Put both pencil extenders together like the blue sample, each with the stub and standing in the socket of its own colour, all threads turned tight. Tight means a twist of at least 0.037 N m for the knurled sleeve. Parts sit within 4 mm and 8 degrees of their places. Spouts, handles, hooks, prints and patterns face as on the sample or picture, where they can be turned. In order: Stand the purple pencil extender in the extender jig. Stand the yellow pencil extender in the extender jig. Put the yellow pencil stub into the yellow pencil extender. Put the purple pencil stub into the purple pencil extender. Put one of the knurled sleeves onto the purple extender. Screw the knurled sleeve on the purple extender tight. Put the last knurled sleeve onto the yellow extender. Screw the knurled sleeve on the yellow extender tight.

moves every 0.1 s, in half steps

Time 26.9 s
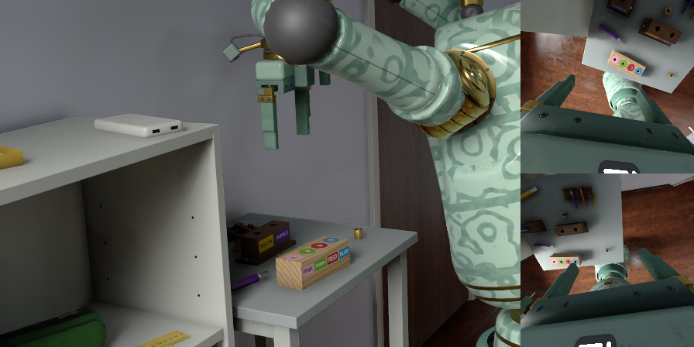C513 R525557670501600500545500589110e575508722 L510567588500600499545500589110e514517516

L502500499500500500460
L494508502496508501460
R502498499 L482524502488520503460
L473534503482528505464e471500536
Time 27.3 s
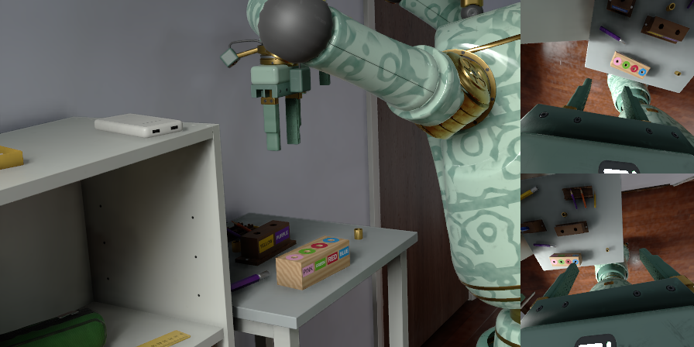C513 R525557670501600500545499589110e575508721 L507570589499600494553506584040e512516518

L472538504479530504500e467502541
L473536503481530503500
L475536502481530503500
L477536501482532502500
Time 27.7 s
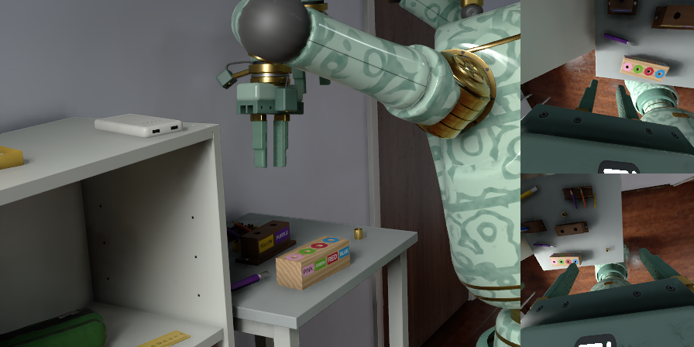C513 R525557670501600500545499589110e575508721 L502577589495598482568517571034e506517527

L478536503481530500500
L485526503486522500500
L494512502
L500502500498504501500
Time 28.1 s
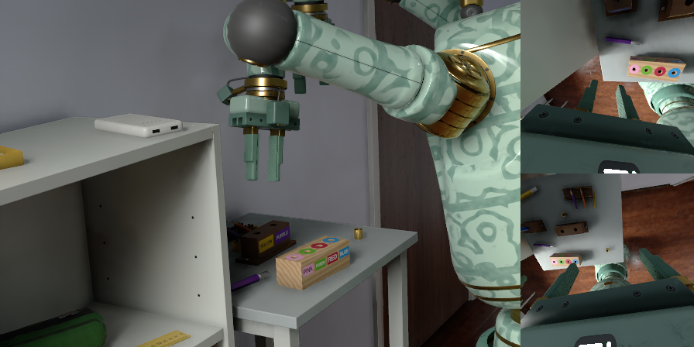C513 R525557670501600500545499589110e575508721 L499583590491596473579523557034e502518533

L502498499
hold
L500502500500502500500
L494516502493512500500
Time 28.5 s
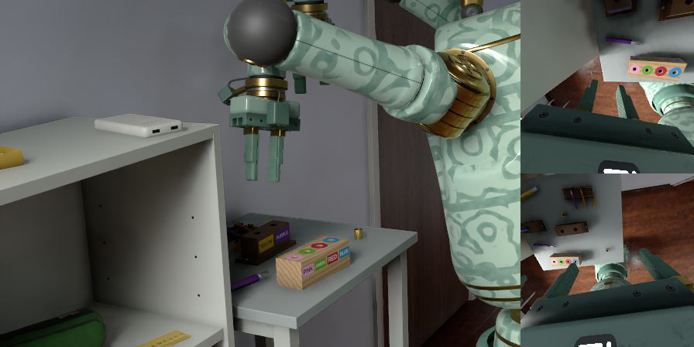C513 R525557670501600500545500589110e575508721 L499583590491596473579524556034e502518533

L483538507482532498500e481500544
L474564512471554495500e472502574
R501500502 L468584517460572493500e465510595
L468598517453586490500e466520619
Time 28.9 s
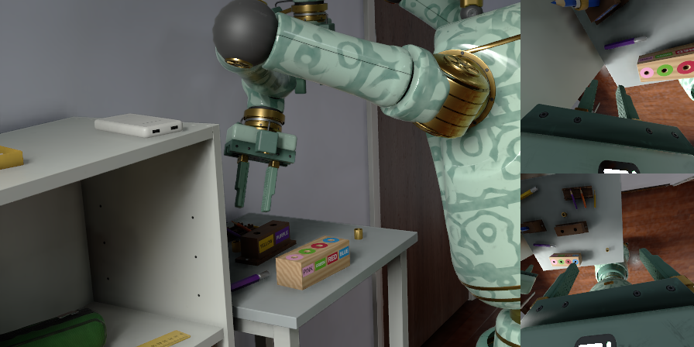C513 R525557670501600500545499589110e575508722 L493597592480588457595528512034e497519546

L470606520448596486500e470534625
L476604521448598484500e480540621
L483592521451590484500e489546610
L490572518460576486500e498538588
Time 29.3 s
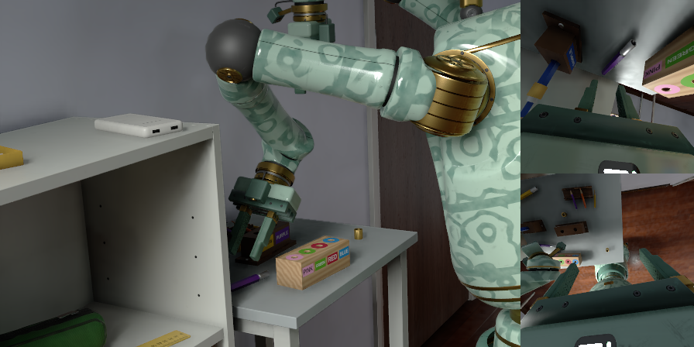C513 R525557670501600500545499589110e575508722 L488616596460575448586512450034e492527572

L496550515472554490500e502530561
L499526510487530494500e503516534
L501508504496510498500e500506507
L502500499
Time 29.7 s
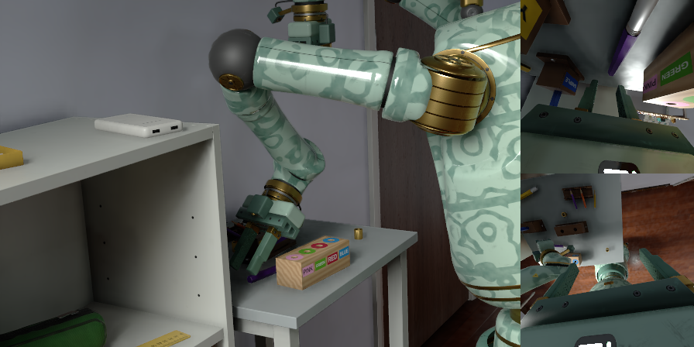C513 R525557670501600500545499589110e575508722 L488623598450571450570499429034e492532580

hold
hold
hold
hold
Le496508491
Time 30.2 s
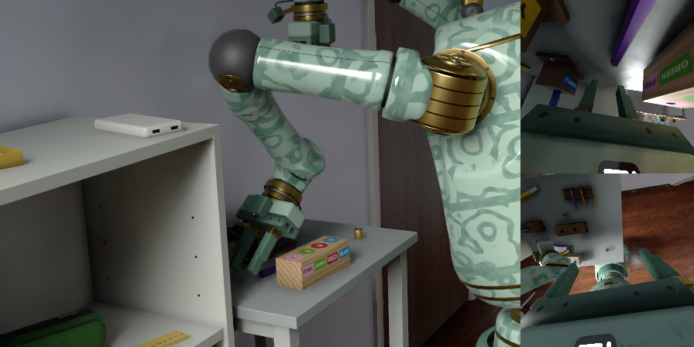C513 R525557670501600500545499589110e575508722 L488623598450571450571500429034e492532580

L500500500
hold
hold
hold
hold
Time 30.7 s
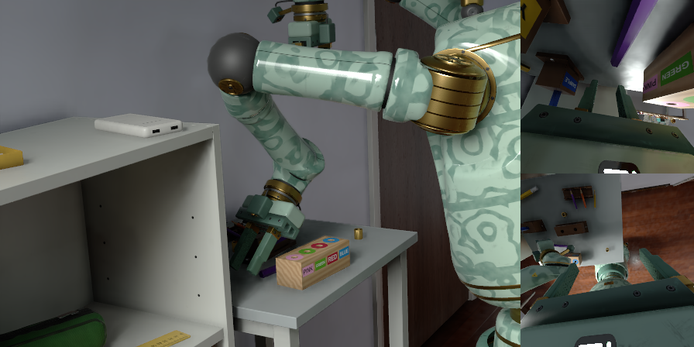C513 R525557670501600500545500589110e575508722 L488623598450571450571500429034e492533579

L515490512502500499487e501502504
L529480526e502502513
L543474543502500496500e507494529
L550474553504500495500
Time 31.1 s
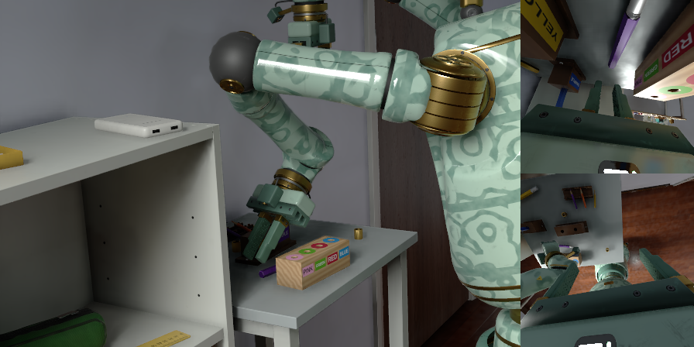C513 R525557670501600500545499589110e575508722 L494619604452573451571499429021e493533582

L556484556506500494500
L556496556506500494500
L544512545
L528522527503500498500
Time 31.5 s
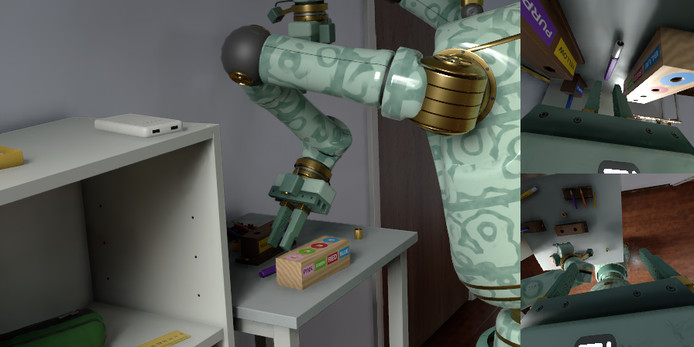C513 R525557670501600500545499589110e575508722 L504619615454575453570499429021e497531593

L515518512
L506508506
L501502502
hold
L502500499
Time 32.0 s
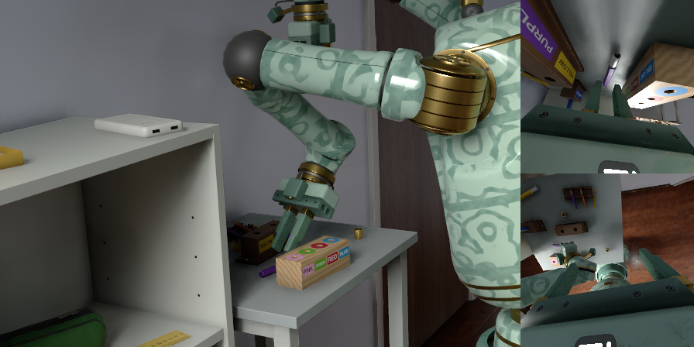C513 R525557670501600500545500589110e575508722 L505621616454576454570500429021e497534596

hold
hold
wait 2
L500510500
L500522500502500499500
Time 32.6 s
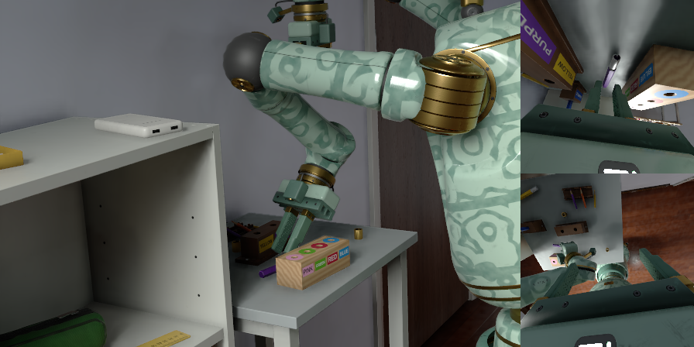C513 R525557670501600500545500589110e575508722 L505623616454576454570500429021e497534596

L502528499
L501526497
L502518499
L500512500
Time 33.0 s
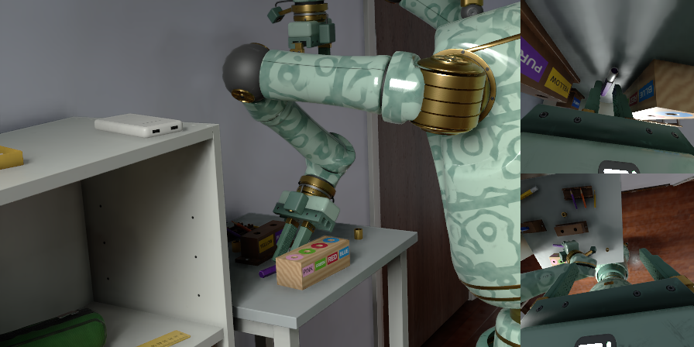C513 R525557670501600500545500589110e575508722 L505628616455577455570500429021e496539596

hold
hold
hold
L502500499500500500479
hold
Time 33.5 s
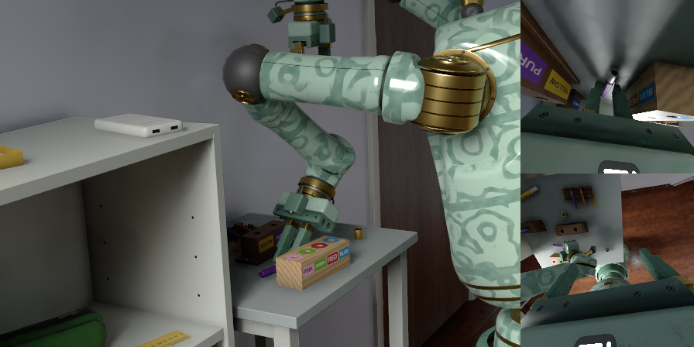C513 R525557670501600500545500589110e575508722 L506628616455577454570499429012e497539596

L498500501500500500500
hold
hold
hold
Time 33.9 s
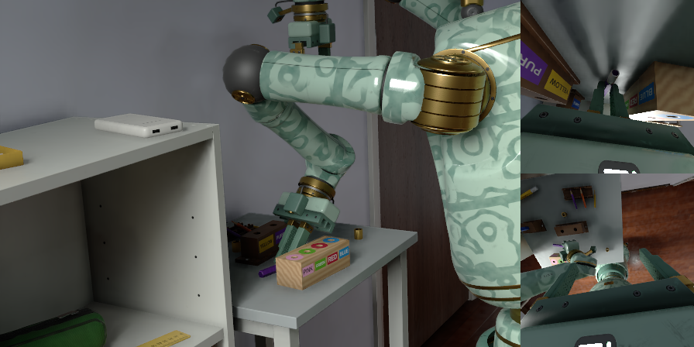C513 R525557670501600500545500589110e575508722 L505628616455577454570499429012e497539596

L501484502514494503500
L501468504525490505500e487474463
L501464504533488507500
L502468506535486506500
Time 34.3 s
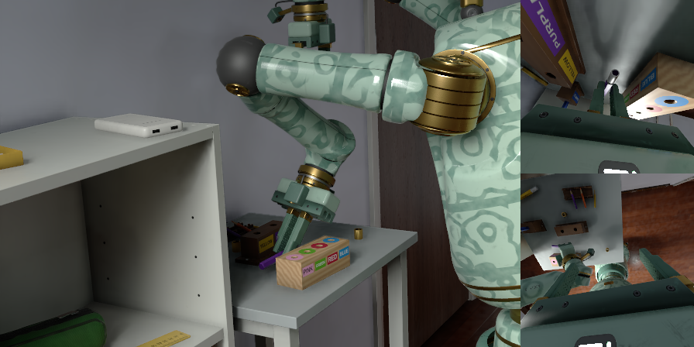C513 R525557670501600500545500589110e575508722 L505623617455582466575514435012e495535590

L501472509535484506500
L501472509534484504500
L501474509535484503500
L499472510535484503500
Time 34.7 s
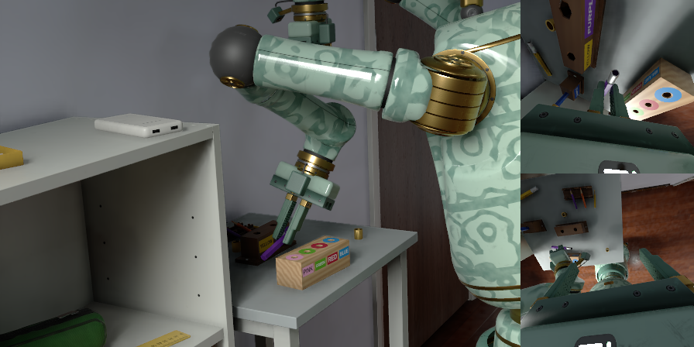C513 R525557670501600500545500589110e575508722 L505617619456588482581531451012e493530581

L499474510534484501500
L502472513536484500500
L500474514535484498500
L499474517535484498500
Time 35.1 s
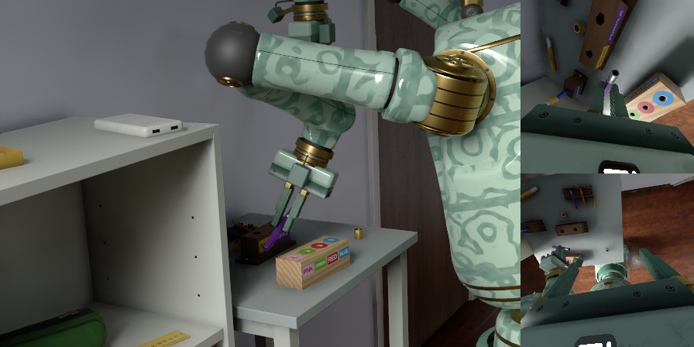C513 R525557670501600500545500589110e575508722 L505612621457590498585540467012e492529570

L498474518535482498500
L499474520536482496500
L500476522536484496500
L499476524534484494500
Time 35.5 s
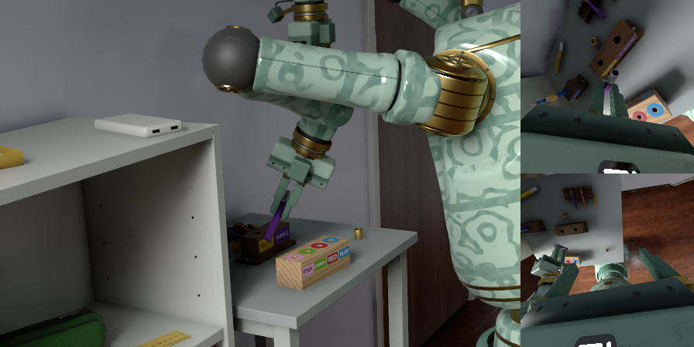C513 R525557670501600500545500589110e575508722 L505607626458589517590544492012e491530561

L499478527534484494500
L497480528536484493500
L497482528535486491500
L498484530535486491500
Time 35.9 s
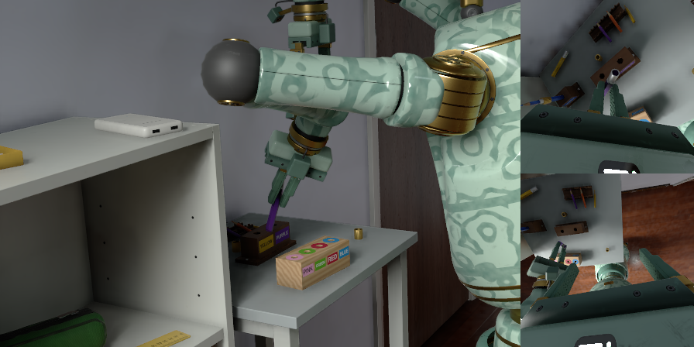C513 R525557670501600500545500589110e575508722 L504603632461585534592537513012e491534554

L499486532536484488500
L498488533536484488500
L497490531534486487500
L498492533534488487500
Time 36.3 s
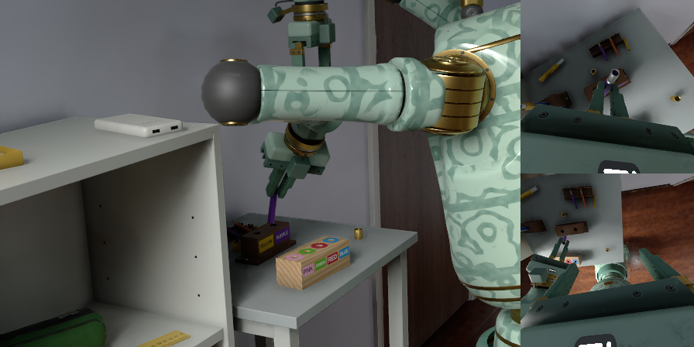C513 R525557670501600500545500589110e575508722 L503600639463578550592524531012e491540549

L498496533534488487500
L498498533534488487500
L498506526533488485500
L499510520531490485500
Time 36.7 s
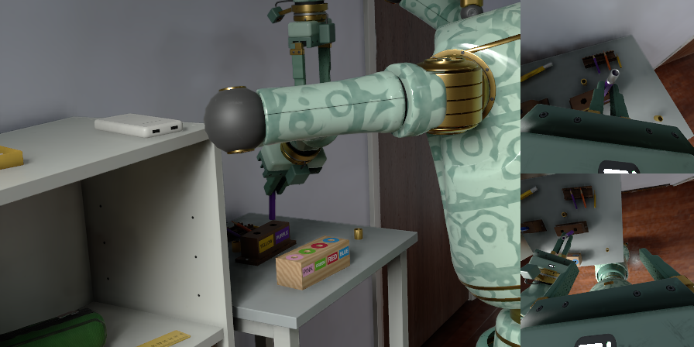C513 R525557670501600500545500589110e575508722 L503601645466568565590505543012e491549546

L501508512521494491500
L501504504509498496500
hold
hold
L502498499
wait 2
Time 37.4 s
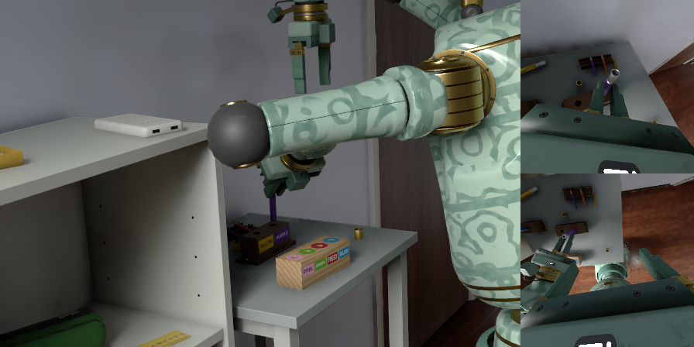C513 R525557670501600500545500589110e575508722 L503602646467565568590499544012e492554543

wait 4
L502498499
hold
hold
hold
L500504500500498500500
L499508498
L499508498500498500500
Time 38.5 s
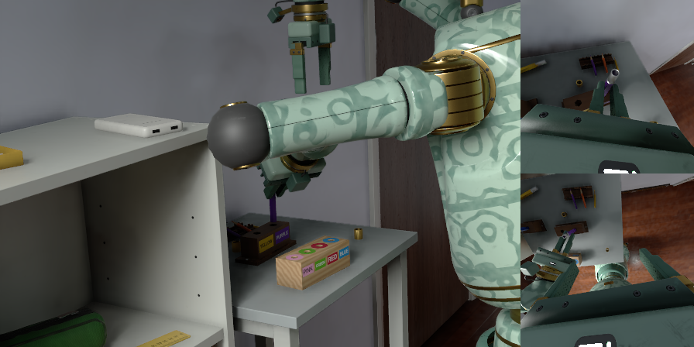C513 R525557670501600500545500589110e575508722 L503603646466565568589499545012e492555543

L499506498
L500508500
L502510499
L502508499
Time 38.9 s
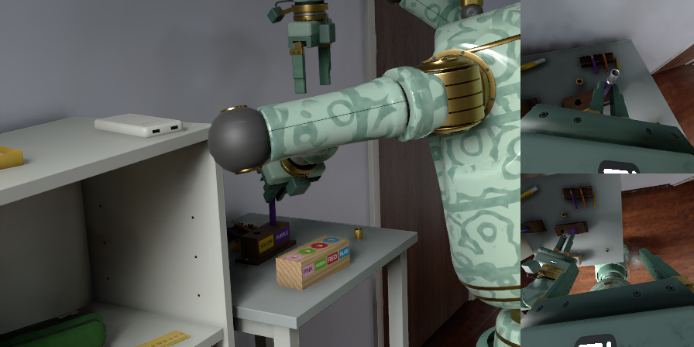C513 R525557670501600500545500589110e575508722 L503605646466565568589499545012e492556543

hold
L502502499
hold
L502502499
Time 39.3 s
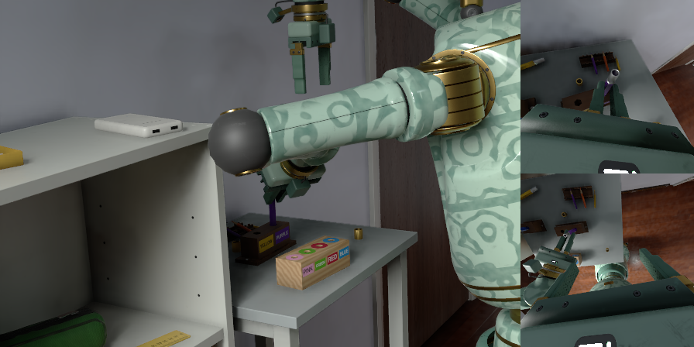C513 R525557670501600500545500589110e575508722 L503605646466565568589499545012e493557543

L502514499500500500500
L502530499
L502538499
L502538499
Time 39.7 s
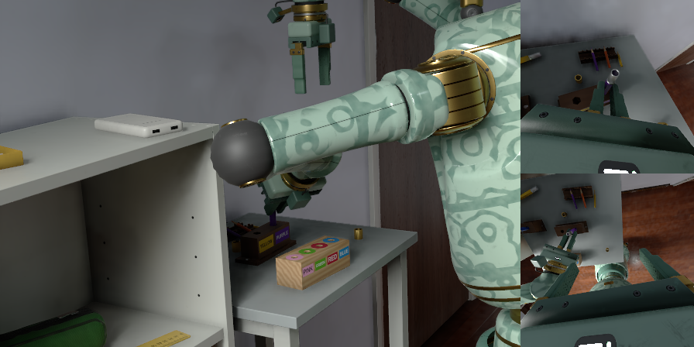C513 R525557670501600500545500589110e575508722 L503611646466564568589499545012e493561543

L502526499
L502512499
L502502499
hold
hold
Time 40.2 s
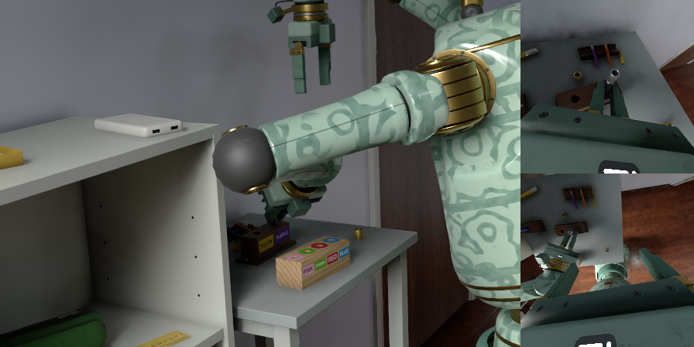C513 R525557670501600500545500589110e575508722 L503614646466564568589499545012e494563543

L502500499500500500517
hold
hold
hold
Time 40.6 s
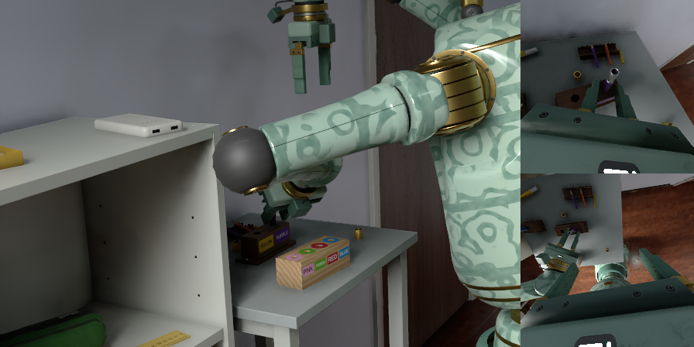C513 R525557670501600500545500589110e575508722 L503614646466564568589499545029e494563543

hold
hold
L505482482487504506508e493468504
L510464467474508512500e490442507
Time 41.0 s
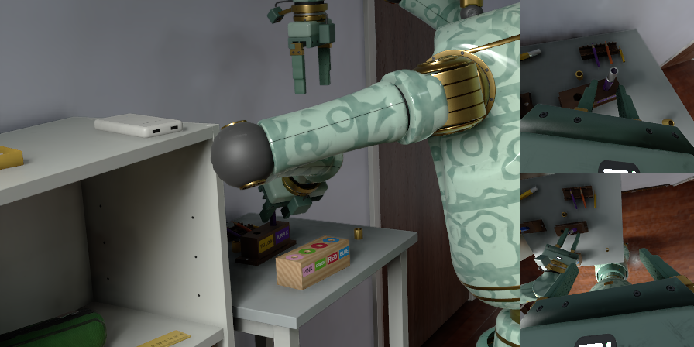C513 R525557670501600500545499589110e575508722 L503613645465566567589502545035e493561544

L505456463467510515500e489430509
L492462469465510516500e490432514
L476472475464512514500e494434516
L462478479463512513500
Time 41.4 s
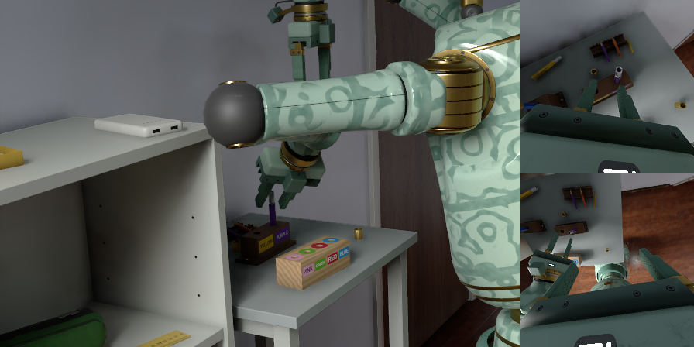C513 R525557670501600500545499589110e575508722 L500605638462578551592523533037e491547546

L456484484463512513500
L453490488463514513500
L451494491464514512500
L451496491463514510500
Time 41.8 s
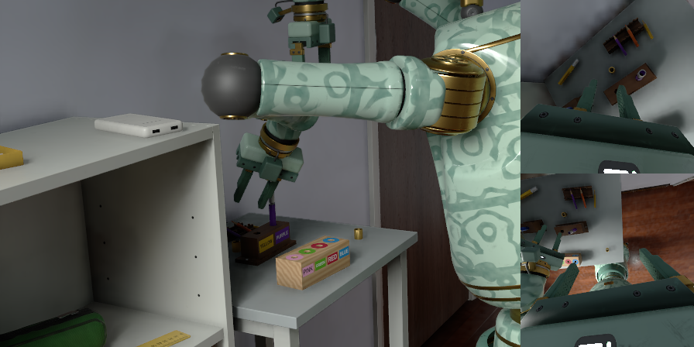C513 R525557670501600500545499589110e575508722 L490603636459585533591538516037e491538550

L451500491463514510500
L451500494463514510500
L451502494464514507500
L452504493464514507500
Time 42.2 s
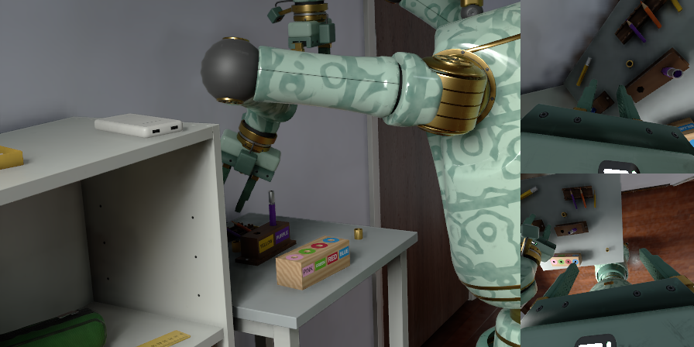C513 R525557670501600500545499589110e575508722 L479604634457589514590544495037e491533557

L452506493463516505500
L453506495463516505500
L452508496464514504500
L452510496463514503500
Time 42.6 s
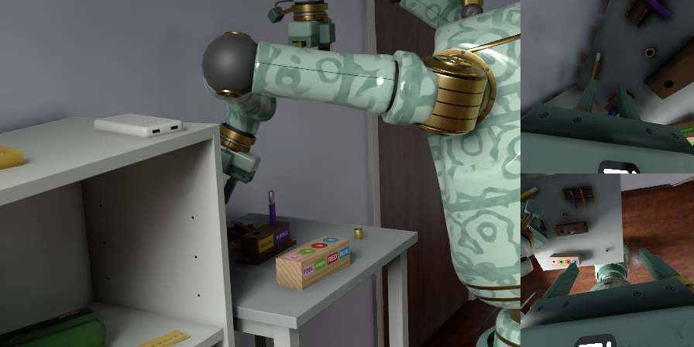C513 R525557670501600500545499589110e575508722 L471606633455589498587543476037e491532566

L453512495462516501500
L456514495462516501500
L456516495464514500500
L457516497464514500500
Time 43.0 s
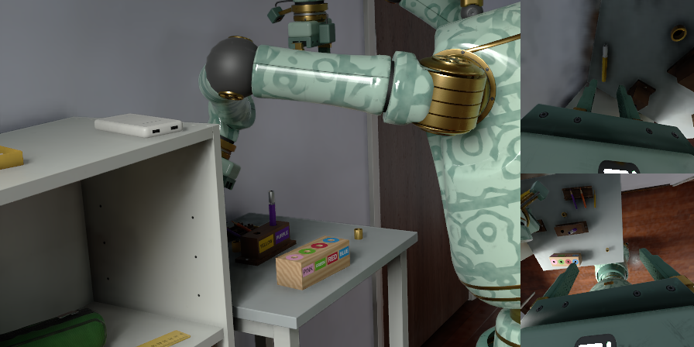C513 R525557670501600500545499589110e575508722 L460609632454586477583532453037e491534576

L459520496463514498500
L462524497463514498500
L466530496463514495500
L471532495463514495500
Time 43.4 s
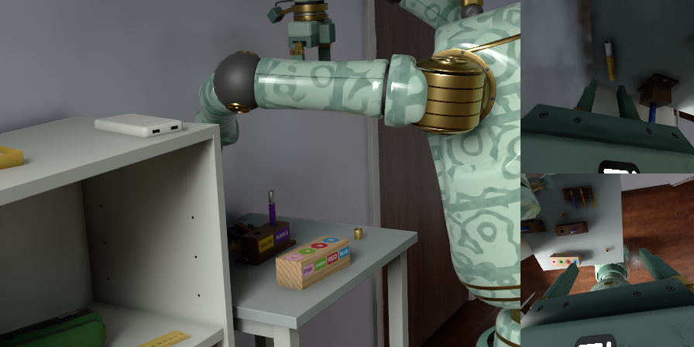C513 R525557670501600500545499589110e575508722 L452615632453578459578514439037e493541588

L478536495463512495500
L487536494468512495500
L495524496479508497500
L499510498
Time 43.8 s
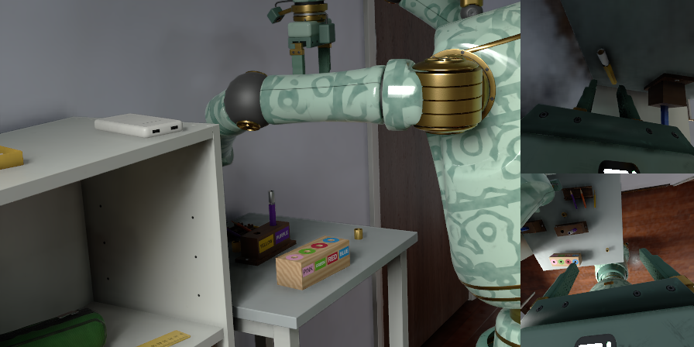C513 R525557670501600500545499589110e575508722 L449621631452571448574499432037e496550597

L500500500498500501500
hold
hold
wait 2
L502510499
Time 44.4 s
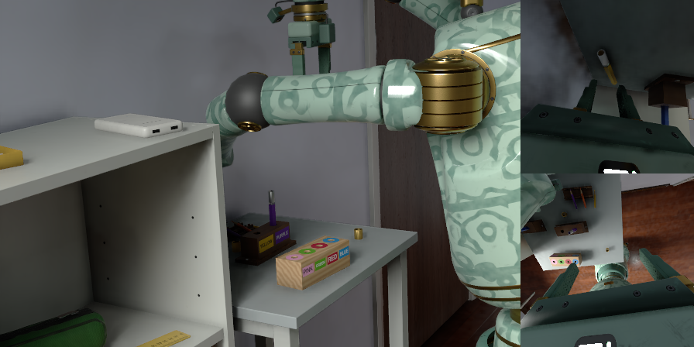C513 R525557670501600500545500589110e575508722 L449621631452570447574499432037e497551598

L504522499500502500500
L504530499
L503526501
L500518500
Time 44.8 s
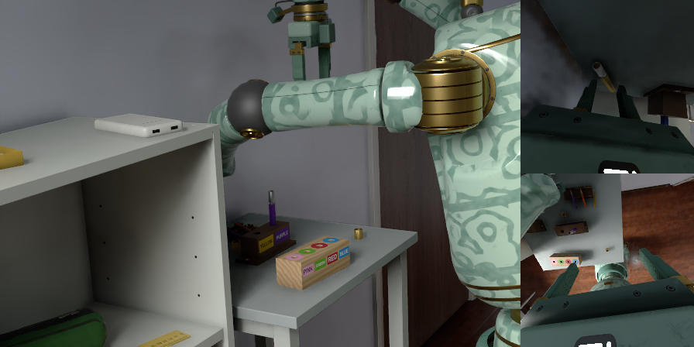C513 R525557670501600500545500589110e575508722 L449626631452570448573499432037e497554599

L502510499
L502504499
hold
hold
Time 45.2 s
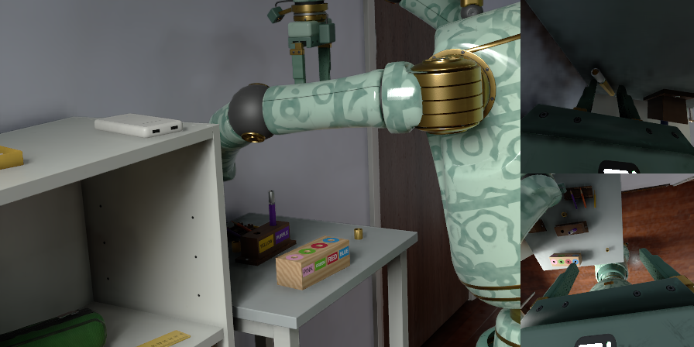C513 R525557670501600500545500589110e575508722 L450628631452570448573499432037e498555599

L500498500500500500464
hold
hold
hold
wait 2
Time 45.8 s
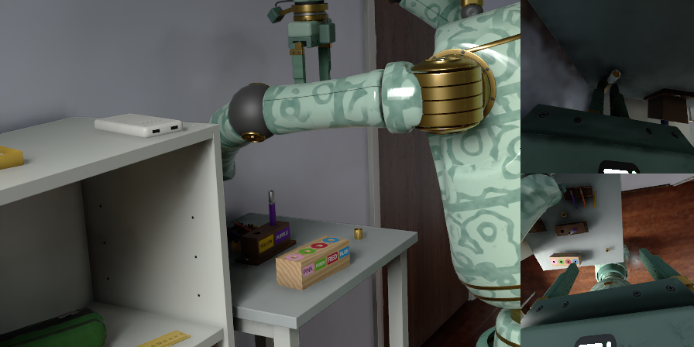C513 R525557670501600500545500589110e575508722 L449628631452570448573499432012e498555599

L502482499508498502500
L501460502517494503500
L502442503525490505500e482440466
L505440504532488505500
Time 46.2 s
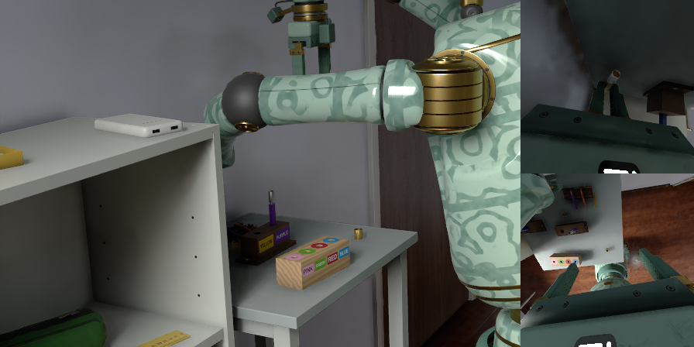C513 R525557670501600500545500589110e575508722 L450621631452574454575508435012e495548594

L505438504535488506500
L505438504534486504500
L509438503535486503500
L512438504535486503500
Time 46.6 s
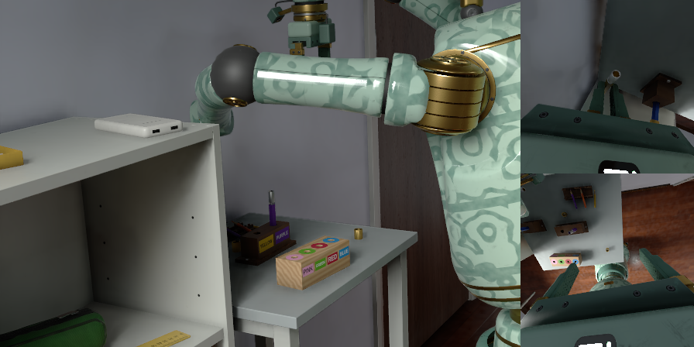C513 R525557670501600500545500589110e575508722 L451609632453583469580526446012e492537583

L515440504534484501500
L518440502534484501500
L524440503536484500500
L527442501533484500500
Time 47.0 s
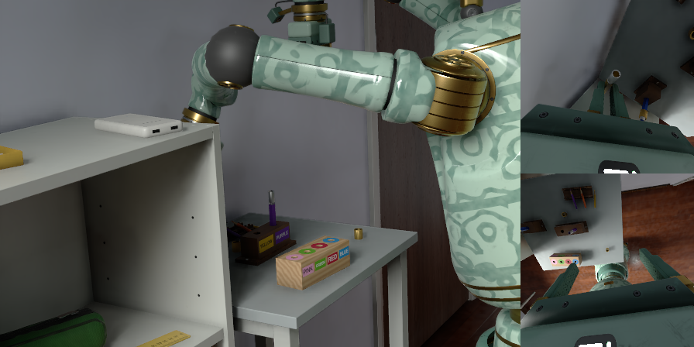C513 R525557670501600500545500589110e575508722 L454596633454588486585538464012e492529571

L532446501534484497500
L537450502534484497500
L543454500534484497500
L549458499533486495500
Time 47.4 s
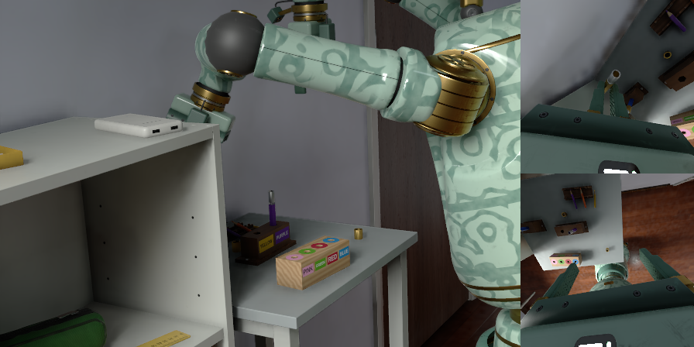C513 R525557670501600500545500589110e575508722 L461587634456590501588543482012e493524560

L554468498534486494500
L559476499533484492500
L564486499533484492500
L564494499532484491500
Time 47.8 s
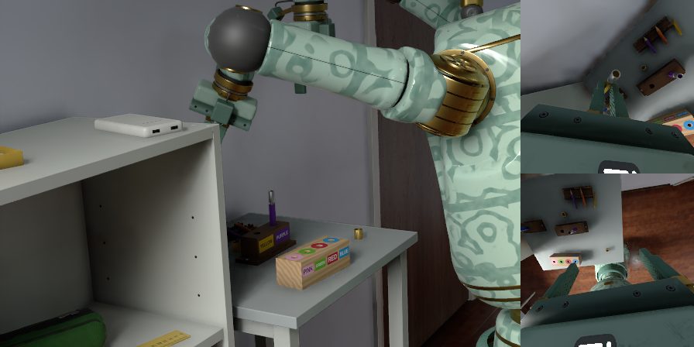C513 R525557670501600500545500589110e575508722 L474580633459589520591541505012e495522550

L563506497534486490500
L558516497534486490500
L557530499533486488500
L550538500533486488500
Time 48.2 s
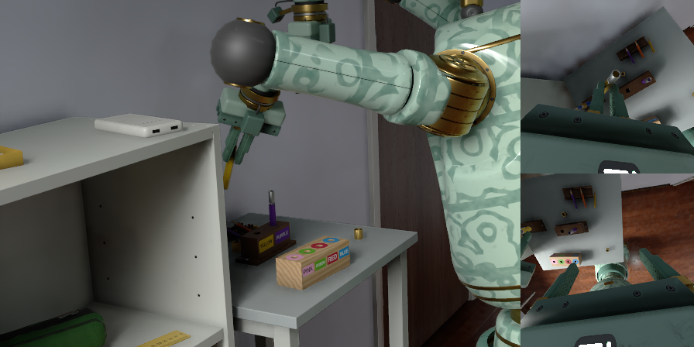C513 R525557670501600500545500589110e575508722 L486583633462585537592531524012e495527541

L543544500534486487500
L534550501533486485500e501552466
L524554501532488486500
L518554502532488486500
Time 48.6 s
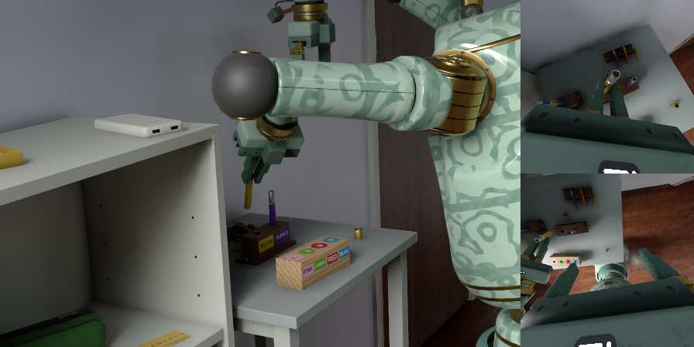C513 R525557670501600500545500589110e575508722 L493594633466578553591514539012e496538535

L513548501527490487500
L506536501519492490500
L503520501511496495500
hold
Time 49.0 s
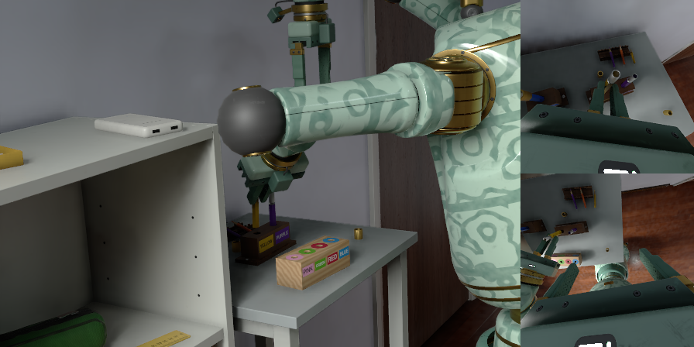C513 R525557670501600500545500589110e575508722 L495601634468572562589501545012e497548530

L500500500502500499500
hold
hold
hold
hold
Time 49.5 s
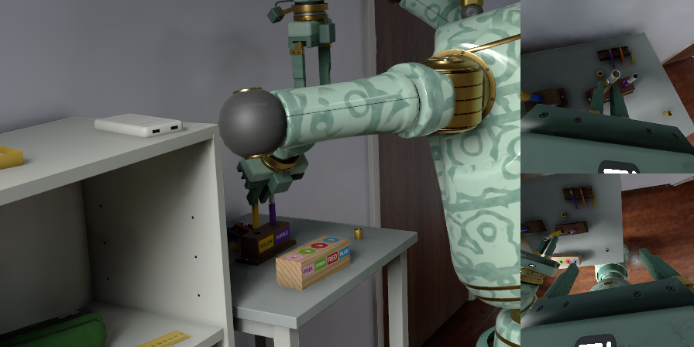C513 R525557670501600500545500589110e575508722 L495602634468571563589500545012e497548530

L501504502500498500500
L501508502502496499500
L503510501502492499500
L502510499502490499500
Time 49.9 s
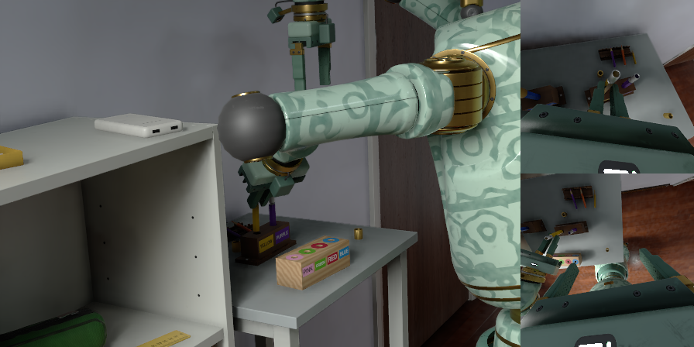C513 R525557670501600500545499589110e575508722 L495604634466571562587499549012e497549531

L500510500500492500500
L500510500500498500500
L500506500500510500500
L500504500500518500500
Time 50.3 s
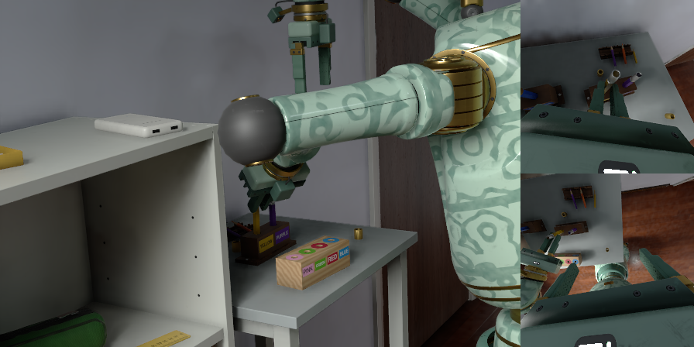C513 R525557670501600500545500589110e575508722 L495605634467571562587498549012e497551531

L499500498500510500500
L502498499499498503500
L500498500499494503500
hold
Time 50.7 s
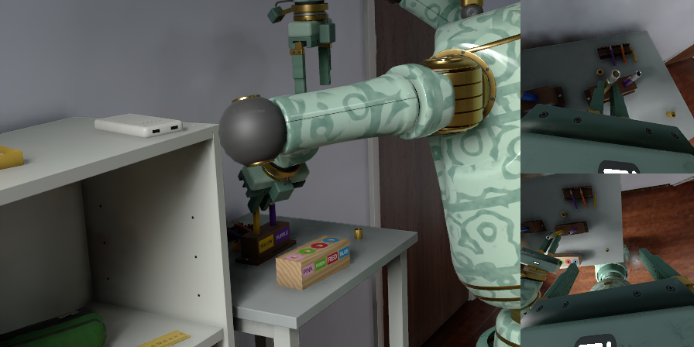C513 R525557670501600500545500589110e575508722 L495606634468571563589499546012e497551530

hold
hold
L500516500
L500532500
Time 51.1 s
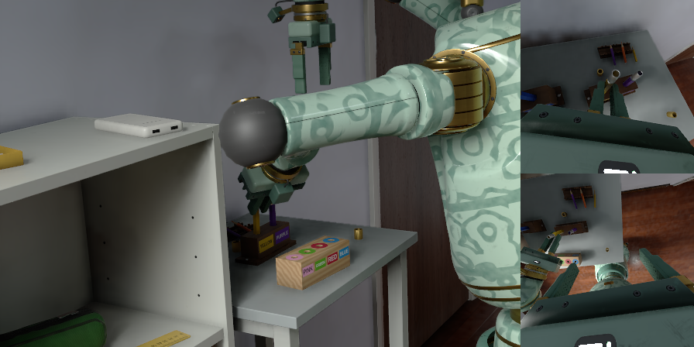C513 R525557670501600500545500589110e575508722 L495608634468571563589499546012e497551530

L502542499e499520506
L502538499
L502526499
L502514499
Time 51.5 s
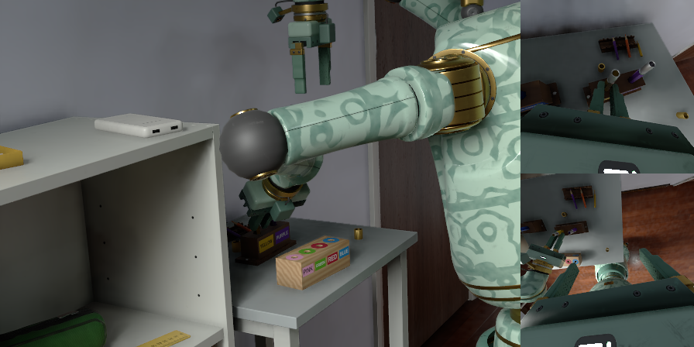C513 R525557670501600500545499589110e575508722 L495614634468571563589499546012e497555531

hold
hold
L502500499500500500517
hold
hold
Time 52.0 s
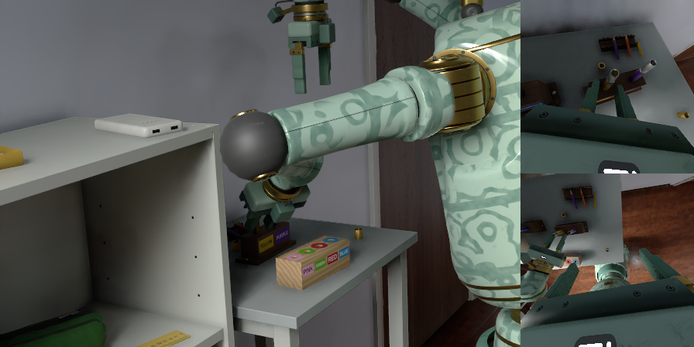C513 R525557670501600500545499589110e575508722 L495615634468571563589499546029e497556531

hold
hold
hold
R488524503500500500460 L505480489493500497500
R476550507499502498460 L509460477488498493500
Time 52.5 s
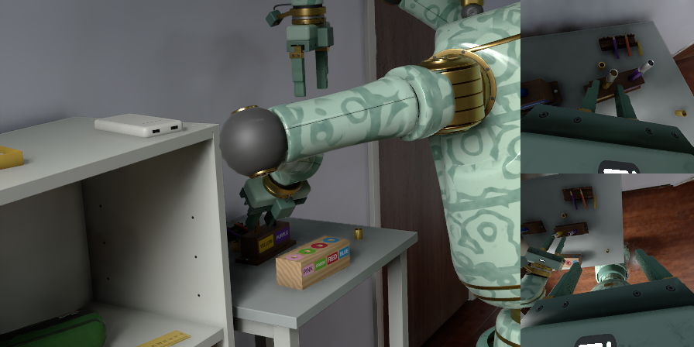C513 R523560671501600500545499589083e574509722 L496612632469573561589499546029e497554531

R464576512499502498460 L511442466479498490500
R457592514499502498460 L512432461471500485500
R453600516499502498460 L509426456467500483500
R452602515499502498489 L505426449466500482500
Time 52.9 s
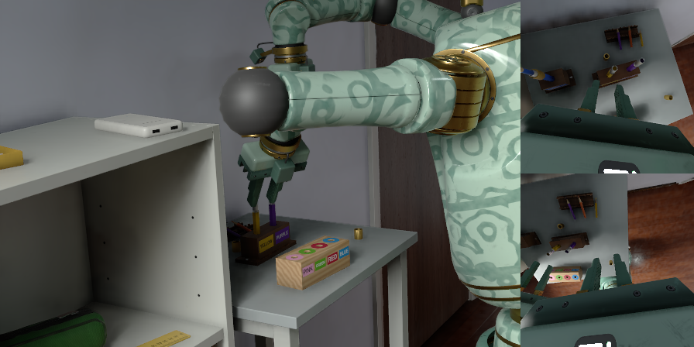C513 R514579674503600499547499588022e568519722 L497599624476586545588499547029e498541529

R452602515499502498500 L499430441466500482500e518428488
R454600514499502498500 L496434436467500483500
R454600514 L493442428467500483500
R454600514497502499500 L490450420467502483500
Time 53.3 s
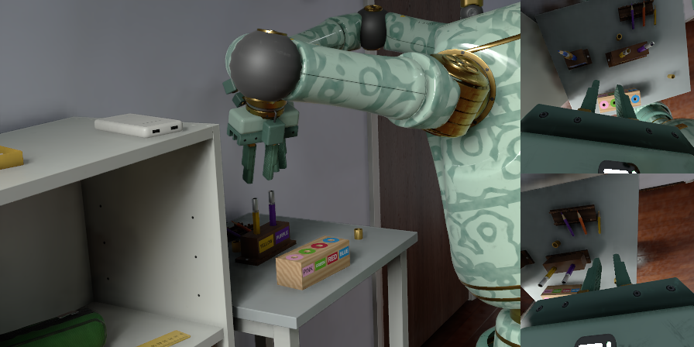C513 R505601677505600498548499588022e561532719 L496586610487596524588500547029e503529525

R454602514 L488464412466500482500
R458600513499502498500 L486478413467500483500
R469586511 L487500430471500485500
R480566506 L490516449476500489500
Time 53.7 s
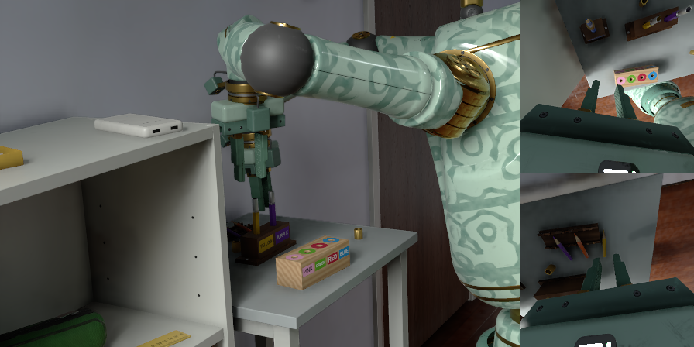C513 R497620679507600497549499587022e555545714 L493583594498600504588500547029e506527520

R491536504 L497516473486500493500
R497516502500500500500 L501506490493500497500
hold
hold
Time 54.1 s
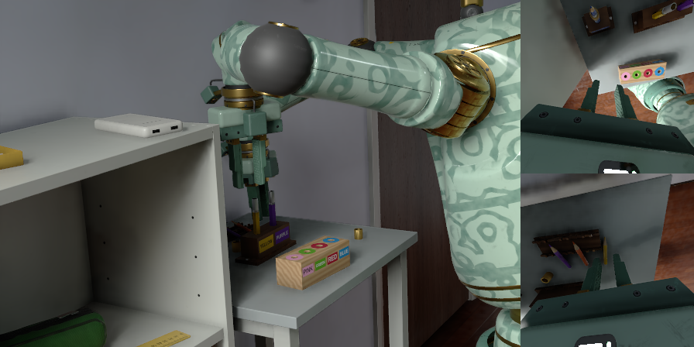C513 R496624680507600497549499587022e554548713 L493585592500600499588500547029e506527521

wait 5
R502498499
hold
hold
hold
R500504500494502492500
R500510500489502483500
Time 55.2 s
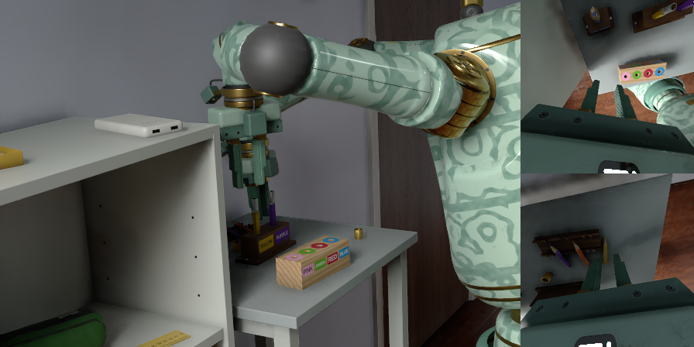C513 R496624680509600496549499587022e554549712 L493585592500600499588500547029e506527521

R499520498489502483500
R502524499
R502522499498500497500
R501512502 L502498499
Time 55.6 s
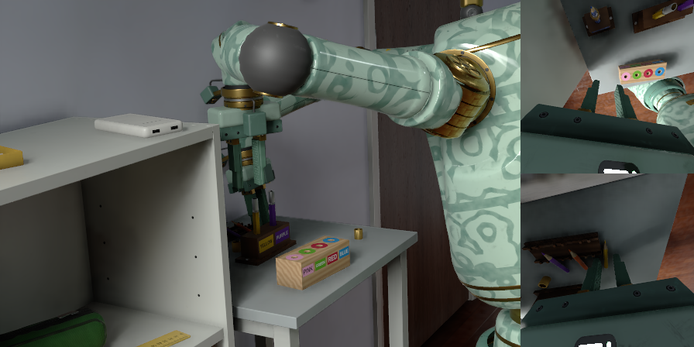C513 R496628679517598491550500587022e552553708 L493585592500600499588500547029e506527521

R502506499
hold
hold
R500498500
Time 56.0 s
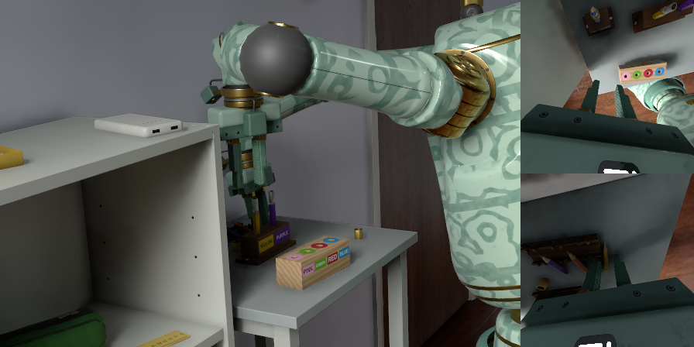C513 R496629679517598490550500587022e552554708 L493585592500600499588500547029e506527521

R500498500500500500478
hold
hold
hold
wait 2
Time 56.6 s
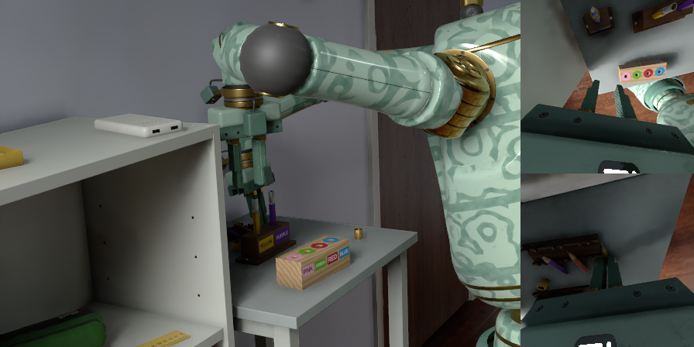C513 R496629679517598490550500587005e552554708 L493585592500600499588500547029e506527521

R499476498494492509500
R497456495486484519500
R497446495482480524500
R497452492480478525500
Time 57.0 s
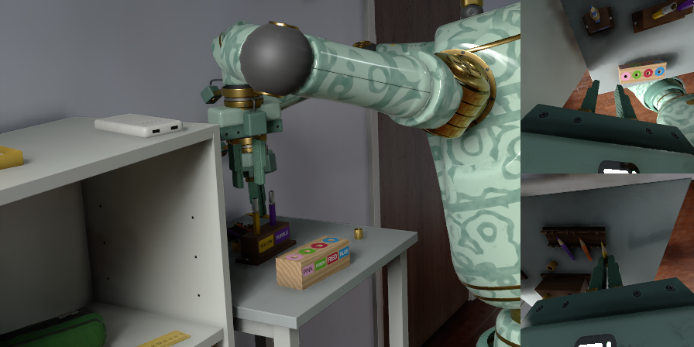C513 R496621678506598483539514591005e556550715 L493585592500600499588500547029e506527521

R495456489482476527500
R497458488483476528500
R497456485484478530500
R498456482484478530500
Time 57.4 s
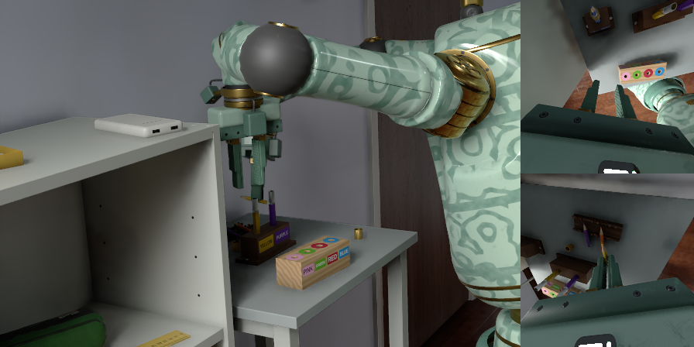C513 R495612675490595470518531593005e563549724 L493585592500600499588500547029e506527521

R497458478485478532500
R498462475485478532500
R497462471488480532500
R498464468488480532500
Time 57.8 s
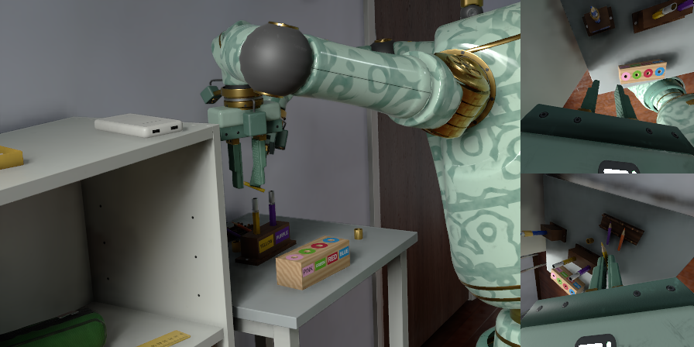C513 R494605671476588460498541591005e569551730 L493585592500600499588500547029e506527521

R498468465489480534500
R500470464490482533500
R501472461492482534500
R501474458493482536500
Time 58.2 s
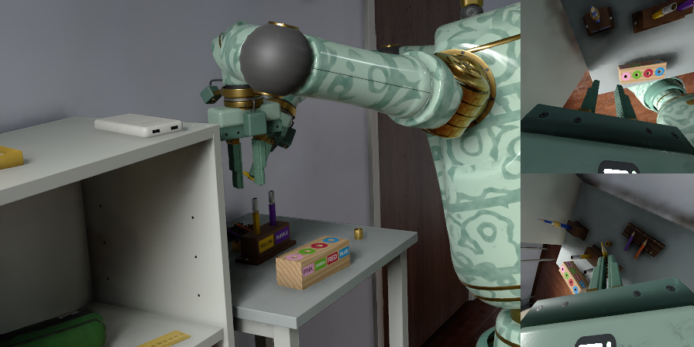C513 R494599663462578450476544586005e573554733 L493585592500600499588500547029e506527521

R501476458493484536500
R501478458493484536500
R503482457494484538500
R502484456494486538500
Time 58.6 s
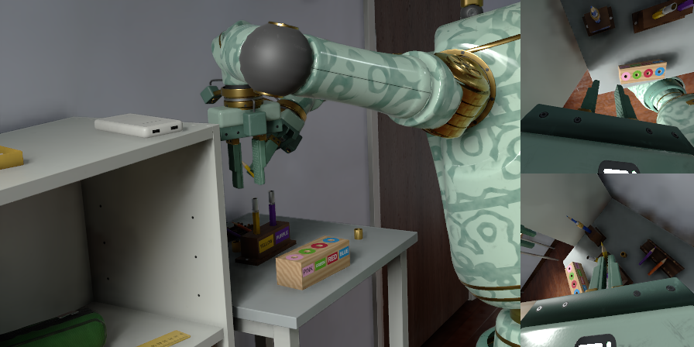C513 R494594653449561440452537579005e575559735 L493585592500600499588500547029e506527521

R502484456494488538500
R502486456497488538500
R503488457498490540500e501520494
R503490457498492540500e498518494
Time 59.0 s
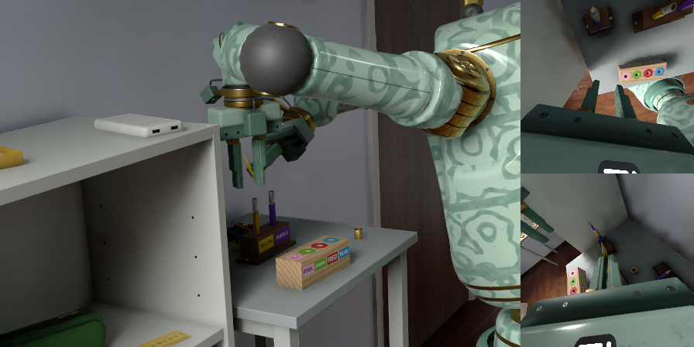C513 R494592645440546435439526575005e576565734 L493585592500600499588500547029e506527521

R505494456498492540500
R505500456498492540500
R501508466498494540500
R501514473500496536500
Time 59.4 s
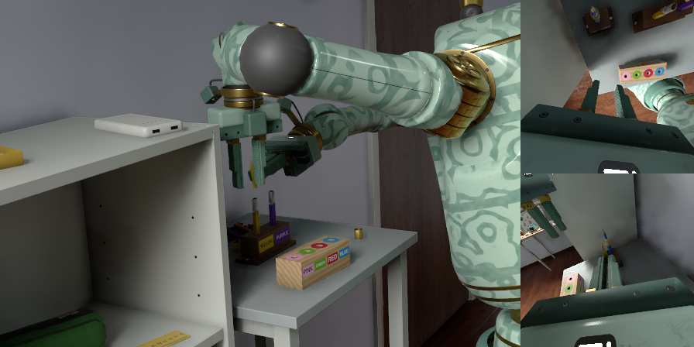C513 R494592636433527430430508571005e577577730 L493585592500600499588500547029e506527521

R502512484499498524500
hold
hold
hold
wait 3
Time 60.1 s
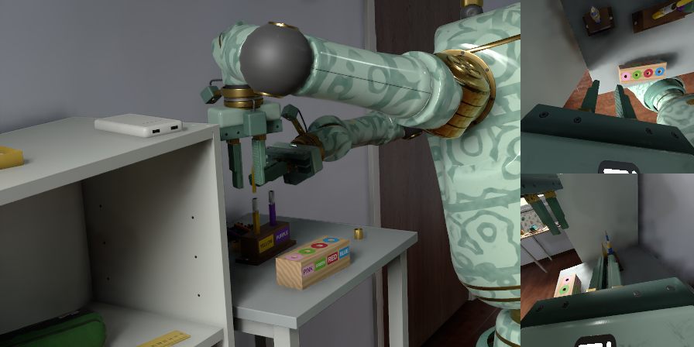C513 R495593634432520430428500570005e579584728 L493585592500600499588500547029e506527521

R502504499
R502508499
R501510497
R500510500
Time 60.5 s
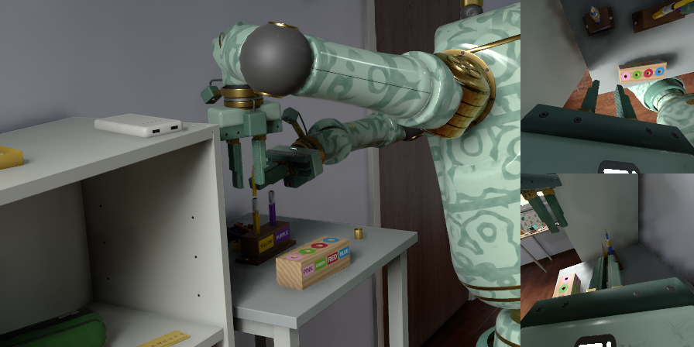C513 R495595634432520430428500570005e579585727 L493585592500600499588500547029e506527521

R500510500
R501510502
R502506499
hold
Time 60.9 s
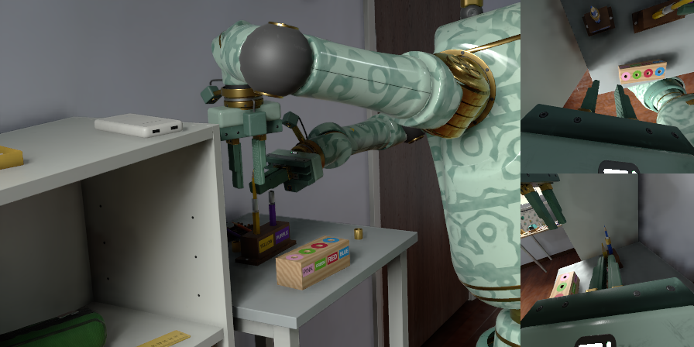C513 R495597634432520430428500570005e580586727 L493585592500600499588500547029e506527521

hold
hold
R500504500
R500508500
R502508499
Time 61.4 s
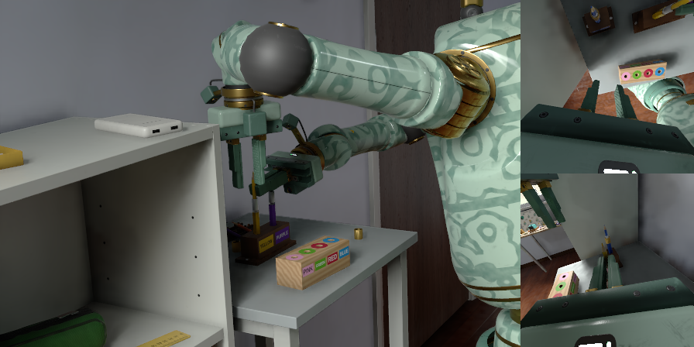C513 R494598634432520430428500570005e580586727 L493585592500600499588500547029e506527521

R502506499
hold
hold
hold
R503498501500500500517
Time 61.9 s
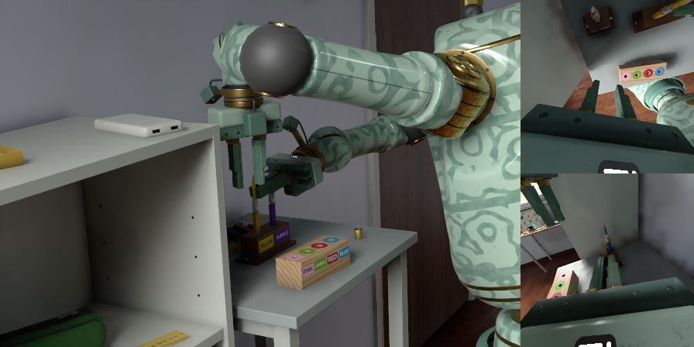C513 R495599634432520430428500570005e580587726 L493585592500600499588500547029e506527521

hold
R500500500
R500500500
hold
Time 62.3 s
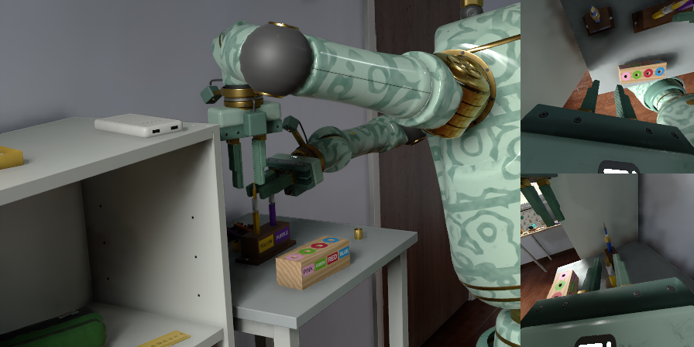C513 R495599634432520430428500570022e580587726 L493585592500600499588500547029e506527521

hold
hold
hold
hold
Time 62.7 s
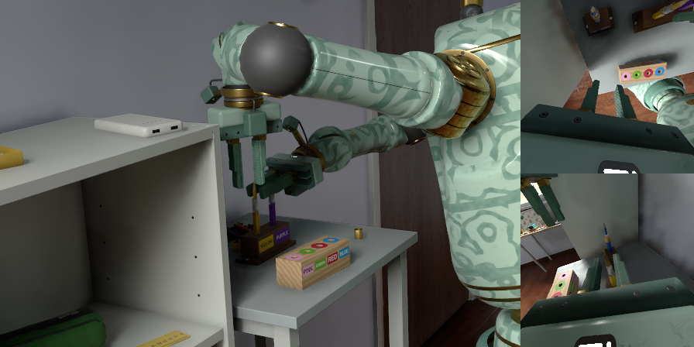C513 R495599634432520430428500570022e580587727 L493585592500600499588500547029e506527521

hold
hold
hold
hold
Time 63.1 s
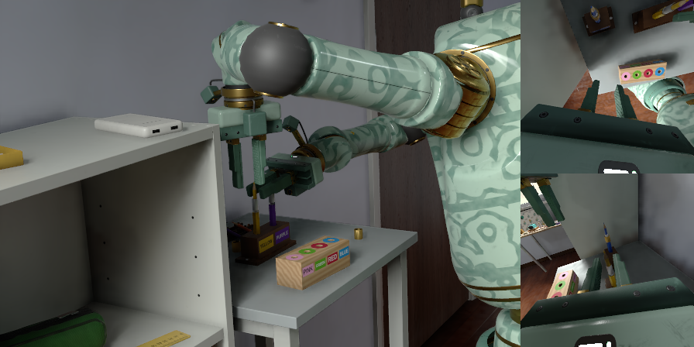C513 R495599634432520430428500570022e580587727 L493585592500600499588500547029e506527521

R512490511503502493500 L497498517500498500494
R523480523504502485500 L494498535500494500500
R531472532506504477500 L493496555499490498500
R533470536508504468500 L490496564499490498500
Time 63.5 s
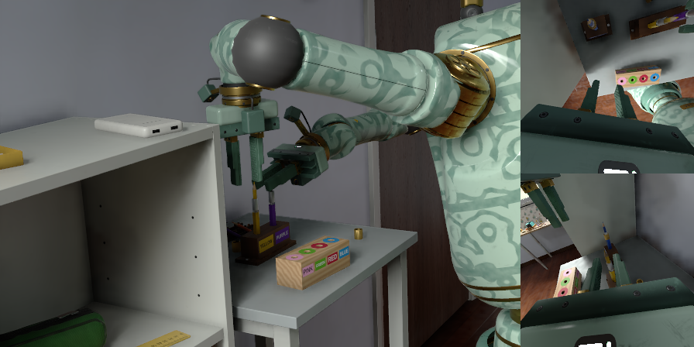C513 R498596638433528432430505571022e581580732 L492585598501600499586500550029e503524527

R534470537510506465500 L489494570500490500500
R535470539510508465500 L489496570500490500500
R536472541510508465500 L490498569500488500500
R538474542510508465500 L489500570500488500500
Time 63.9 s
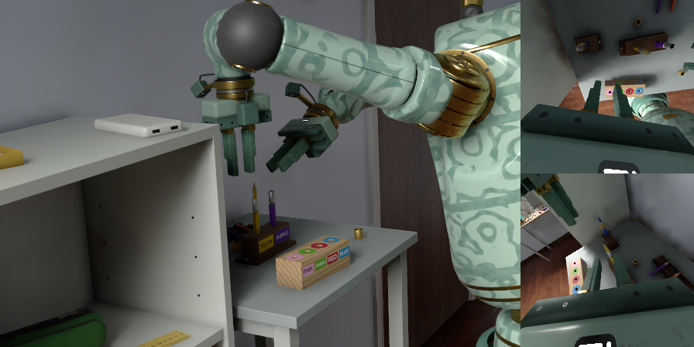C513 R505590645437546437436516575022e582563739 L490584611502600498583500556023e498520542

R539478544510510465500 L489504570500488500500
R539480544511512466500 L489508567499488498500
R540482546513512465500 L489510567499488498500
R541484547513512465500 L489514567500490500500
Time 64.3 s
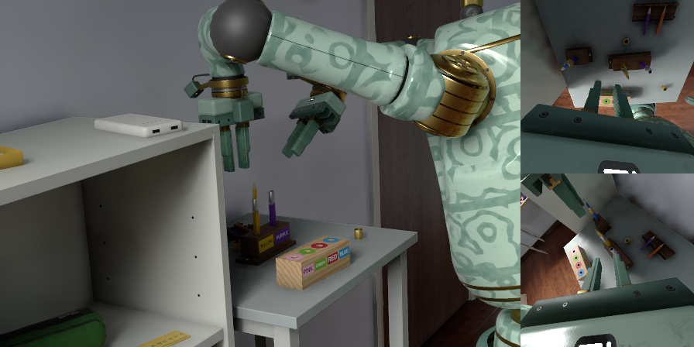C513 R513586656448567447449525582022e586549742 L487586627503600496577500564023e495519558

R542486549514514467500 L489518567500490500500
R540488550514516467500 L488522565500488500500
R540490550515516468500 L489526563500488500500e501510567
R541490552513516470500 L490530562500490500500
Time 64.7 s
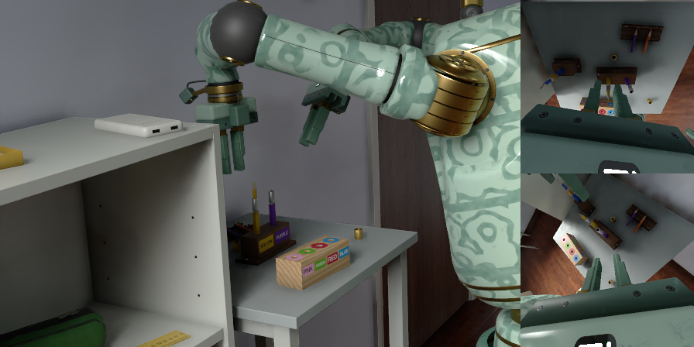C513 R522583667460582460464527590022e590540744 L484590641504600496571500570023e494521573

R544492552516516470500 L491534559500490500500
R543492553516518470500 L490538557500488500500
R541494552517518472500 L489542553500488500500
R543496551517518472500 L490546550500488500500
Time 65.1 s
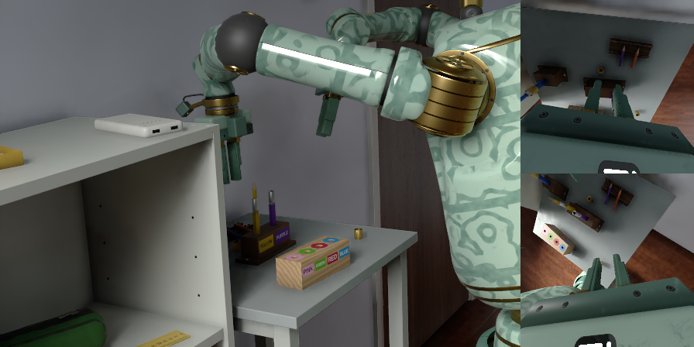C513 R531582678474593473481522596022e595533745 L482598653505600495566500575023e495527586

R544498552520520472500 L492552546500488500500
R543498553520520472500 L493556540500490500500
R543502553521520474500 L493560533500490500500
R541506552520520475500 L496562527498488501500
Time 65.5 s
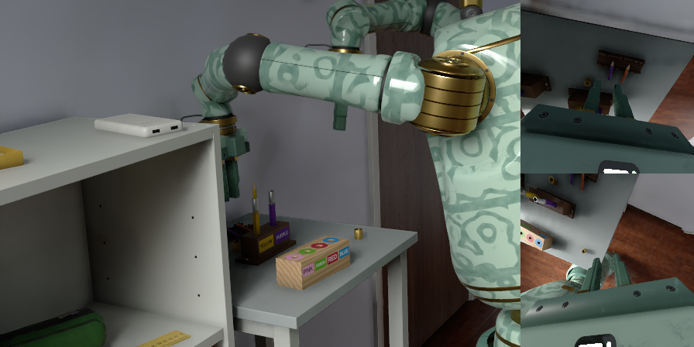C513 R540581689490599489498511599022e598528744 L481610662507600495560500580023e497536597

R534514540517518479500 L497554517498490501500
R523518528516514485500 L498540508500494500500
R512514514511506491500 L498524501500496500500
hold
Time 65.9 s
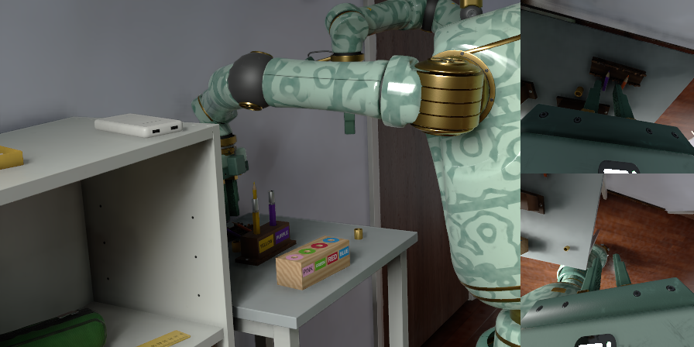C513 R545585695501600500508500600022e598526744 L481619664507600494555501583023e498543601

L500500500
hold
hold
L502500499
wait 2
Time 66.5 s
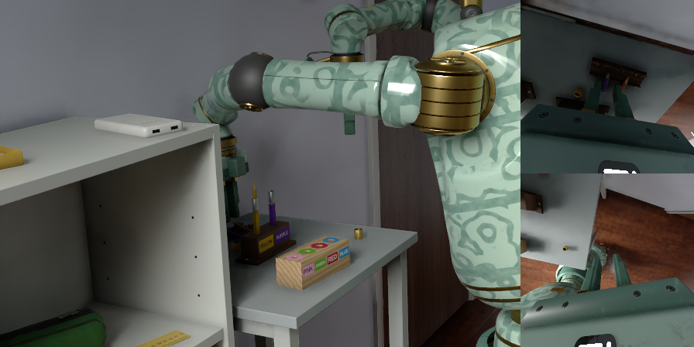C513 R545585695501600500508500600022e597526744 L481619664507600494555501584023e498543601

hold
L500508500
L500518500
L502524499
L501522497
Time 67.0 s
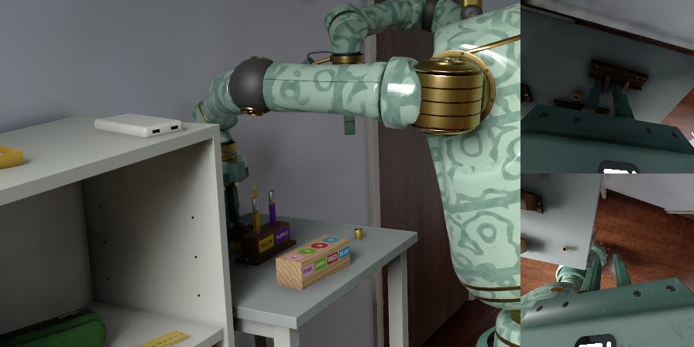C513 R545585695501600500508500600022e597526744 L481623664507600494555501584023e498545602

L501516497
L502510499
hold
L500502500
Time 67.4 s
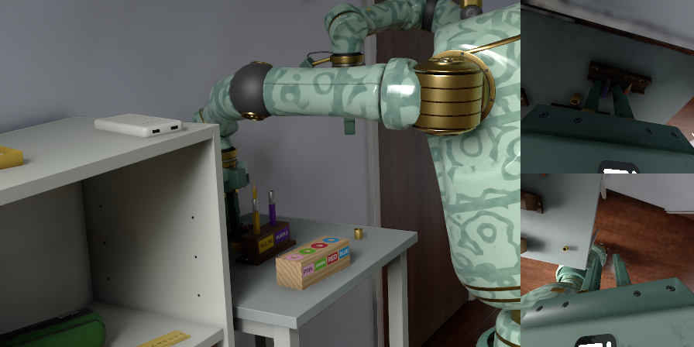C513 R545585695501600500508500600022e597526744 L481625664507600494555501584023e498547602

L500500500
hold
L502498499500500500478
hold
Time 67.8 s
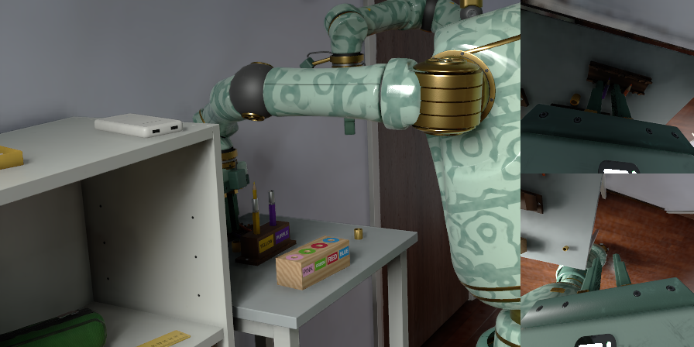C513 R545585695501600500508500600022e597526744 L481626664507600494555501584006e499547602

hold
L500498500
hold
hold
hold
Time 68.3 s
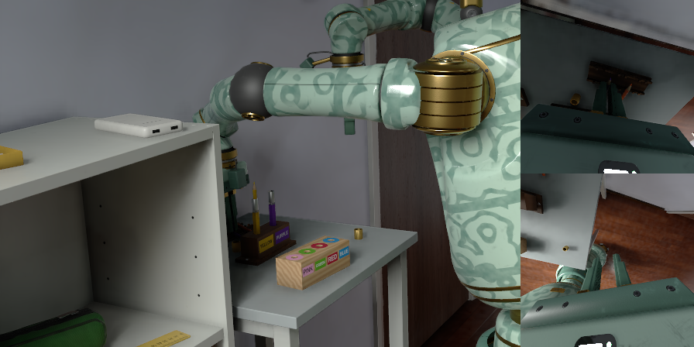C513 R545585695501600500508500600022e597526744 L481625664507600494555501584006e499547602

L500478500507502503500e494478487
L499458503513508506500e487462470
L499440503522514507500e481454453
L502436503527516508500
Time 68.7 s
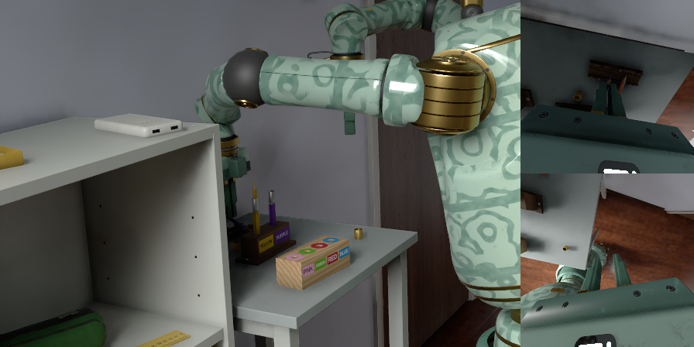C513 R545585695501600500508500600022e597526744 L480617665503600505560494579006e496541597

L501430504531518511500
L504430502532520512500
L507430500533520514500
L509432496530518513500
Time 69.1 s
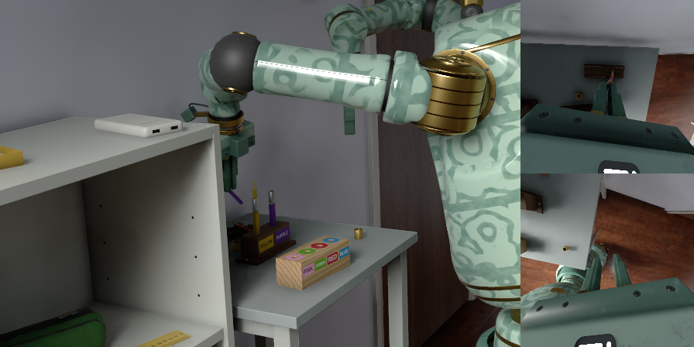C513 R545585695501600500508500600022e598526744 L481602665496596528572483568006e492533581

L512434492529518515500
L516436487528518517500
L522438483529516519500e499482426
L526442478529516519500e503484424
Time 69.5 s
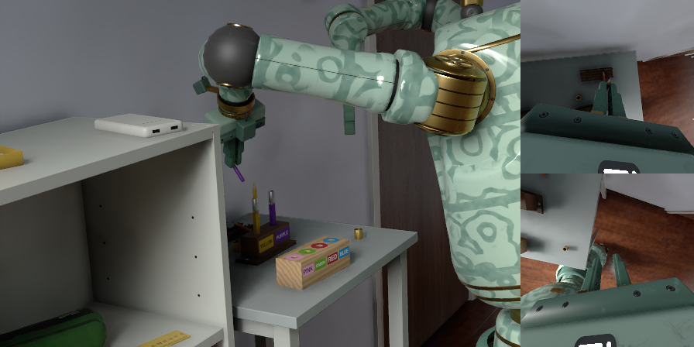C513 R545585695501600500508500600022e598526744 L484591663490588546581480556006e491529566

L532450472529516519500
L536458467528516520500
L540468462529516522500
L541478461527514523500
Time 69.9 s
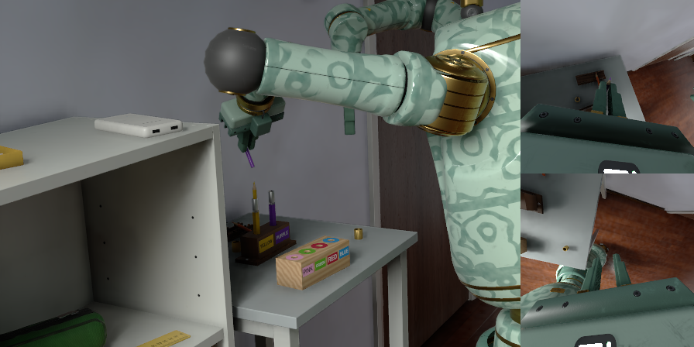C513 R545585695501600500508500600022e598526744 L492581656483572567590484540006e493529550

L543492460527514523500
L543504460527512523500
L536520464528512525500
L531532470527510526500
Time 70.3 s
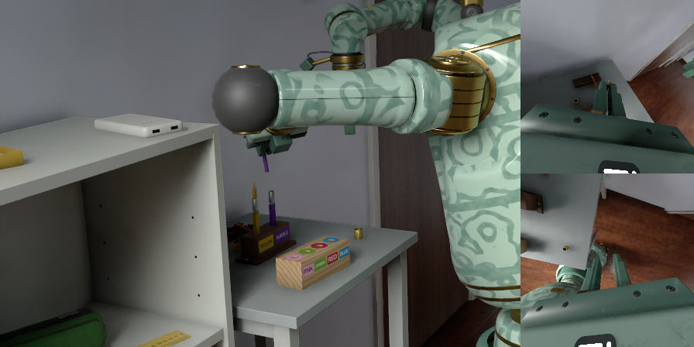C513 R545585695501600500508500600022e598526744 L500583648479555581595493530006e495541535

L519536482522508522500
L510532493517506518500
L502520499510504512500
hold
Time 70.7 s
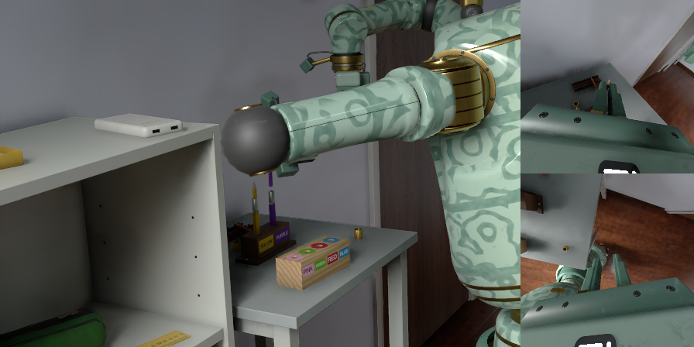C513 R545585695501600500508500600022e598526744 L502589646477544587597500526006e498553529

L500500500
hold
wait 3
L500504500502500499500
L500508500
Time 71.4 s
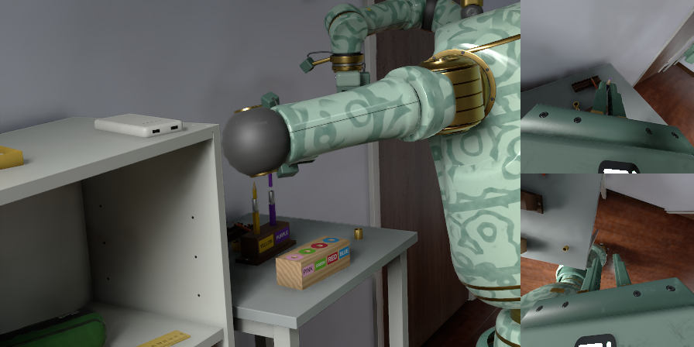C513 R545585695501600500508500600022e598526744 L502589646477543587597500526006e498554529

L502508499
L502506499
L502508499
L500508500
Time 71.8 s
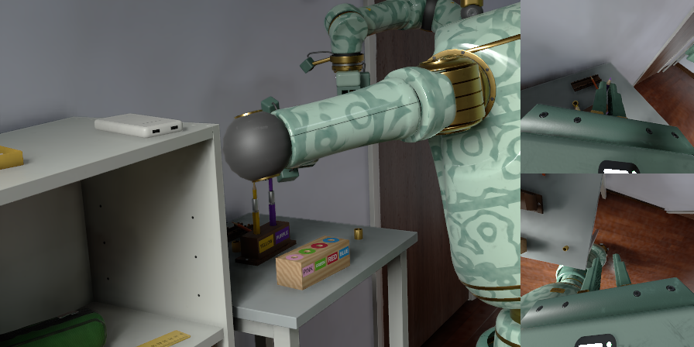C513 R545585695501600500508500600022e598526744 L502591646477543587597499526006e498556529

L500506500
hold
hold
hold
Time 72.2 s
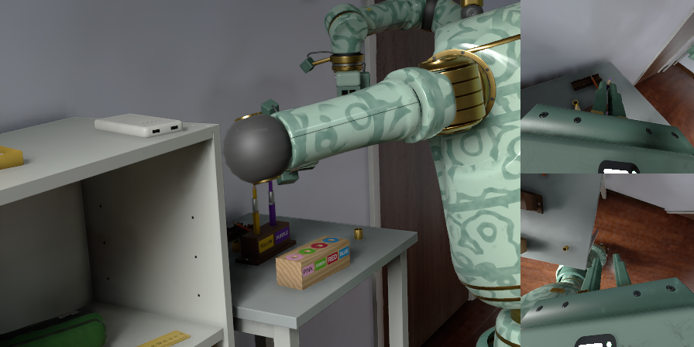C513 R545585695501600500508500600022e598526744 L502592646477543587597499526006e498556529

L502518499
L502534499
L502530499
L502514499
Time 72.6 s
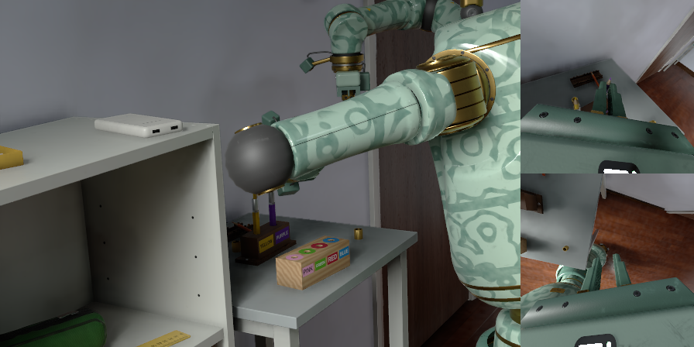C513 R545585695501600500508500600022e598526744 L502597646477543587597499526006e499560529

hold
L500500500
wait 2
L502500499500500500517
hold
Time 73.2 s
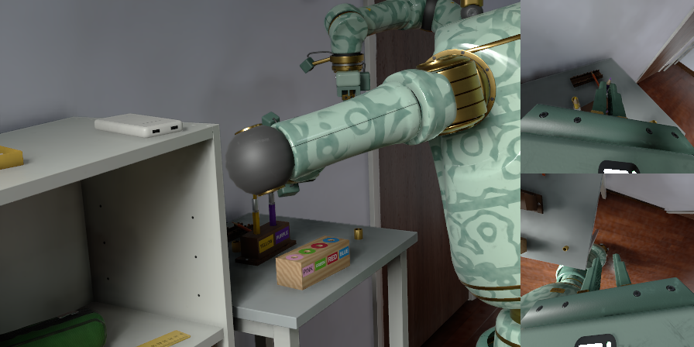C513 R545585695501600500508500600022e598526744 L502597646477543587597499526006e499560529

hold
hold
hold
hold
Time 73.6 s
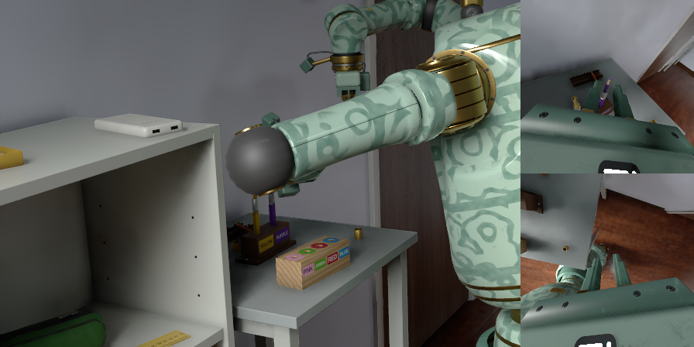C513 R545585695501600500508500600022e598526744 L502598646477543587597499526023e499560529

hold
hold
hold
hold
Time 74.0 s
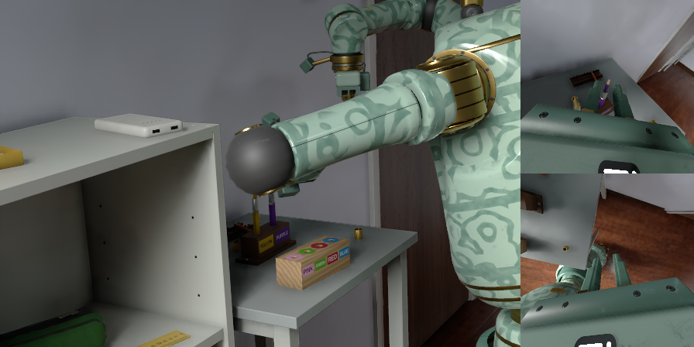C513 R545585695501600500508500600022e598526744 L502598646477543587597499526023e499560529

hold
hold
R501508487500502500516 L503486486494500499500
R500520474 L506474472485500496500e499446488
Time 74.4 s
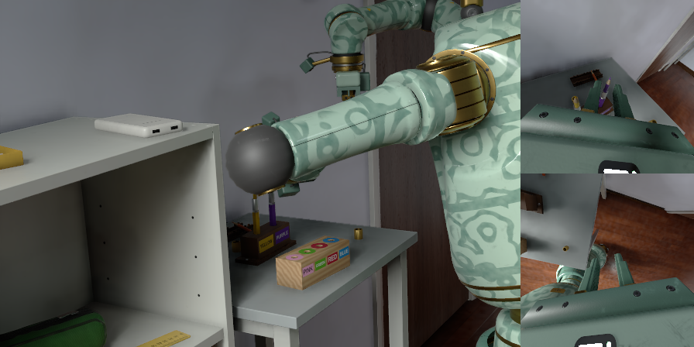C513 R545585694501600500508500600038e597526744 L503597645477544587597499526023e499559528

R500530460500500500500 L506464462474500493500e499420488
R500536452 L503462462466500492500e499408496
R500538450 L500460460463500491500e505406497
R499538451 L494460458462500489500
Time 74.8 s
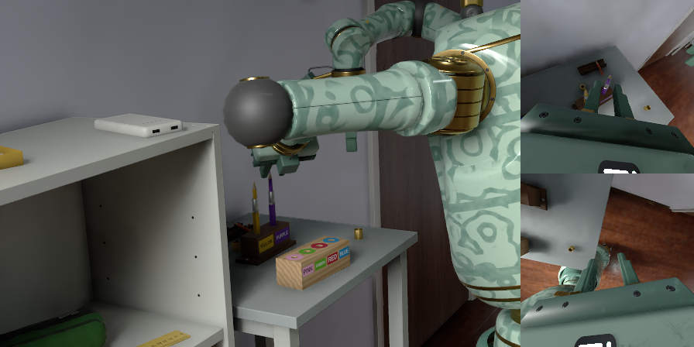C513 R545592685501600500508499600038e589529741 L503589637480563575596500526023e499542526

R499538451 L487460456462500489500
R500538450 L484462453462500489500
R500538450 L480466451459500489500
R499540448 L476470449459500489500
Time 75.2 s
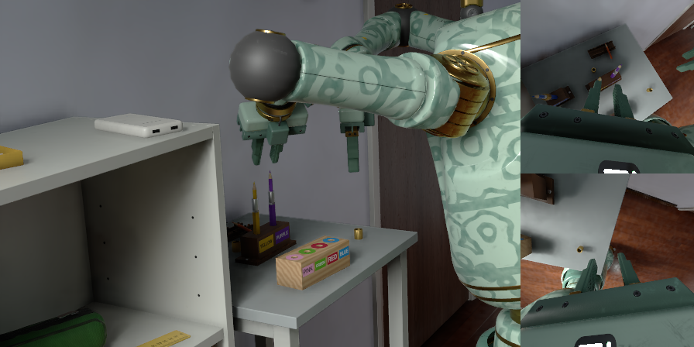C513 R544601675501600501508499600038e579533736 L499582628485582555596500527023e503528525

R499540451 L473474448462500489500
R499540451 L469478446462500489500
R500540452 L468482444462500489500
R500542452 L468488444460502490500
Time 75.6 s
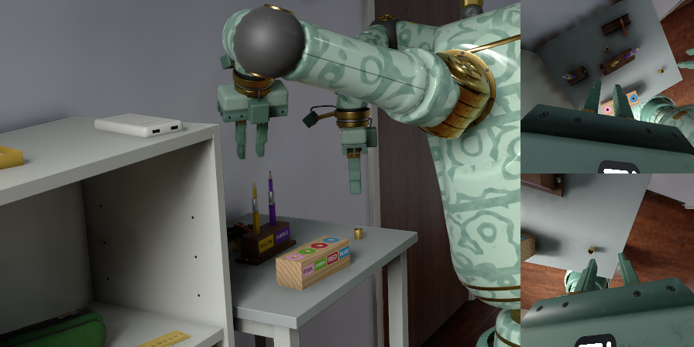C513 R544608666501600501508499600038e569539730 L494578618491593535596500527023e504521527

R499544455 L465494444460502490500
R500544460 L464502445462500489500
R499540469 L471512457466498492500
R501532483 L484520472474500493500
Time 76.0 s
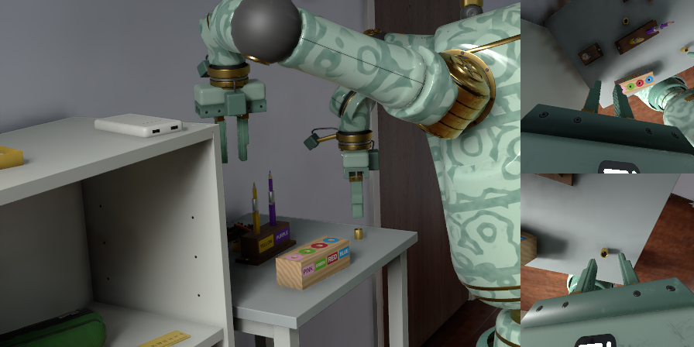C513 R544619656501600501508499600038e562545723 L486578606499600506596500526023e503517532

R500518493 L494516487483500497500
R501508497 L498506494
hold
L502498499
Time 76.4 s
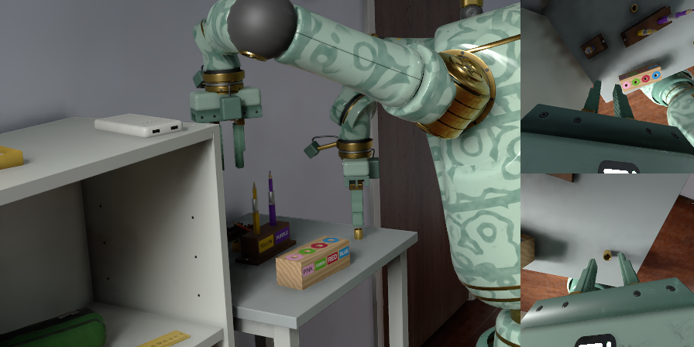C513 R543621655501600501508499600038e561547722 L485580604500600499596500526023e502516534

hold
hold
hold
R502512499
R502526499
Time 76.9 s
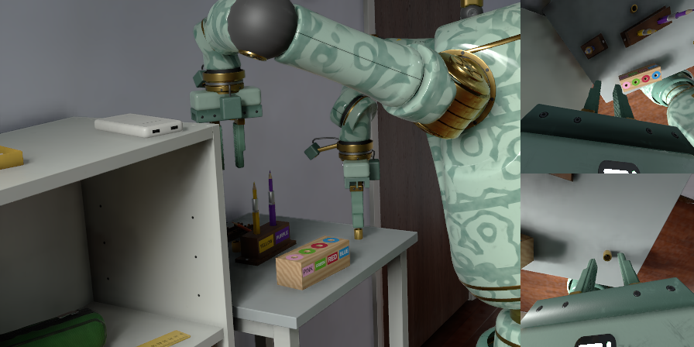C513 R544623655501600501508499600038e561548722 L485580604500600499596500526023e502516535

R502532499
R500528500
R501520502
R500512500
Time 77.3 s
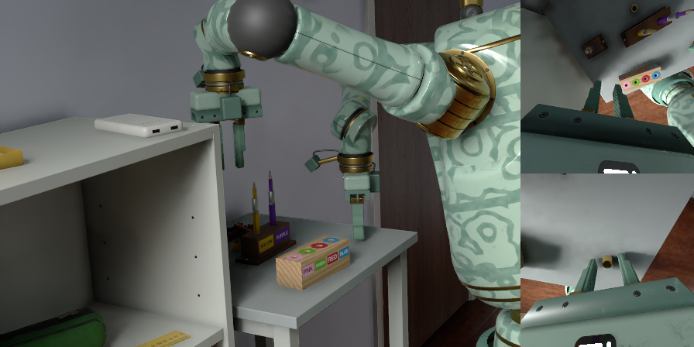C513 R544628656501600501508499600038e561551722 L485580604500600499596500526023e502516535

R500504500
hold
hold
R502500499500500500475
hold
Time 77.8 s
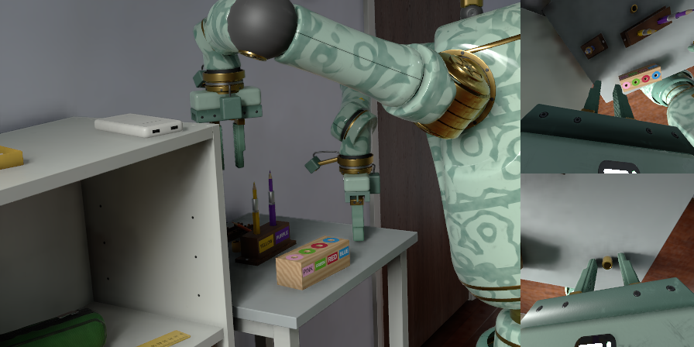C513 R544629655501600501508499600026e561552722 L485580604500600499596500526023e502516535

hold
hold
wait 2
R501472502
R500440500
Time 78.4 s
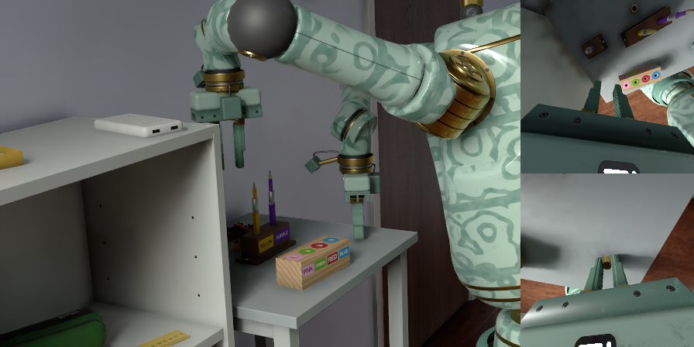C513 R544627656501600501508499600016e561551722 L485580604500600499596500526023e502516535

R494412499
R488398496
R474390493
R461396492
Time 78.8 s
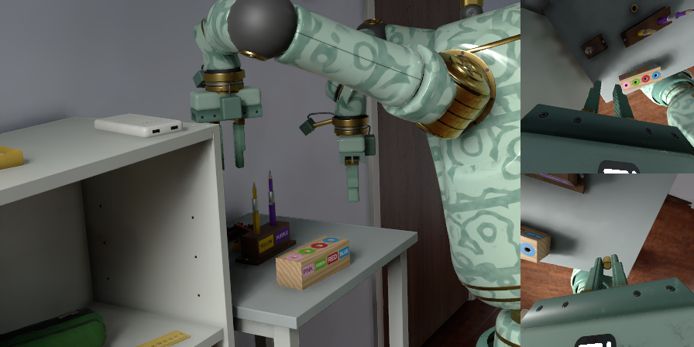C513 R542610655501600500508499600016e562538722 L485580604500600499596500526023e502516535

R445404489
R430416484
R416434481
R405448479
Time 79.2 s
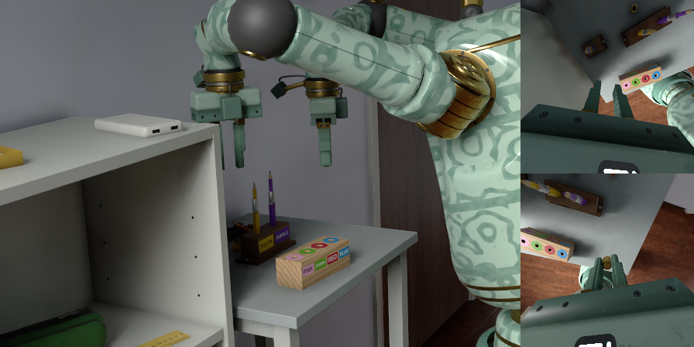C513 R526589652501600501508499600016e559527715 L485580604500600499596500526023e502516535

R397468479
R396484477
R413506481
R439522488501498502500
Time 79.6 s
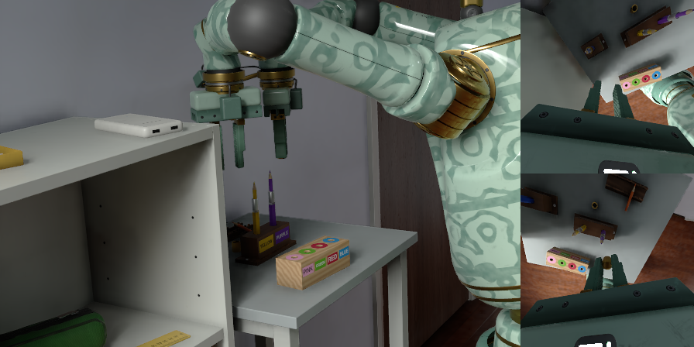C513 R506585648502600500508499600016e553525702 L485580604500600499596500526023e502516535

R469520497499486503500
R490510499499472503500
R498502501499464503500
R500500500501464502500
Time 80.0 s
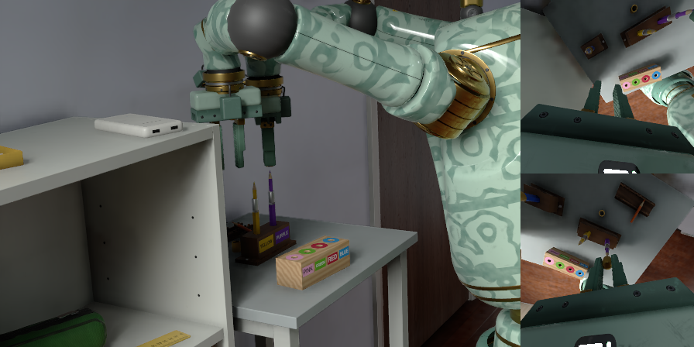C513 R502588647501600500495500600016e551527699 L485580604500600499596500526023e502516535

R502500499501476502500
R502500499500490500500
R503498501500496500500
hold
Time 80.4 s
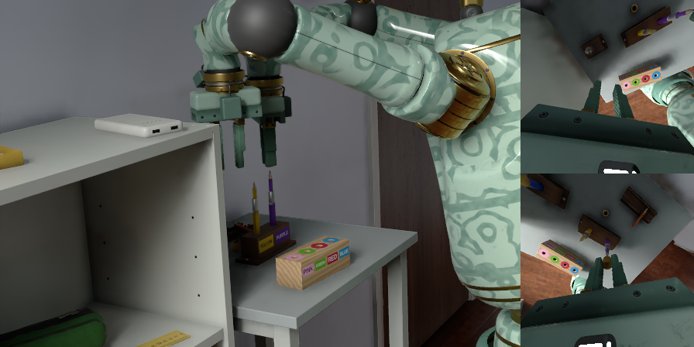C513 R502588647501600501480500598016e551526699 L485580604500600499596500526023e502516535

hold
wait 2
R500504500
R500510500
R500524500
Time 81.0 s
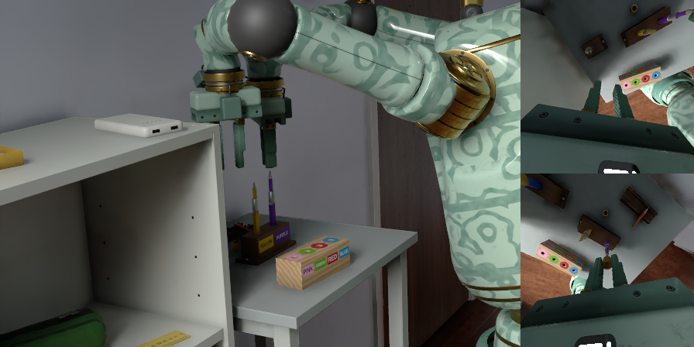C513 R502589647501600501480499598016e551527699 L485580604500600499596500526023e502516535

R502536499e492530503
R502542499
R501540502
R501530502
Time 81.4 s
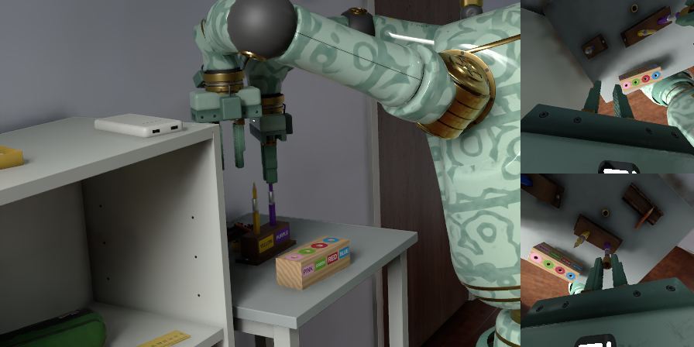C513 R502597647501600501480499598016e550532700 L485580604500600499596500526023e502516535

R502518499
R502510499
R500508500
hold
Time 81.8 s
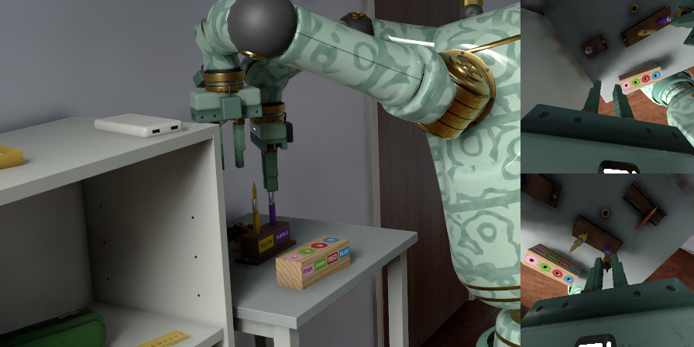C513 R502601647501600501480499598016e549534700 L485580604500600499596500526023e502516535

hold
hold
R502516499
R502532499
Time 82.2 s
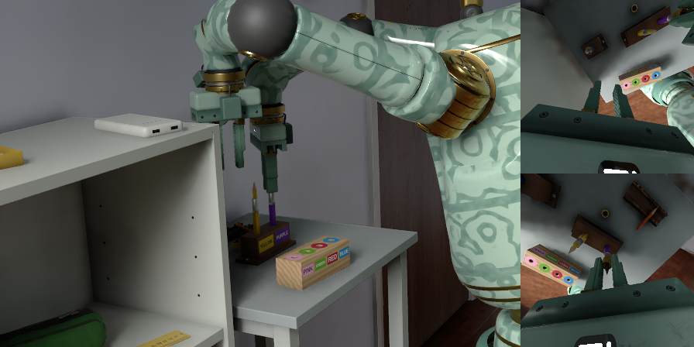C513 R502602647500600501480499598016e549535700 L485580604500600499596500526023e502516535

R503530501
R501514502500504500500
R500504500500522500500
R502500499500546500500
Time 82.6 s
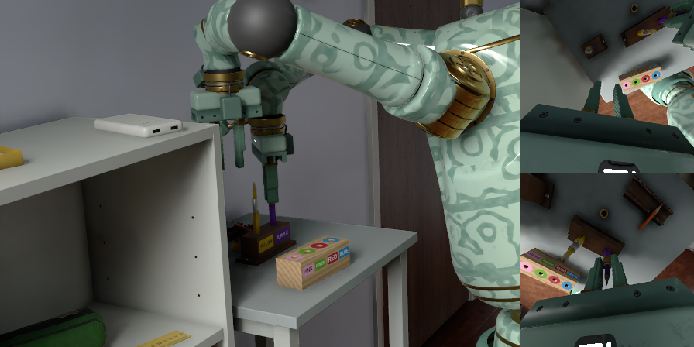C513 R502606647501600501486499599016e549538700 L485580604500600499596500526023e502516535

R502500499500574500500
R502500499500594500500
R500500500500606500500
R500500500500608500500e501520504
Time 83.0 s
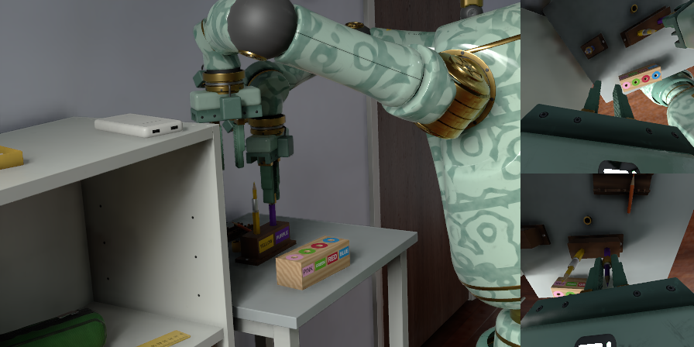C513 R502606647501600501546499589016e549539700 L485580604500600499596500526023e502516535

R501502502501608502500
R502502499501608502500
R502500499500608500500
R500502500500608500500
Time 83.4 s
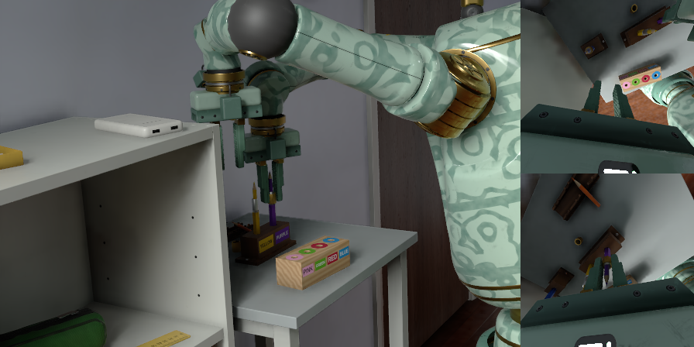C513 R502606647501600501595499531016e549543701 L485580604500600499596500526023e502516535

R500502500500606500500
R502502499500608500500e499526503
R502502499500608500500
R502502499501608502500
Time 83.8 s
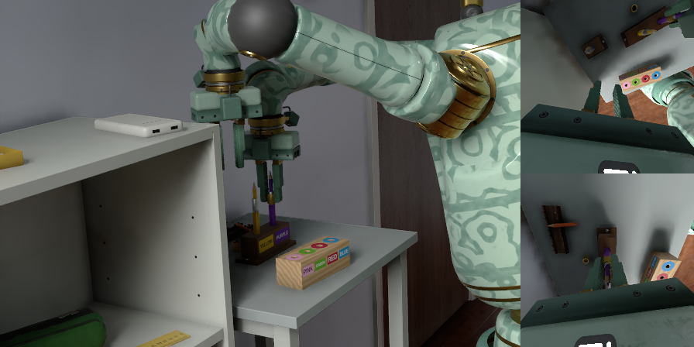C513 R502606647501600500590499456016e549547701 L485580604500600499596500526023e502516535

R502502499501608502500
R502502499500608500500
R500502500500606500500e501528497
R502502499500608500500
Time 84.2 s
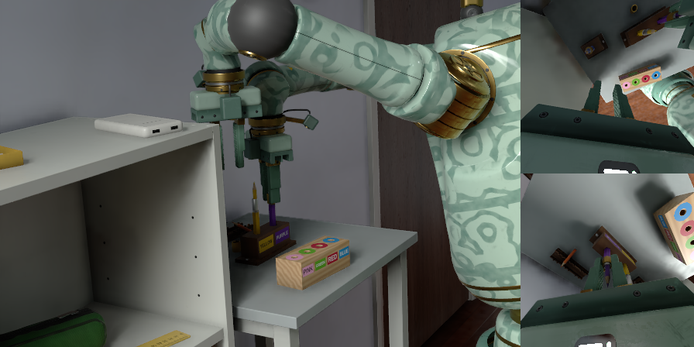C513 R502606647501600501542500409016e549552701 L485580604500600499596500526023e502516535

R502502499500608500500
R502502499500608500500
R502502499500608500500
R502502499500608500500
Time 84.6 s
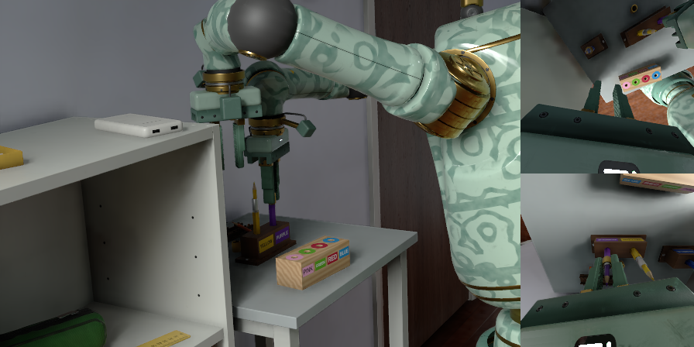C513 R502606647500600501458501409016e549556701 L485580604500600499596500526023e502516535

R502502499500608500500
R502502499500608500500e499510496
R502502499500608500500
R502502499500606500500e499500498
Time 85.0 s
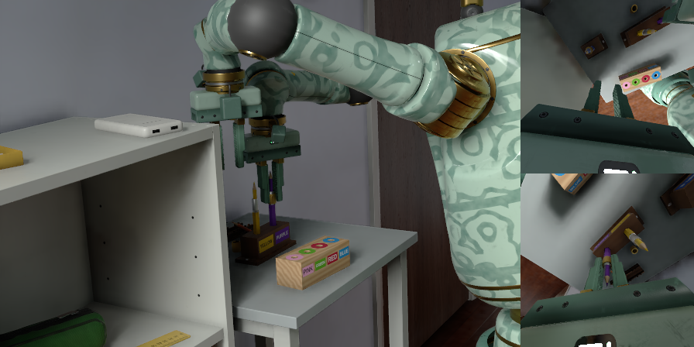C513 R502606647500600501406500465016e549559700 L485580604500600499596500526023e502516535

R502502499499606498500e497496499
R502502499499606498500
R502502499500610500500e499502498
R502502499500608500500
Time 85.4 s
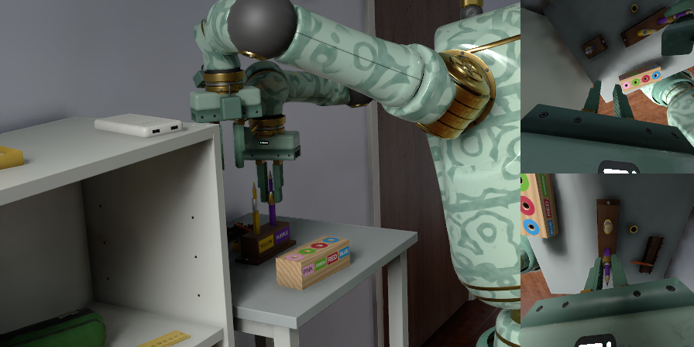C513 R502606647500600501409500540016e549559700 L485580604500600499596500526023e502516535

R502502499500606500500
R502502499500606500500
R502502499500590500500
R502502499500570500500
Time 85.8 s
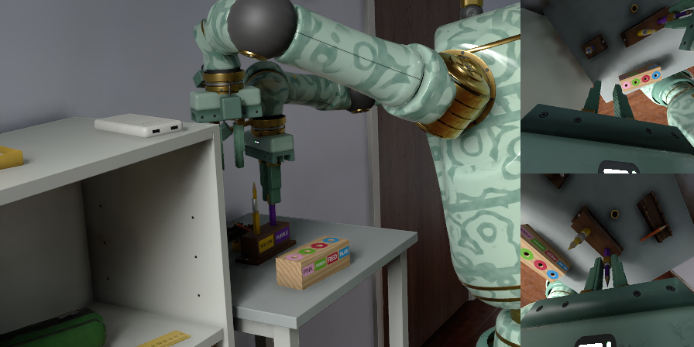C513 R502606647500600501459499591016e550563699 L485580604500600499596500526023e502516535

R502502499499538498500
R502502499499514498500
R502502499500502500500
hold
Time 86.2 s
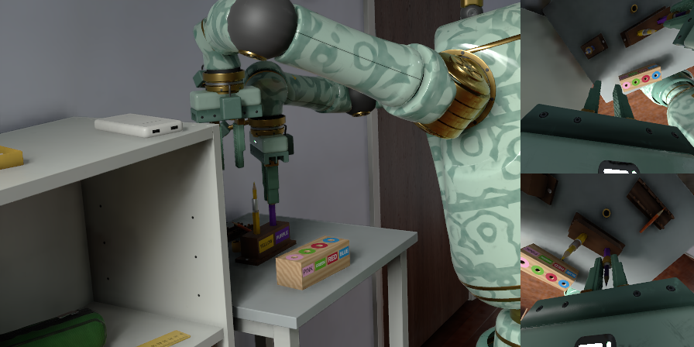C513 R502606647500600501476499597016e550564699 L485580604500600499596500526023e502516535

hold
R502502499500494500509
R502502499500484500500
R502500499500448500500
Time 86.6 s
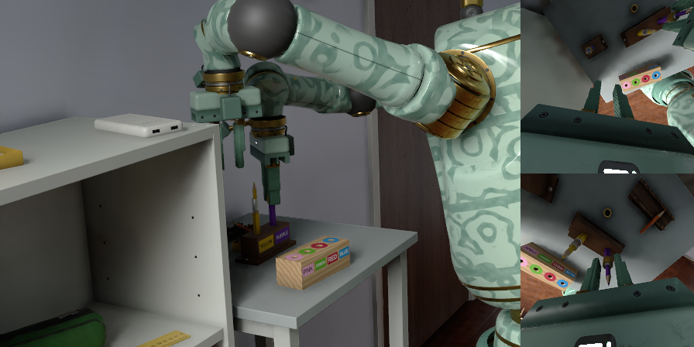C513 R502607647500600501471499596025e550564699 L485580604500600499596500526023e502516535

R500498500499412498500
R500498500499392498500
R500498500500390500500
R502498499498390501500
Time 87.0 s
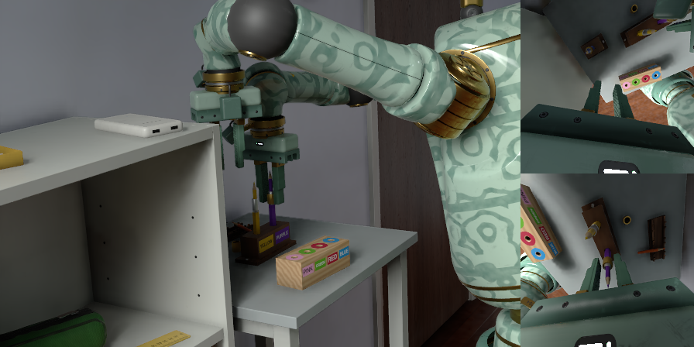C513 R502607647501600501417500555025e549559700 L485580604500600499596500526023e502516535

R502498499500388500500e501482504
R502498499500388500500
R502500499500388500500
R501498502500390500500
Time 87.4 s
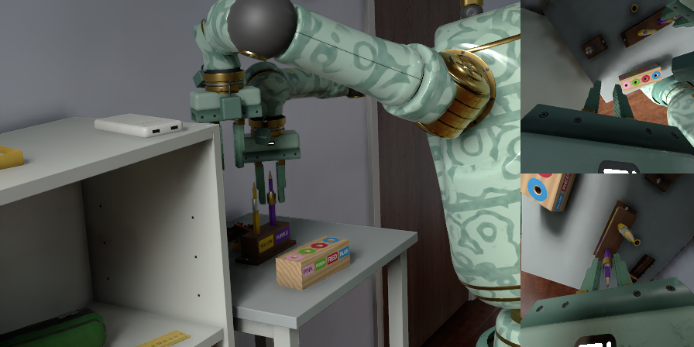C513 R502607647501600501401501488025e549554701 L485580604500600499596500526023e502516535

R501498502500390500500
R500498500499388498500
R502500499499390498500
R502500499498390501500
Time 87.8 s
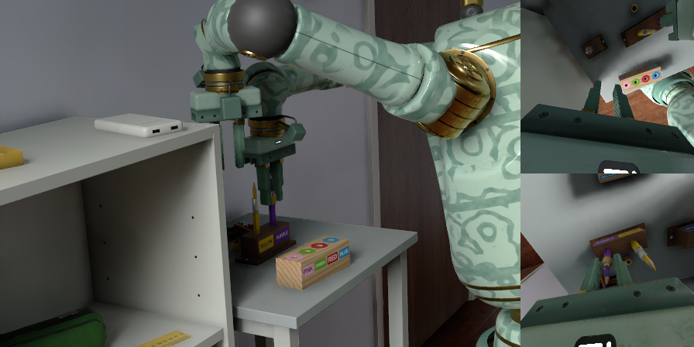C513 R502607647501600501439502421025e549549701 L485580604500600499596500526023e502516535

R502498499498390501500
R500498500500388500500
R500498500500390500500
R500498500500390500500
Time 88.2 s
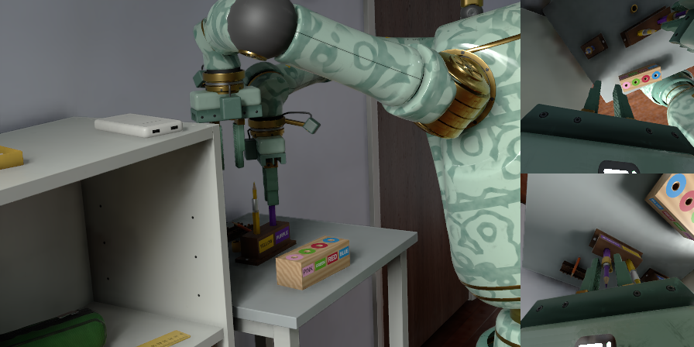C513 R502607647501600501524501403025e549544700 L485580604500600499596500526023e502516535

R503498501500388500500e500488500
R503498501500388500500 Le503494501
R500500500499388498500
R500498500499390498500
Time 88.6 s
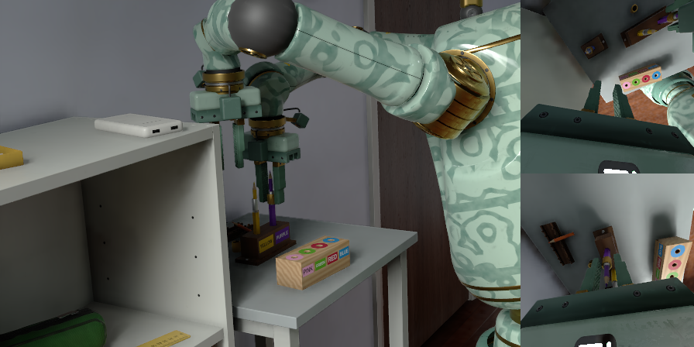C513 R502607647501600501586500449025e549541700 L485580604500600499596500526023e503515535

R500498500500388500500
R502498499498388501500
R502500499500388500500
R501500502500390500500
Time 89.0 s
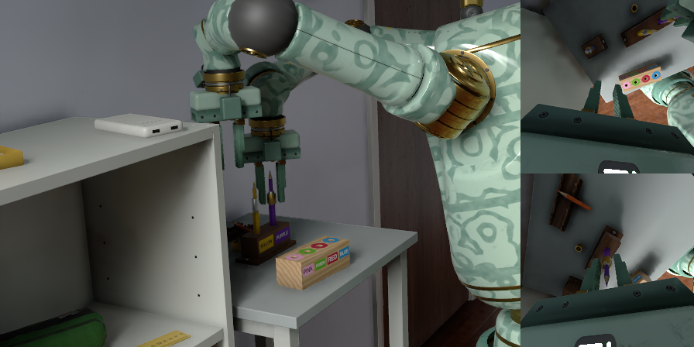C513 R502607647501600501599499517025e549537699 L485580604500600499596500526023e503515535

R500500500499388498500
R500498500499390498500
R500498500500390500500
R502498499500390500500
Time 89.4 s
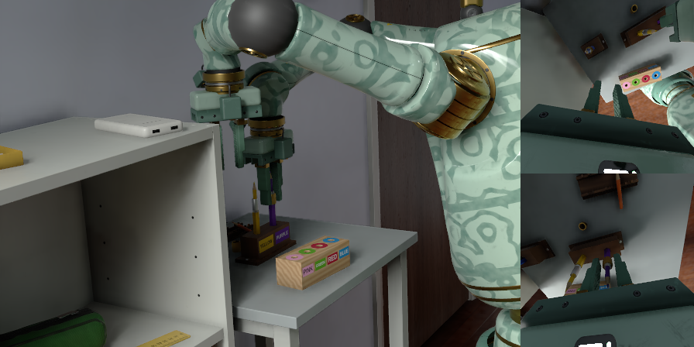C513 R502607647501600501548499588025e549535699 L485580604500600499596500526023e503515535

R502498499500392500500
R503498501500406500500
R501500502500426500500
R500500500500460500500
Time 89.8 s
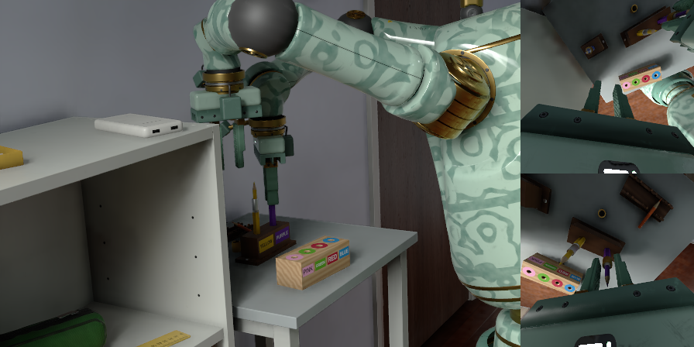C513 R502607647500600501484499599025e549533698 L485580604500600499596500526023e503515535

hold
R502498499500498500500
hold
hold
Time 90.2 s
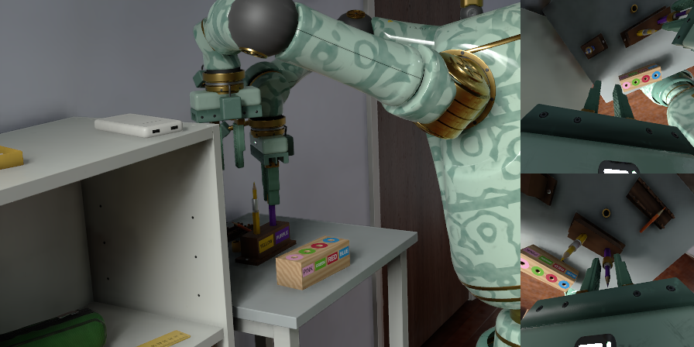C513 R502607647501600501477499597025e549533698 L485580604500600499596500526023e503515535

R500500500500504500489
R500500500500516500500e499508503
R502500499500552500500
R502500499500590500500
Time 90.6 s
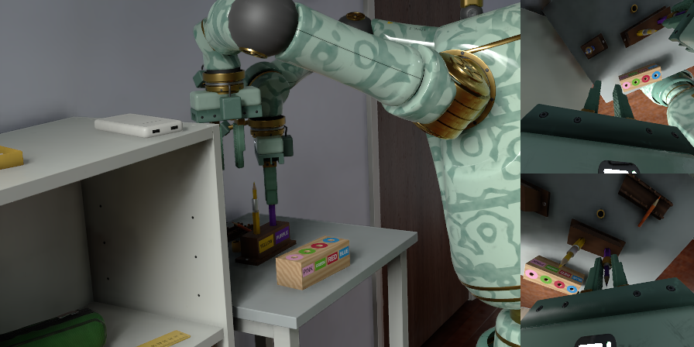C513 R502607647501600501493499600016e549534698 L485580604500600499596500526023e503515535

R502500499500608500497
R502500499500612500500
R502500499500614500500
R502500499500614500500
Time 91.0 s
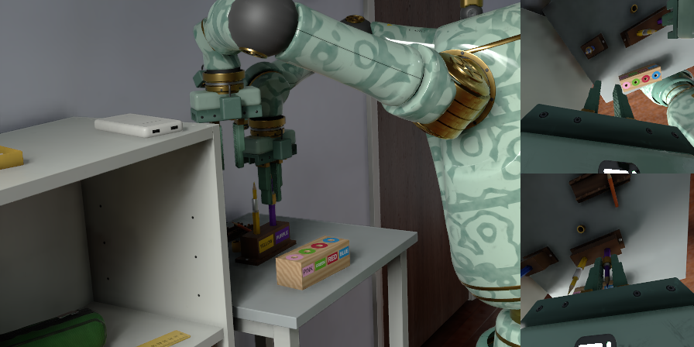C513 R502607647501600501573499568016e549536699 L485580604500600499596500526023e503515535

R502500499500616500500e499520506
R502500499500614500500
R503500501500614500500
R502500499500614500500
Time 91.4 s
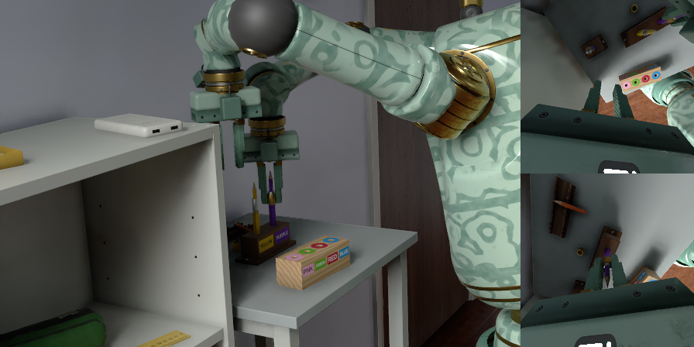C513 R502607647501600501600499503016e549539700 L485580604500600499596500526023e503515535

R502500499500614500500
R502500499500612500500
R502500499500616500500
R502500499500614500500
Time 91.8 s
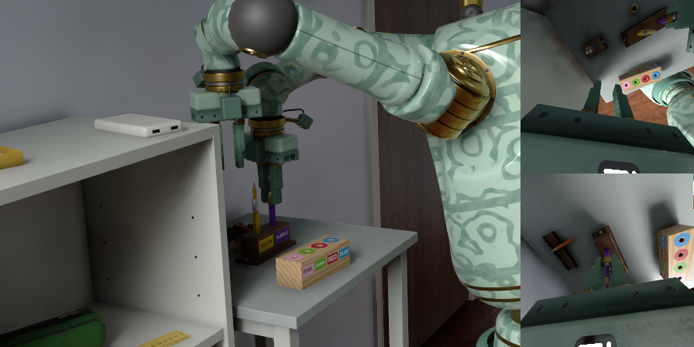C513 R502607647501600501562500422016e549542700 L485580604500600499596500526023e503515535

R502500499500614500500
R502500499500612500500e501526504
R502500499500614500500
R502500499500614500500
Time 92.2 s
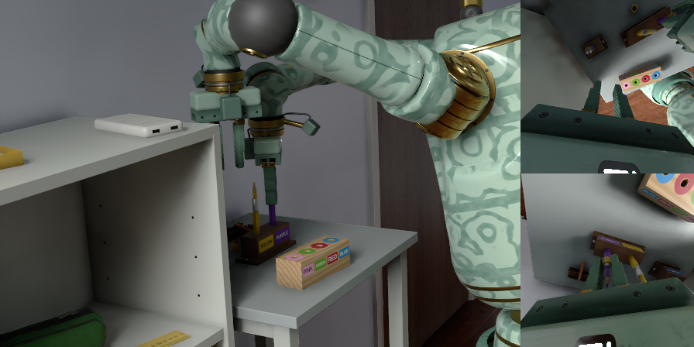C513 R502607647501600501496501400016e548546701 L485580604500600499596500526023e503515535

R502500499500614500500
R502500499500614500500
R502500499500616500500
R502500499500614500500
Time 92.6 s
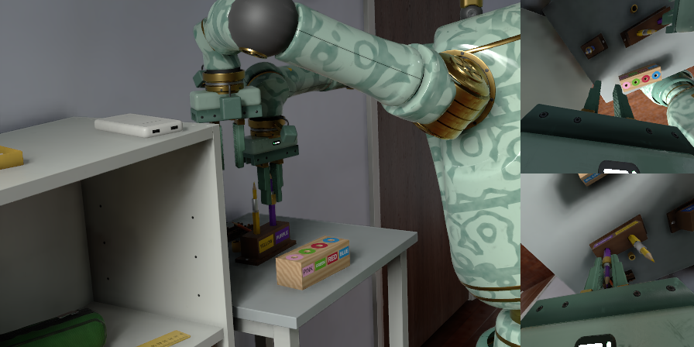C513 R502607647501600501424501435016e549550701 L485580604500600499596500526023e503515535

R502500499500612500500
R502500499500612500500e503532498
R502500499500614500500
R502500499500614500500
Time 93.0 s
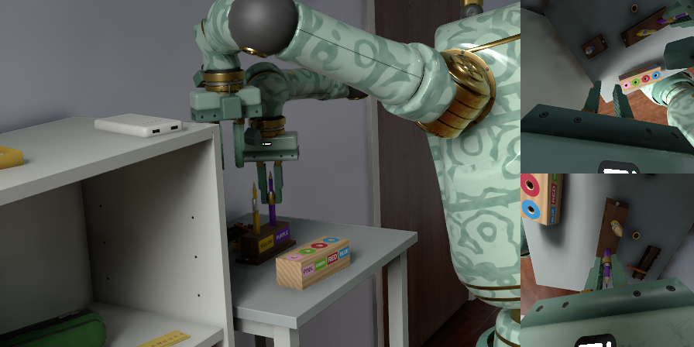C513 R502607647501600501402501521016e549556701 L485580604500600499596500526023e503515535

R502500499500614500500
R502500499500610500500
R502500499500596500500
R502500499500576500500
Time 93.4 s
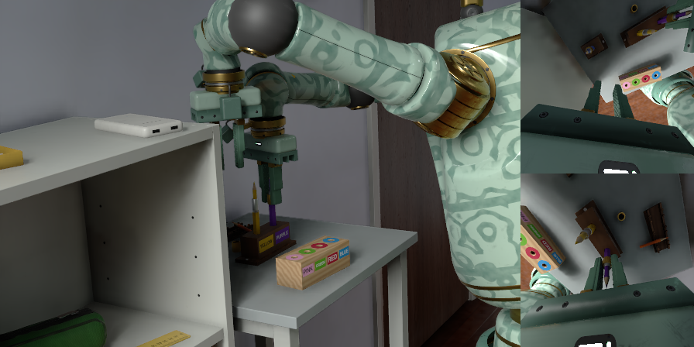C513 R502607647501600501441500581016e549561700 L485580604500600499596500526023e503515535

R502500499500544500500
hold
hold
hold
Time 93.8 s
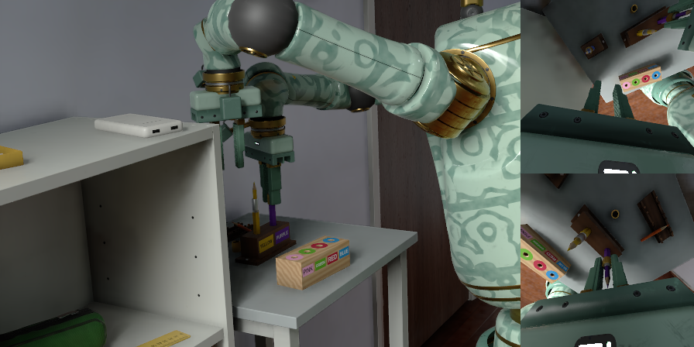C513 R502607647500600501452499588016e550562699 L485580604500600499596500526023e503515535

R502500499500496500509
R502500499500484500500
R500500500500448500500
R501498502500410500500
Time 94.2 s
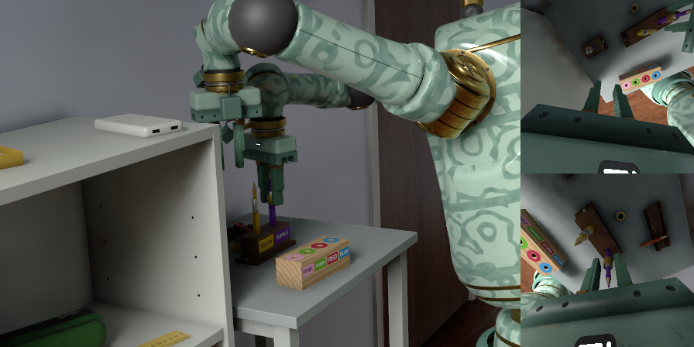C513 R502607647500600501432500573025e549561700 L485580604500600499596500526023e503515535

R501498502499390498500
R500498500499388498500
R500498500500386500500e498480504
R502498499498386501500
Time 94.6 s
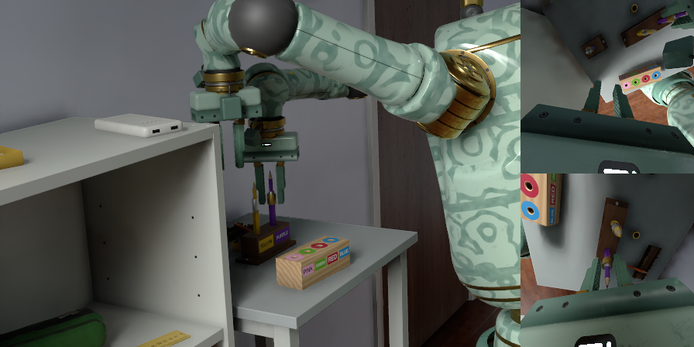C513 R502607647501600501400501501025e549555701 L485580604500600499596500526023e503515535

R502498499498384501500
R502498499500386500500
R502498499500386500500
R500500500500386500500
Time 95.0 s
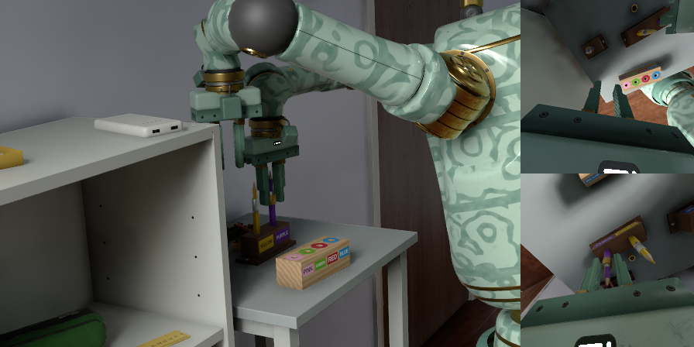C513 R502607647501600501424501435025e549550701 L485580604500600499596500526023e503515535

R500500500500386500500
R500498500500386500500
R502498499500386500500
R503498501500386500500
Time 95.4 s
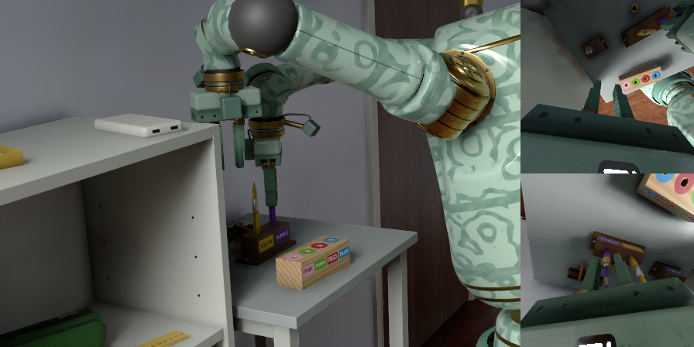C513 R502607647501600501506501400025e548545701 L485580604500600499596500526023e503515535

R502498499499386498500
R500498500499386498500e502490499
R500498500500386500500
R501500502498388501500
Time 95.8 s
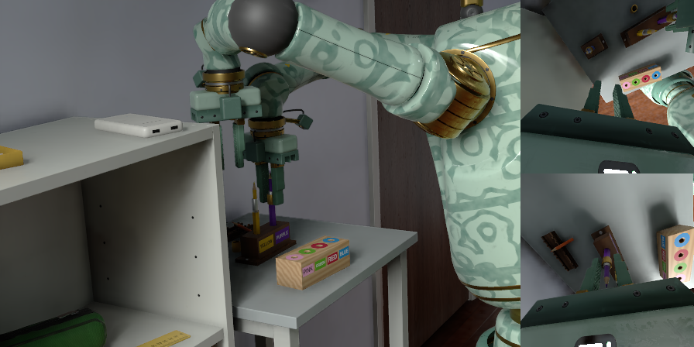C513 R502607647501600501577500436025e549542700 L485580604500600499596500526023e503515535

R502500499500386500500
R500498500500386500500
R500498500500386500500
R501498502499386498500
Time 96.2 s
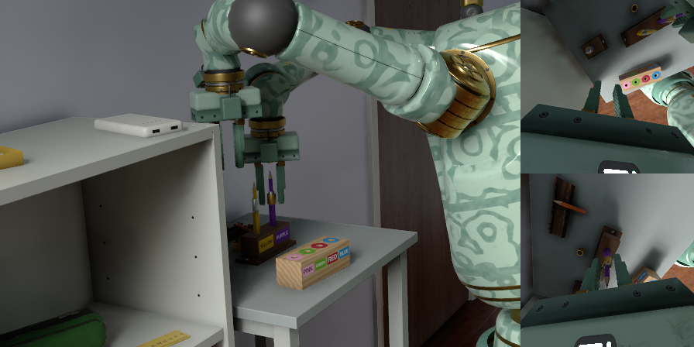C513 R502607647501600501599499513025e549538699 L485580604500600499596500526023e503515535

R503498501499386498500
R502498499500386500500
R502500499500386500500
R500500500500386500500
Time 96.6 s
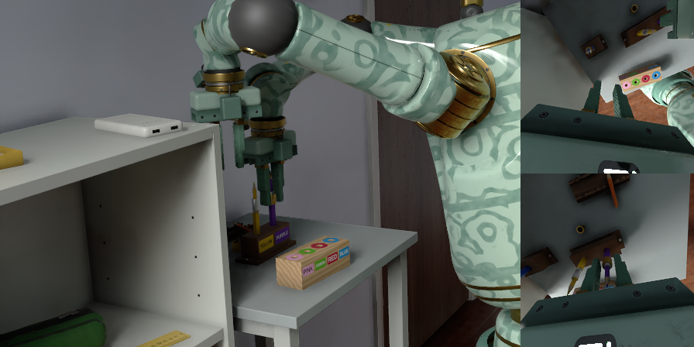C513 R502607647501600501558499581025e549535699 L485580604500600499596500526023e503515535

R500498500499386498500
R500498500500390500500
R502498499500406500500
R502500499500426500500
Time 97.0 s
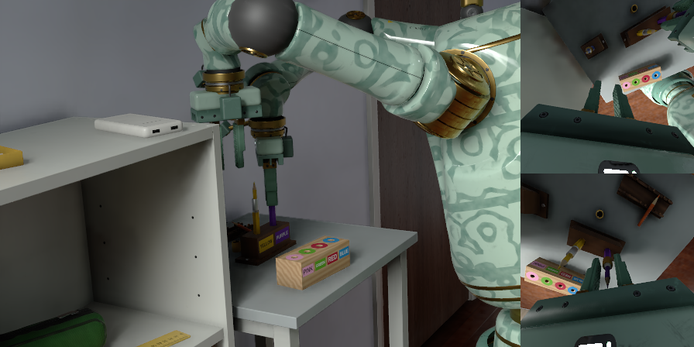C513 R502607647500600501489499599025e549533698 L485580604500600499596500526023e503515535

R500500500500458500500
R501500502500484500500
hold
hold
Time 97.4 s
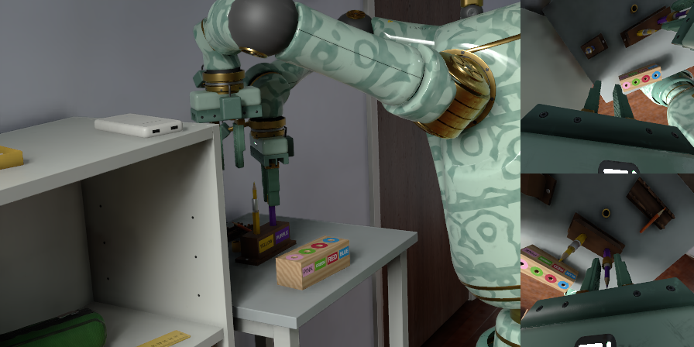C513 R502607647501600501477499597025e549533698 L485580604500600499596500526023e503515535

R502498499500504500489
R502498499500516500500
R502498499500552500500e499508503
R502498499500588500500
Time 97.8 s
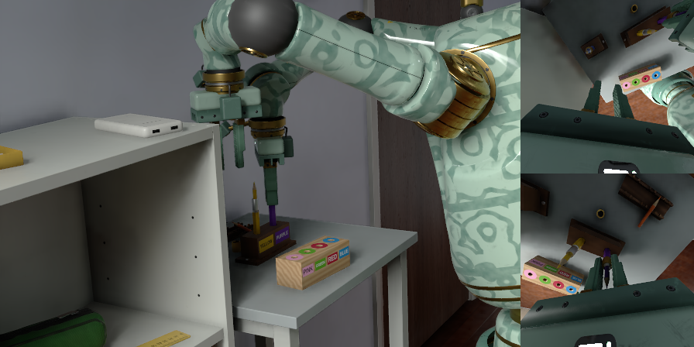C513 R502607647501600501501499600016e549534698 L485580604500600499596500526023e503515535

R500500500500610500497
R502500499500614500500
R502498499500614500500
R502498499501614502500
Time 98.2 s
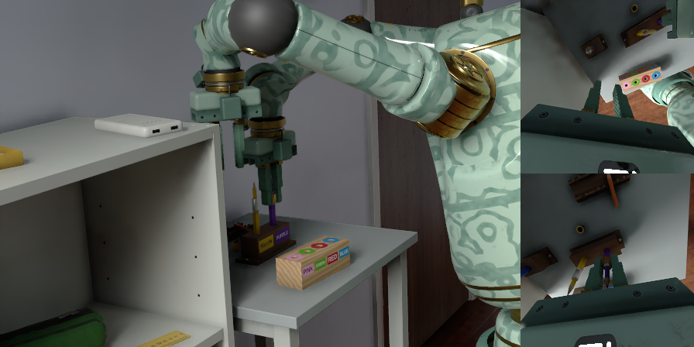C513 R502607647501600501574499568016e549535699 L485580604500600499596500526023e503515535

R502498499501614502500e499518506
R502500499500612500500
R500500500500614500500
R500500500500616500500
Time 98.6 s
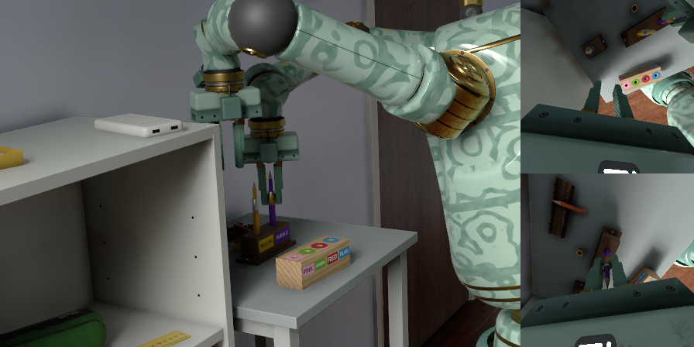C513 R502607647501600501600499492016e549539699 L485580604500600499596500526023e503515535

R502498499501614502500
R502498499501614502500
R502500499500612500500
R502500499500614500500
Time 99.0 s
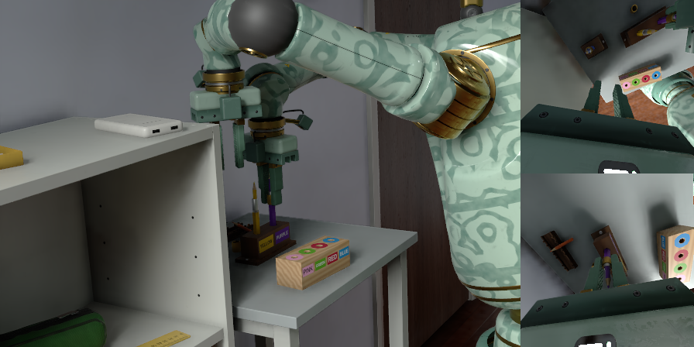C513 R502607647501600501563500422016e548541700 L485580604500600499596500526023e503515535

R503500501500614500500
R502498499500614500500
R502498499500614500500e501526504
R502500499500612500500
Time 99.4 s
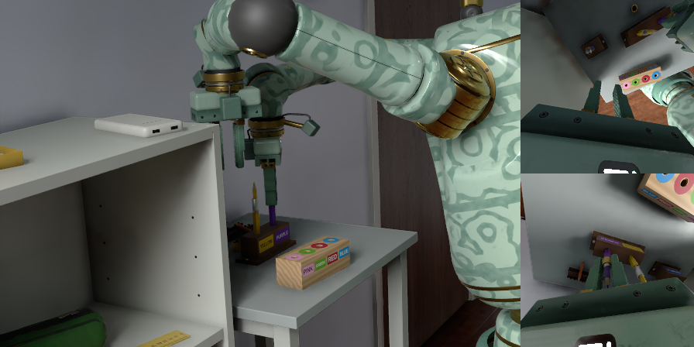C513 R502607647501600501496501400016e549545701 L485580604500600499596500526023e503515535

R502500499500612500500
R502500499500614500500
R502498499500614500500
R502500499500614500500
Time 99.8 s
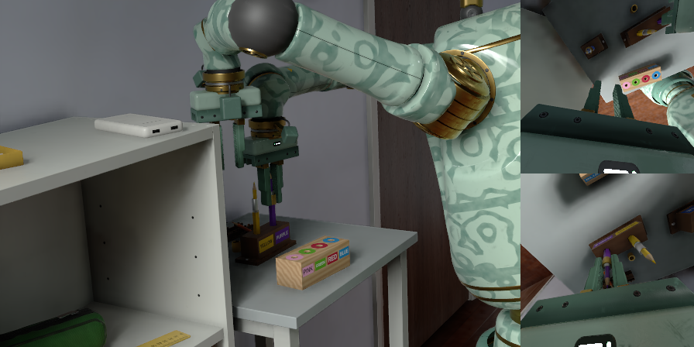C513 R502607647500600501418501442016e549550701 L485580604500600499596500526023e503515535

R502500499500614500500
R502500499500614500500
R502498499500616500500
R502498499500614500500e502532496
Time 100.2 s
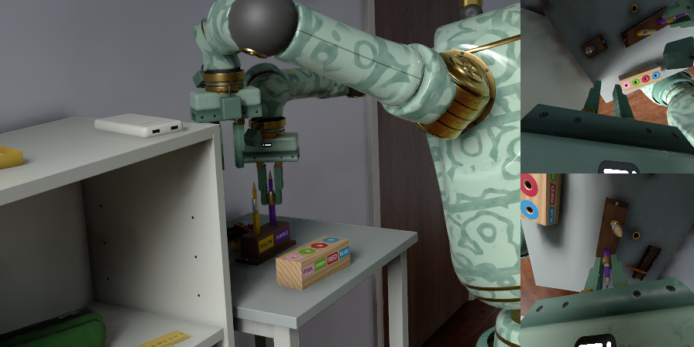C513 R502607647500600501402500521016e549555701 L485580604500600499596500526023e503515535

R502500499500612500500
R502500499500610500500
R502500499500594500500
R502500499499574498500
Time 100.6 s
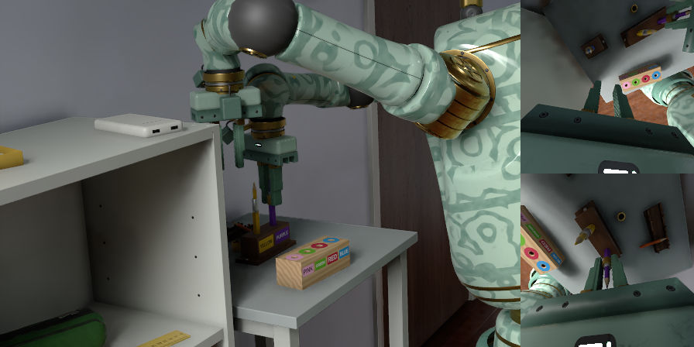C513 R502607647500600501441499581016e549560700 L485580604500600499596500526023e503515535

R502500499499542498500
hold
R502500499498502501500
hold
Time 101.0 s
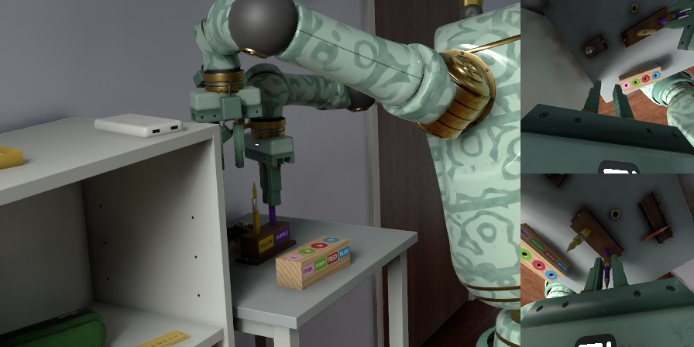C513 R502607647500600501452500588016e549562700 L485580604500600499596500526023e503515535

hold
R502500499500496500509
R502500499500486500500
R502498499500452500500
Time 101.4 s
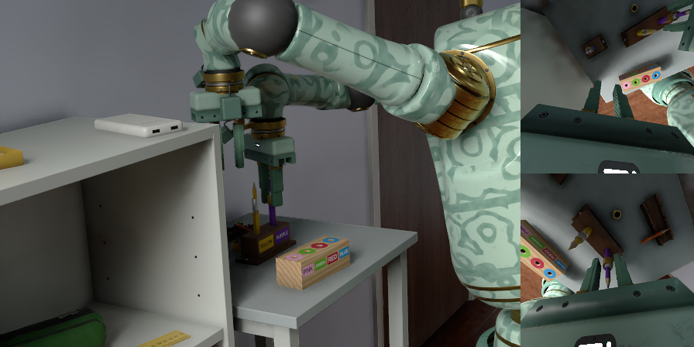C513 R502608647500600501448499586025e549562700 L485580604500600499596500526023e503515535

R500498500500418500500
R500498500500400500500
R500498500500398500500
R500498500500398500500
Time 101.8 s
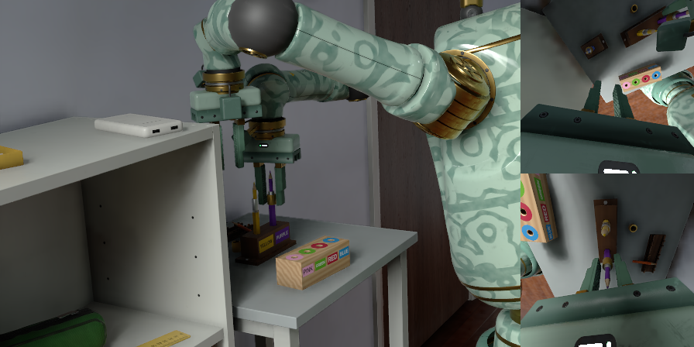C513 R502608647500600501404500528025e549557701 L485580604500600499596500526023e503515535

R503498501499396498500
R503498501499396498500
R500500500500396500500
R500500500500396500500e500486500
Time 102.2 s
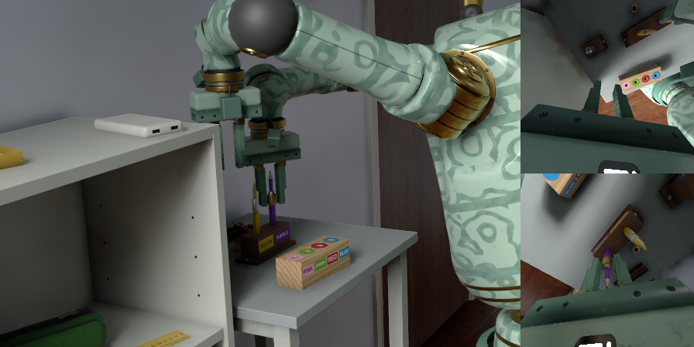C513 R502608647501600501411501455025e549551701 L485580604500600499596500526023e503515535

R502498499500396500500
R502498499500398500500
R502498499498398501500
R500500500498398501500
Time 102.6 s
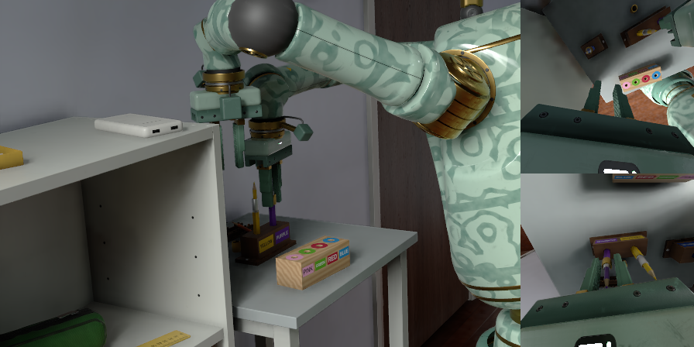C513 R502608647501600501465501406025e549548701 L485580604500600499596500526023e503515535

R500500500500400500500
R500498500500414500500
R502498499500432500500
R503498501500460500500
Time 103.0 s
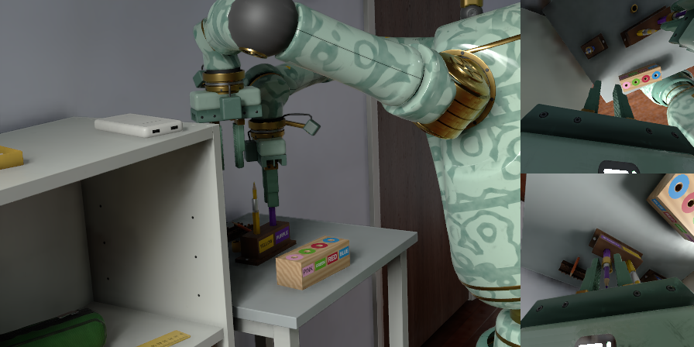C513 R502608647501600501521501402025e549544701 L485580604500600499596500526023e503515535

hold
hold
hold
R500500500500504500487
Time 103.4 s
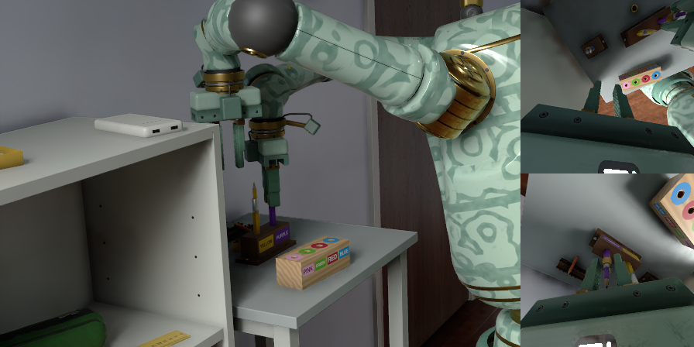C513 R502608647501600501523501403025e549544701 L485580604500600499596500526023e503515535

R500500500500512500500
R502498499500544500500
R502498499500576500500
R502498499500592500500
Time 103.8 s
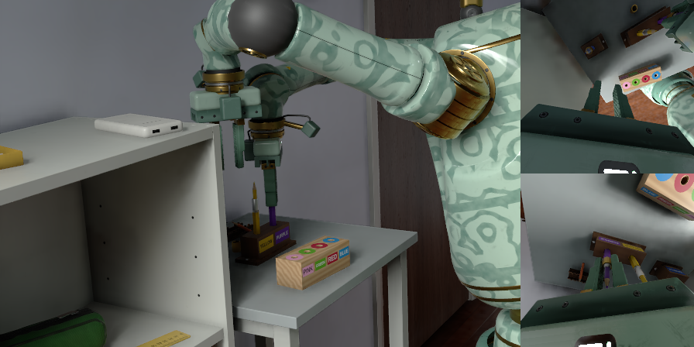C513 R502608647501600501485501401015e549545701 L485580604500600499596500526023e503515535

R502500499500596500496e501524502
R502500499500596500500
R502500499500598500500
R500500500500598500500
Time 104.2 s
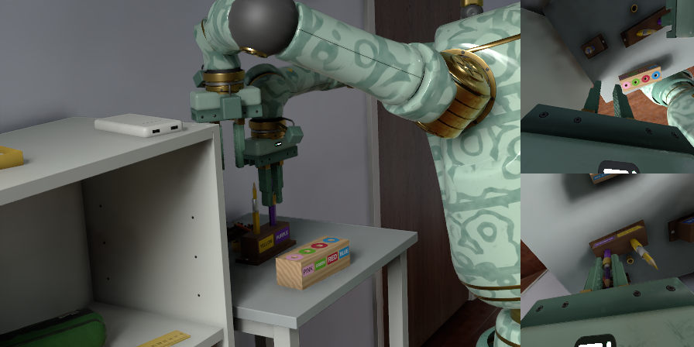C513 R502608647501600500426501433016e549549701 L485580604500600499596500526023e503515535

R500500500500600500500
R502500499500598500500
R502500499500594500500
R502500499502582499500
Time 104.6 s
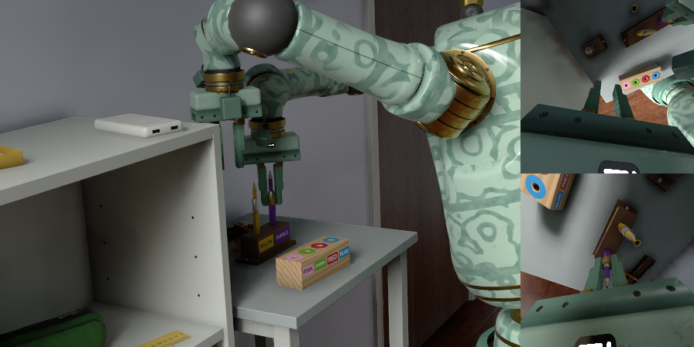C513 R502608647501600500400501495015e549553701 L485580604500600499596500526023e503515535

R502500499502564499500
R502500499500536500500
hold
hold
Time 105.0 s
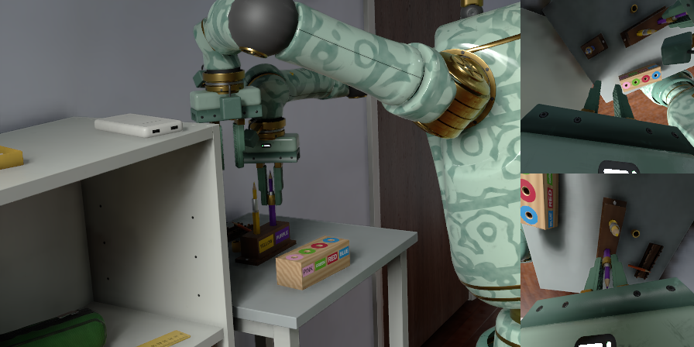C513 R502608647501600501401501517015e549555701 L485580604500600499596500526023e503515535

hold
R502500499500502500500
R502500499500516500500
R502500499500534500500
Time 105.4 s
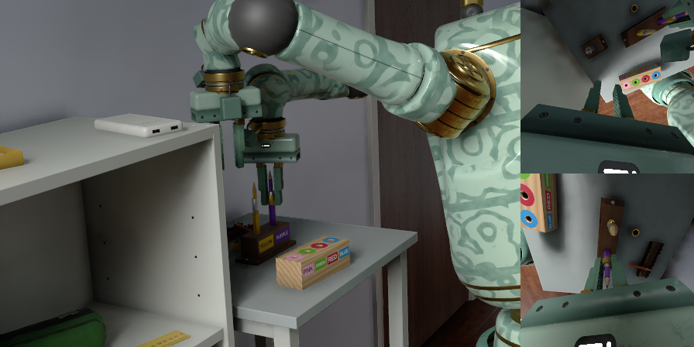C513 R502608647500600501403500524015e549555701 L485580604500600499596500526023e503515535

R502500499500556500500e499520496
R502500499500574500500
R502500499500582500500
R501500497500584500500
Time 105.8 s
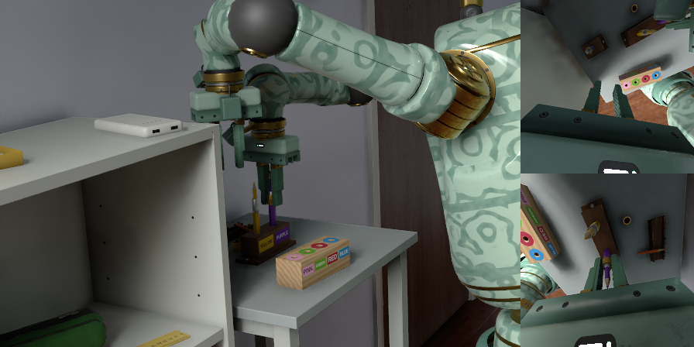C513 R502608647500600501427500569016e549559700 L485580604500600499596500526023e503515535

R502500499500574500500
R502500499500556500500
R502500499499530498500
R504500499499512498500
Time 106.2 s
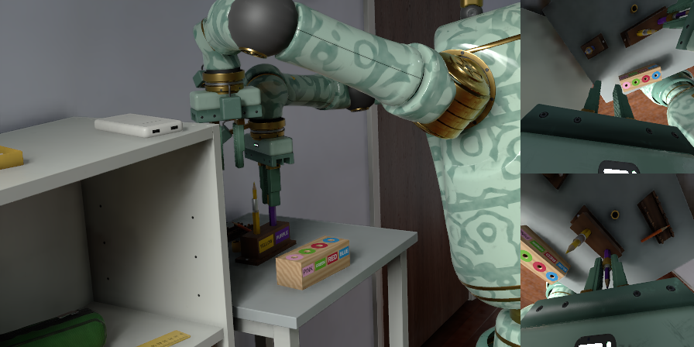C513 R502608647501600501453500588016e549562699 L485580604500600499596500526023e503515535

hold
hold
R504500499500496500510
R504500499500486500500
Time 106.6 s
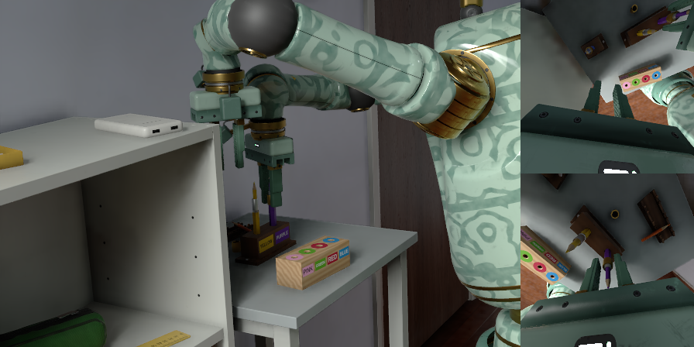C513 R502608647500600501454500589025e550562700 L485580604500600499596500526023e503515535

R502498499500450500500
R500498500499412498500
R500498500500392500500
R501498502500386500500
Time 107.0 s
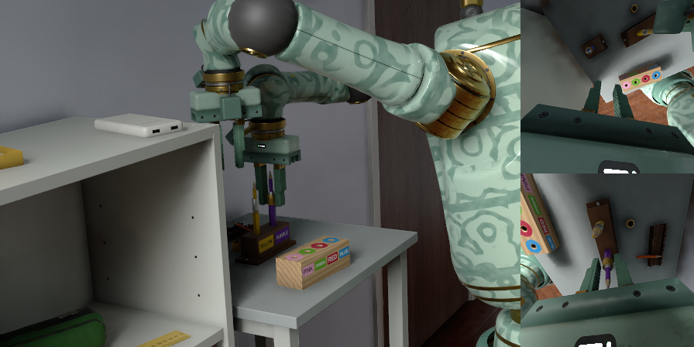C513 R502608647501600500415500553025e549558701 L485580604500600499596500526023e503515535

R500498500500388500500
R500500500500388500500
R502500499500390500500e498482501
R503498501500392500500
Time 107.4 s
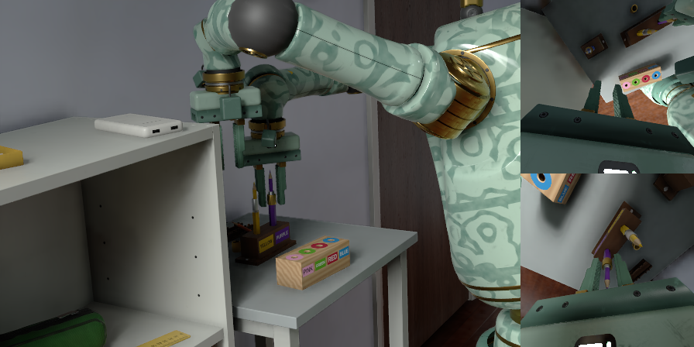C513 R502608647501600501406501466025e549553701 L485580604500600499596500526023e503515535

R503498501500408500500
R500498500500426500500
R500500500500458500500
R500498500500484500500
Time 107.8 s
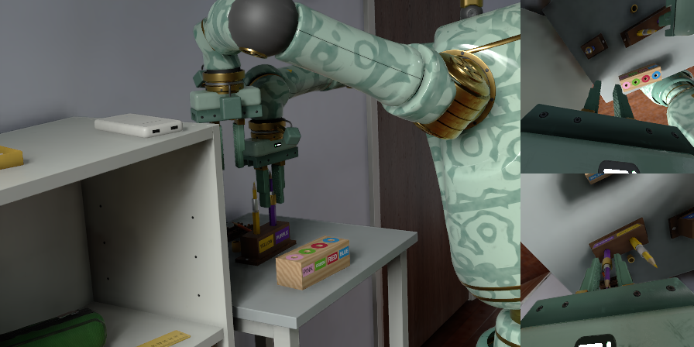C513 R502608647501600501429501429025e549550701 L485580604500600499596500526023e503515535

hold
hold
R502500499500504500487
R502500499500514500500
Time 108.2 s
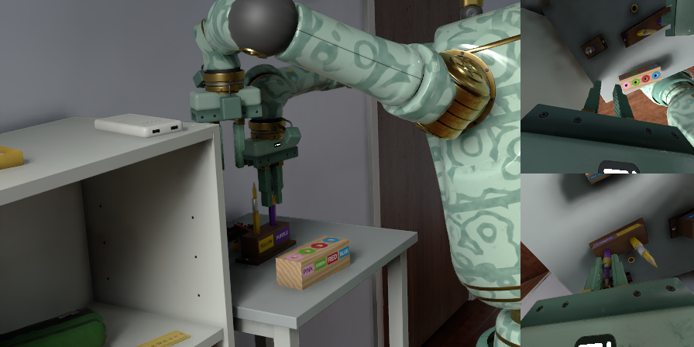C513 R502608647501600501428501430016e549549701 L485580604500600499596500526023e503515535

R502500499500546500500
R500500500500578500500
R500500500500596500500
R499500503501598502500
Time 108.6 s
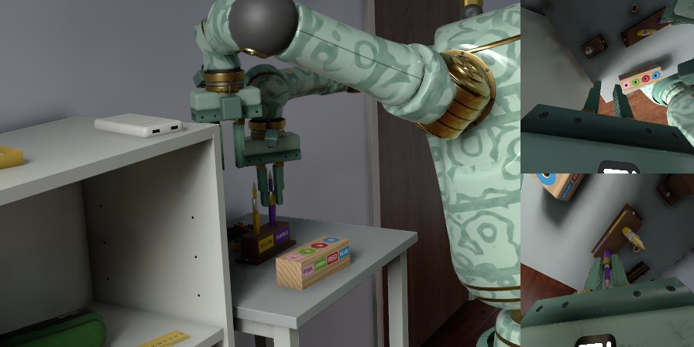C513 R502608647501600501403501477016e549552701 L485580604500600499596500526023e503515535

R501500502500586500500
R502500499500568500500
R502500496500538500500
R502500496
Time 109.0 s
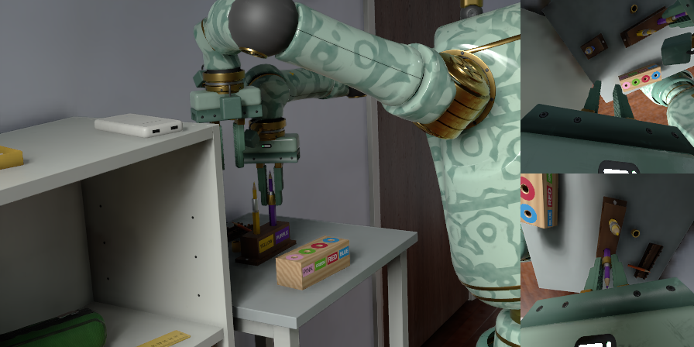C513 R502608647500600501401500517016e549555701 L485580604500600499596500526023e503515535

hold
hold
R501500497500500500516
hold
hold
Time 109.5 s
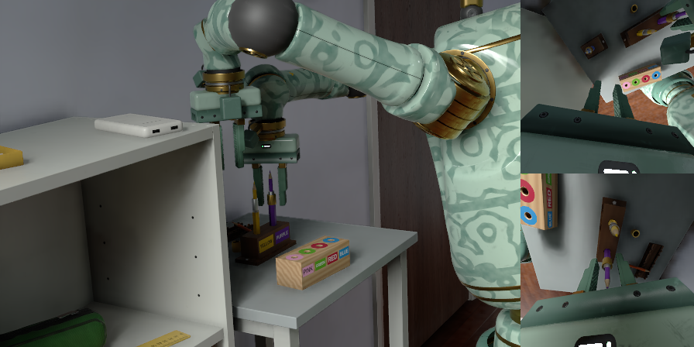C513 R502608647501600501402500518032e549555701 L485580604500600499596500526023e503515535

hold
hold
hold
R502498499
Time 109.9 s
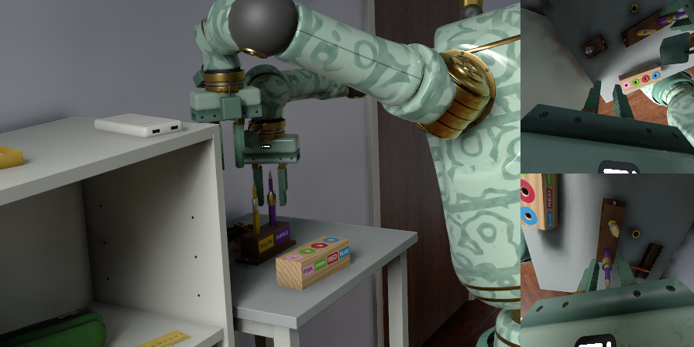C513 R502608647501600501402500517032e549555701 L485580604500600499596500526023e503515535

hold
hold
hold
hold
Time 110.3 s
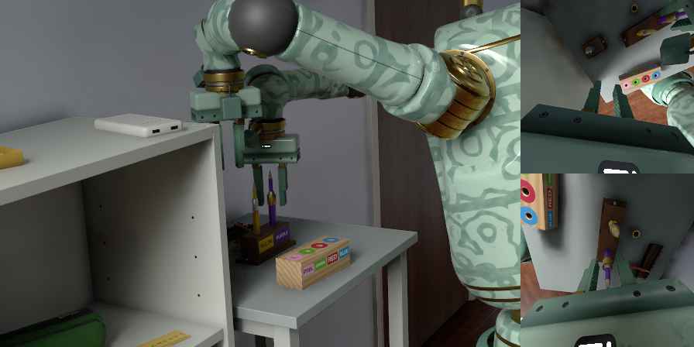C513 R502608647501600501402500517032e549555701 L485580604500600499596500526023e503515535

hold
hold
hold
hold
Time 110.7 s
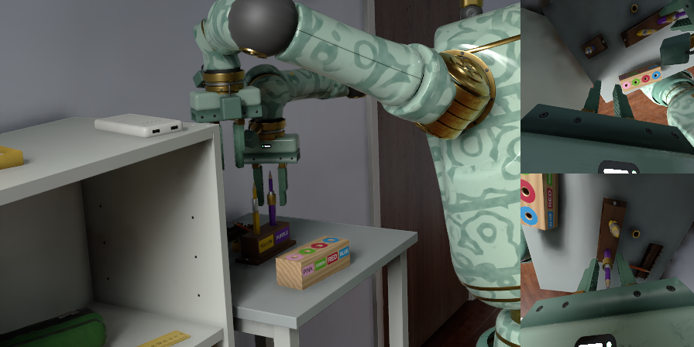C513 R502608647501600501402500517032e549555701 L485580604500600499596500526023e503515535

hold
hold
R502476499500494500506 L506500491
R500452500500486500500 L512502485
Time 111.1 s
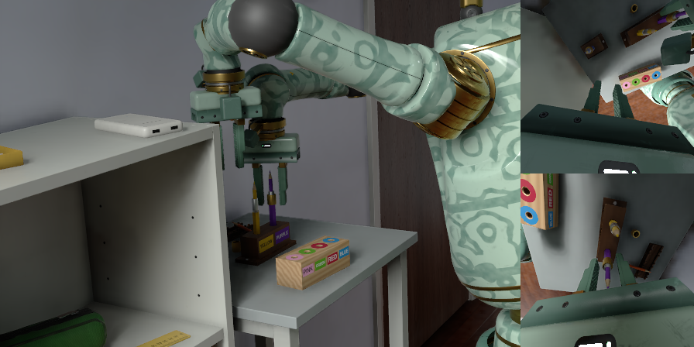C513 R502607647501600501401500516038e549554701 L485580604500600499596500526023e503516534

R500428500500476500500e499456498 L514502481
R497418499500468500500 L512502482
R487414499500462500500 L512502482
R474428498500462500500 L513504480
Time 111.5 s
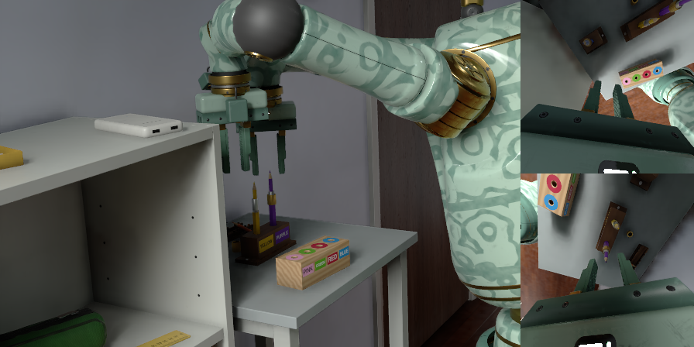C513 R501591647500600501400500495038e548543700 L488581600500600499596500526023e504516530

R457472500500462500500 L513504480
R446522498500462500500 L512504482e503520479
R450560500500464500500 L512504482
R458576499500464500500 L512504482
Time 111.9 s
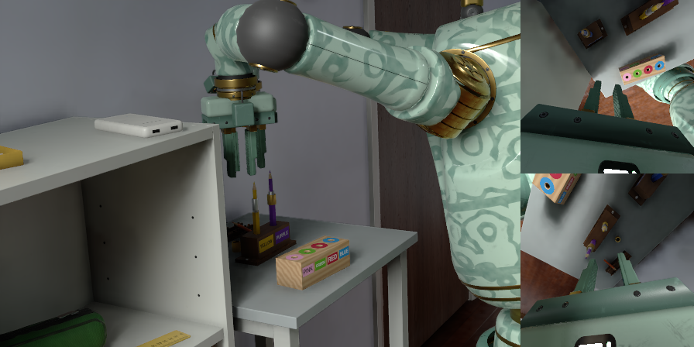C513 R491592646501600501405501468038e546541692 L490582596500600499596500527023e505520526

R471584500501462502500 L512504482
R477584498499462503500 L512506482
R482588498499462503500 L510512486
R486586500500464500500 L508514490
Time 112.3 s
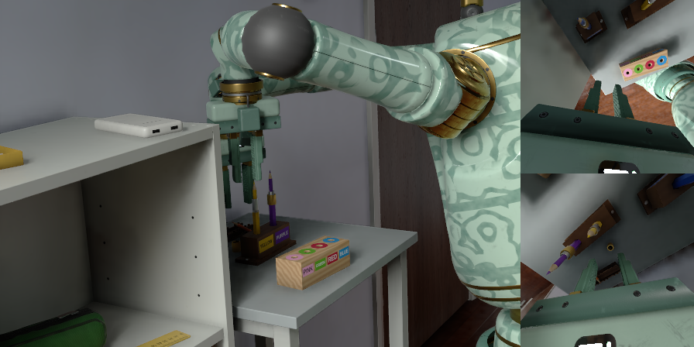C513 R485609646501600501418501443038e545550687 L492583593500600499596500526023e507522522

R490572499500470500500 L506510494
R494554499499478503500
R497530499499488503500
R501512502
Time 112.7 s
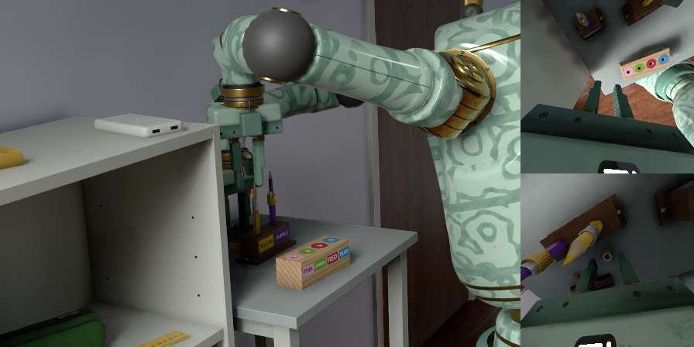C513 R484621646500600500428501430038e545557684 L493585592500600499596500526023e507523521

R502502499500498500500
R502500499
hold
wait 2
R500512500
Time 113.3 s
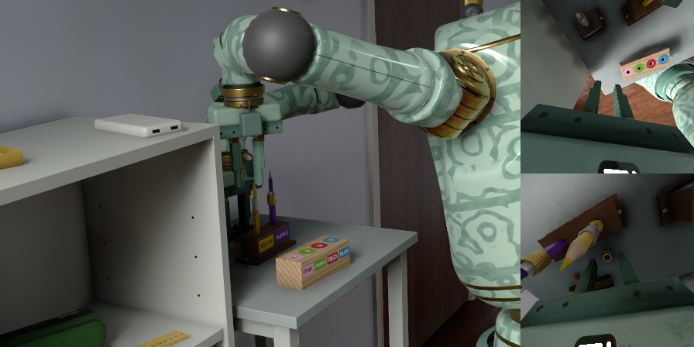C513 R484622646500600500429501430038e545557683 L493585592500600499596500526023e507523521

R500524500
R502532499
R500528500
R500520500
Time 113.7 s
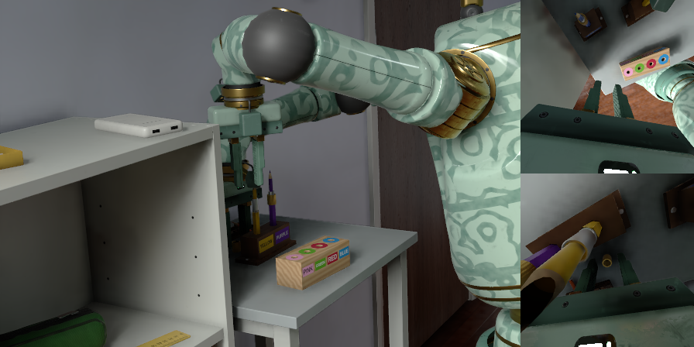C513 R484627646501600500429501430038e545560682 L493585592500600499596500526023e507523521

R500512500
hold
R503500501
hold
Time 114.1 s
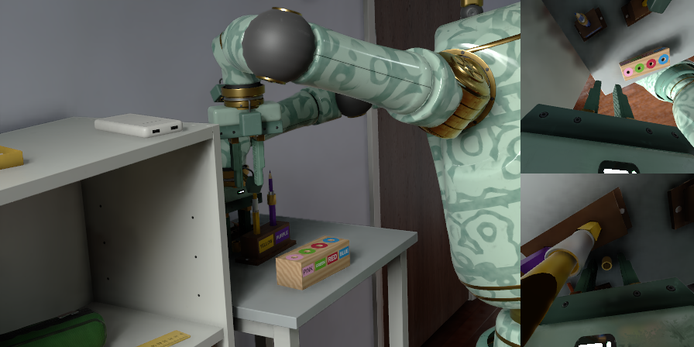C513 R484629646501600500429501430038e545561682 L493585592500600499596500526023e507523521

hold
R500500500500500500476
hold
hold
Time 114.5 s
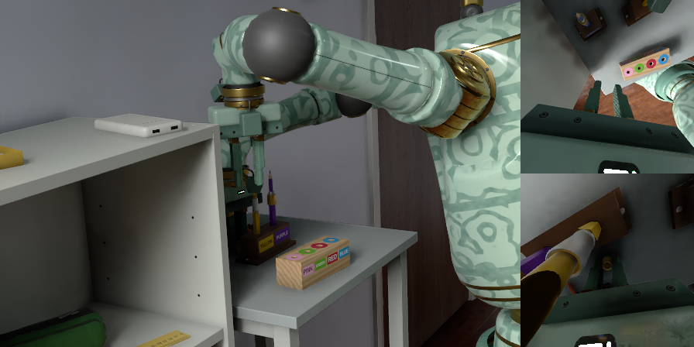C513 R484629646500600500429501430016e545562682 L493585592500600499596500526023e507523521

hold
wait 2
R502472499500494500500
R502442499500486500500
R502412499501476502500
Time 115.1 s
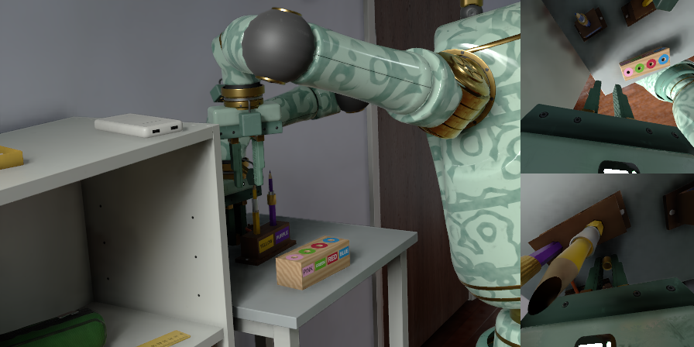C513 R484624646500600500432501426016e545558683 L493585592500600499596500526023e507523521

R505396497500470500500
R511388491500466500500
R518388483500464500500
R529398471500464500500e503442505
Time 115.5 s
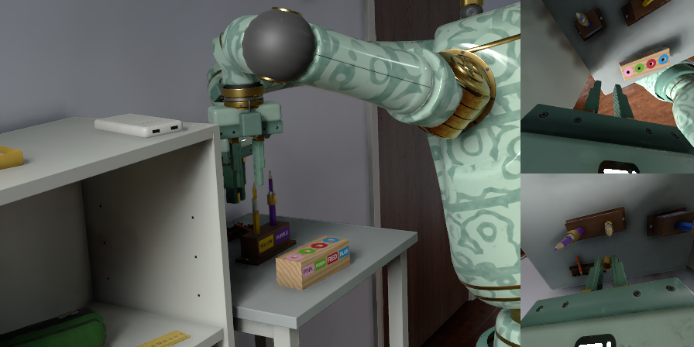C513 R485602644500600501451500413016e545544686 L493585592500600499596500526023e507523521

R538412460501466497500
R541450456501470497500
R537486459500472500500
R524502475500464500500
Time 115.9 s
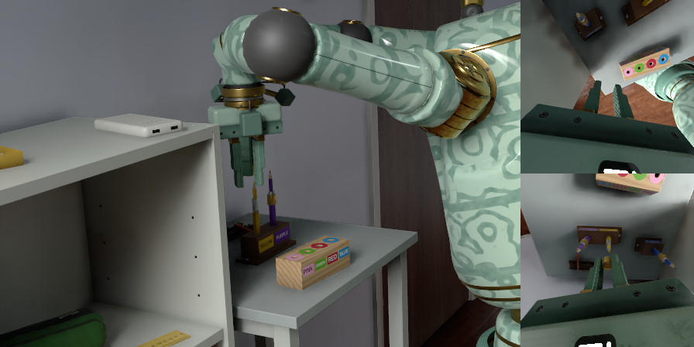C513 R493590636500600501473501404016e545537686 L493585592500600499596500526023e507523521

R509502492499450498500
R502500499499426498500
R500500500500406500500
R501498502500394500500
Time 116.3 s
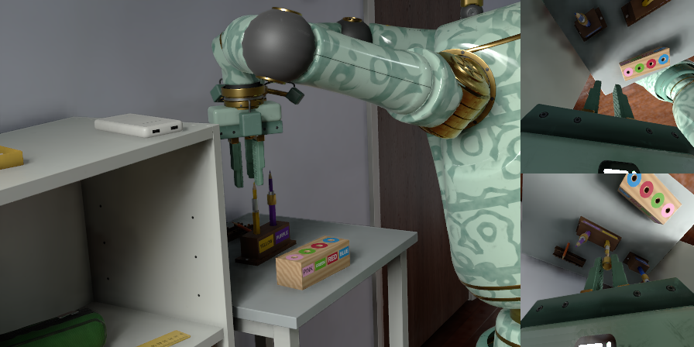C513 R494591635500600501513501401016e545535685 L493585592500600499596500526023e507523521

R500498500500390500500
R502500499500392500500
R502498499500392500500
R503498501499392498500
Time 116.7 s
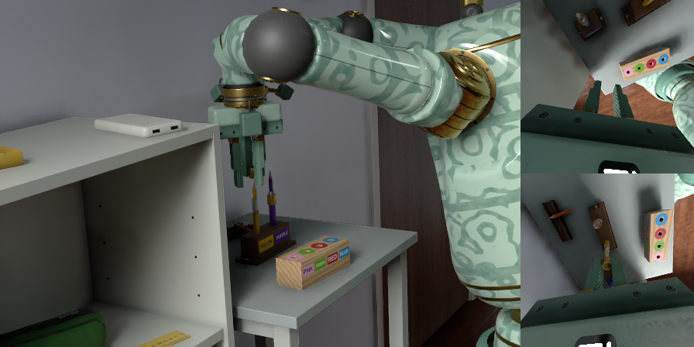C513 R494591635500600501584500446016e546532685 L493585592500600499596500526023e507523521

R500498500499392498500e502496499
R500500500500390500500
R502500499500390500500
R503498501500392500500
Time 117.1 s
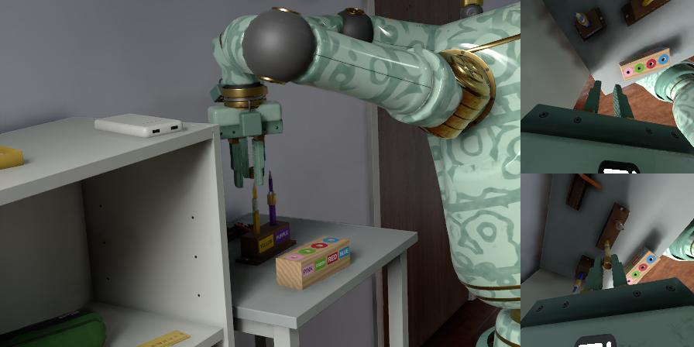C513 R494591635500600501599499512016e546531684 L493585592500600499596500526023e507523521

R500498500500392500500
R500498500500392500500
R502498499500390500500
R502498499500390500500
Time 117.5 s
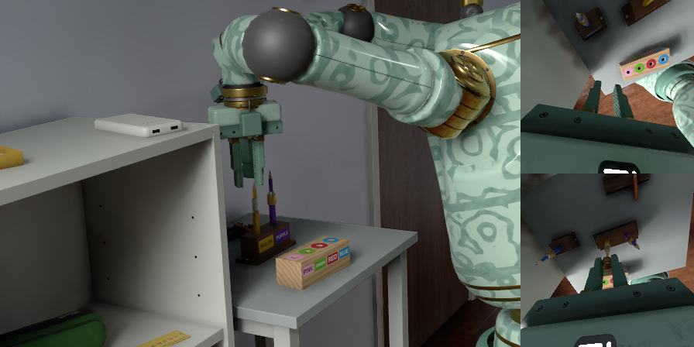C513 R494590635500600501554499584016e546529684 L493585592500600499596500526023e507523521

R501500502500396500500
R502500499499412498500
R502498499500430500500
R502498499500460500500
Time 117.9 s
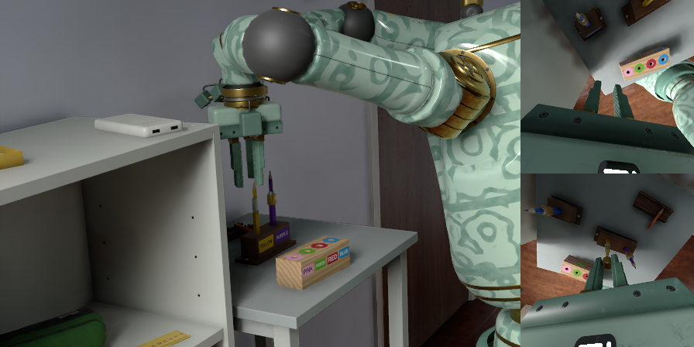C513 R494591635500600501493500600016e547528684 L493585592500600499596500526023e507523521

R501498502500484500500
hold
hold
R502500499
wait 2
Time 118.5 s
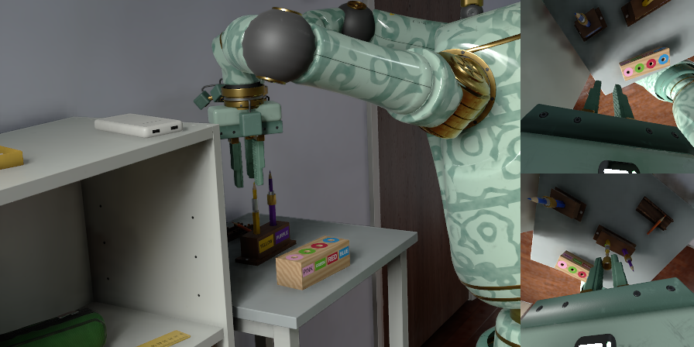C513 R494591635500600501486500599016e547528684 L493585592500600499596500526023e507523521

hold
R500502500
R498508501500498500500
R500520500
R500528500e496524505
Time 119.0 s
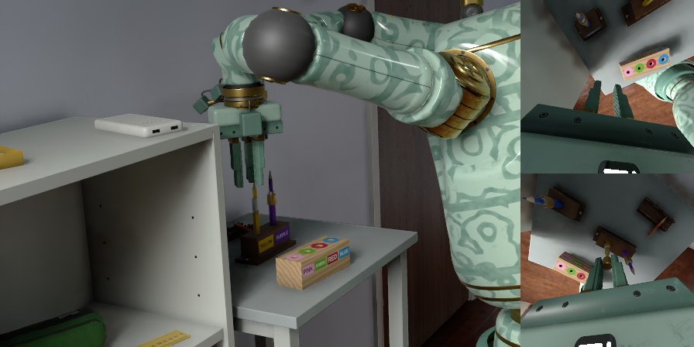C513 R494594635501600501485500599016e546529683 L493585592500600499596500526023e507523521

R502534499
R501532502
R501524502
R500516500
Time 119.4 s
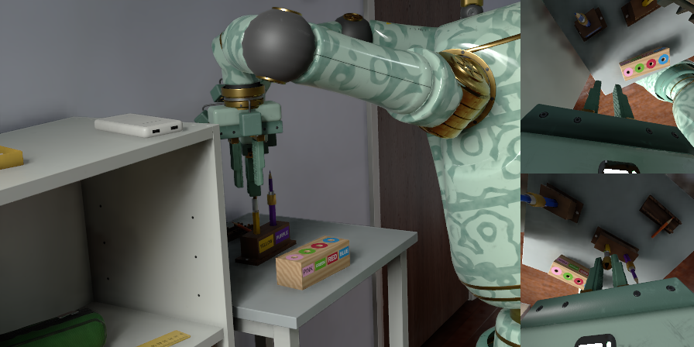C513 R494600635501600501485500599016e545534684 L493585592500600499596500526023e507523521

R502510499
R502508499
hold
hold
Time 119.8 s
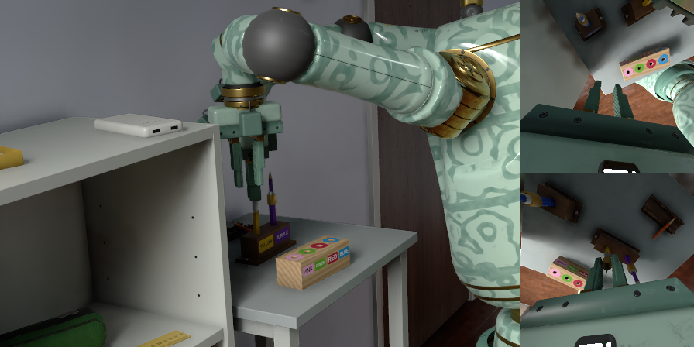C513 R494601635500600501485500599016e545535684 L493585592500600499596500526023e507523521

hold
R502516499
R502532499
R503530501
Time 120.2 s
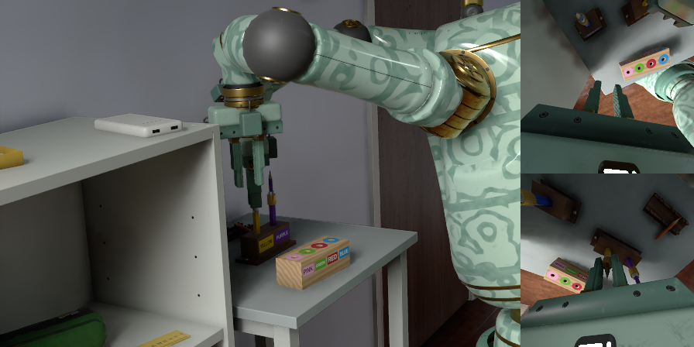C513 R494605635501600501485500599016e545537684 L493585592500600499596500526023e507523521

R501514502501504502500
R500504500501524502500
R502502499500548500500
R500502500500576500500 L500500500
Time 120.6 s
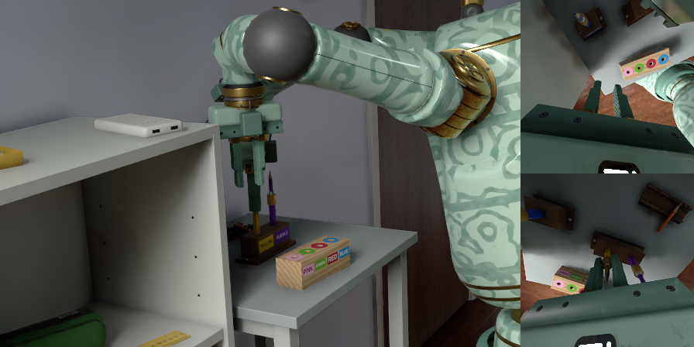C513 R494606635500600501501499600016e545538684 L493585592500600499596500526023e507523521

R500502500500598500500
R502502499500610500500
R502502499498614501500
R502502499498614501500
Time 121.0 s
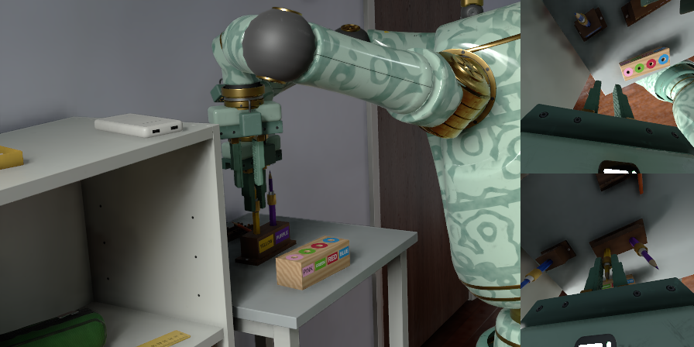C513 R494606635500600501575500566016e545539685 L493585592500600499596500526023e507523521

R502502499500612500500e499520506
R502502499500612500500
R502502499498612501500
R502502499498614501500
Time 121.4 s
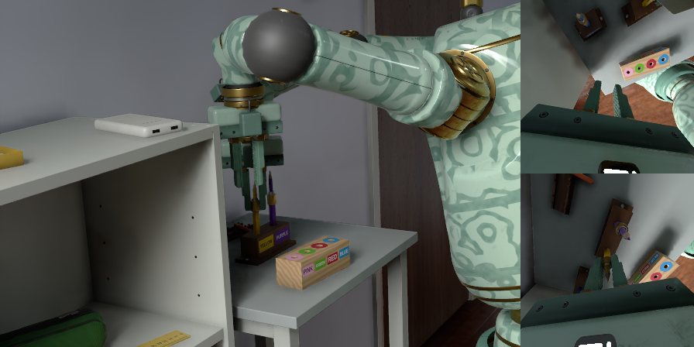C513 R494606635500600501600500491016e544542685 L493585592500600499596500526023e507523521

R502502499497614499500
R500502500497612499500
R502502499500612500500
R501502497500612500500
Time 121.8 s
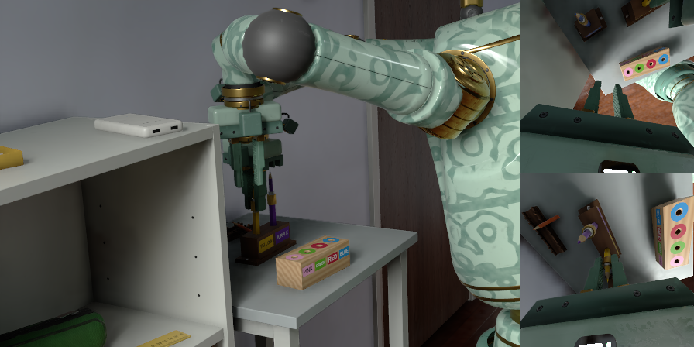C513 R494606635500600501563501423016e544544686 L493585592500600499596500526023e507523521

R501502497498612501500
R500504500498614501500
R500504500498612501500e499526503
R500504500500614500500
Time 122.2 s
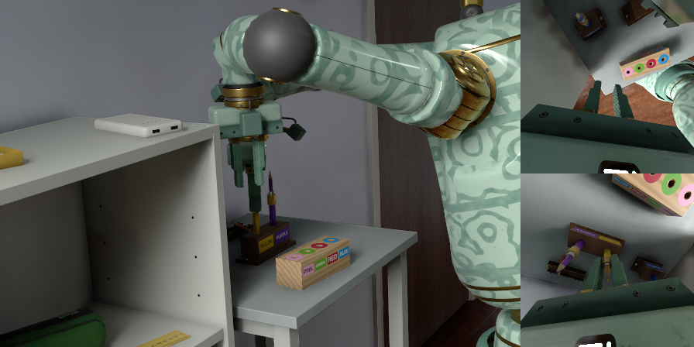C513 R494606635500600501488501401016e544547686 L493585592500600499596500526023e507523521

R500504500500614500500
R502504499498612501500
R500504500498612501500
R500504500500612500500
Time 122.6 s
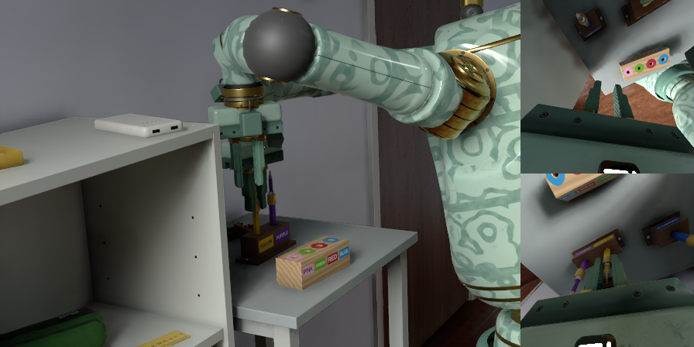C513 R494606635500600501420500439016e545551686 L493585592500600499596500526023e507523521

R500504500500614500500
R502504499500614500500e502530496
R500504500500614500500
R500504500500612500500e501516497
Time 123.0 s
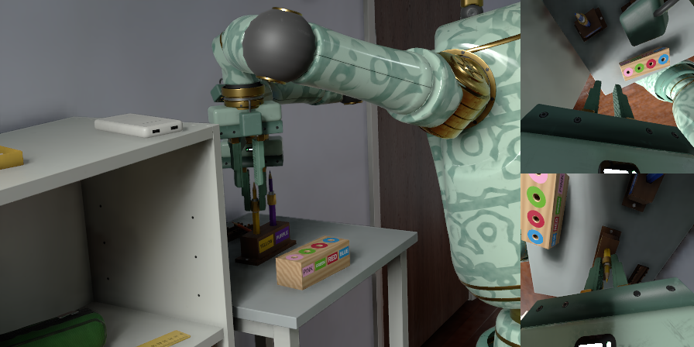C513 R494606635500600501401500515016e545556685 L493585592500600499596500526023e507523521

R502504499500614500500
R502504499498612501500
R502504499498610501500
R502504499499594498500
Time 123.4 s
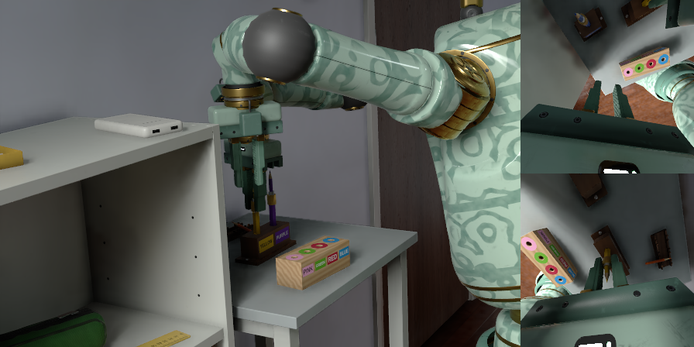C513 R494607635499600501441499580016e545559685 L493585592500600499596500526023e507523521

R502504499499574498500
R502504499499544498500
hold
hold
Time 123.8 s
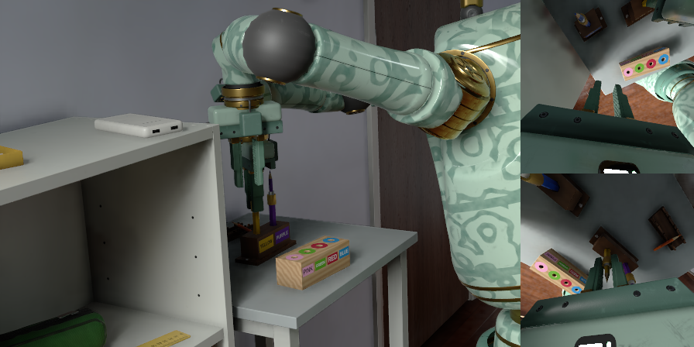C513 R494607635500600501464499593016e545560684 L493585592500600499596500526023e507523521

hold
R502504499500496500509
R502504499500486500500
R502502499500452500500
R501498502500414500500
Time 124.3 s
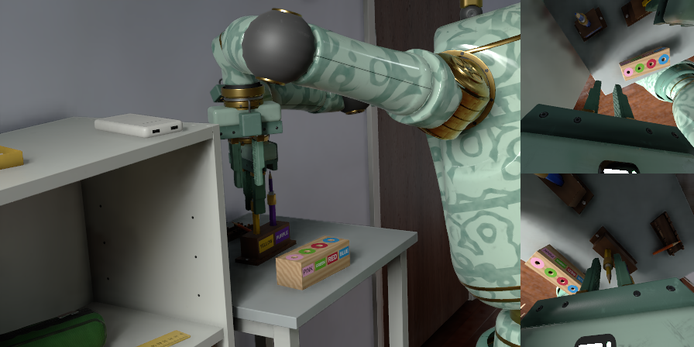C513 R494607634500600501450499587025e545560685 L493585592500600499596500526023e507523521

R503496501499396498500
R500498500499390498500
R500498500500392500500
R500498500500390500500
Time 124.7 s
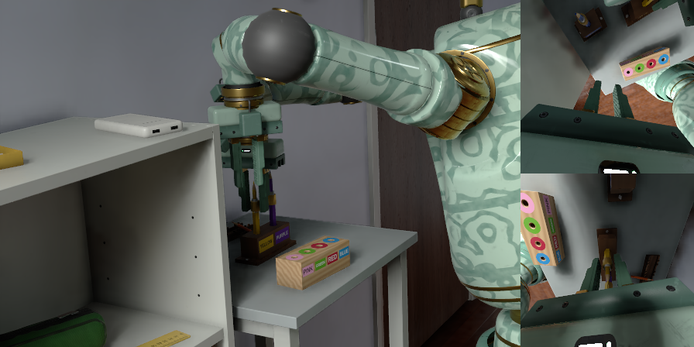C513 R494607635500600501404500528025e545555686 L493585592500600499596500526023e507523521

R503498501500390500500
R502498499500392500500
R500500500498392501500
R500498500498392501500
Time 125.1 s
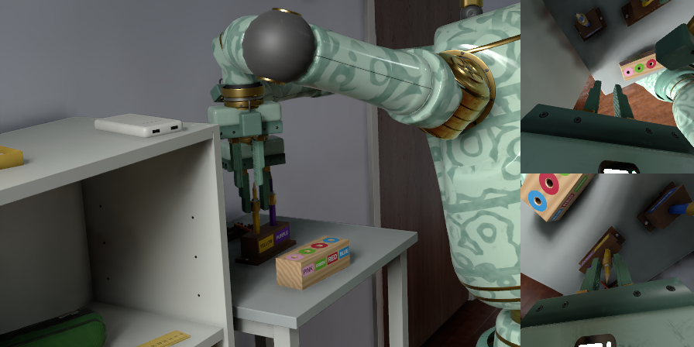C513 R494607635500600501412500452025e544551686 L493585592500600499596500526023e507523521

R501498502500390500500e501488502
R502498499500392500500
R502500499500390500500
R500500500501392502500
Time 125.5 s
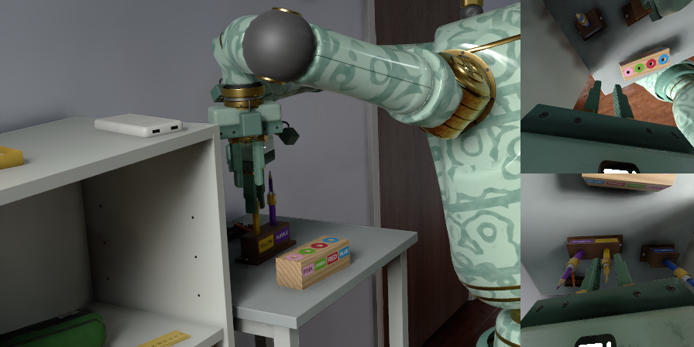C513 R494607635500600500472500404025e544548686 L493585592500600499596500526023e507523521

R500498500500392500500
R502498499500392500500
R503498501500390500500
R501498502500392500500
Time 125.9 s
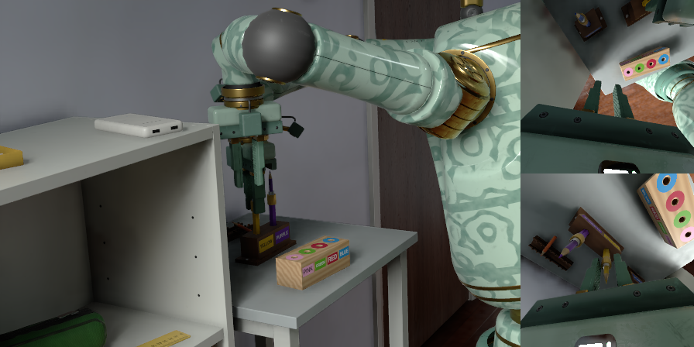C513 R494607635500600501540500408025e544544686 L493585592500600499596500526023e507523521

R501498502500392500500
R500498500500394500500
R502498499500408500500e500498500
R502498499500430500500
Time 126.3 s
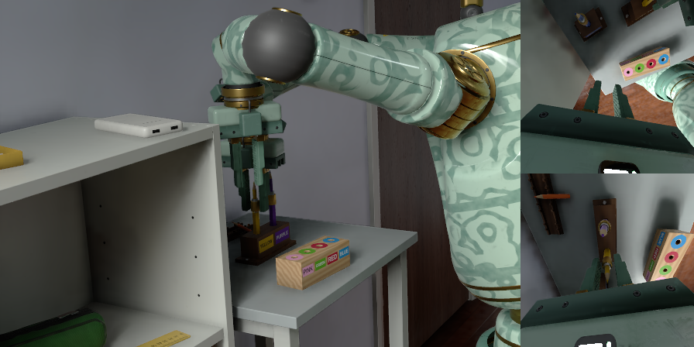C513 R494607635500600501592500461025e545542685 L493585592500600499596500526023e507523521

R500500500500460500500
hold
hold
hold
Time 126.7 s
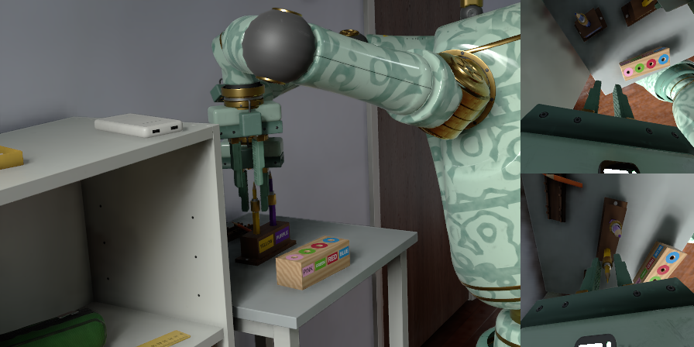C513 R494607635500600501599500485025e544542685 L493585592500600499596500526023e507523521

R502498499500504500489
R502498499500514500500
R502498499500548500500
R502500499498584501500
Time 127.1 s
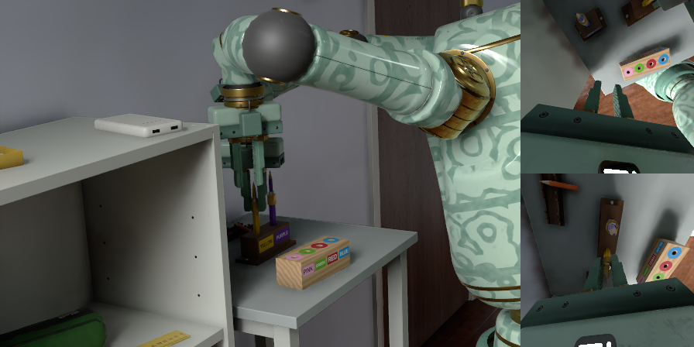C513 R494607635500600501596500471016e544542685 L493585592500600499596500526023e507523521

R502500499498604501500
R502500499500608500500
R502498499500608500500
R502498499500608500500
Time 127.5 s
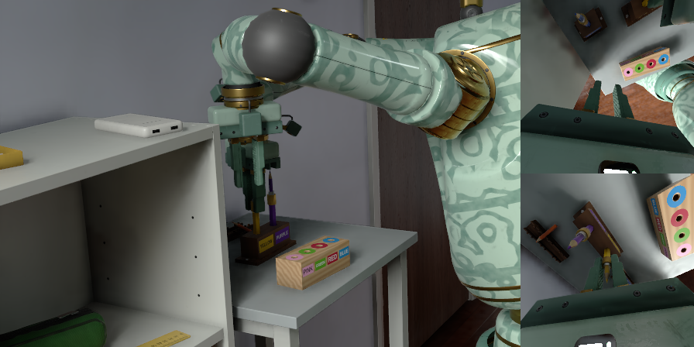C513 R494607635500600501549501413016e544544686 L493585592500600499596500526023e507523521

R502500499498608501500
R502500499498608501500
R502500499497608499500e499522503
R502500499499608498500
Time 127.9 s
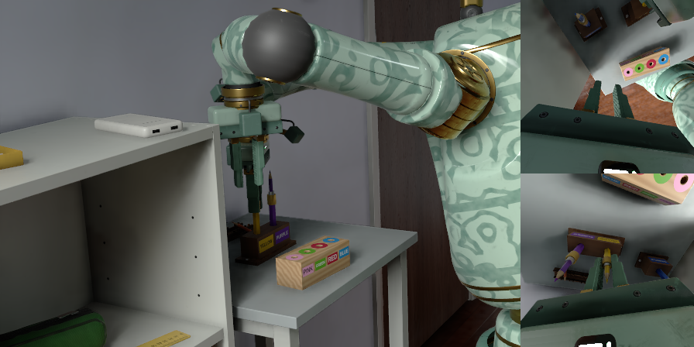C513 R494607635500600501484501401016e544547686 L493585592500600499596500526023e507523521

R502500499500608500500
R502500499500608500500
R502500499498608501500
R502500499498608501500
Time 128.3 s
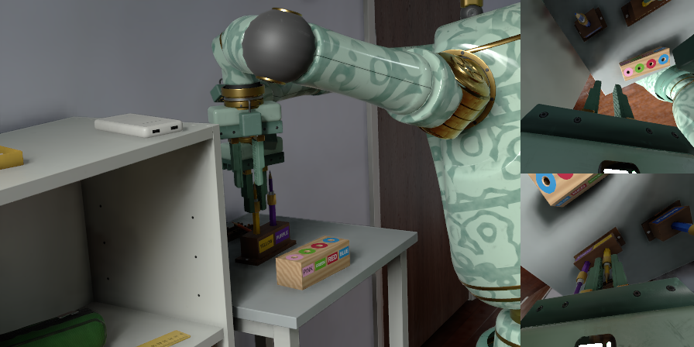C513 R494607635500600501414500449016e545550686 L493585592500600499596500526023e507523521

R502500499500606500500e501524497
R501500497499608498500
R502500499497608499500
R502500499498606501500
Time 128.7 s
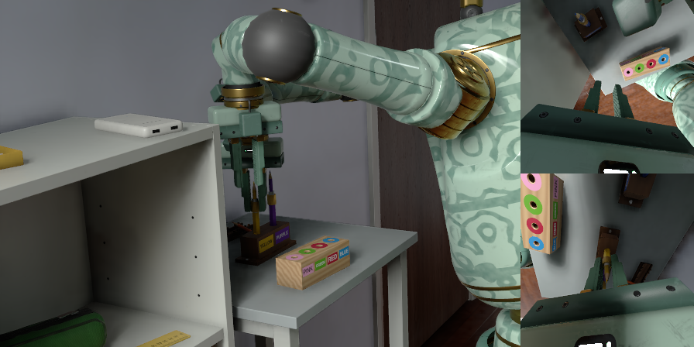C513 R494607635500600501403500524016e545555686 L493585592500600499596500526023e507523521

R502500499500606500500
R501500497500606500500
R501500497500592500500
R502500499498570501500
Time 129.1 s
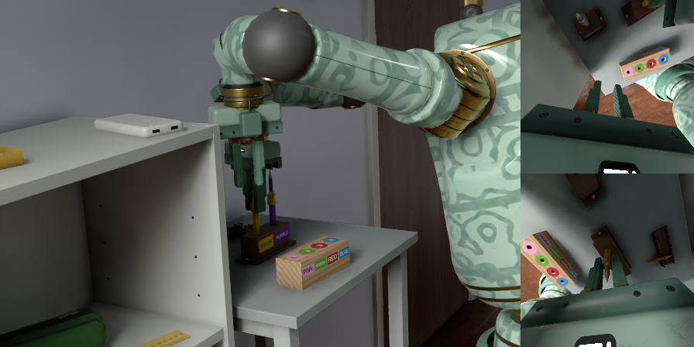C513 R494607635500600501443499582016e545558685 L493585592500600499596500526023e507523521

R502500499498540501500
hold
hold
hold
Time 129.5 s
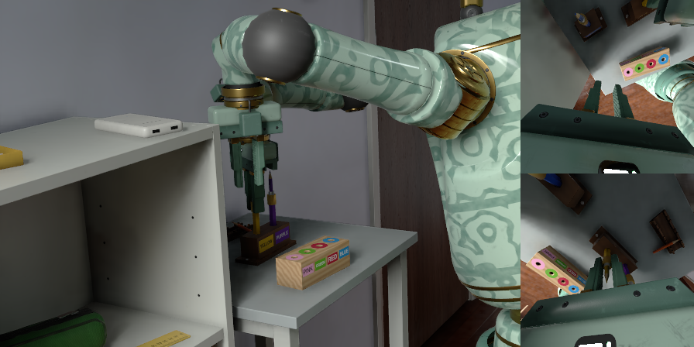C513 R494607635500600501458499591016e545559685 L493585592500600499596500526023e507523521

R500500500499496498509
R500500500499486498500
R502500499500452500500
R502498499500414500500
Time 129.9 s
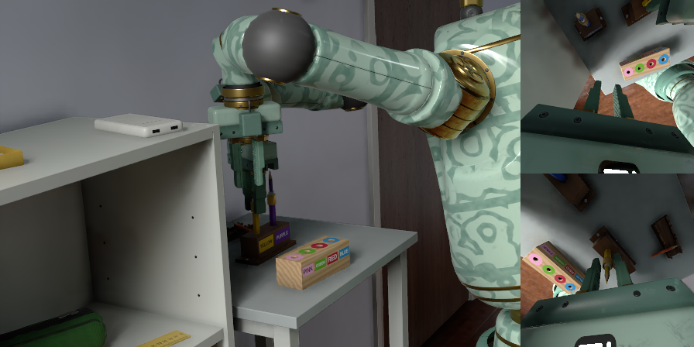C513 R494607635500600501446499584025e545559685 L493585592500600499596500526023e507523521

R502498499500394500500e499486503
R500498500498390501500
R500500500498392501500
R501498502500392500500
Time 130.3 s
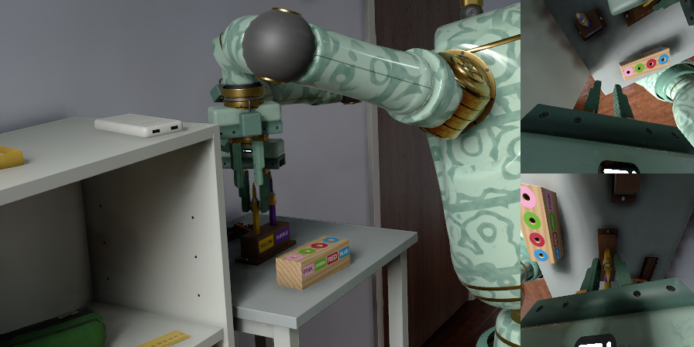C513 R494607635500600500405500532025e545555686 L493585592500600499596500526023e507523521

R500498500500390500500
R502498499500390500500
R502498499500392500500
R500498500501392502500
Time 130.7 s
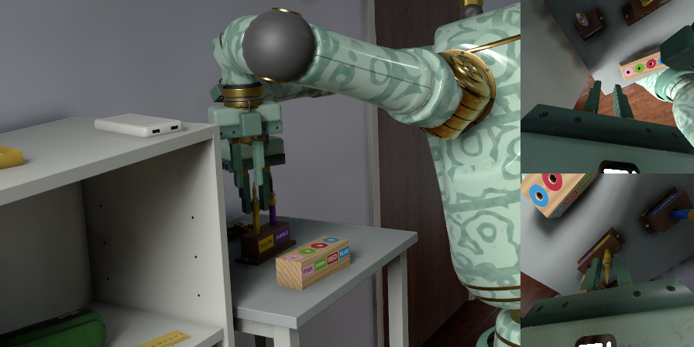C513 R494607635501600500415501447025e544550686 L493585592500600499596500526023e507523521

R500500500500390500500
R503500501500390500500
R503500501500392500500
R500498500500392500500e502492499
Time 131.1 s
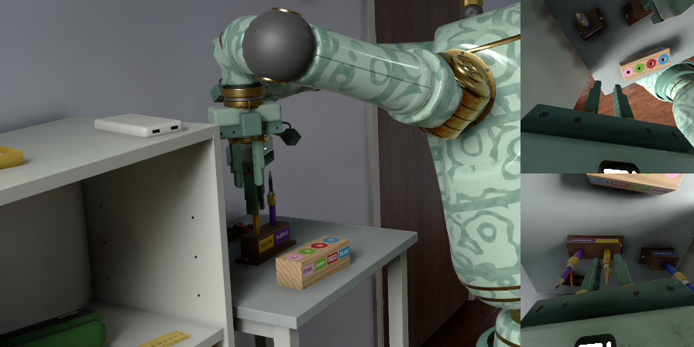C513 R494607635500600501478501403025e544547686 L493585592500600499596500526023e507523521

R500498500500390500500
R500500500500390500500
R500500500500392500500
R502498499500390500500
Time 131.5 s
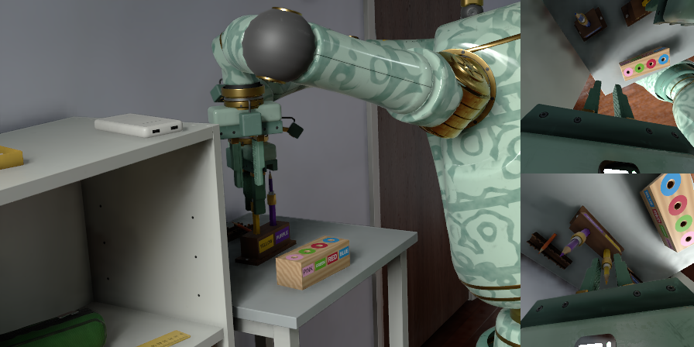C513 R494607635500600501553501415025e544544685 L493585592500600499596500526023e507523521

R503498501500390500500
R501498502500394500500
R500498500500410500500
R502498499500428500500
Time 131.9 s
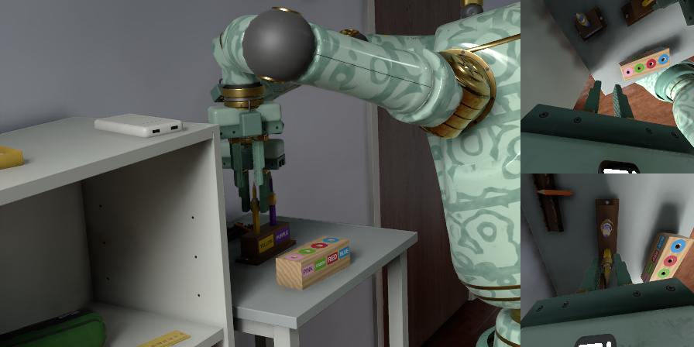C513 R494607635500600501594500466025e545541685 L493585592500600499596500526023e507523521

R502500499500460500500
hold
hold
hold
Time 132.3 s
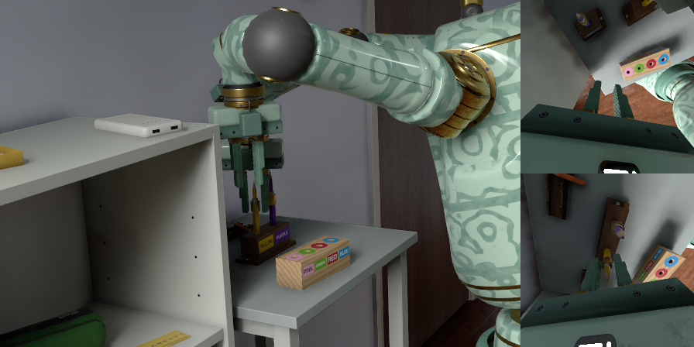C513 R494607635500600501600500491025e545541685 L493585592500600499596500526023e507523521

R500498500500504500489
R500498500500514500500
R503498501500548500500
R503498501500586500500
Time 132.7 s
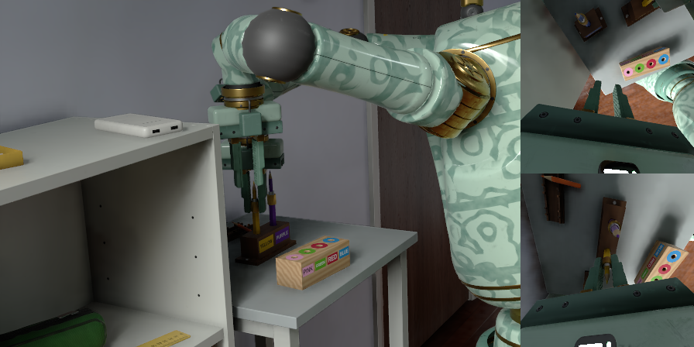C513 R494607635500600501597500475016e545541685 L493585592500600499596500526023e507523521

R502498499498604501500e499518506
R502500499498608501500
R503500501500608500500
R502500499500610500500
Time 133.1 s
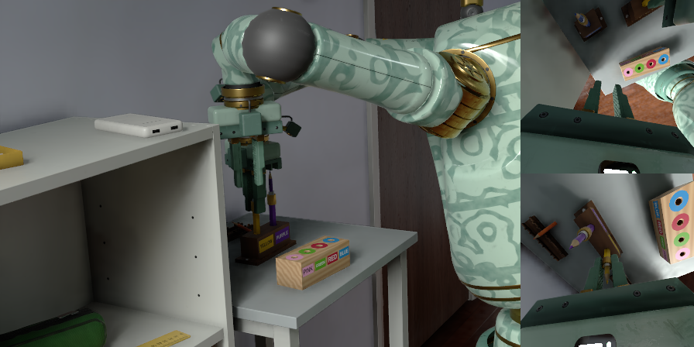C513 R494607635500600501554501416016e545544686 L493585592500600499596500526023e507523521

R502500499500610500500
R503498501500610500500
R502498499500608500500
R502500499498610501500
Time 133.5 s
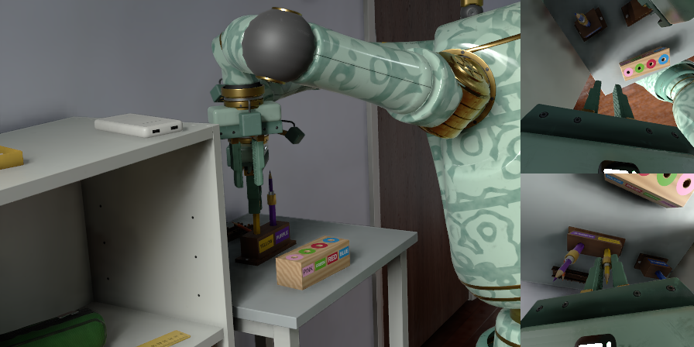C513 R494607635500600501478501402016e545547686 L493585592500600499596500526023e507523521

R502500499498610501500e499522503
R503500501500610500500
R502500499500610500500
R502498499500610500500
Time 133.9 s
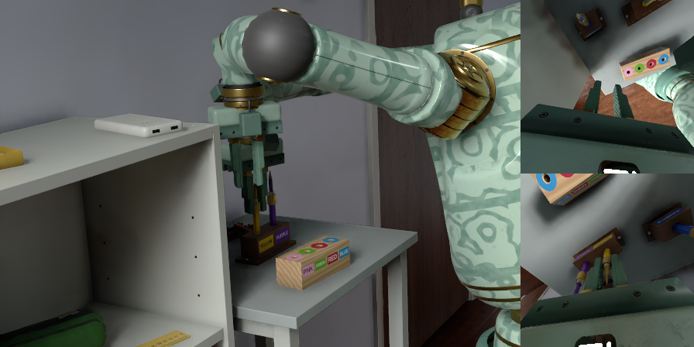C513 R494608635500600501415500447016e545551686 L493585592500600499596500526023e507523521

R503498501500608500500
R502500499500608500500
R502500499500610500500e502526496
R502500499498610501500
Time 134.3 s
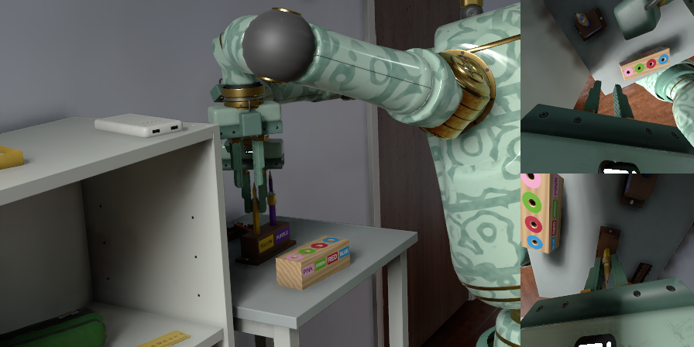C513 R494608635500600502401500513016e545554686 L493585592500600499596500526023e507523521

R503500501498610501500
R503500501500606500500
R500500500500590500500
R500500500500570500500
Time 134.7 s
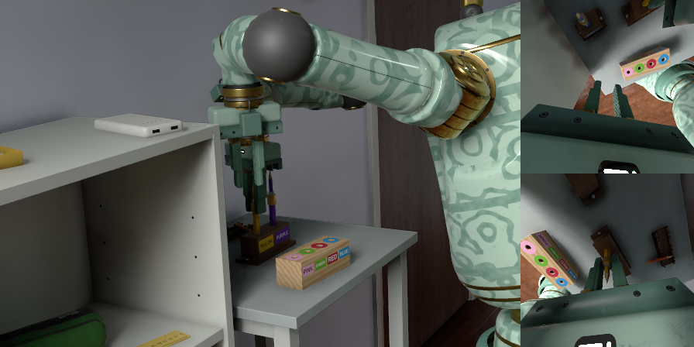C513 R494608635500600501437499578016e545559685 L493585592500600499596500526023e507523521

R503498501500542500500
hold
hold
R500500500
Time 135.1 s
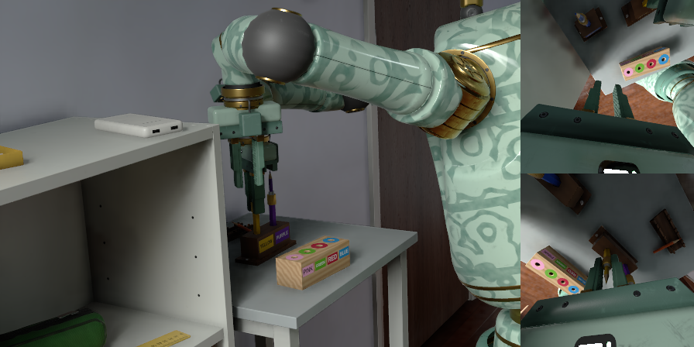C513 R494608635500600501459499591016e545560685 L493585592500600499596500526023e507523521

hold
hold
R503498501500496500509
R503498501500486500500
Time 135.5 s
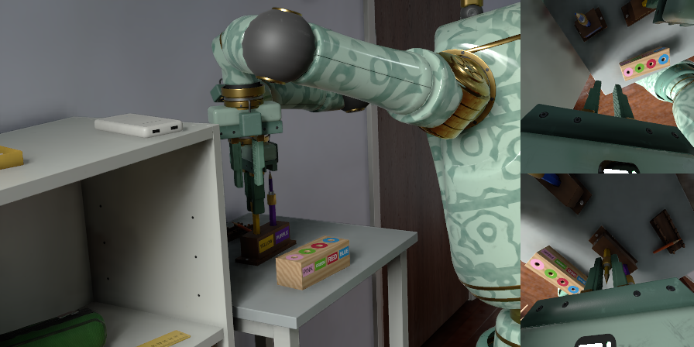C513 R494608635500600501458499591022e545560685 L493585592500600499596500526023e507523521

R500500500500450500500
R500500500500414500500
R500498500500396500500
R503498501500392500500
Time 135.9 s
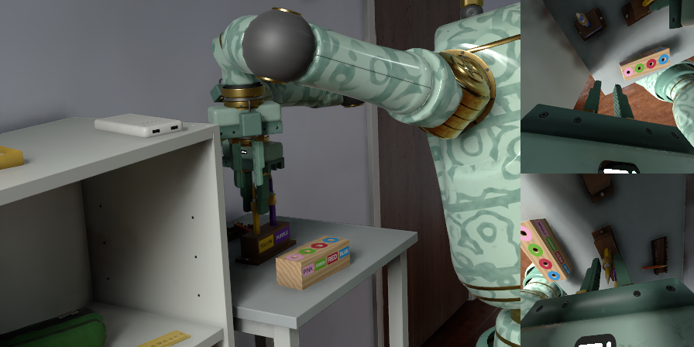C513 R494608635500600501419499558025e545557686 L493585592500600499596500526023e507523521

R502498499502390499500
R500498500502392499500
R500498500500392500500e498488501
R501498502500392500500
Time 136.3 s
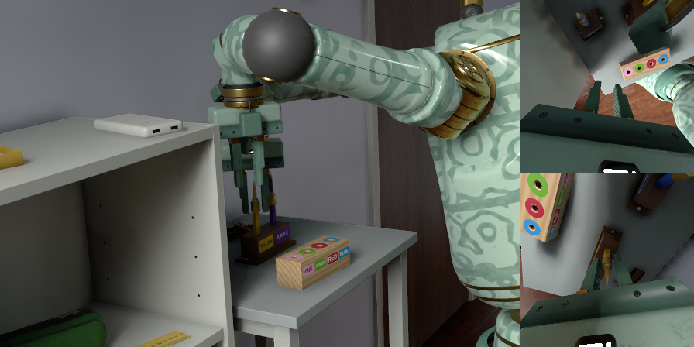C513 R494608635500600502401500483025e545552686 L493585592500600499596500526023e507523521

R502500499500392500500
R502498499500390500500
R502498499499390498500
R500498500500390500500
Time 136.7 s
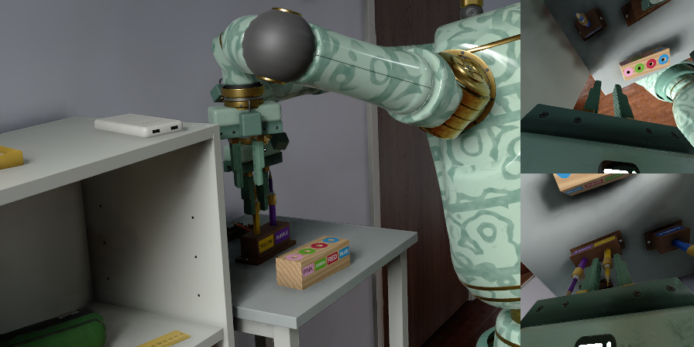C513 R494608635500600501443501418025e545549686 L493585592500600499596500526023e507523521

R500500500500392500500
R502498499500392500500
R502498499500390500500
R501498502500392500500
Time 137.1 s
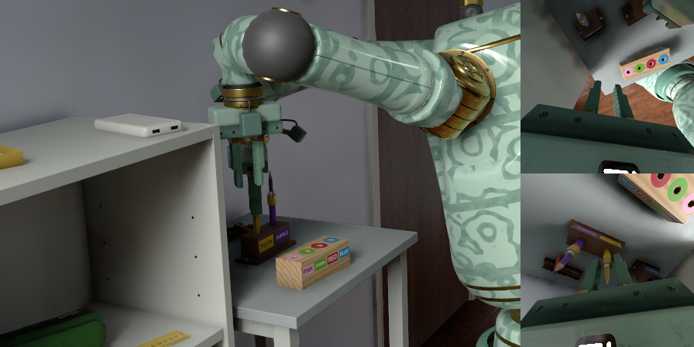C513 R494608635500600501517501401025e545545686 L493585592500600499596500526023e507523521

R500498500500392500500
R500500500500392500500e499496498
R502500499500390500500
R501498502500394500500
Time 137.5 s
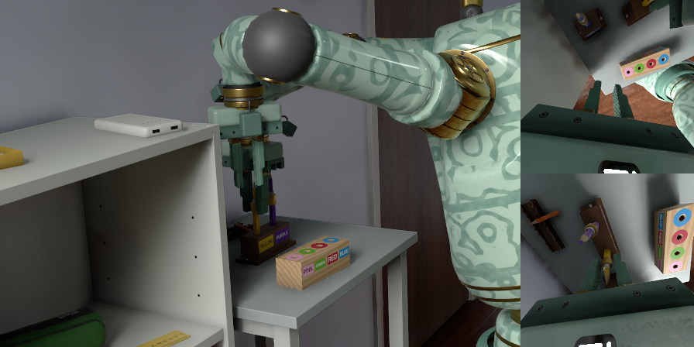C513 R494608635500600501575500434025e544543686 L493585592500600499596500526023e507523521

R501498502500410500500
R502498499500430500500
R502498499500460500500
hold
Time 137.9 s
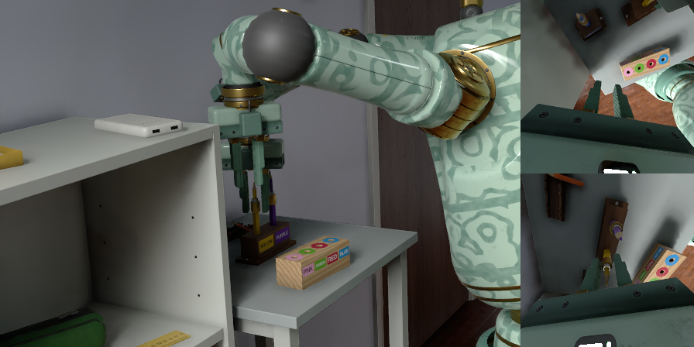C513 R494608635500600500599500490025e545541686 L493585592500600499596500526023e507523521

R501500502500498500500
hold
R500500500500500500489
R502498499500504500500
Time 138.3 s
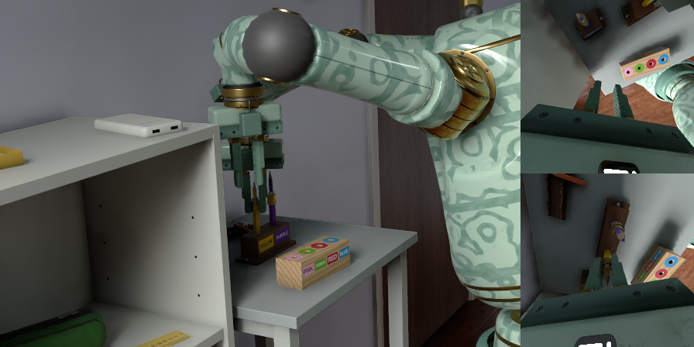C513 R494608635500600500600500490016e545541686 L493585592500600499596500526023e507523521

R502498499500514500500
R502498499500548500500
R502498499500584500500
R502498499500606500500
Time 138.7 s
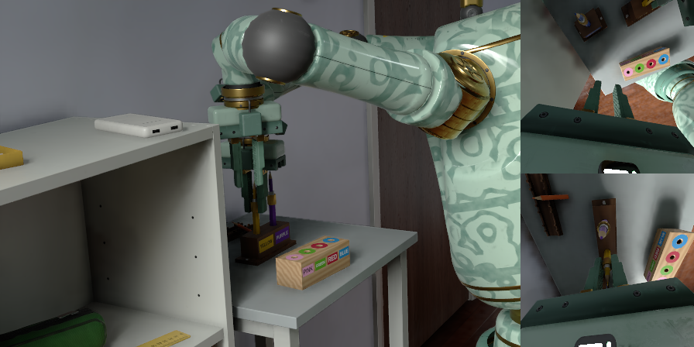C513 R494608635500600501587500450016e545542686 L493585592500600499596500526023e507523521

R502500499500610500500
R502500499500608500500e501516502
R500500500500608500500
R500498500498608501500
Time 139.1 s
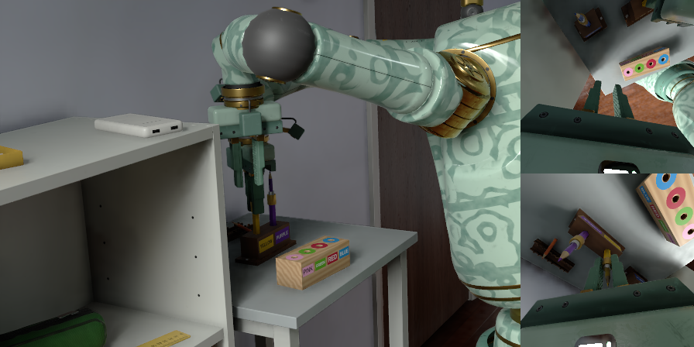C513 R494608635500600501527501404016e545545686 L493585592500600499596500526023e507522521

R500500500500608500500
R500498500500608500500
R502500499500606500500
R502500499501608502500e501522504
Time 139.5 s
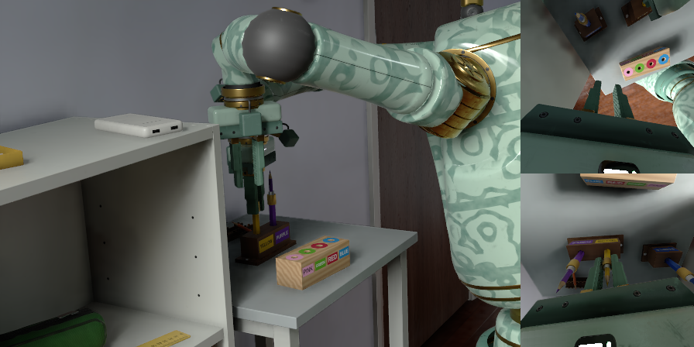C513 R494608635500600500452500412016e545547686 L493585592500600499596500526023e507523521

R501498502501610502500
R500500500500610500500
R501498502500610500500
R503500501500606500500
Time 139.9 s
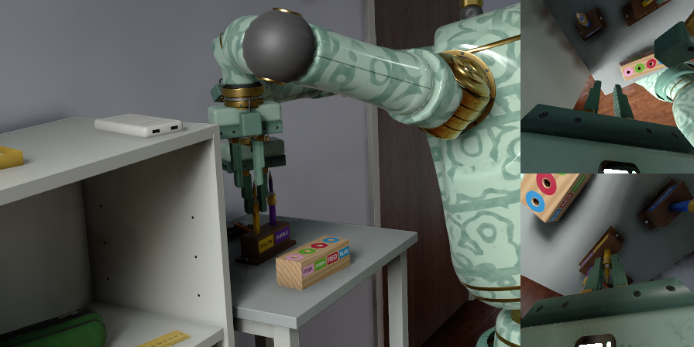C513 R494608635500600501407500463016e545552686 L493585592500600499596500526023e507523521

R501500502500608500500
R501500502500608500500
R503498501500608500500
R503500501500608500500e501522494
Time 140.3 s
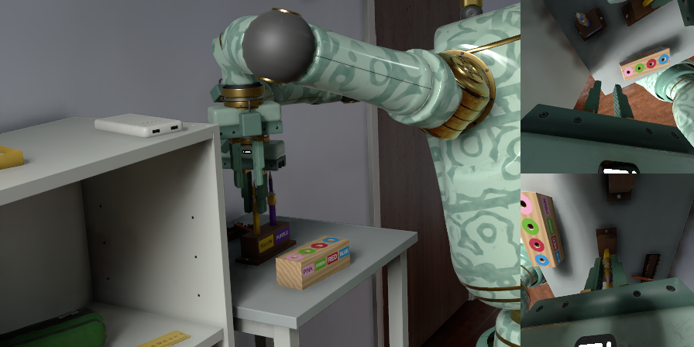C513 R494608635499600500412499547016e545555687 L493585592500600499596500526023e507523521

R503500501502604499500
R503500501502590499500
R503500501500570500500
R503500501500540500500
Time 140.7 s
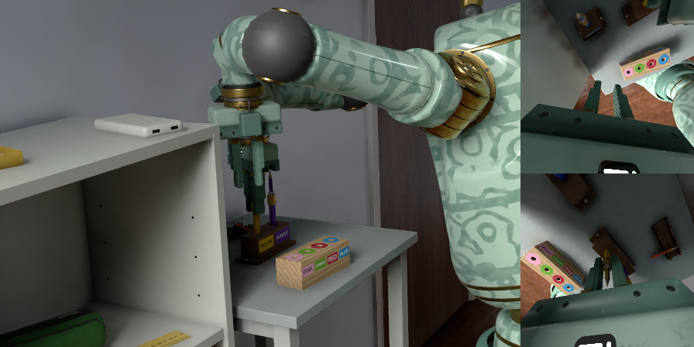C513 R494608635499600501450499587016e545559686 L493585592500600499596500526023e507523521

hold
hold
R503498501500498500509
R503498501500496500500
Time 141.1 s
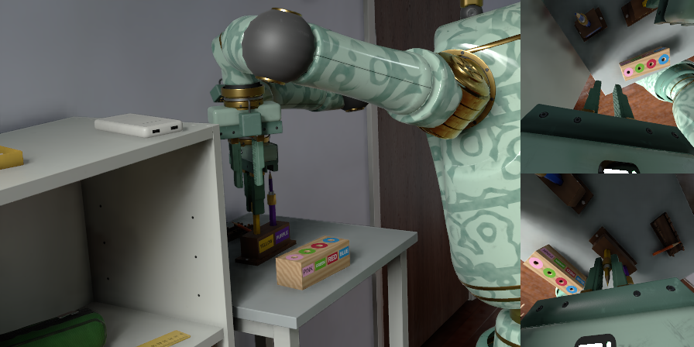C513 R494608635500600501456499590025e545559685 L493585592500600499596500526023e507523521

R503498501502486499500
R500500500502452499500
R500500500500416500500
R502498499500398500500
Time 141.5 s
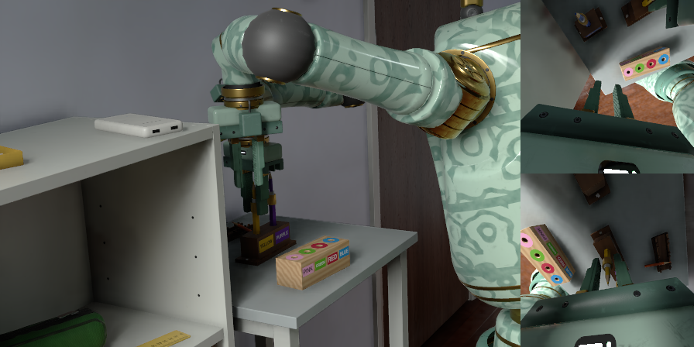C513 R494608635500600501424499564025e545557686 L493585592500600499596500526023e507523521

R502496499500396500500e499486503
R502498499500394500500
R500500500500396500500
R500500500500396500500
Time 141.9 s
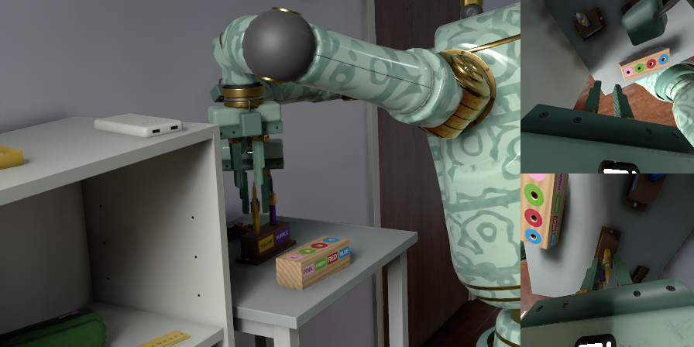C513 R494608635500600501400500495025e545554686 L493585592500600499596500526023e507523521

R502498499500396500500
R502498499500396500500
R501498502500394500500
R500498500500394500500
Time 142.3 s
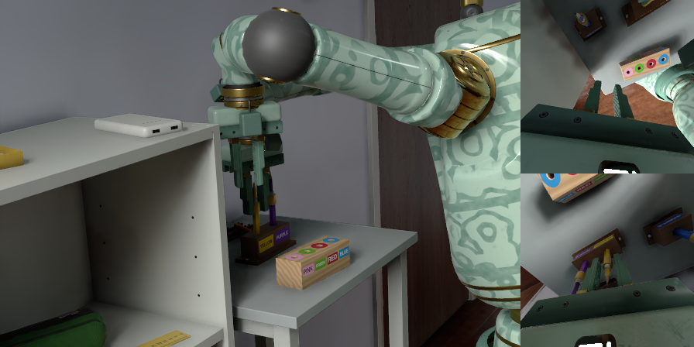C513 R494608635500600500431500428025e545550686 L493585592500600499596500526023e507523521

R500498500500396500500
R502498499500396500500
R503500501500396500500
R500498500501396502500
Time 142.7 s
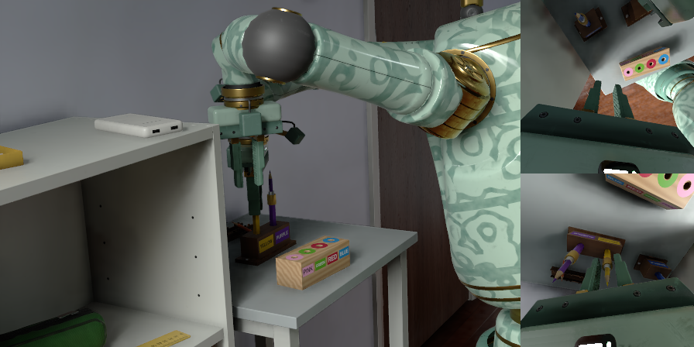C513 R494608635500600501499501400025e545546686 L493585592500600499596500526023e507523521

R500500500500396500500e500494500
R500498500500396500500
R501500502500394500500
R503498501500396500500
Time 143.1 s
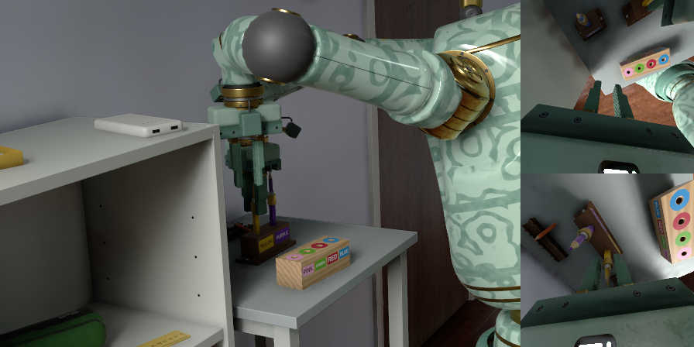C513 R494608635500600501568500426025e544544686 L493585592500600499596500526023e507523521

R502498499500398500500
R500498500500414500500
R500498500500434500500
R503498501500462500500
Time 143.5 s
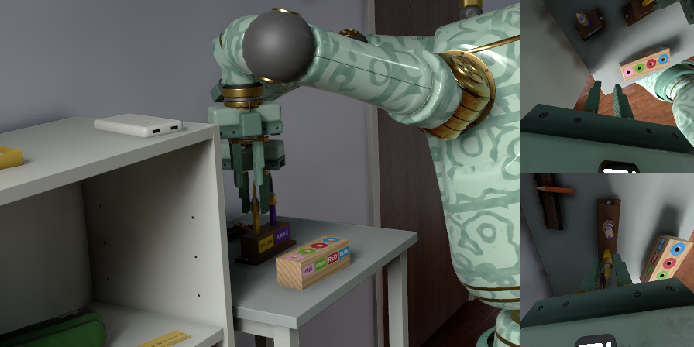C513 R494608635500600501597500474025e544542685 L493585592500600499596500526023e507523521

R503498501500484500500
hold
R500500500
hold
hold
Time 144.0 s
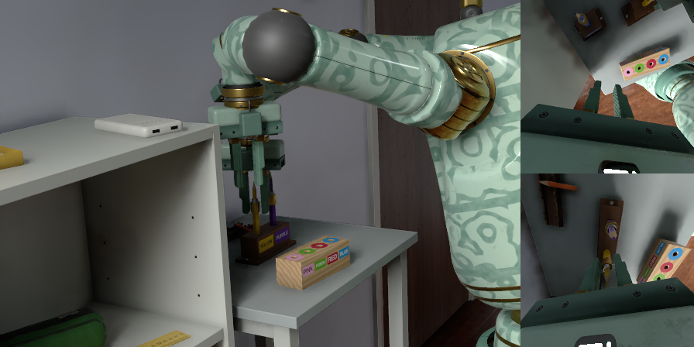C513 R494608635500600501597500477025e545542685 L493585592500600499596500526023e507523521

R500498500500504500489
R500498500500516500500
R502498499500552500500
R502500499500588500500
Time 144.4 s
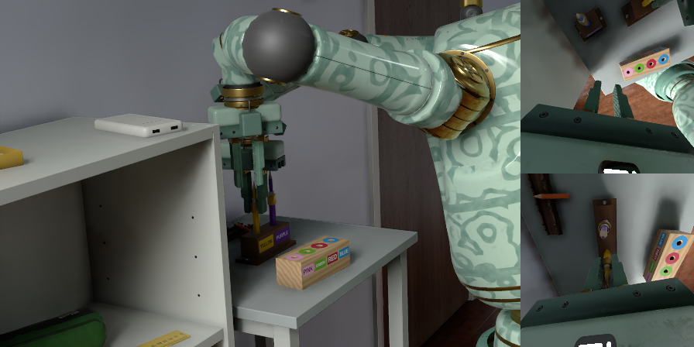C513 R494608635500600501592500461016e544542685 L493585592500600499596500526023e507523521

R502500499500606500500
R503500501500612500496e501518504
R503500501500612500500
R502500499500614500500
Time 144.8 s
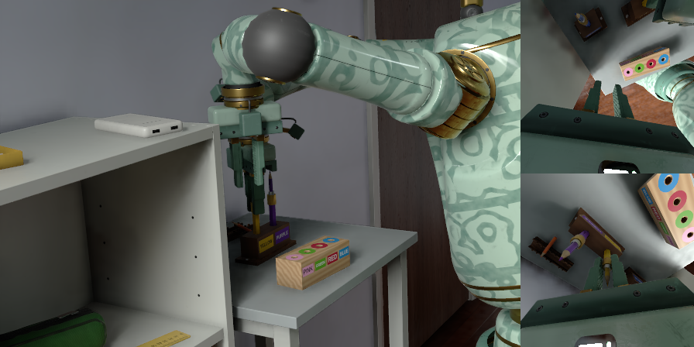C513 R494608635500600501529500404016e545545686 L493585592500600499596500526023e507523521

R500500500500614500500
R500500500500614500500
R500500500500614500500
R503500501500614500500e501522502
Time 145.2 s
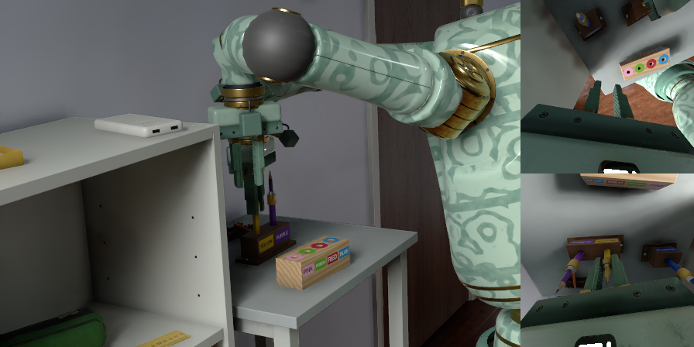C513 R494608635500600501452501412017e544547686 L493585592500600499596500526023e507523521

R502500499500616500500
R501500502500612500500
R501500502500612500500
R501500502500610500500
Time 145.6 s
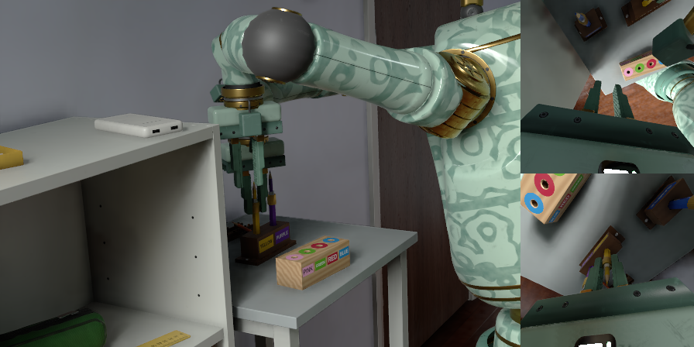C513 R494608635500600501406500465016e545551686 L493585592500600499596500526023e507523521

R502500499500594500500
R502500499500574500500
R502500499500544500500
hold
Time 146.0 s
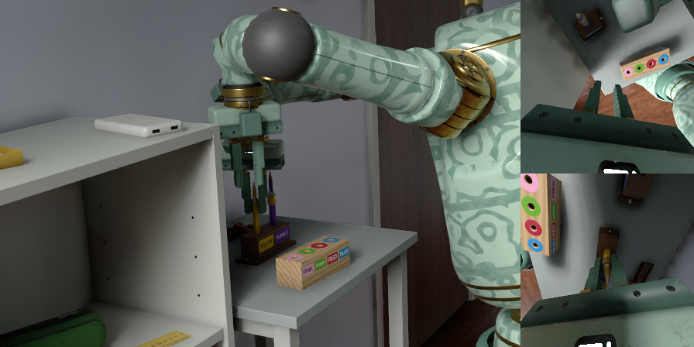C513 R494608635500600501402500518016e545554686 L493585592500600499596500526023e507523521

hold
hold
R503500501500502500516
hold
hold
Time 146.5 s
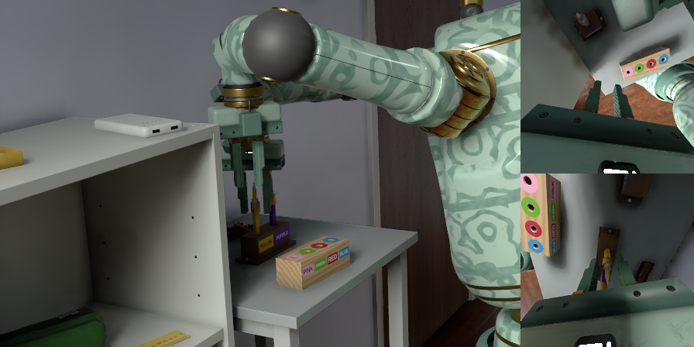C513 R494608635500600501402500518032e545554686 L493585592500600499596500526023e507523521

hold
hold
hold
R502478499500500500518
R502456499
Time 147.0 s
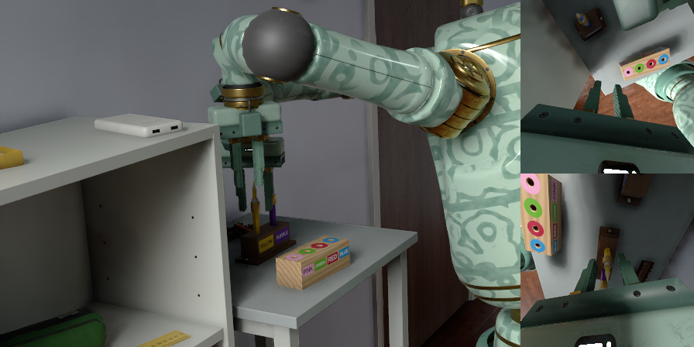C513 R494605635500600501402500519049e545553686 L493585592500600499596500526023e507523521

R502434499
R505424497
R513420494
R521422491
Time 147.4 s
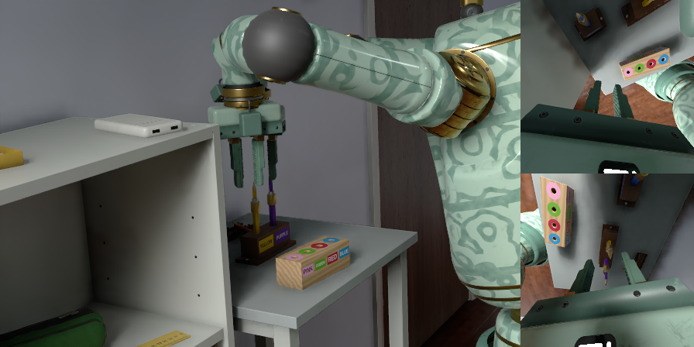C513 R495592634500600501402500519050e545544686 L493585592500600499596500526023e507523521

R522436490e503466501
R518452491e502478499
R511474495
hold
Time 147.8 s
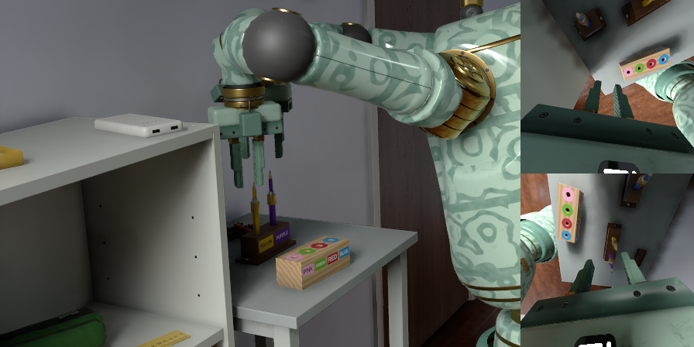C513 R499582633500600501402500519050e545538687 L493585592500600499596500526023e507523521

hold
hold
hold
hold
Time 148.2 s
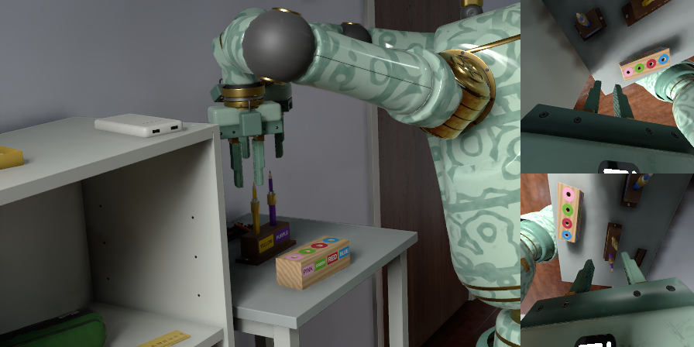C513 R499582633500600501402500519050e545538687 L493585592500600499596500526023e507523521

hold
hold
hold
hold
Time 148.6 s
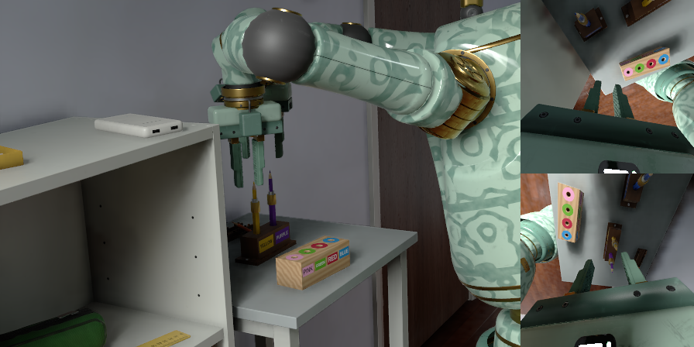C513 R499582633500600501402500519050e545538687 L493585592500600499596500526023e507523521

done
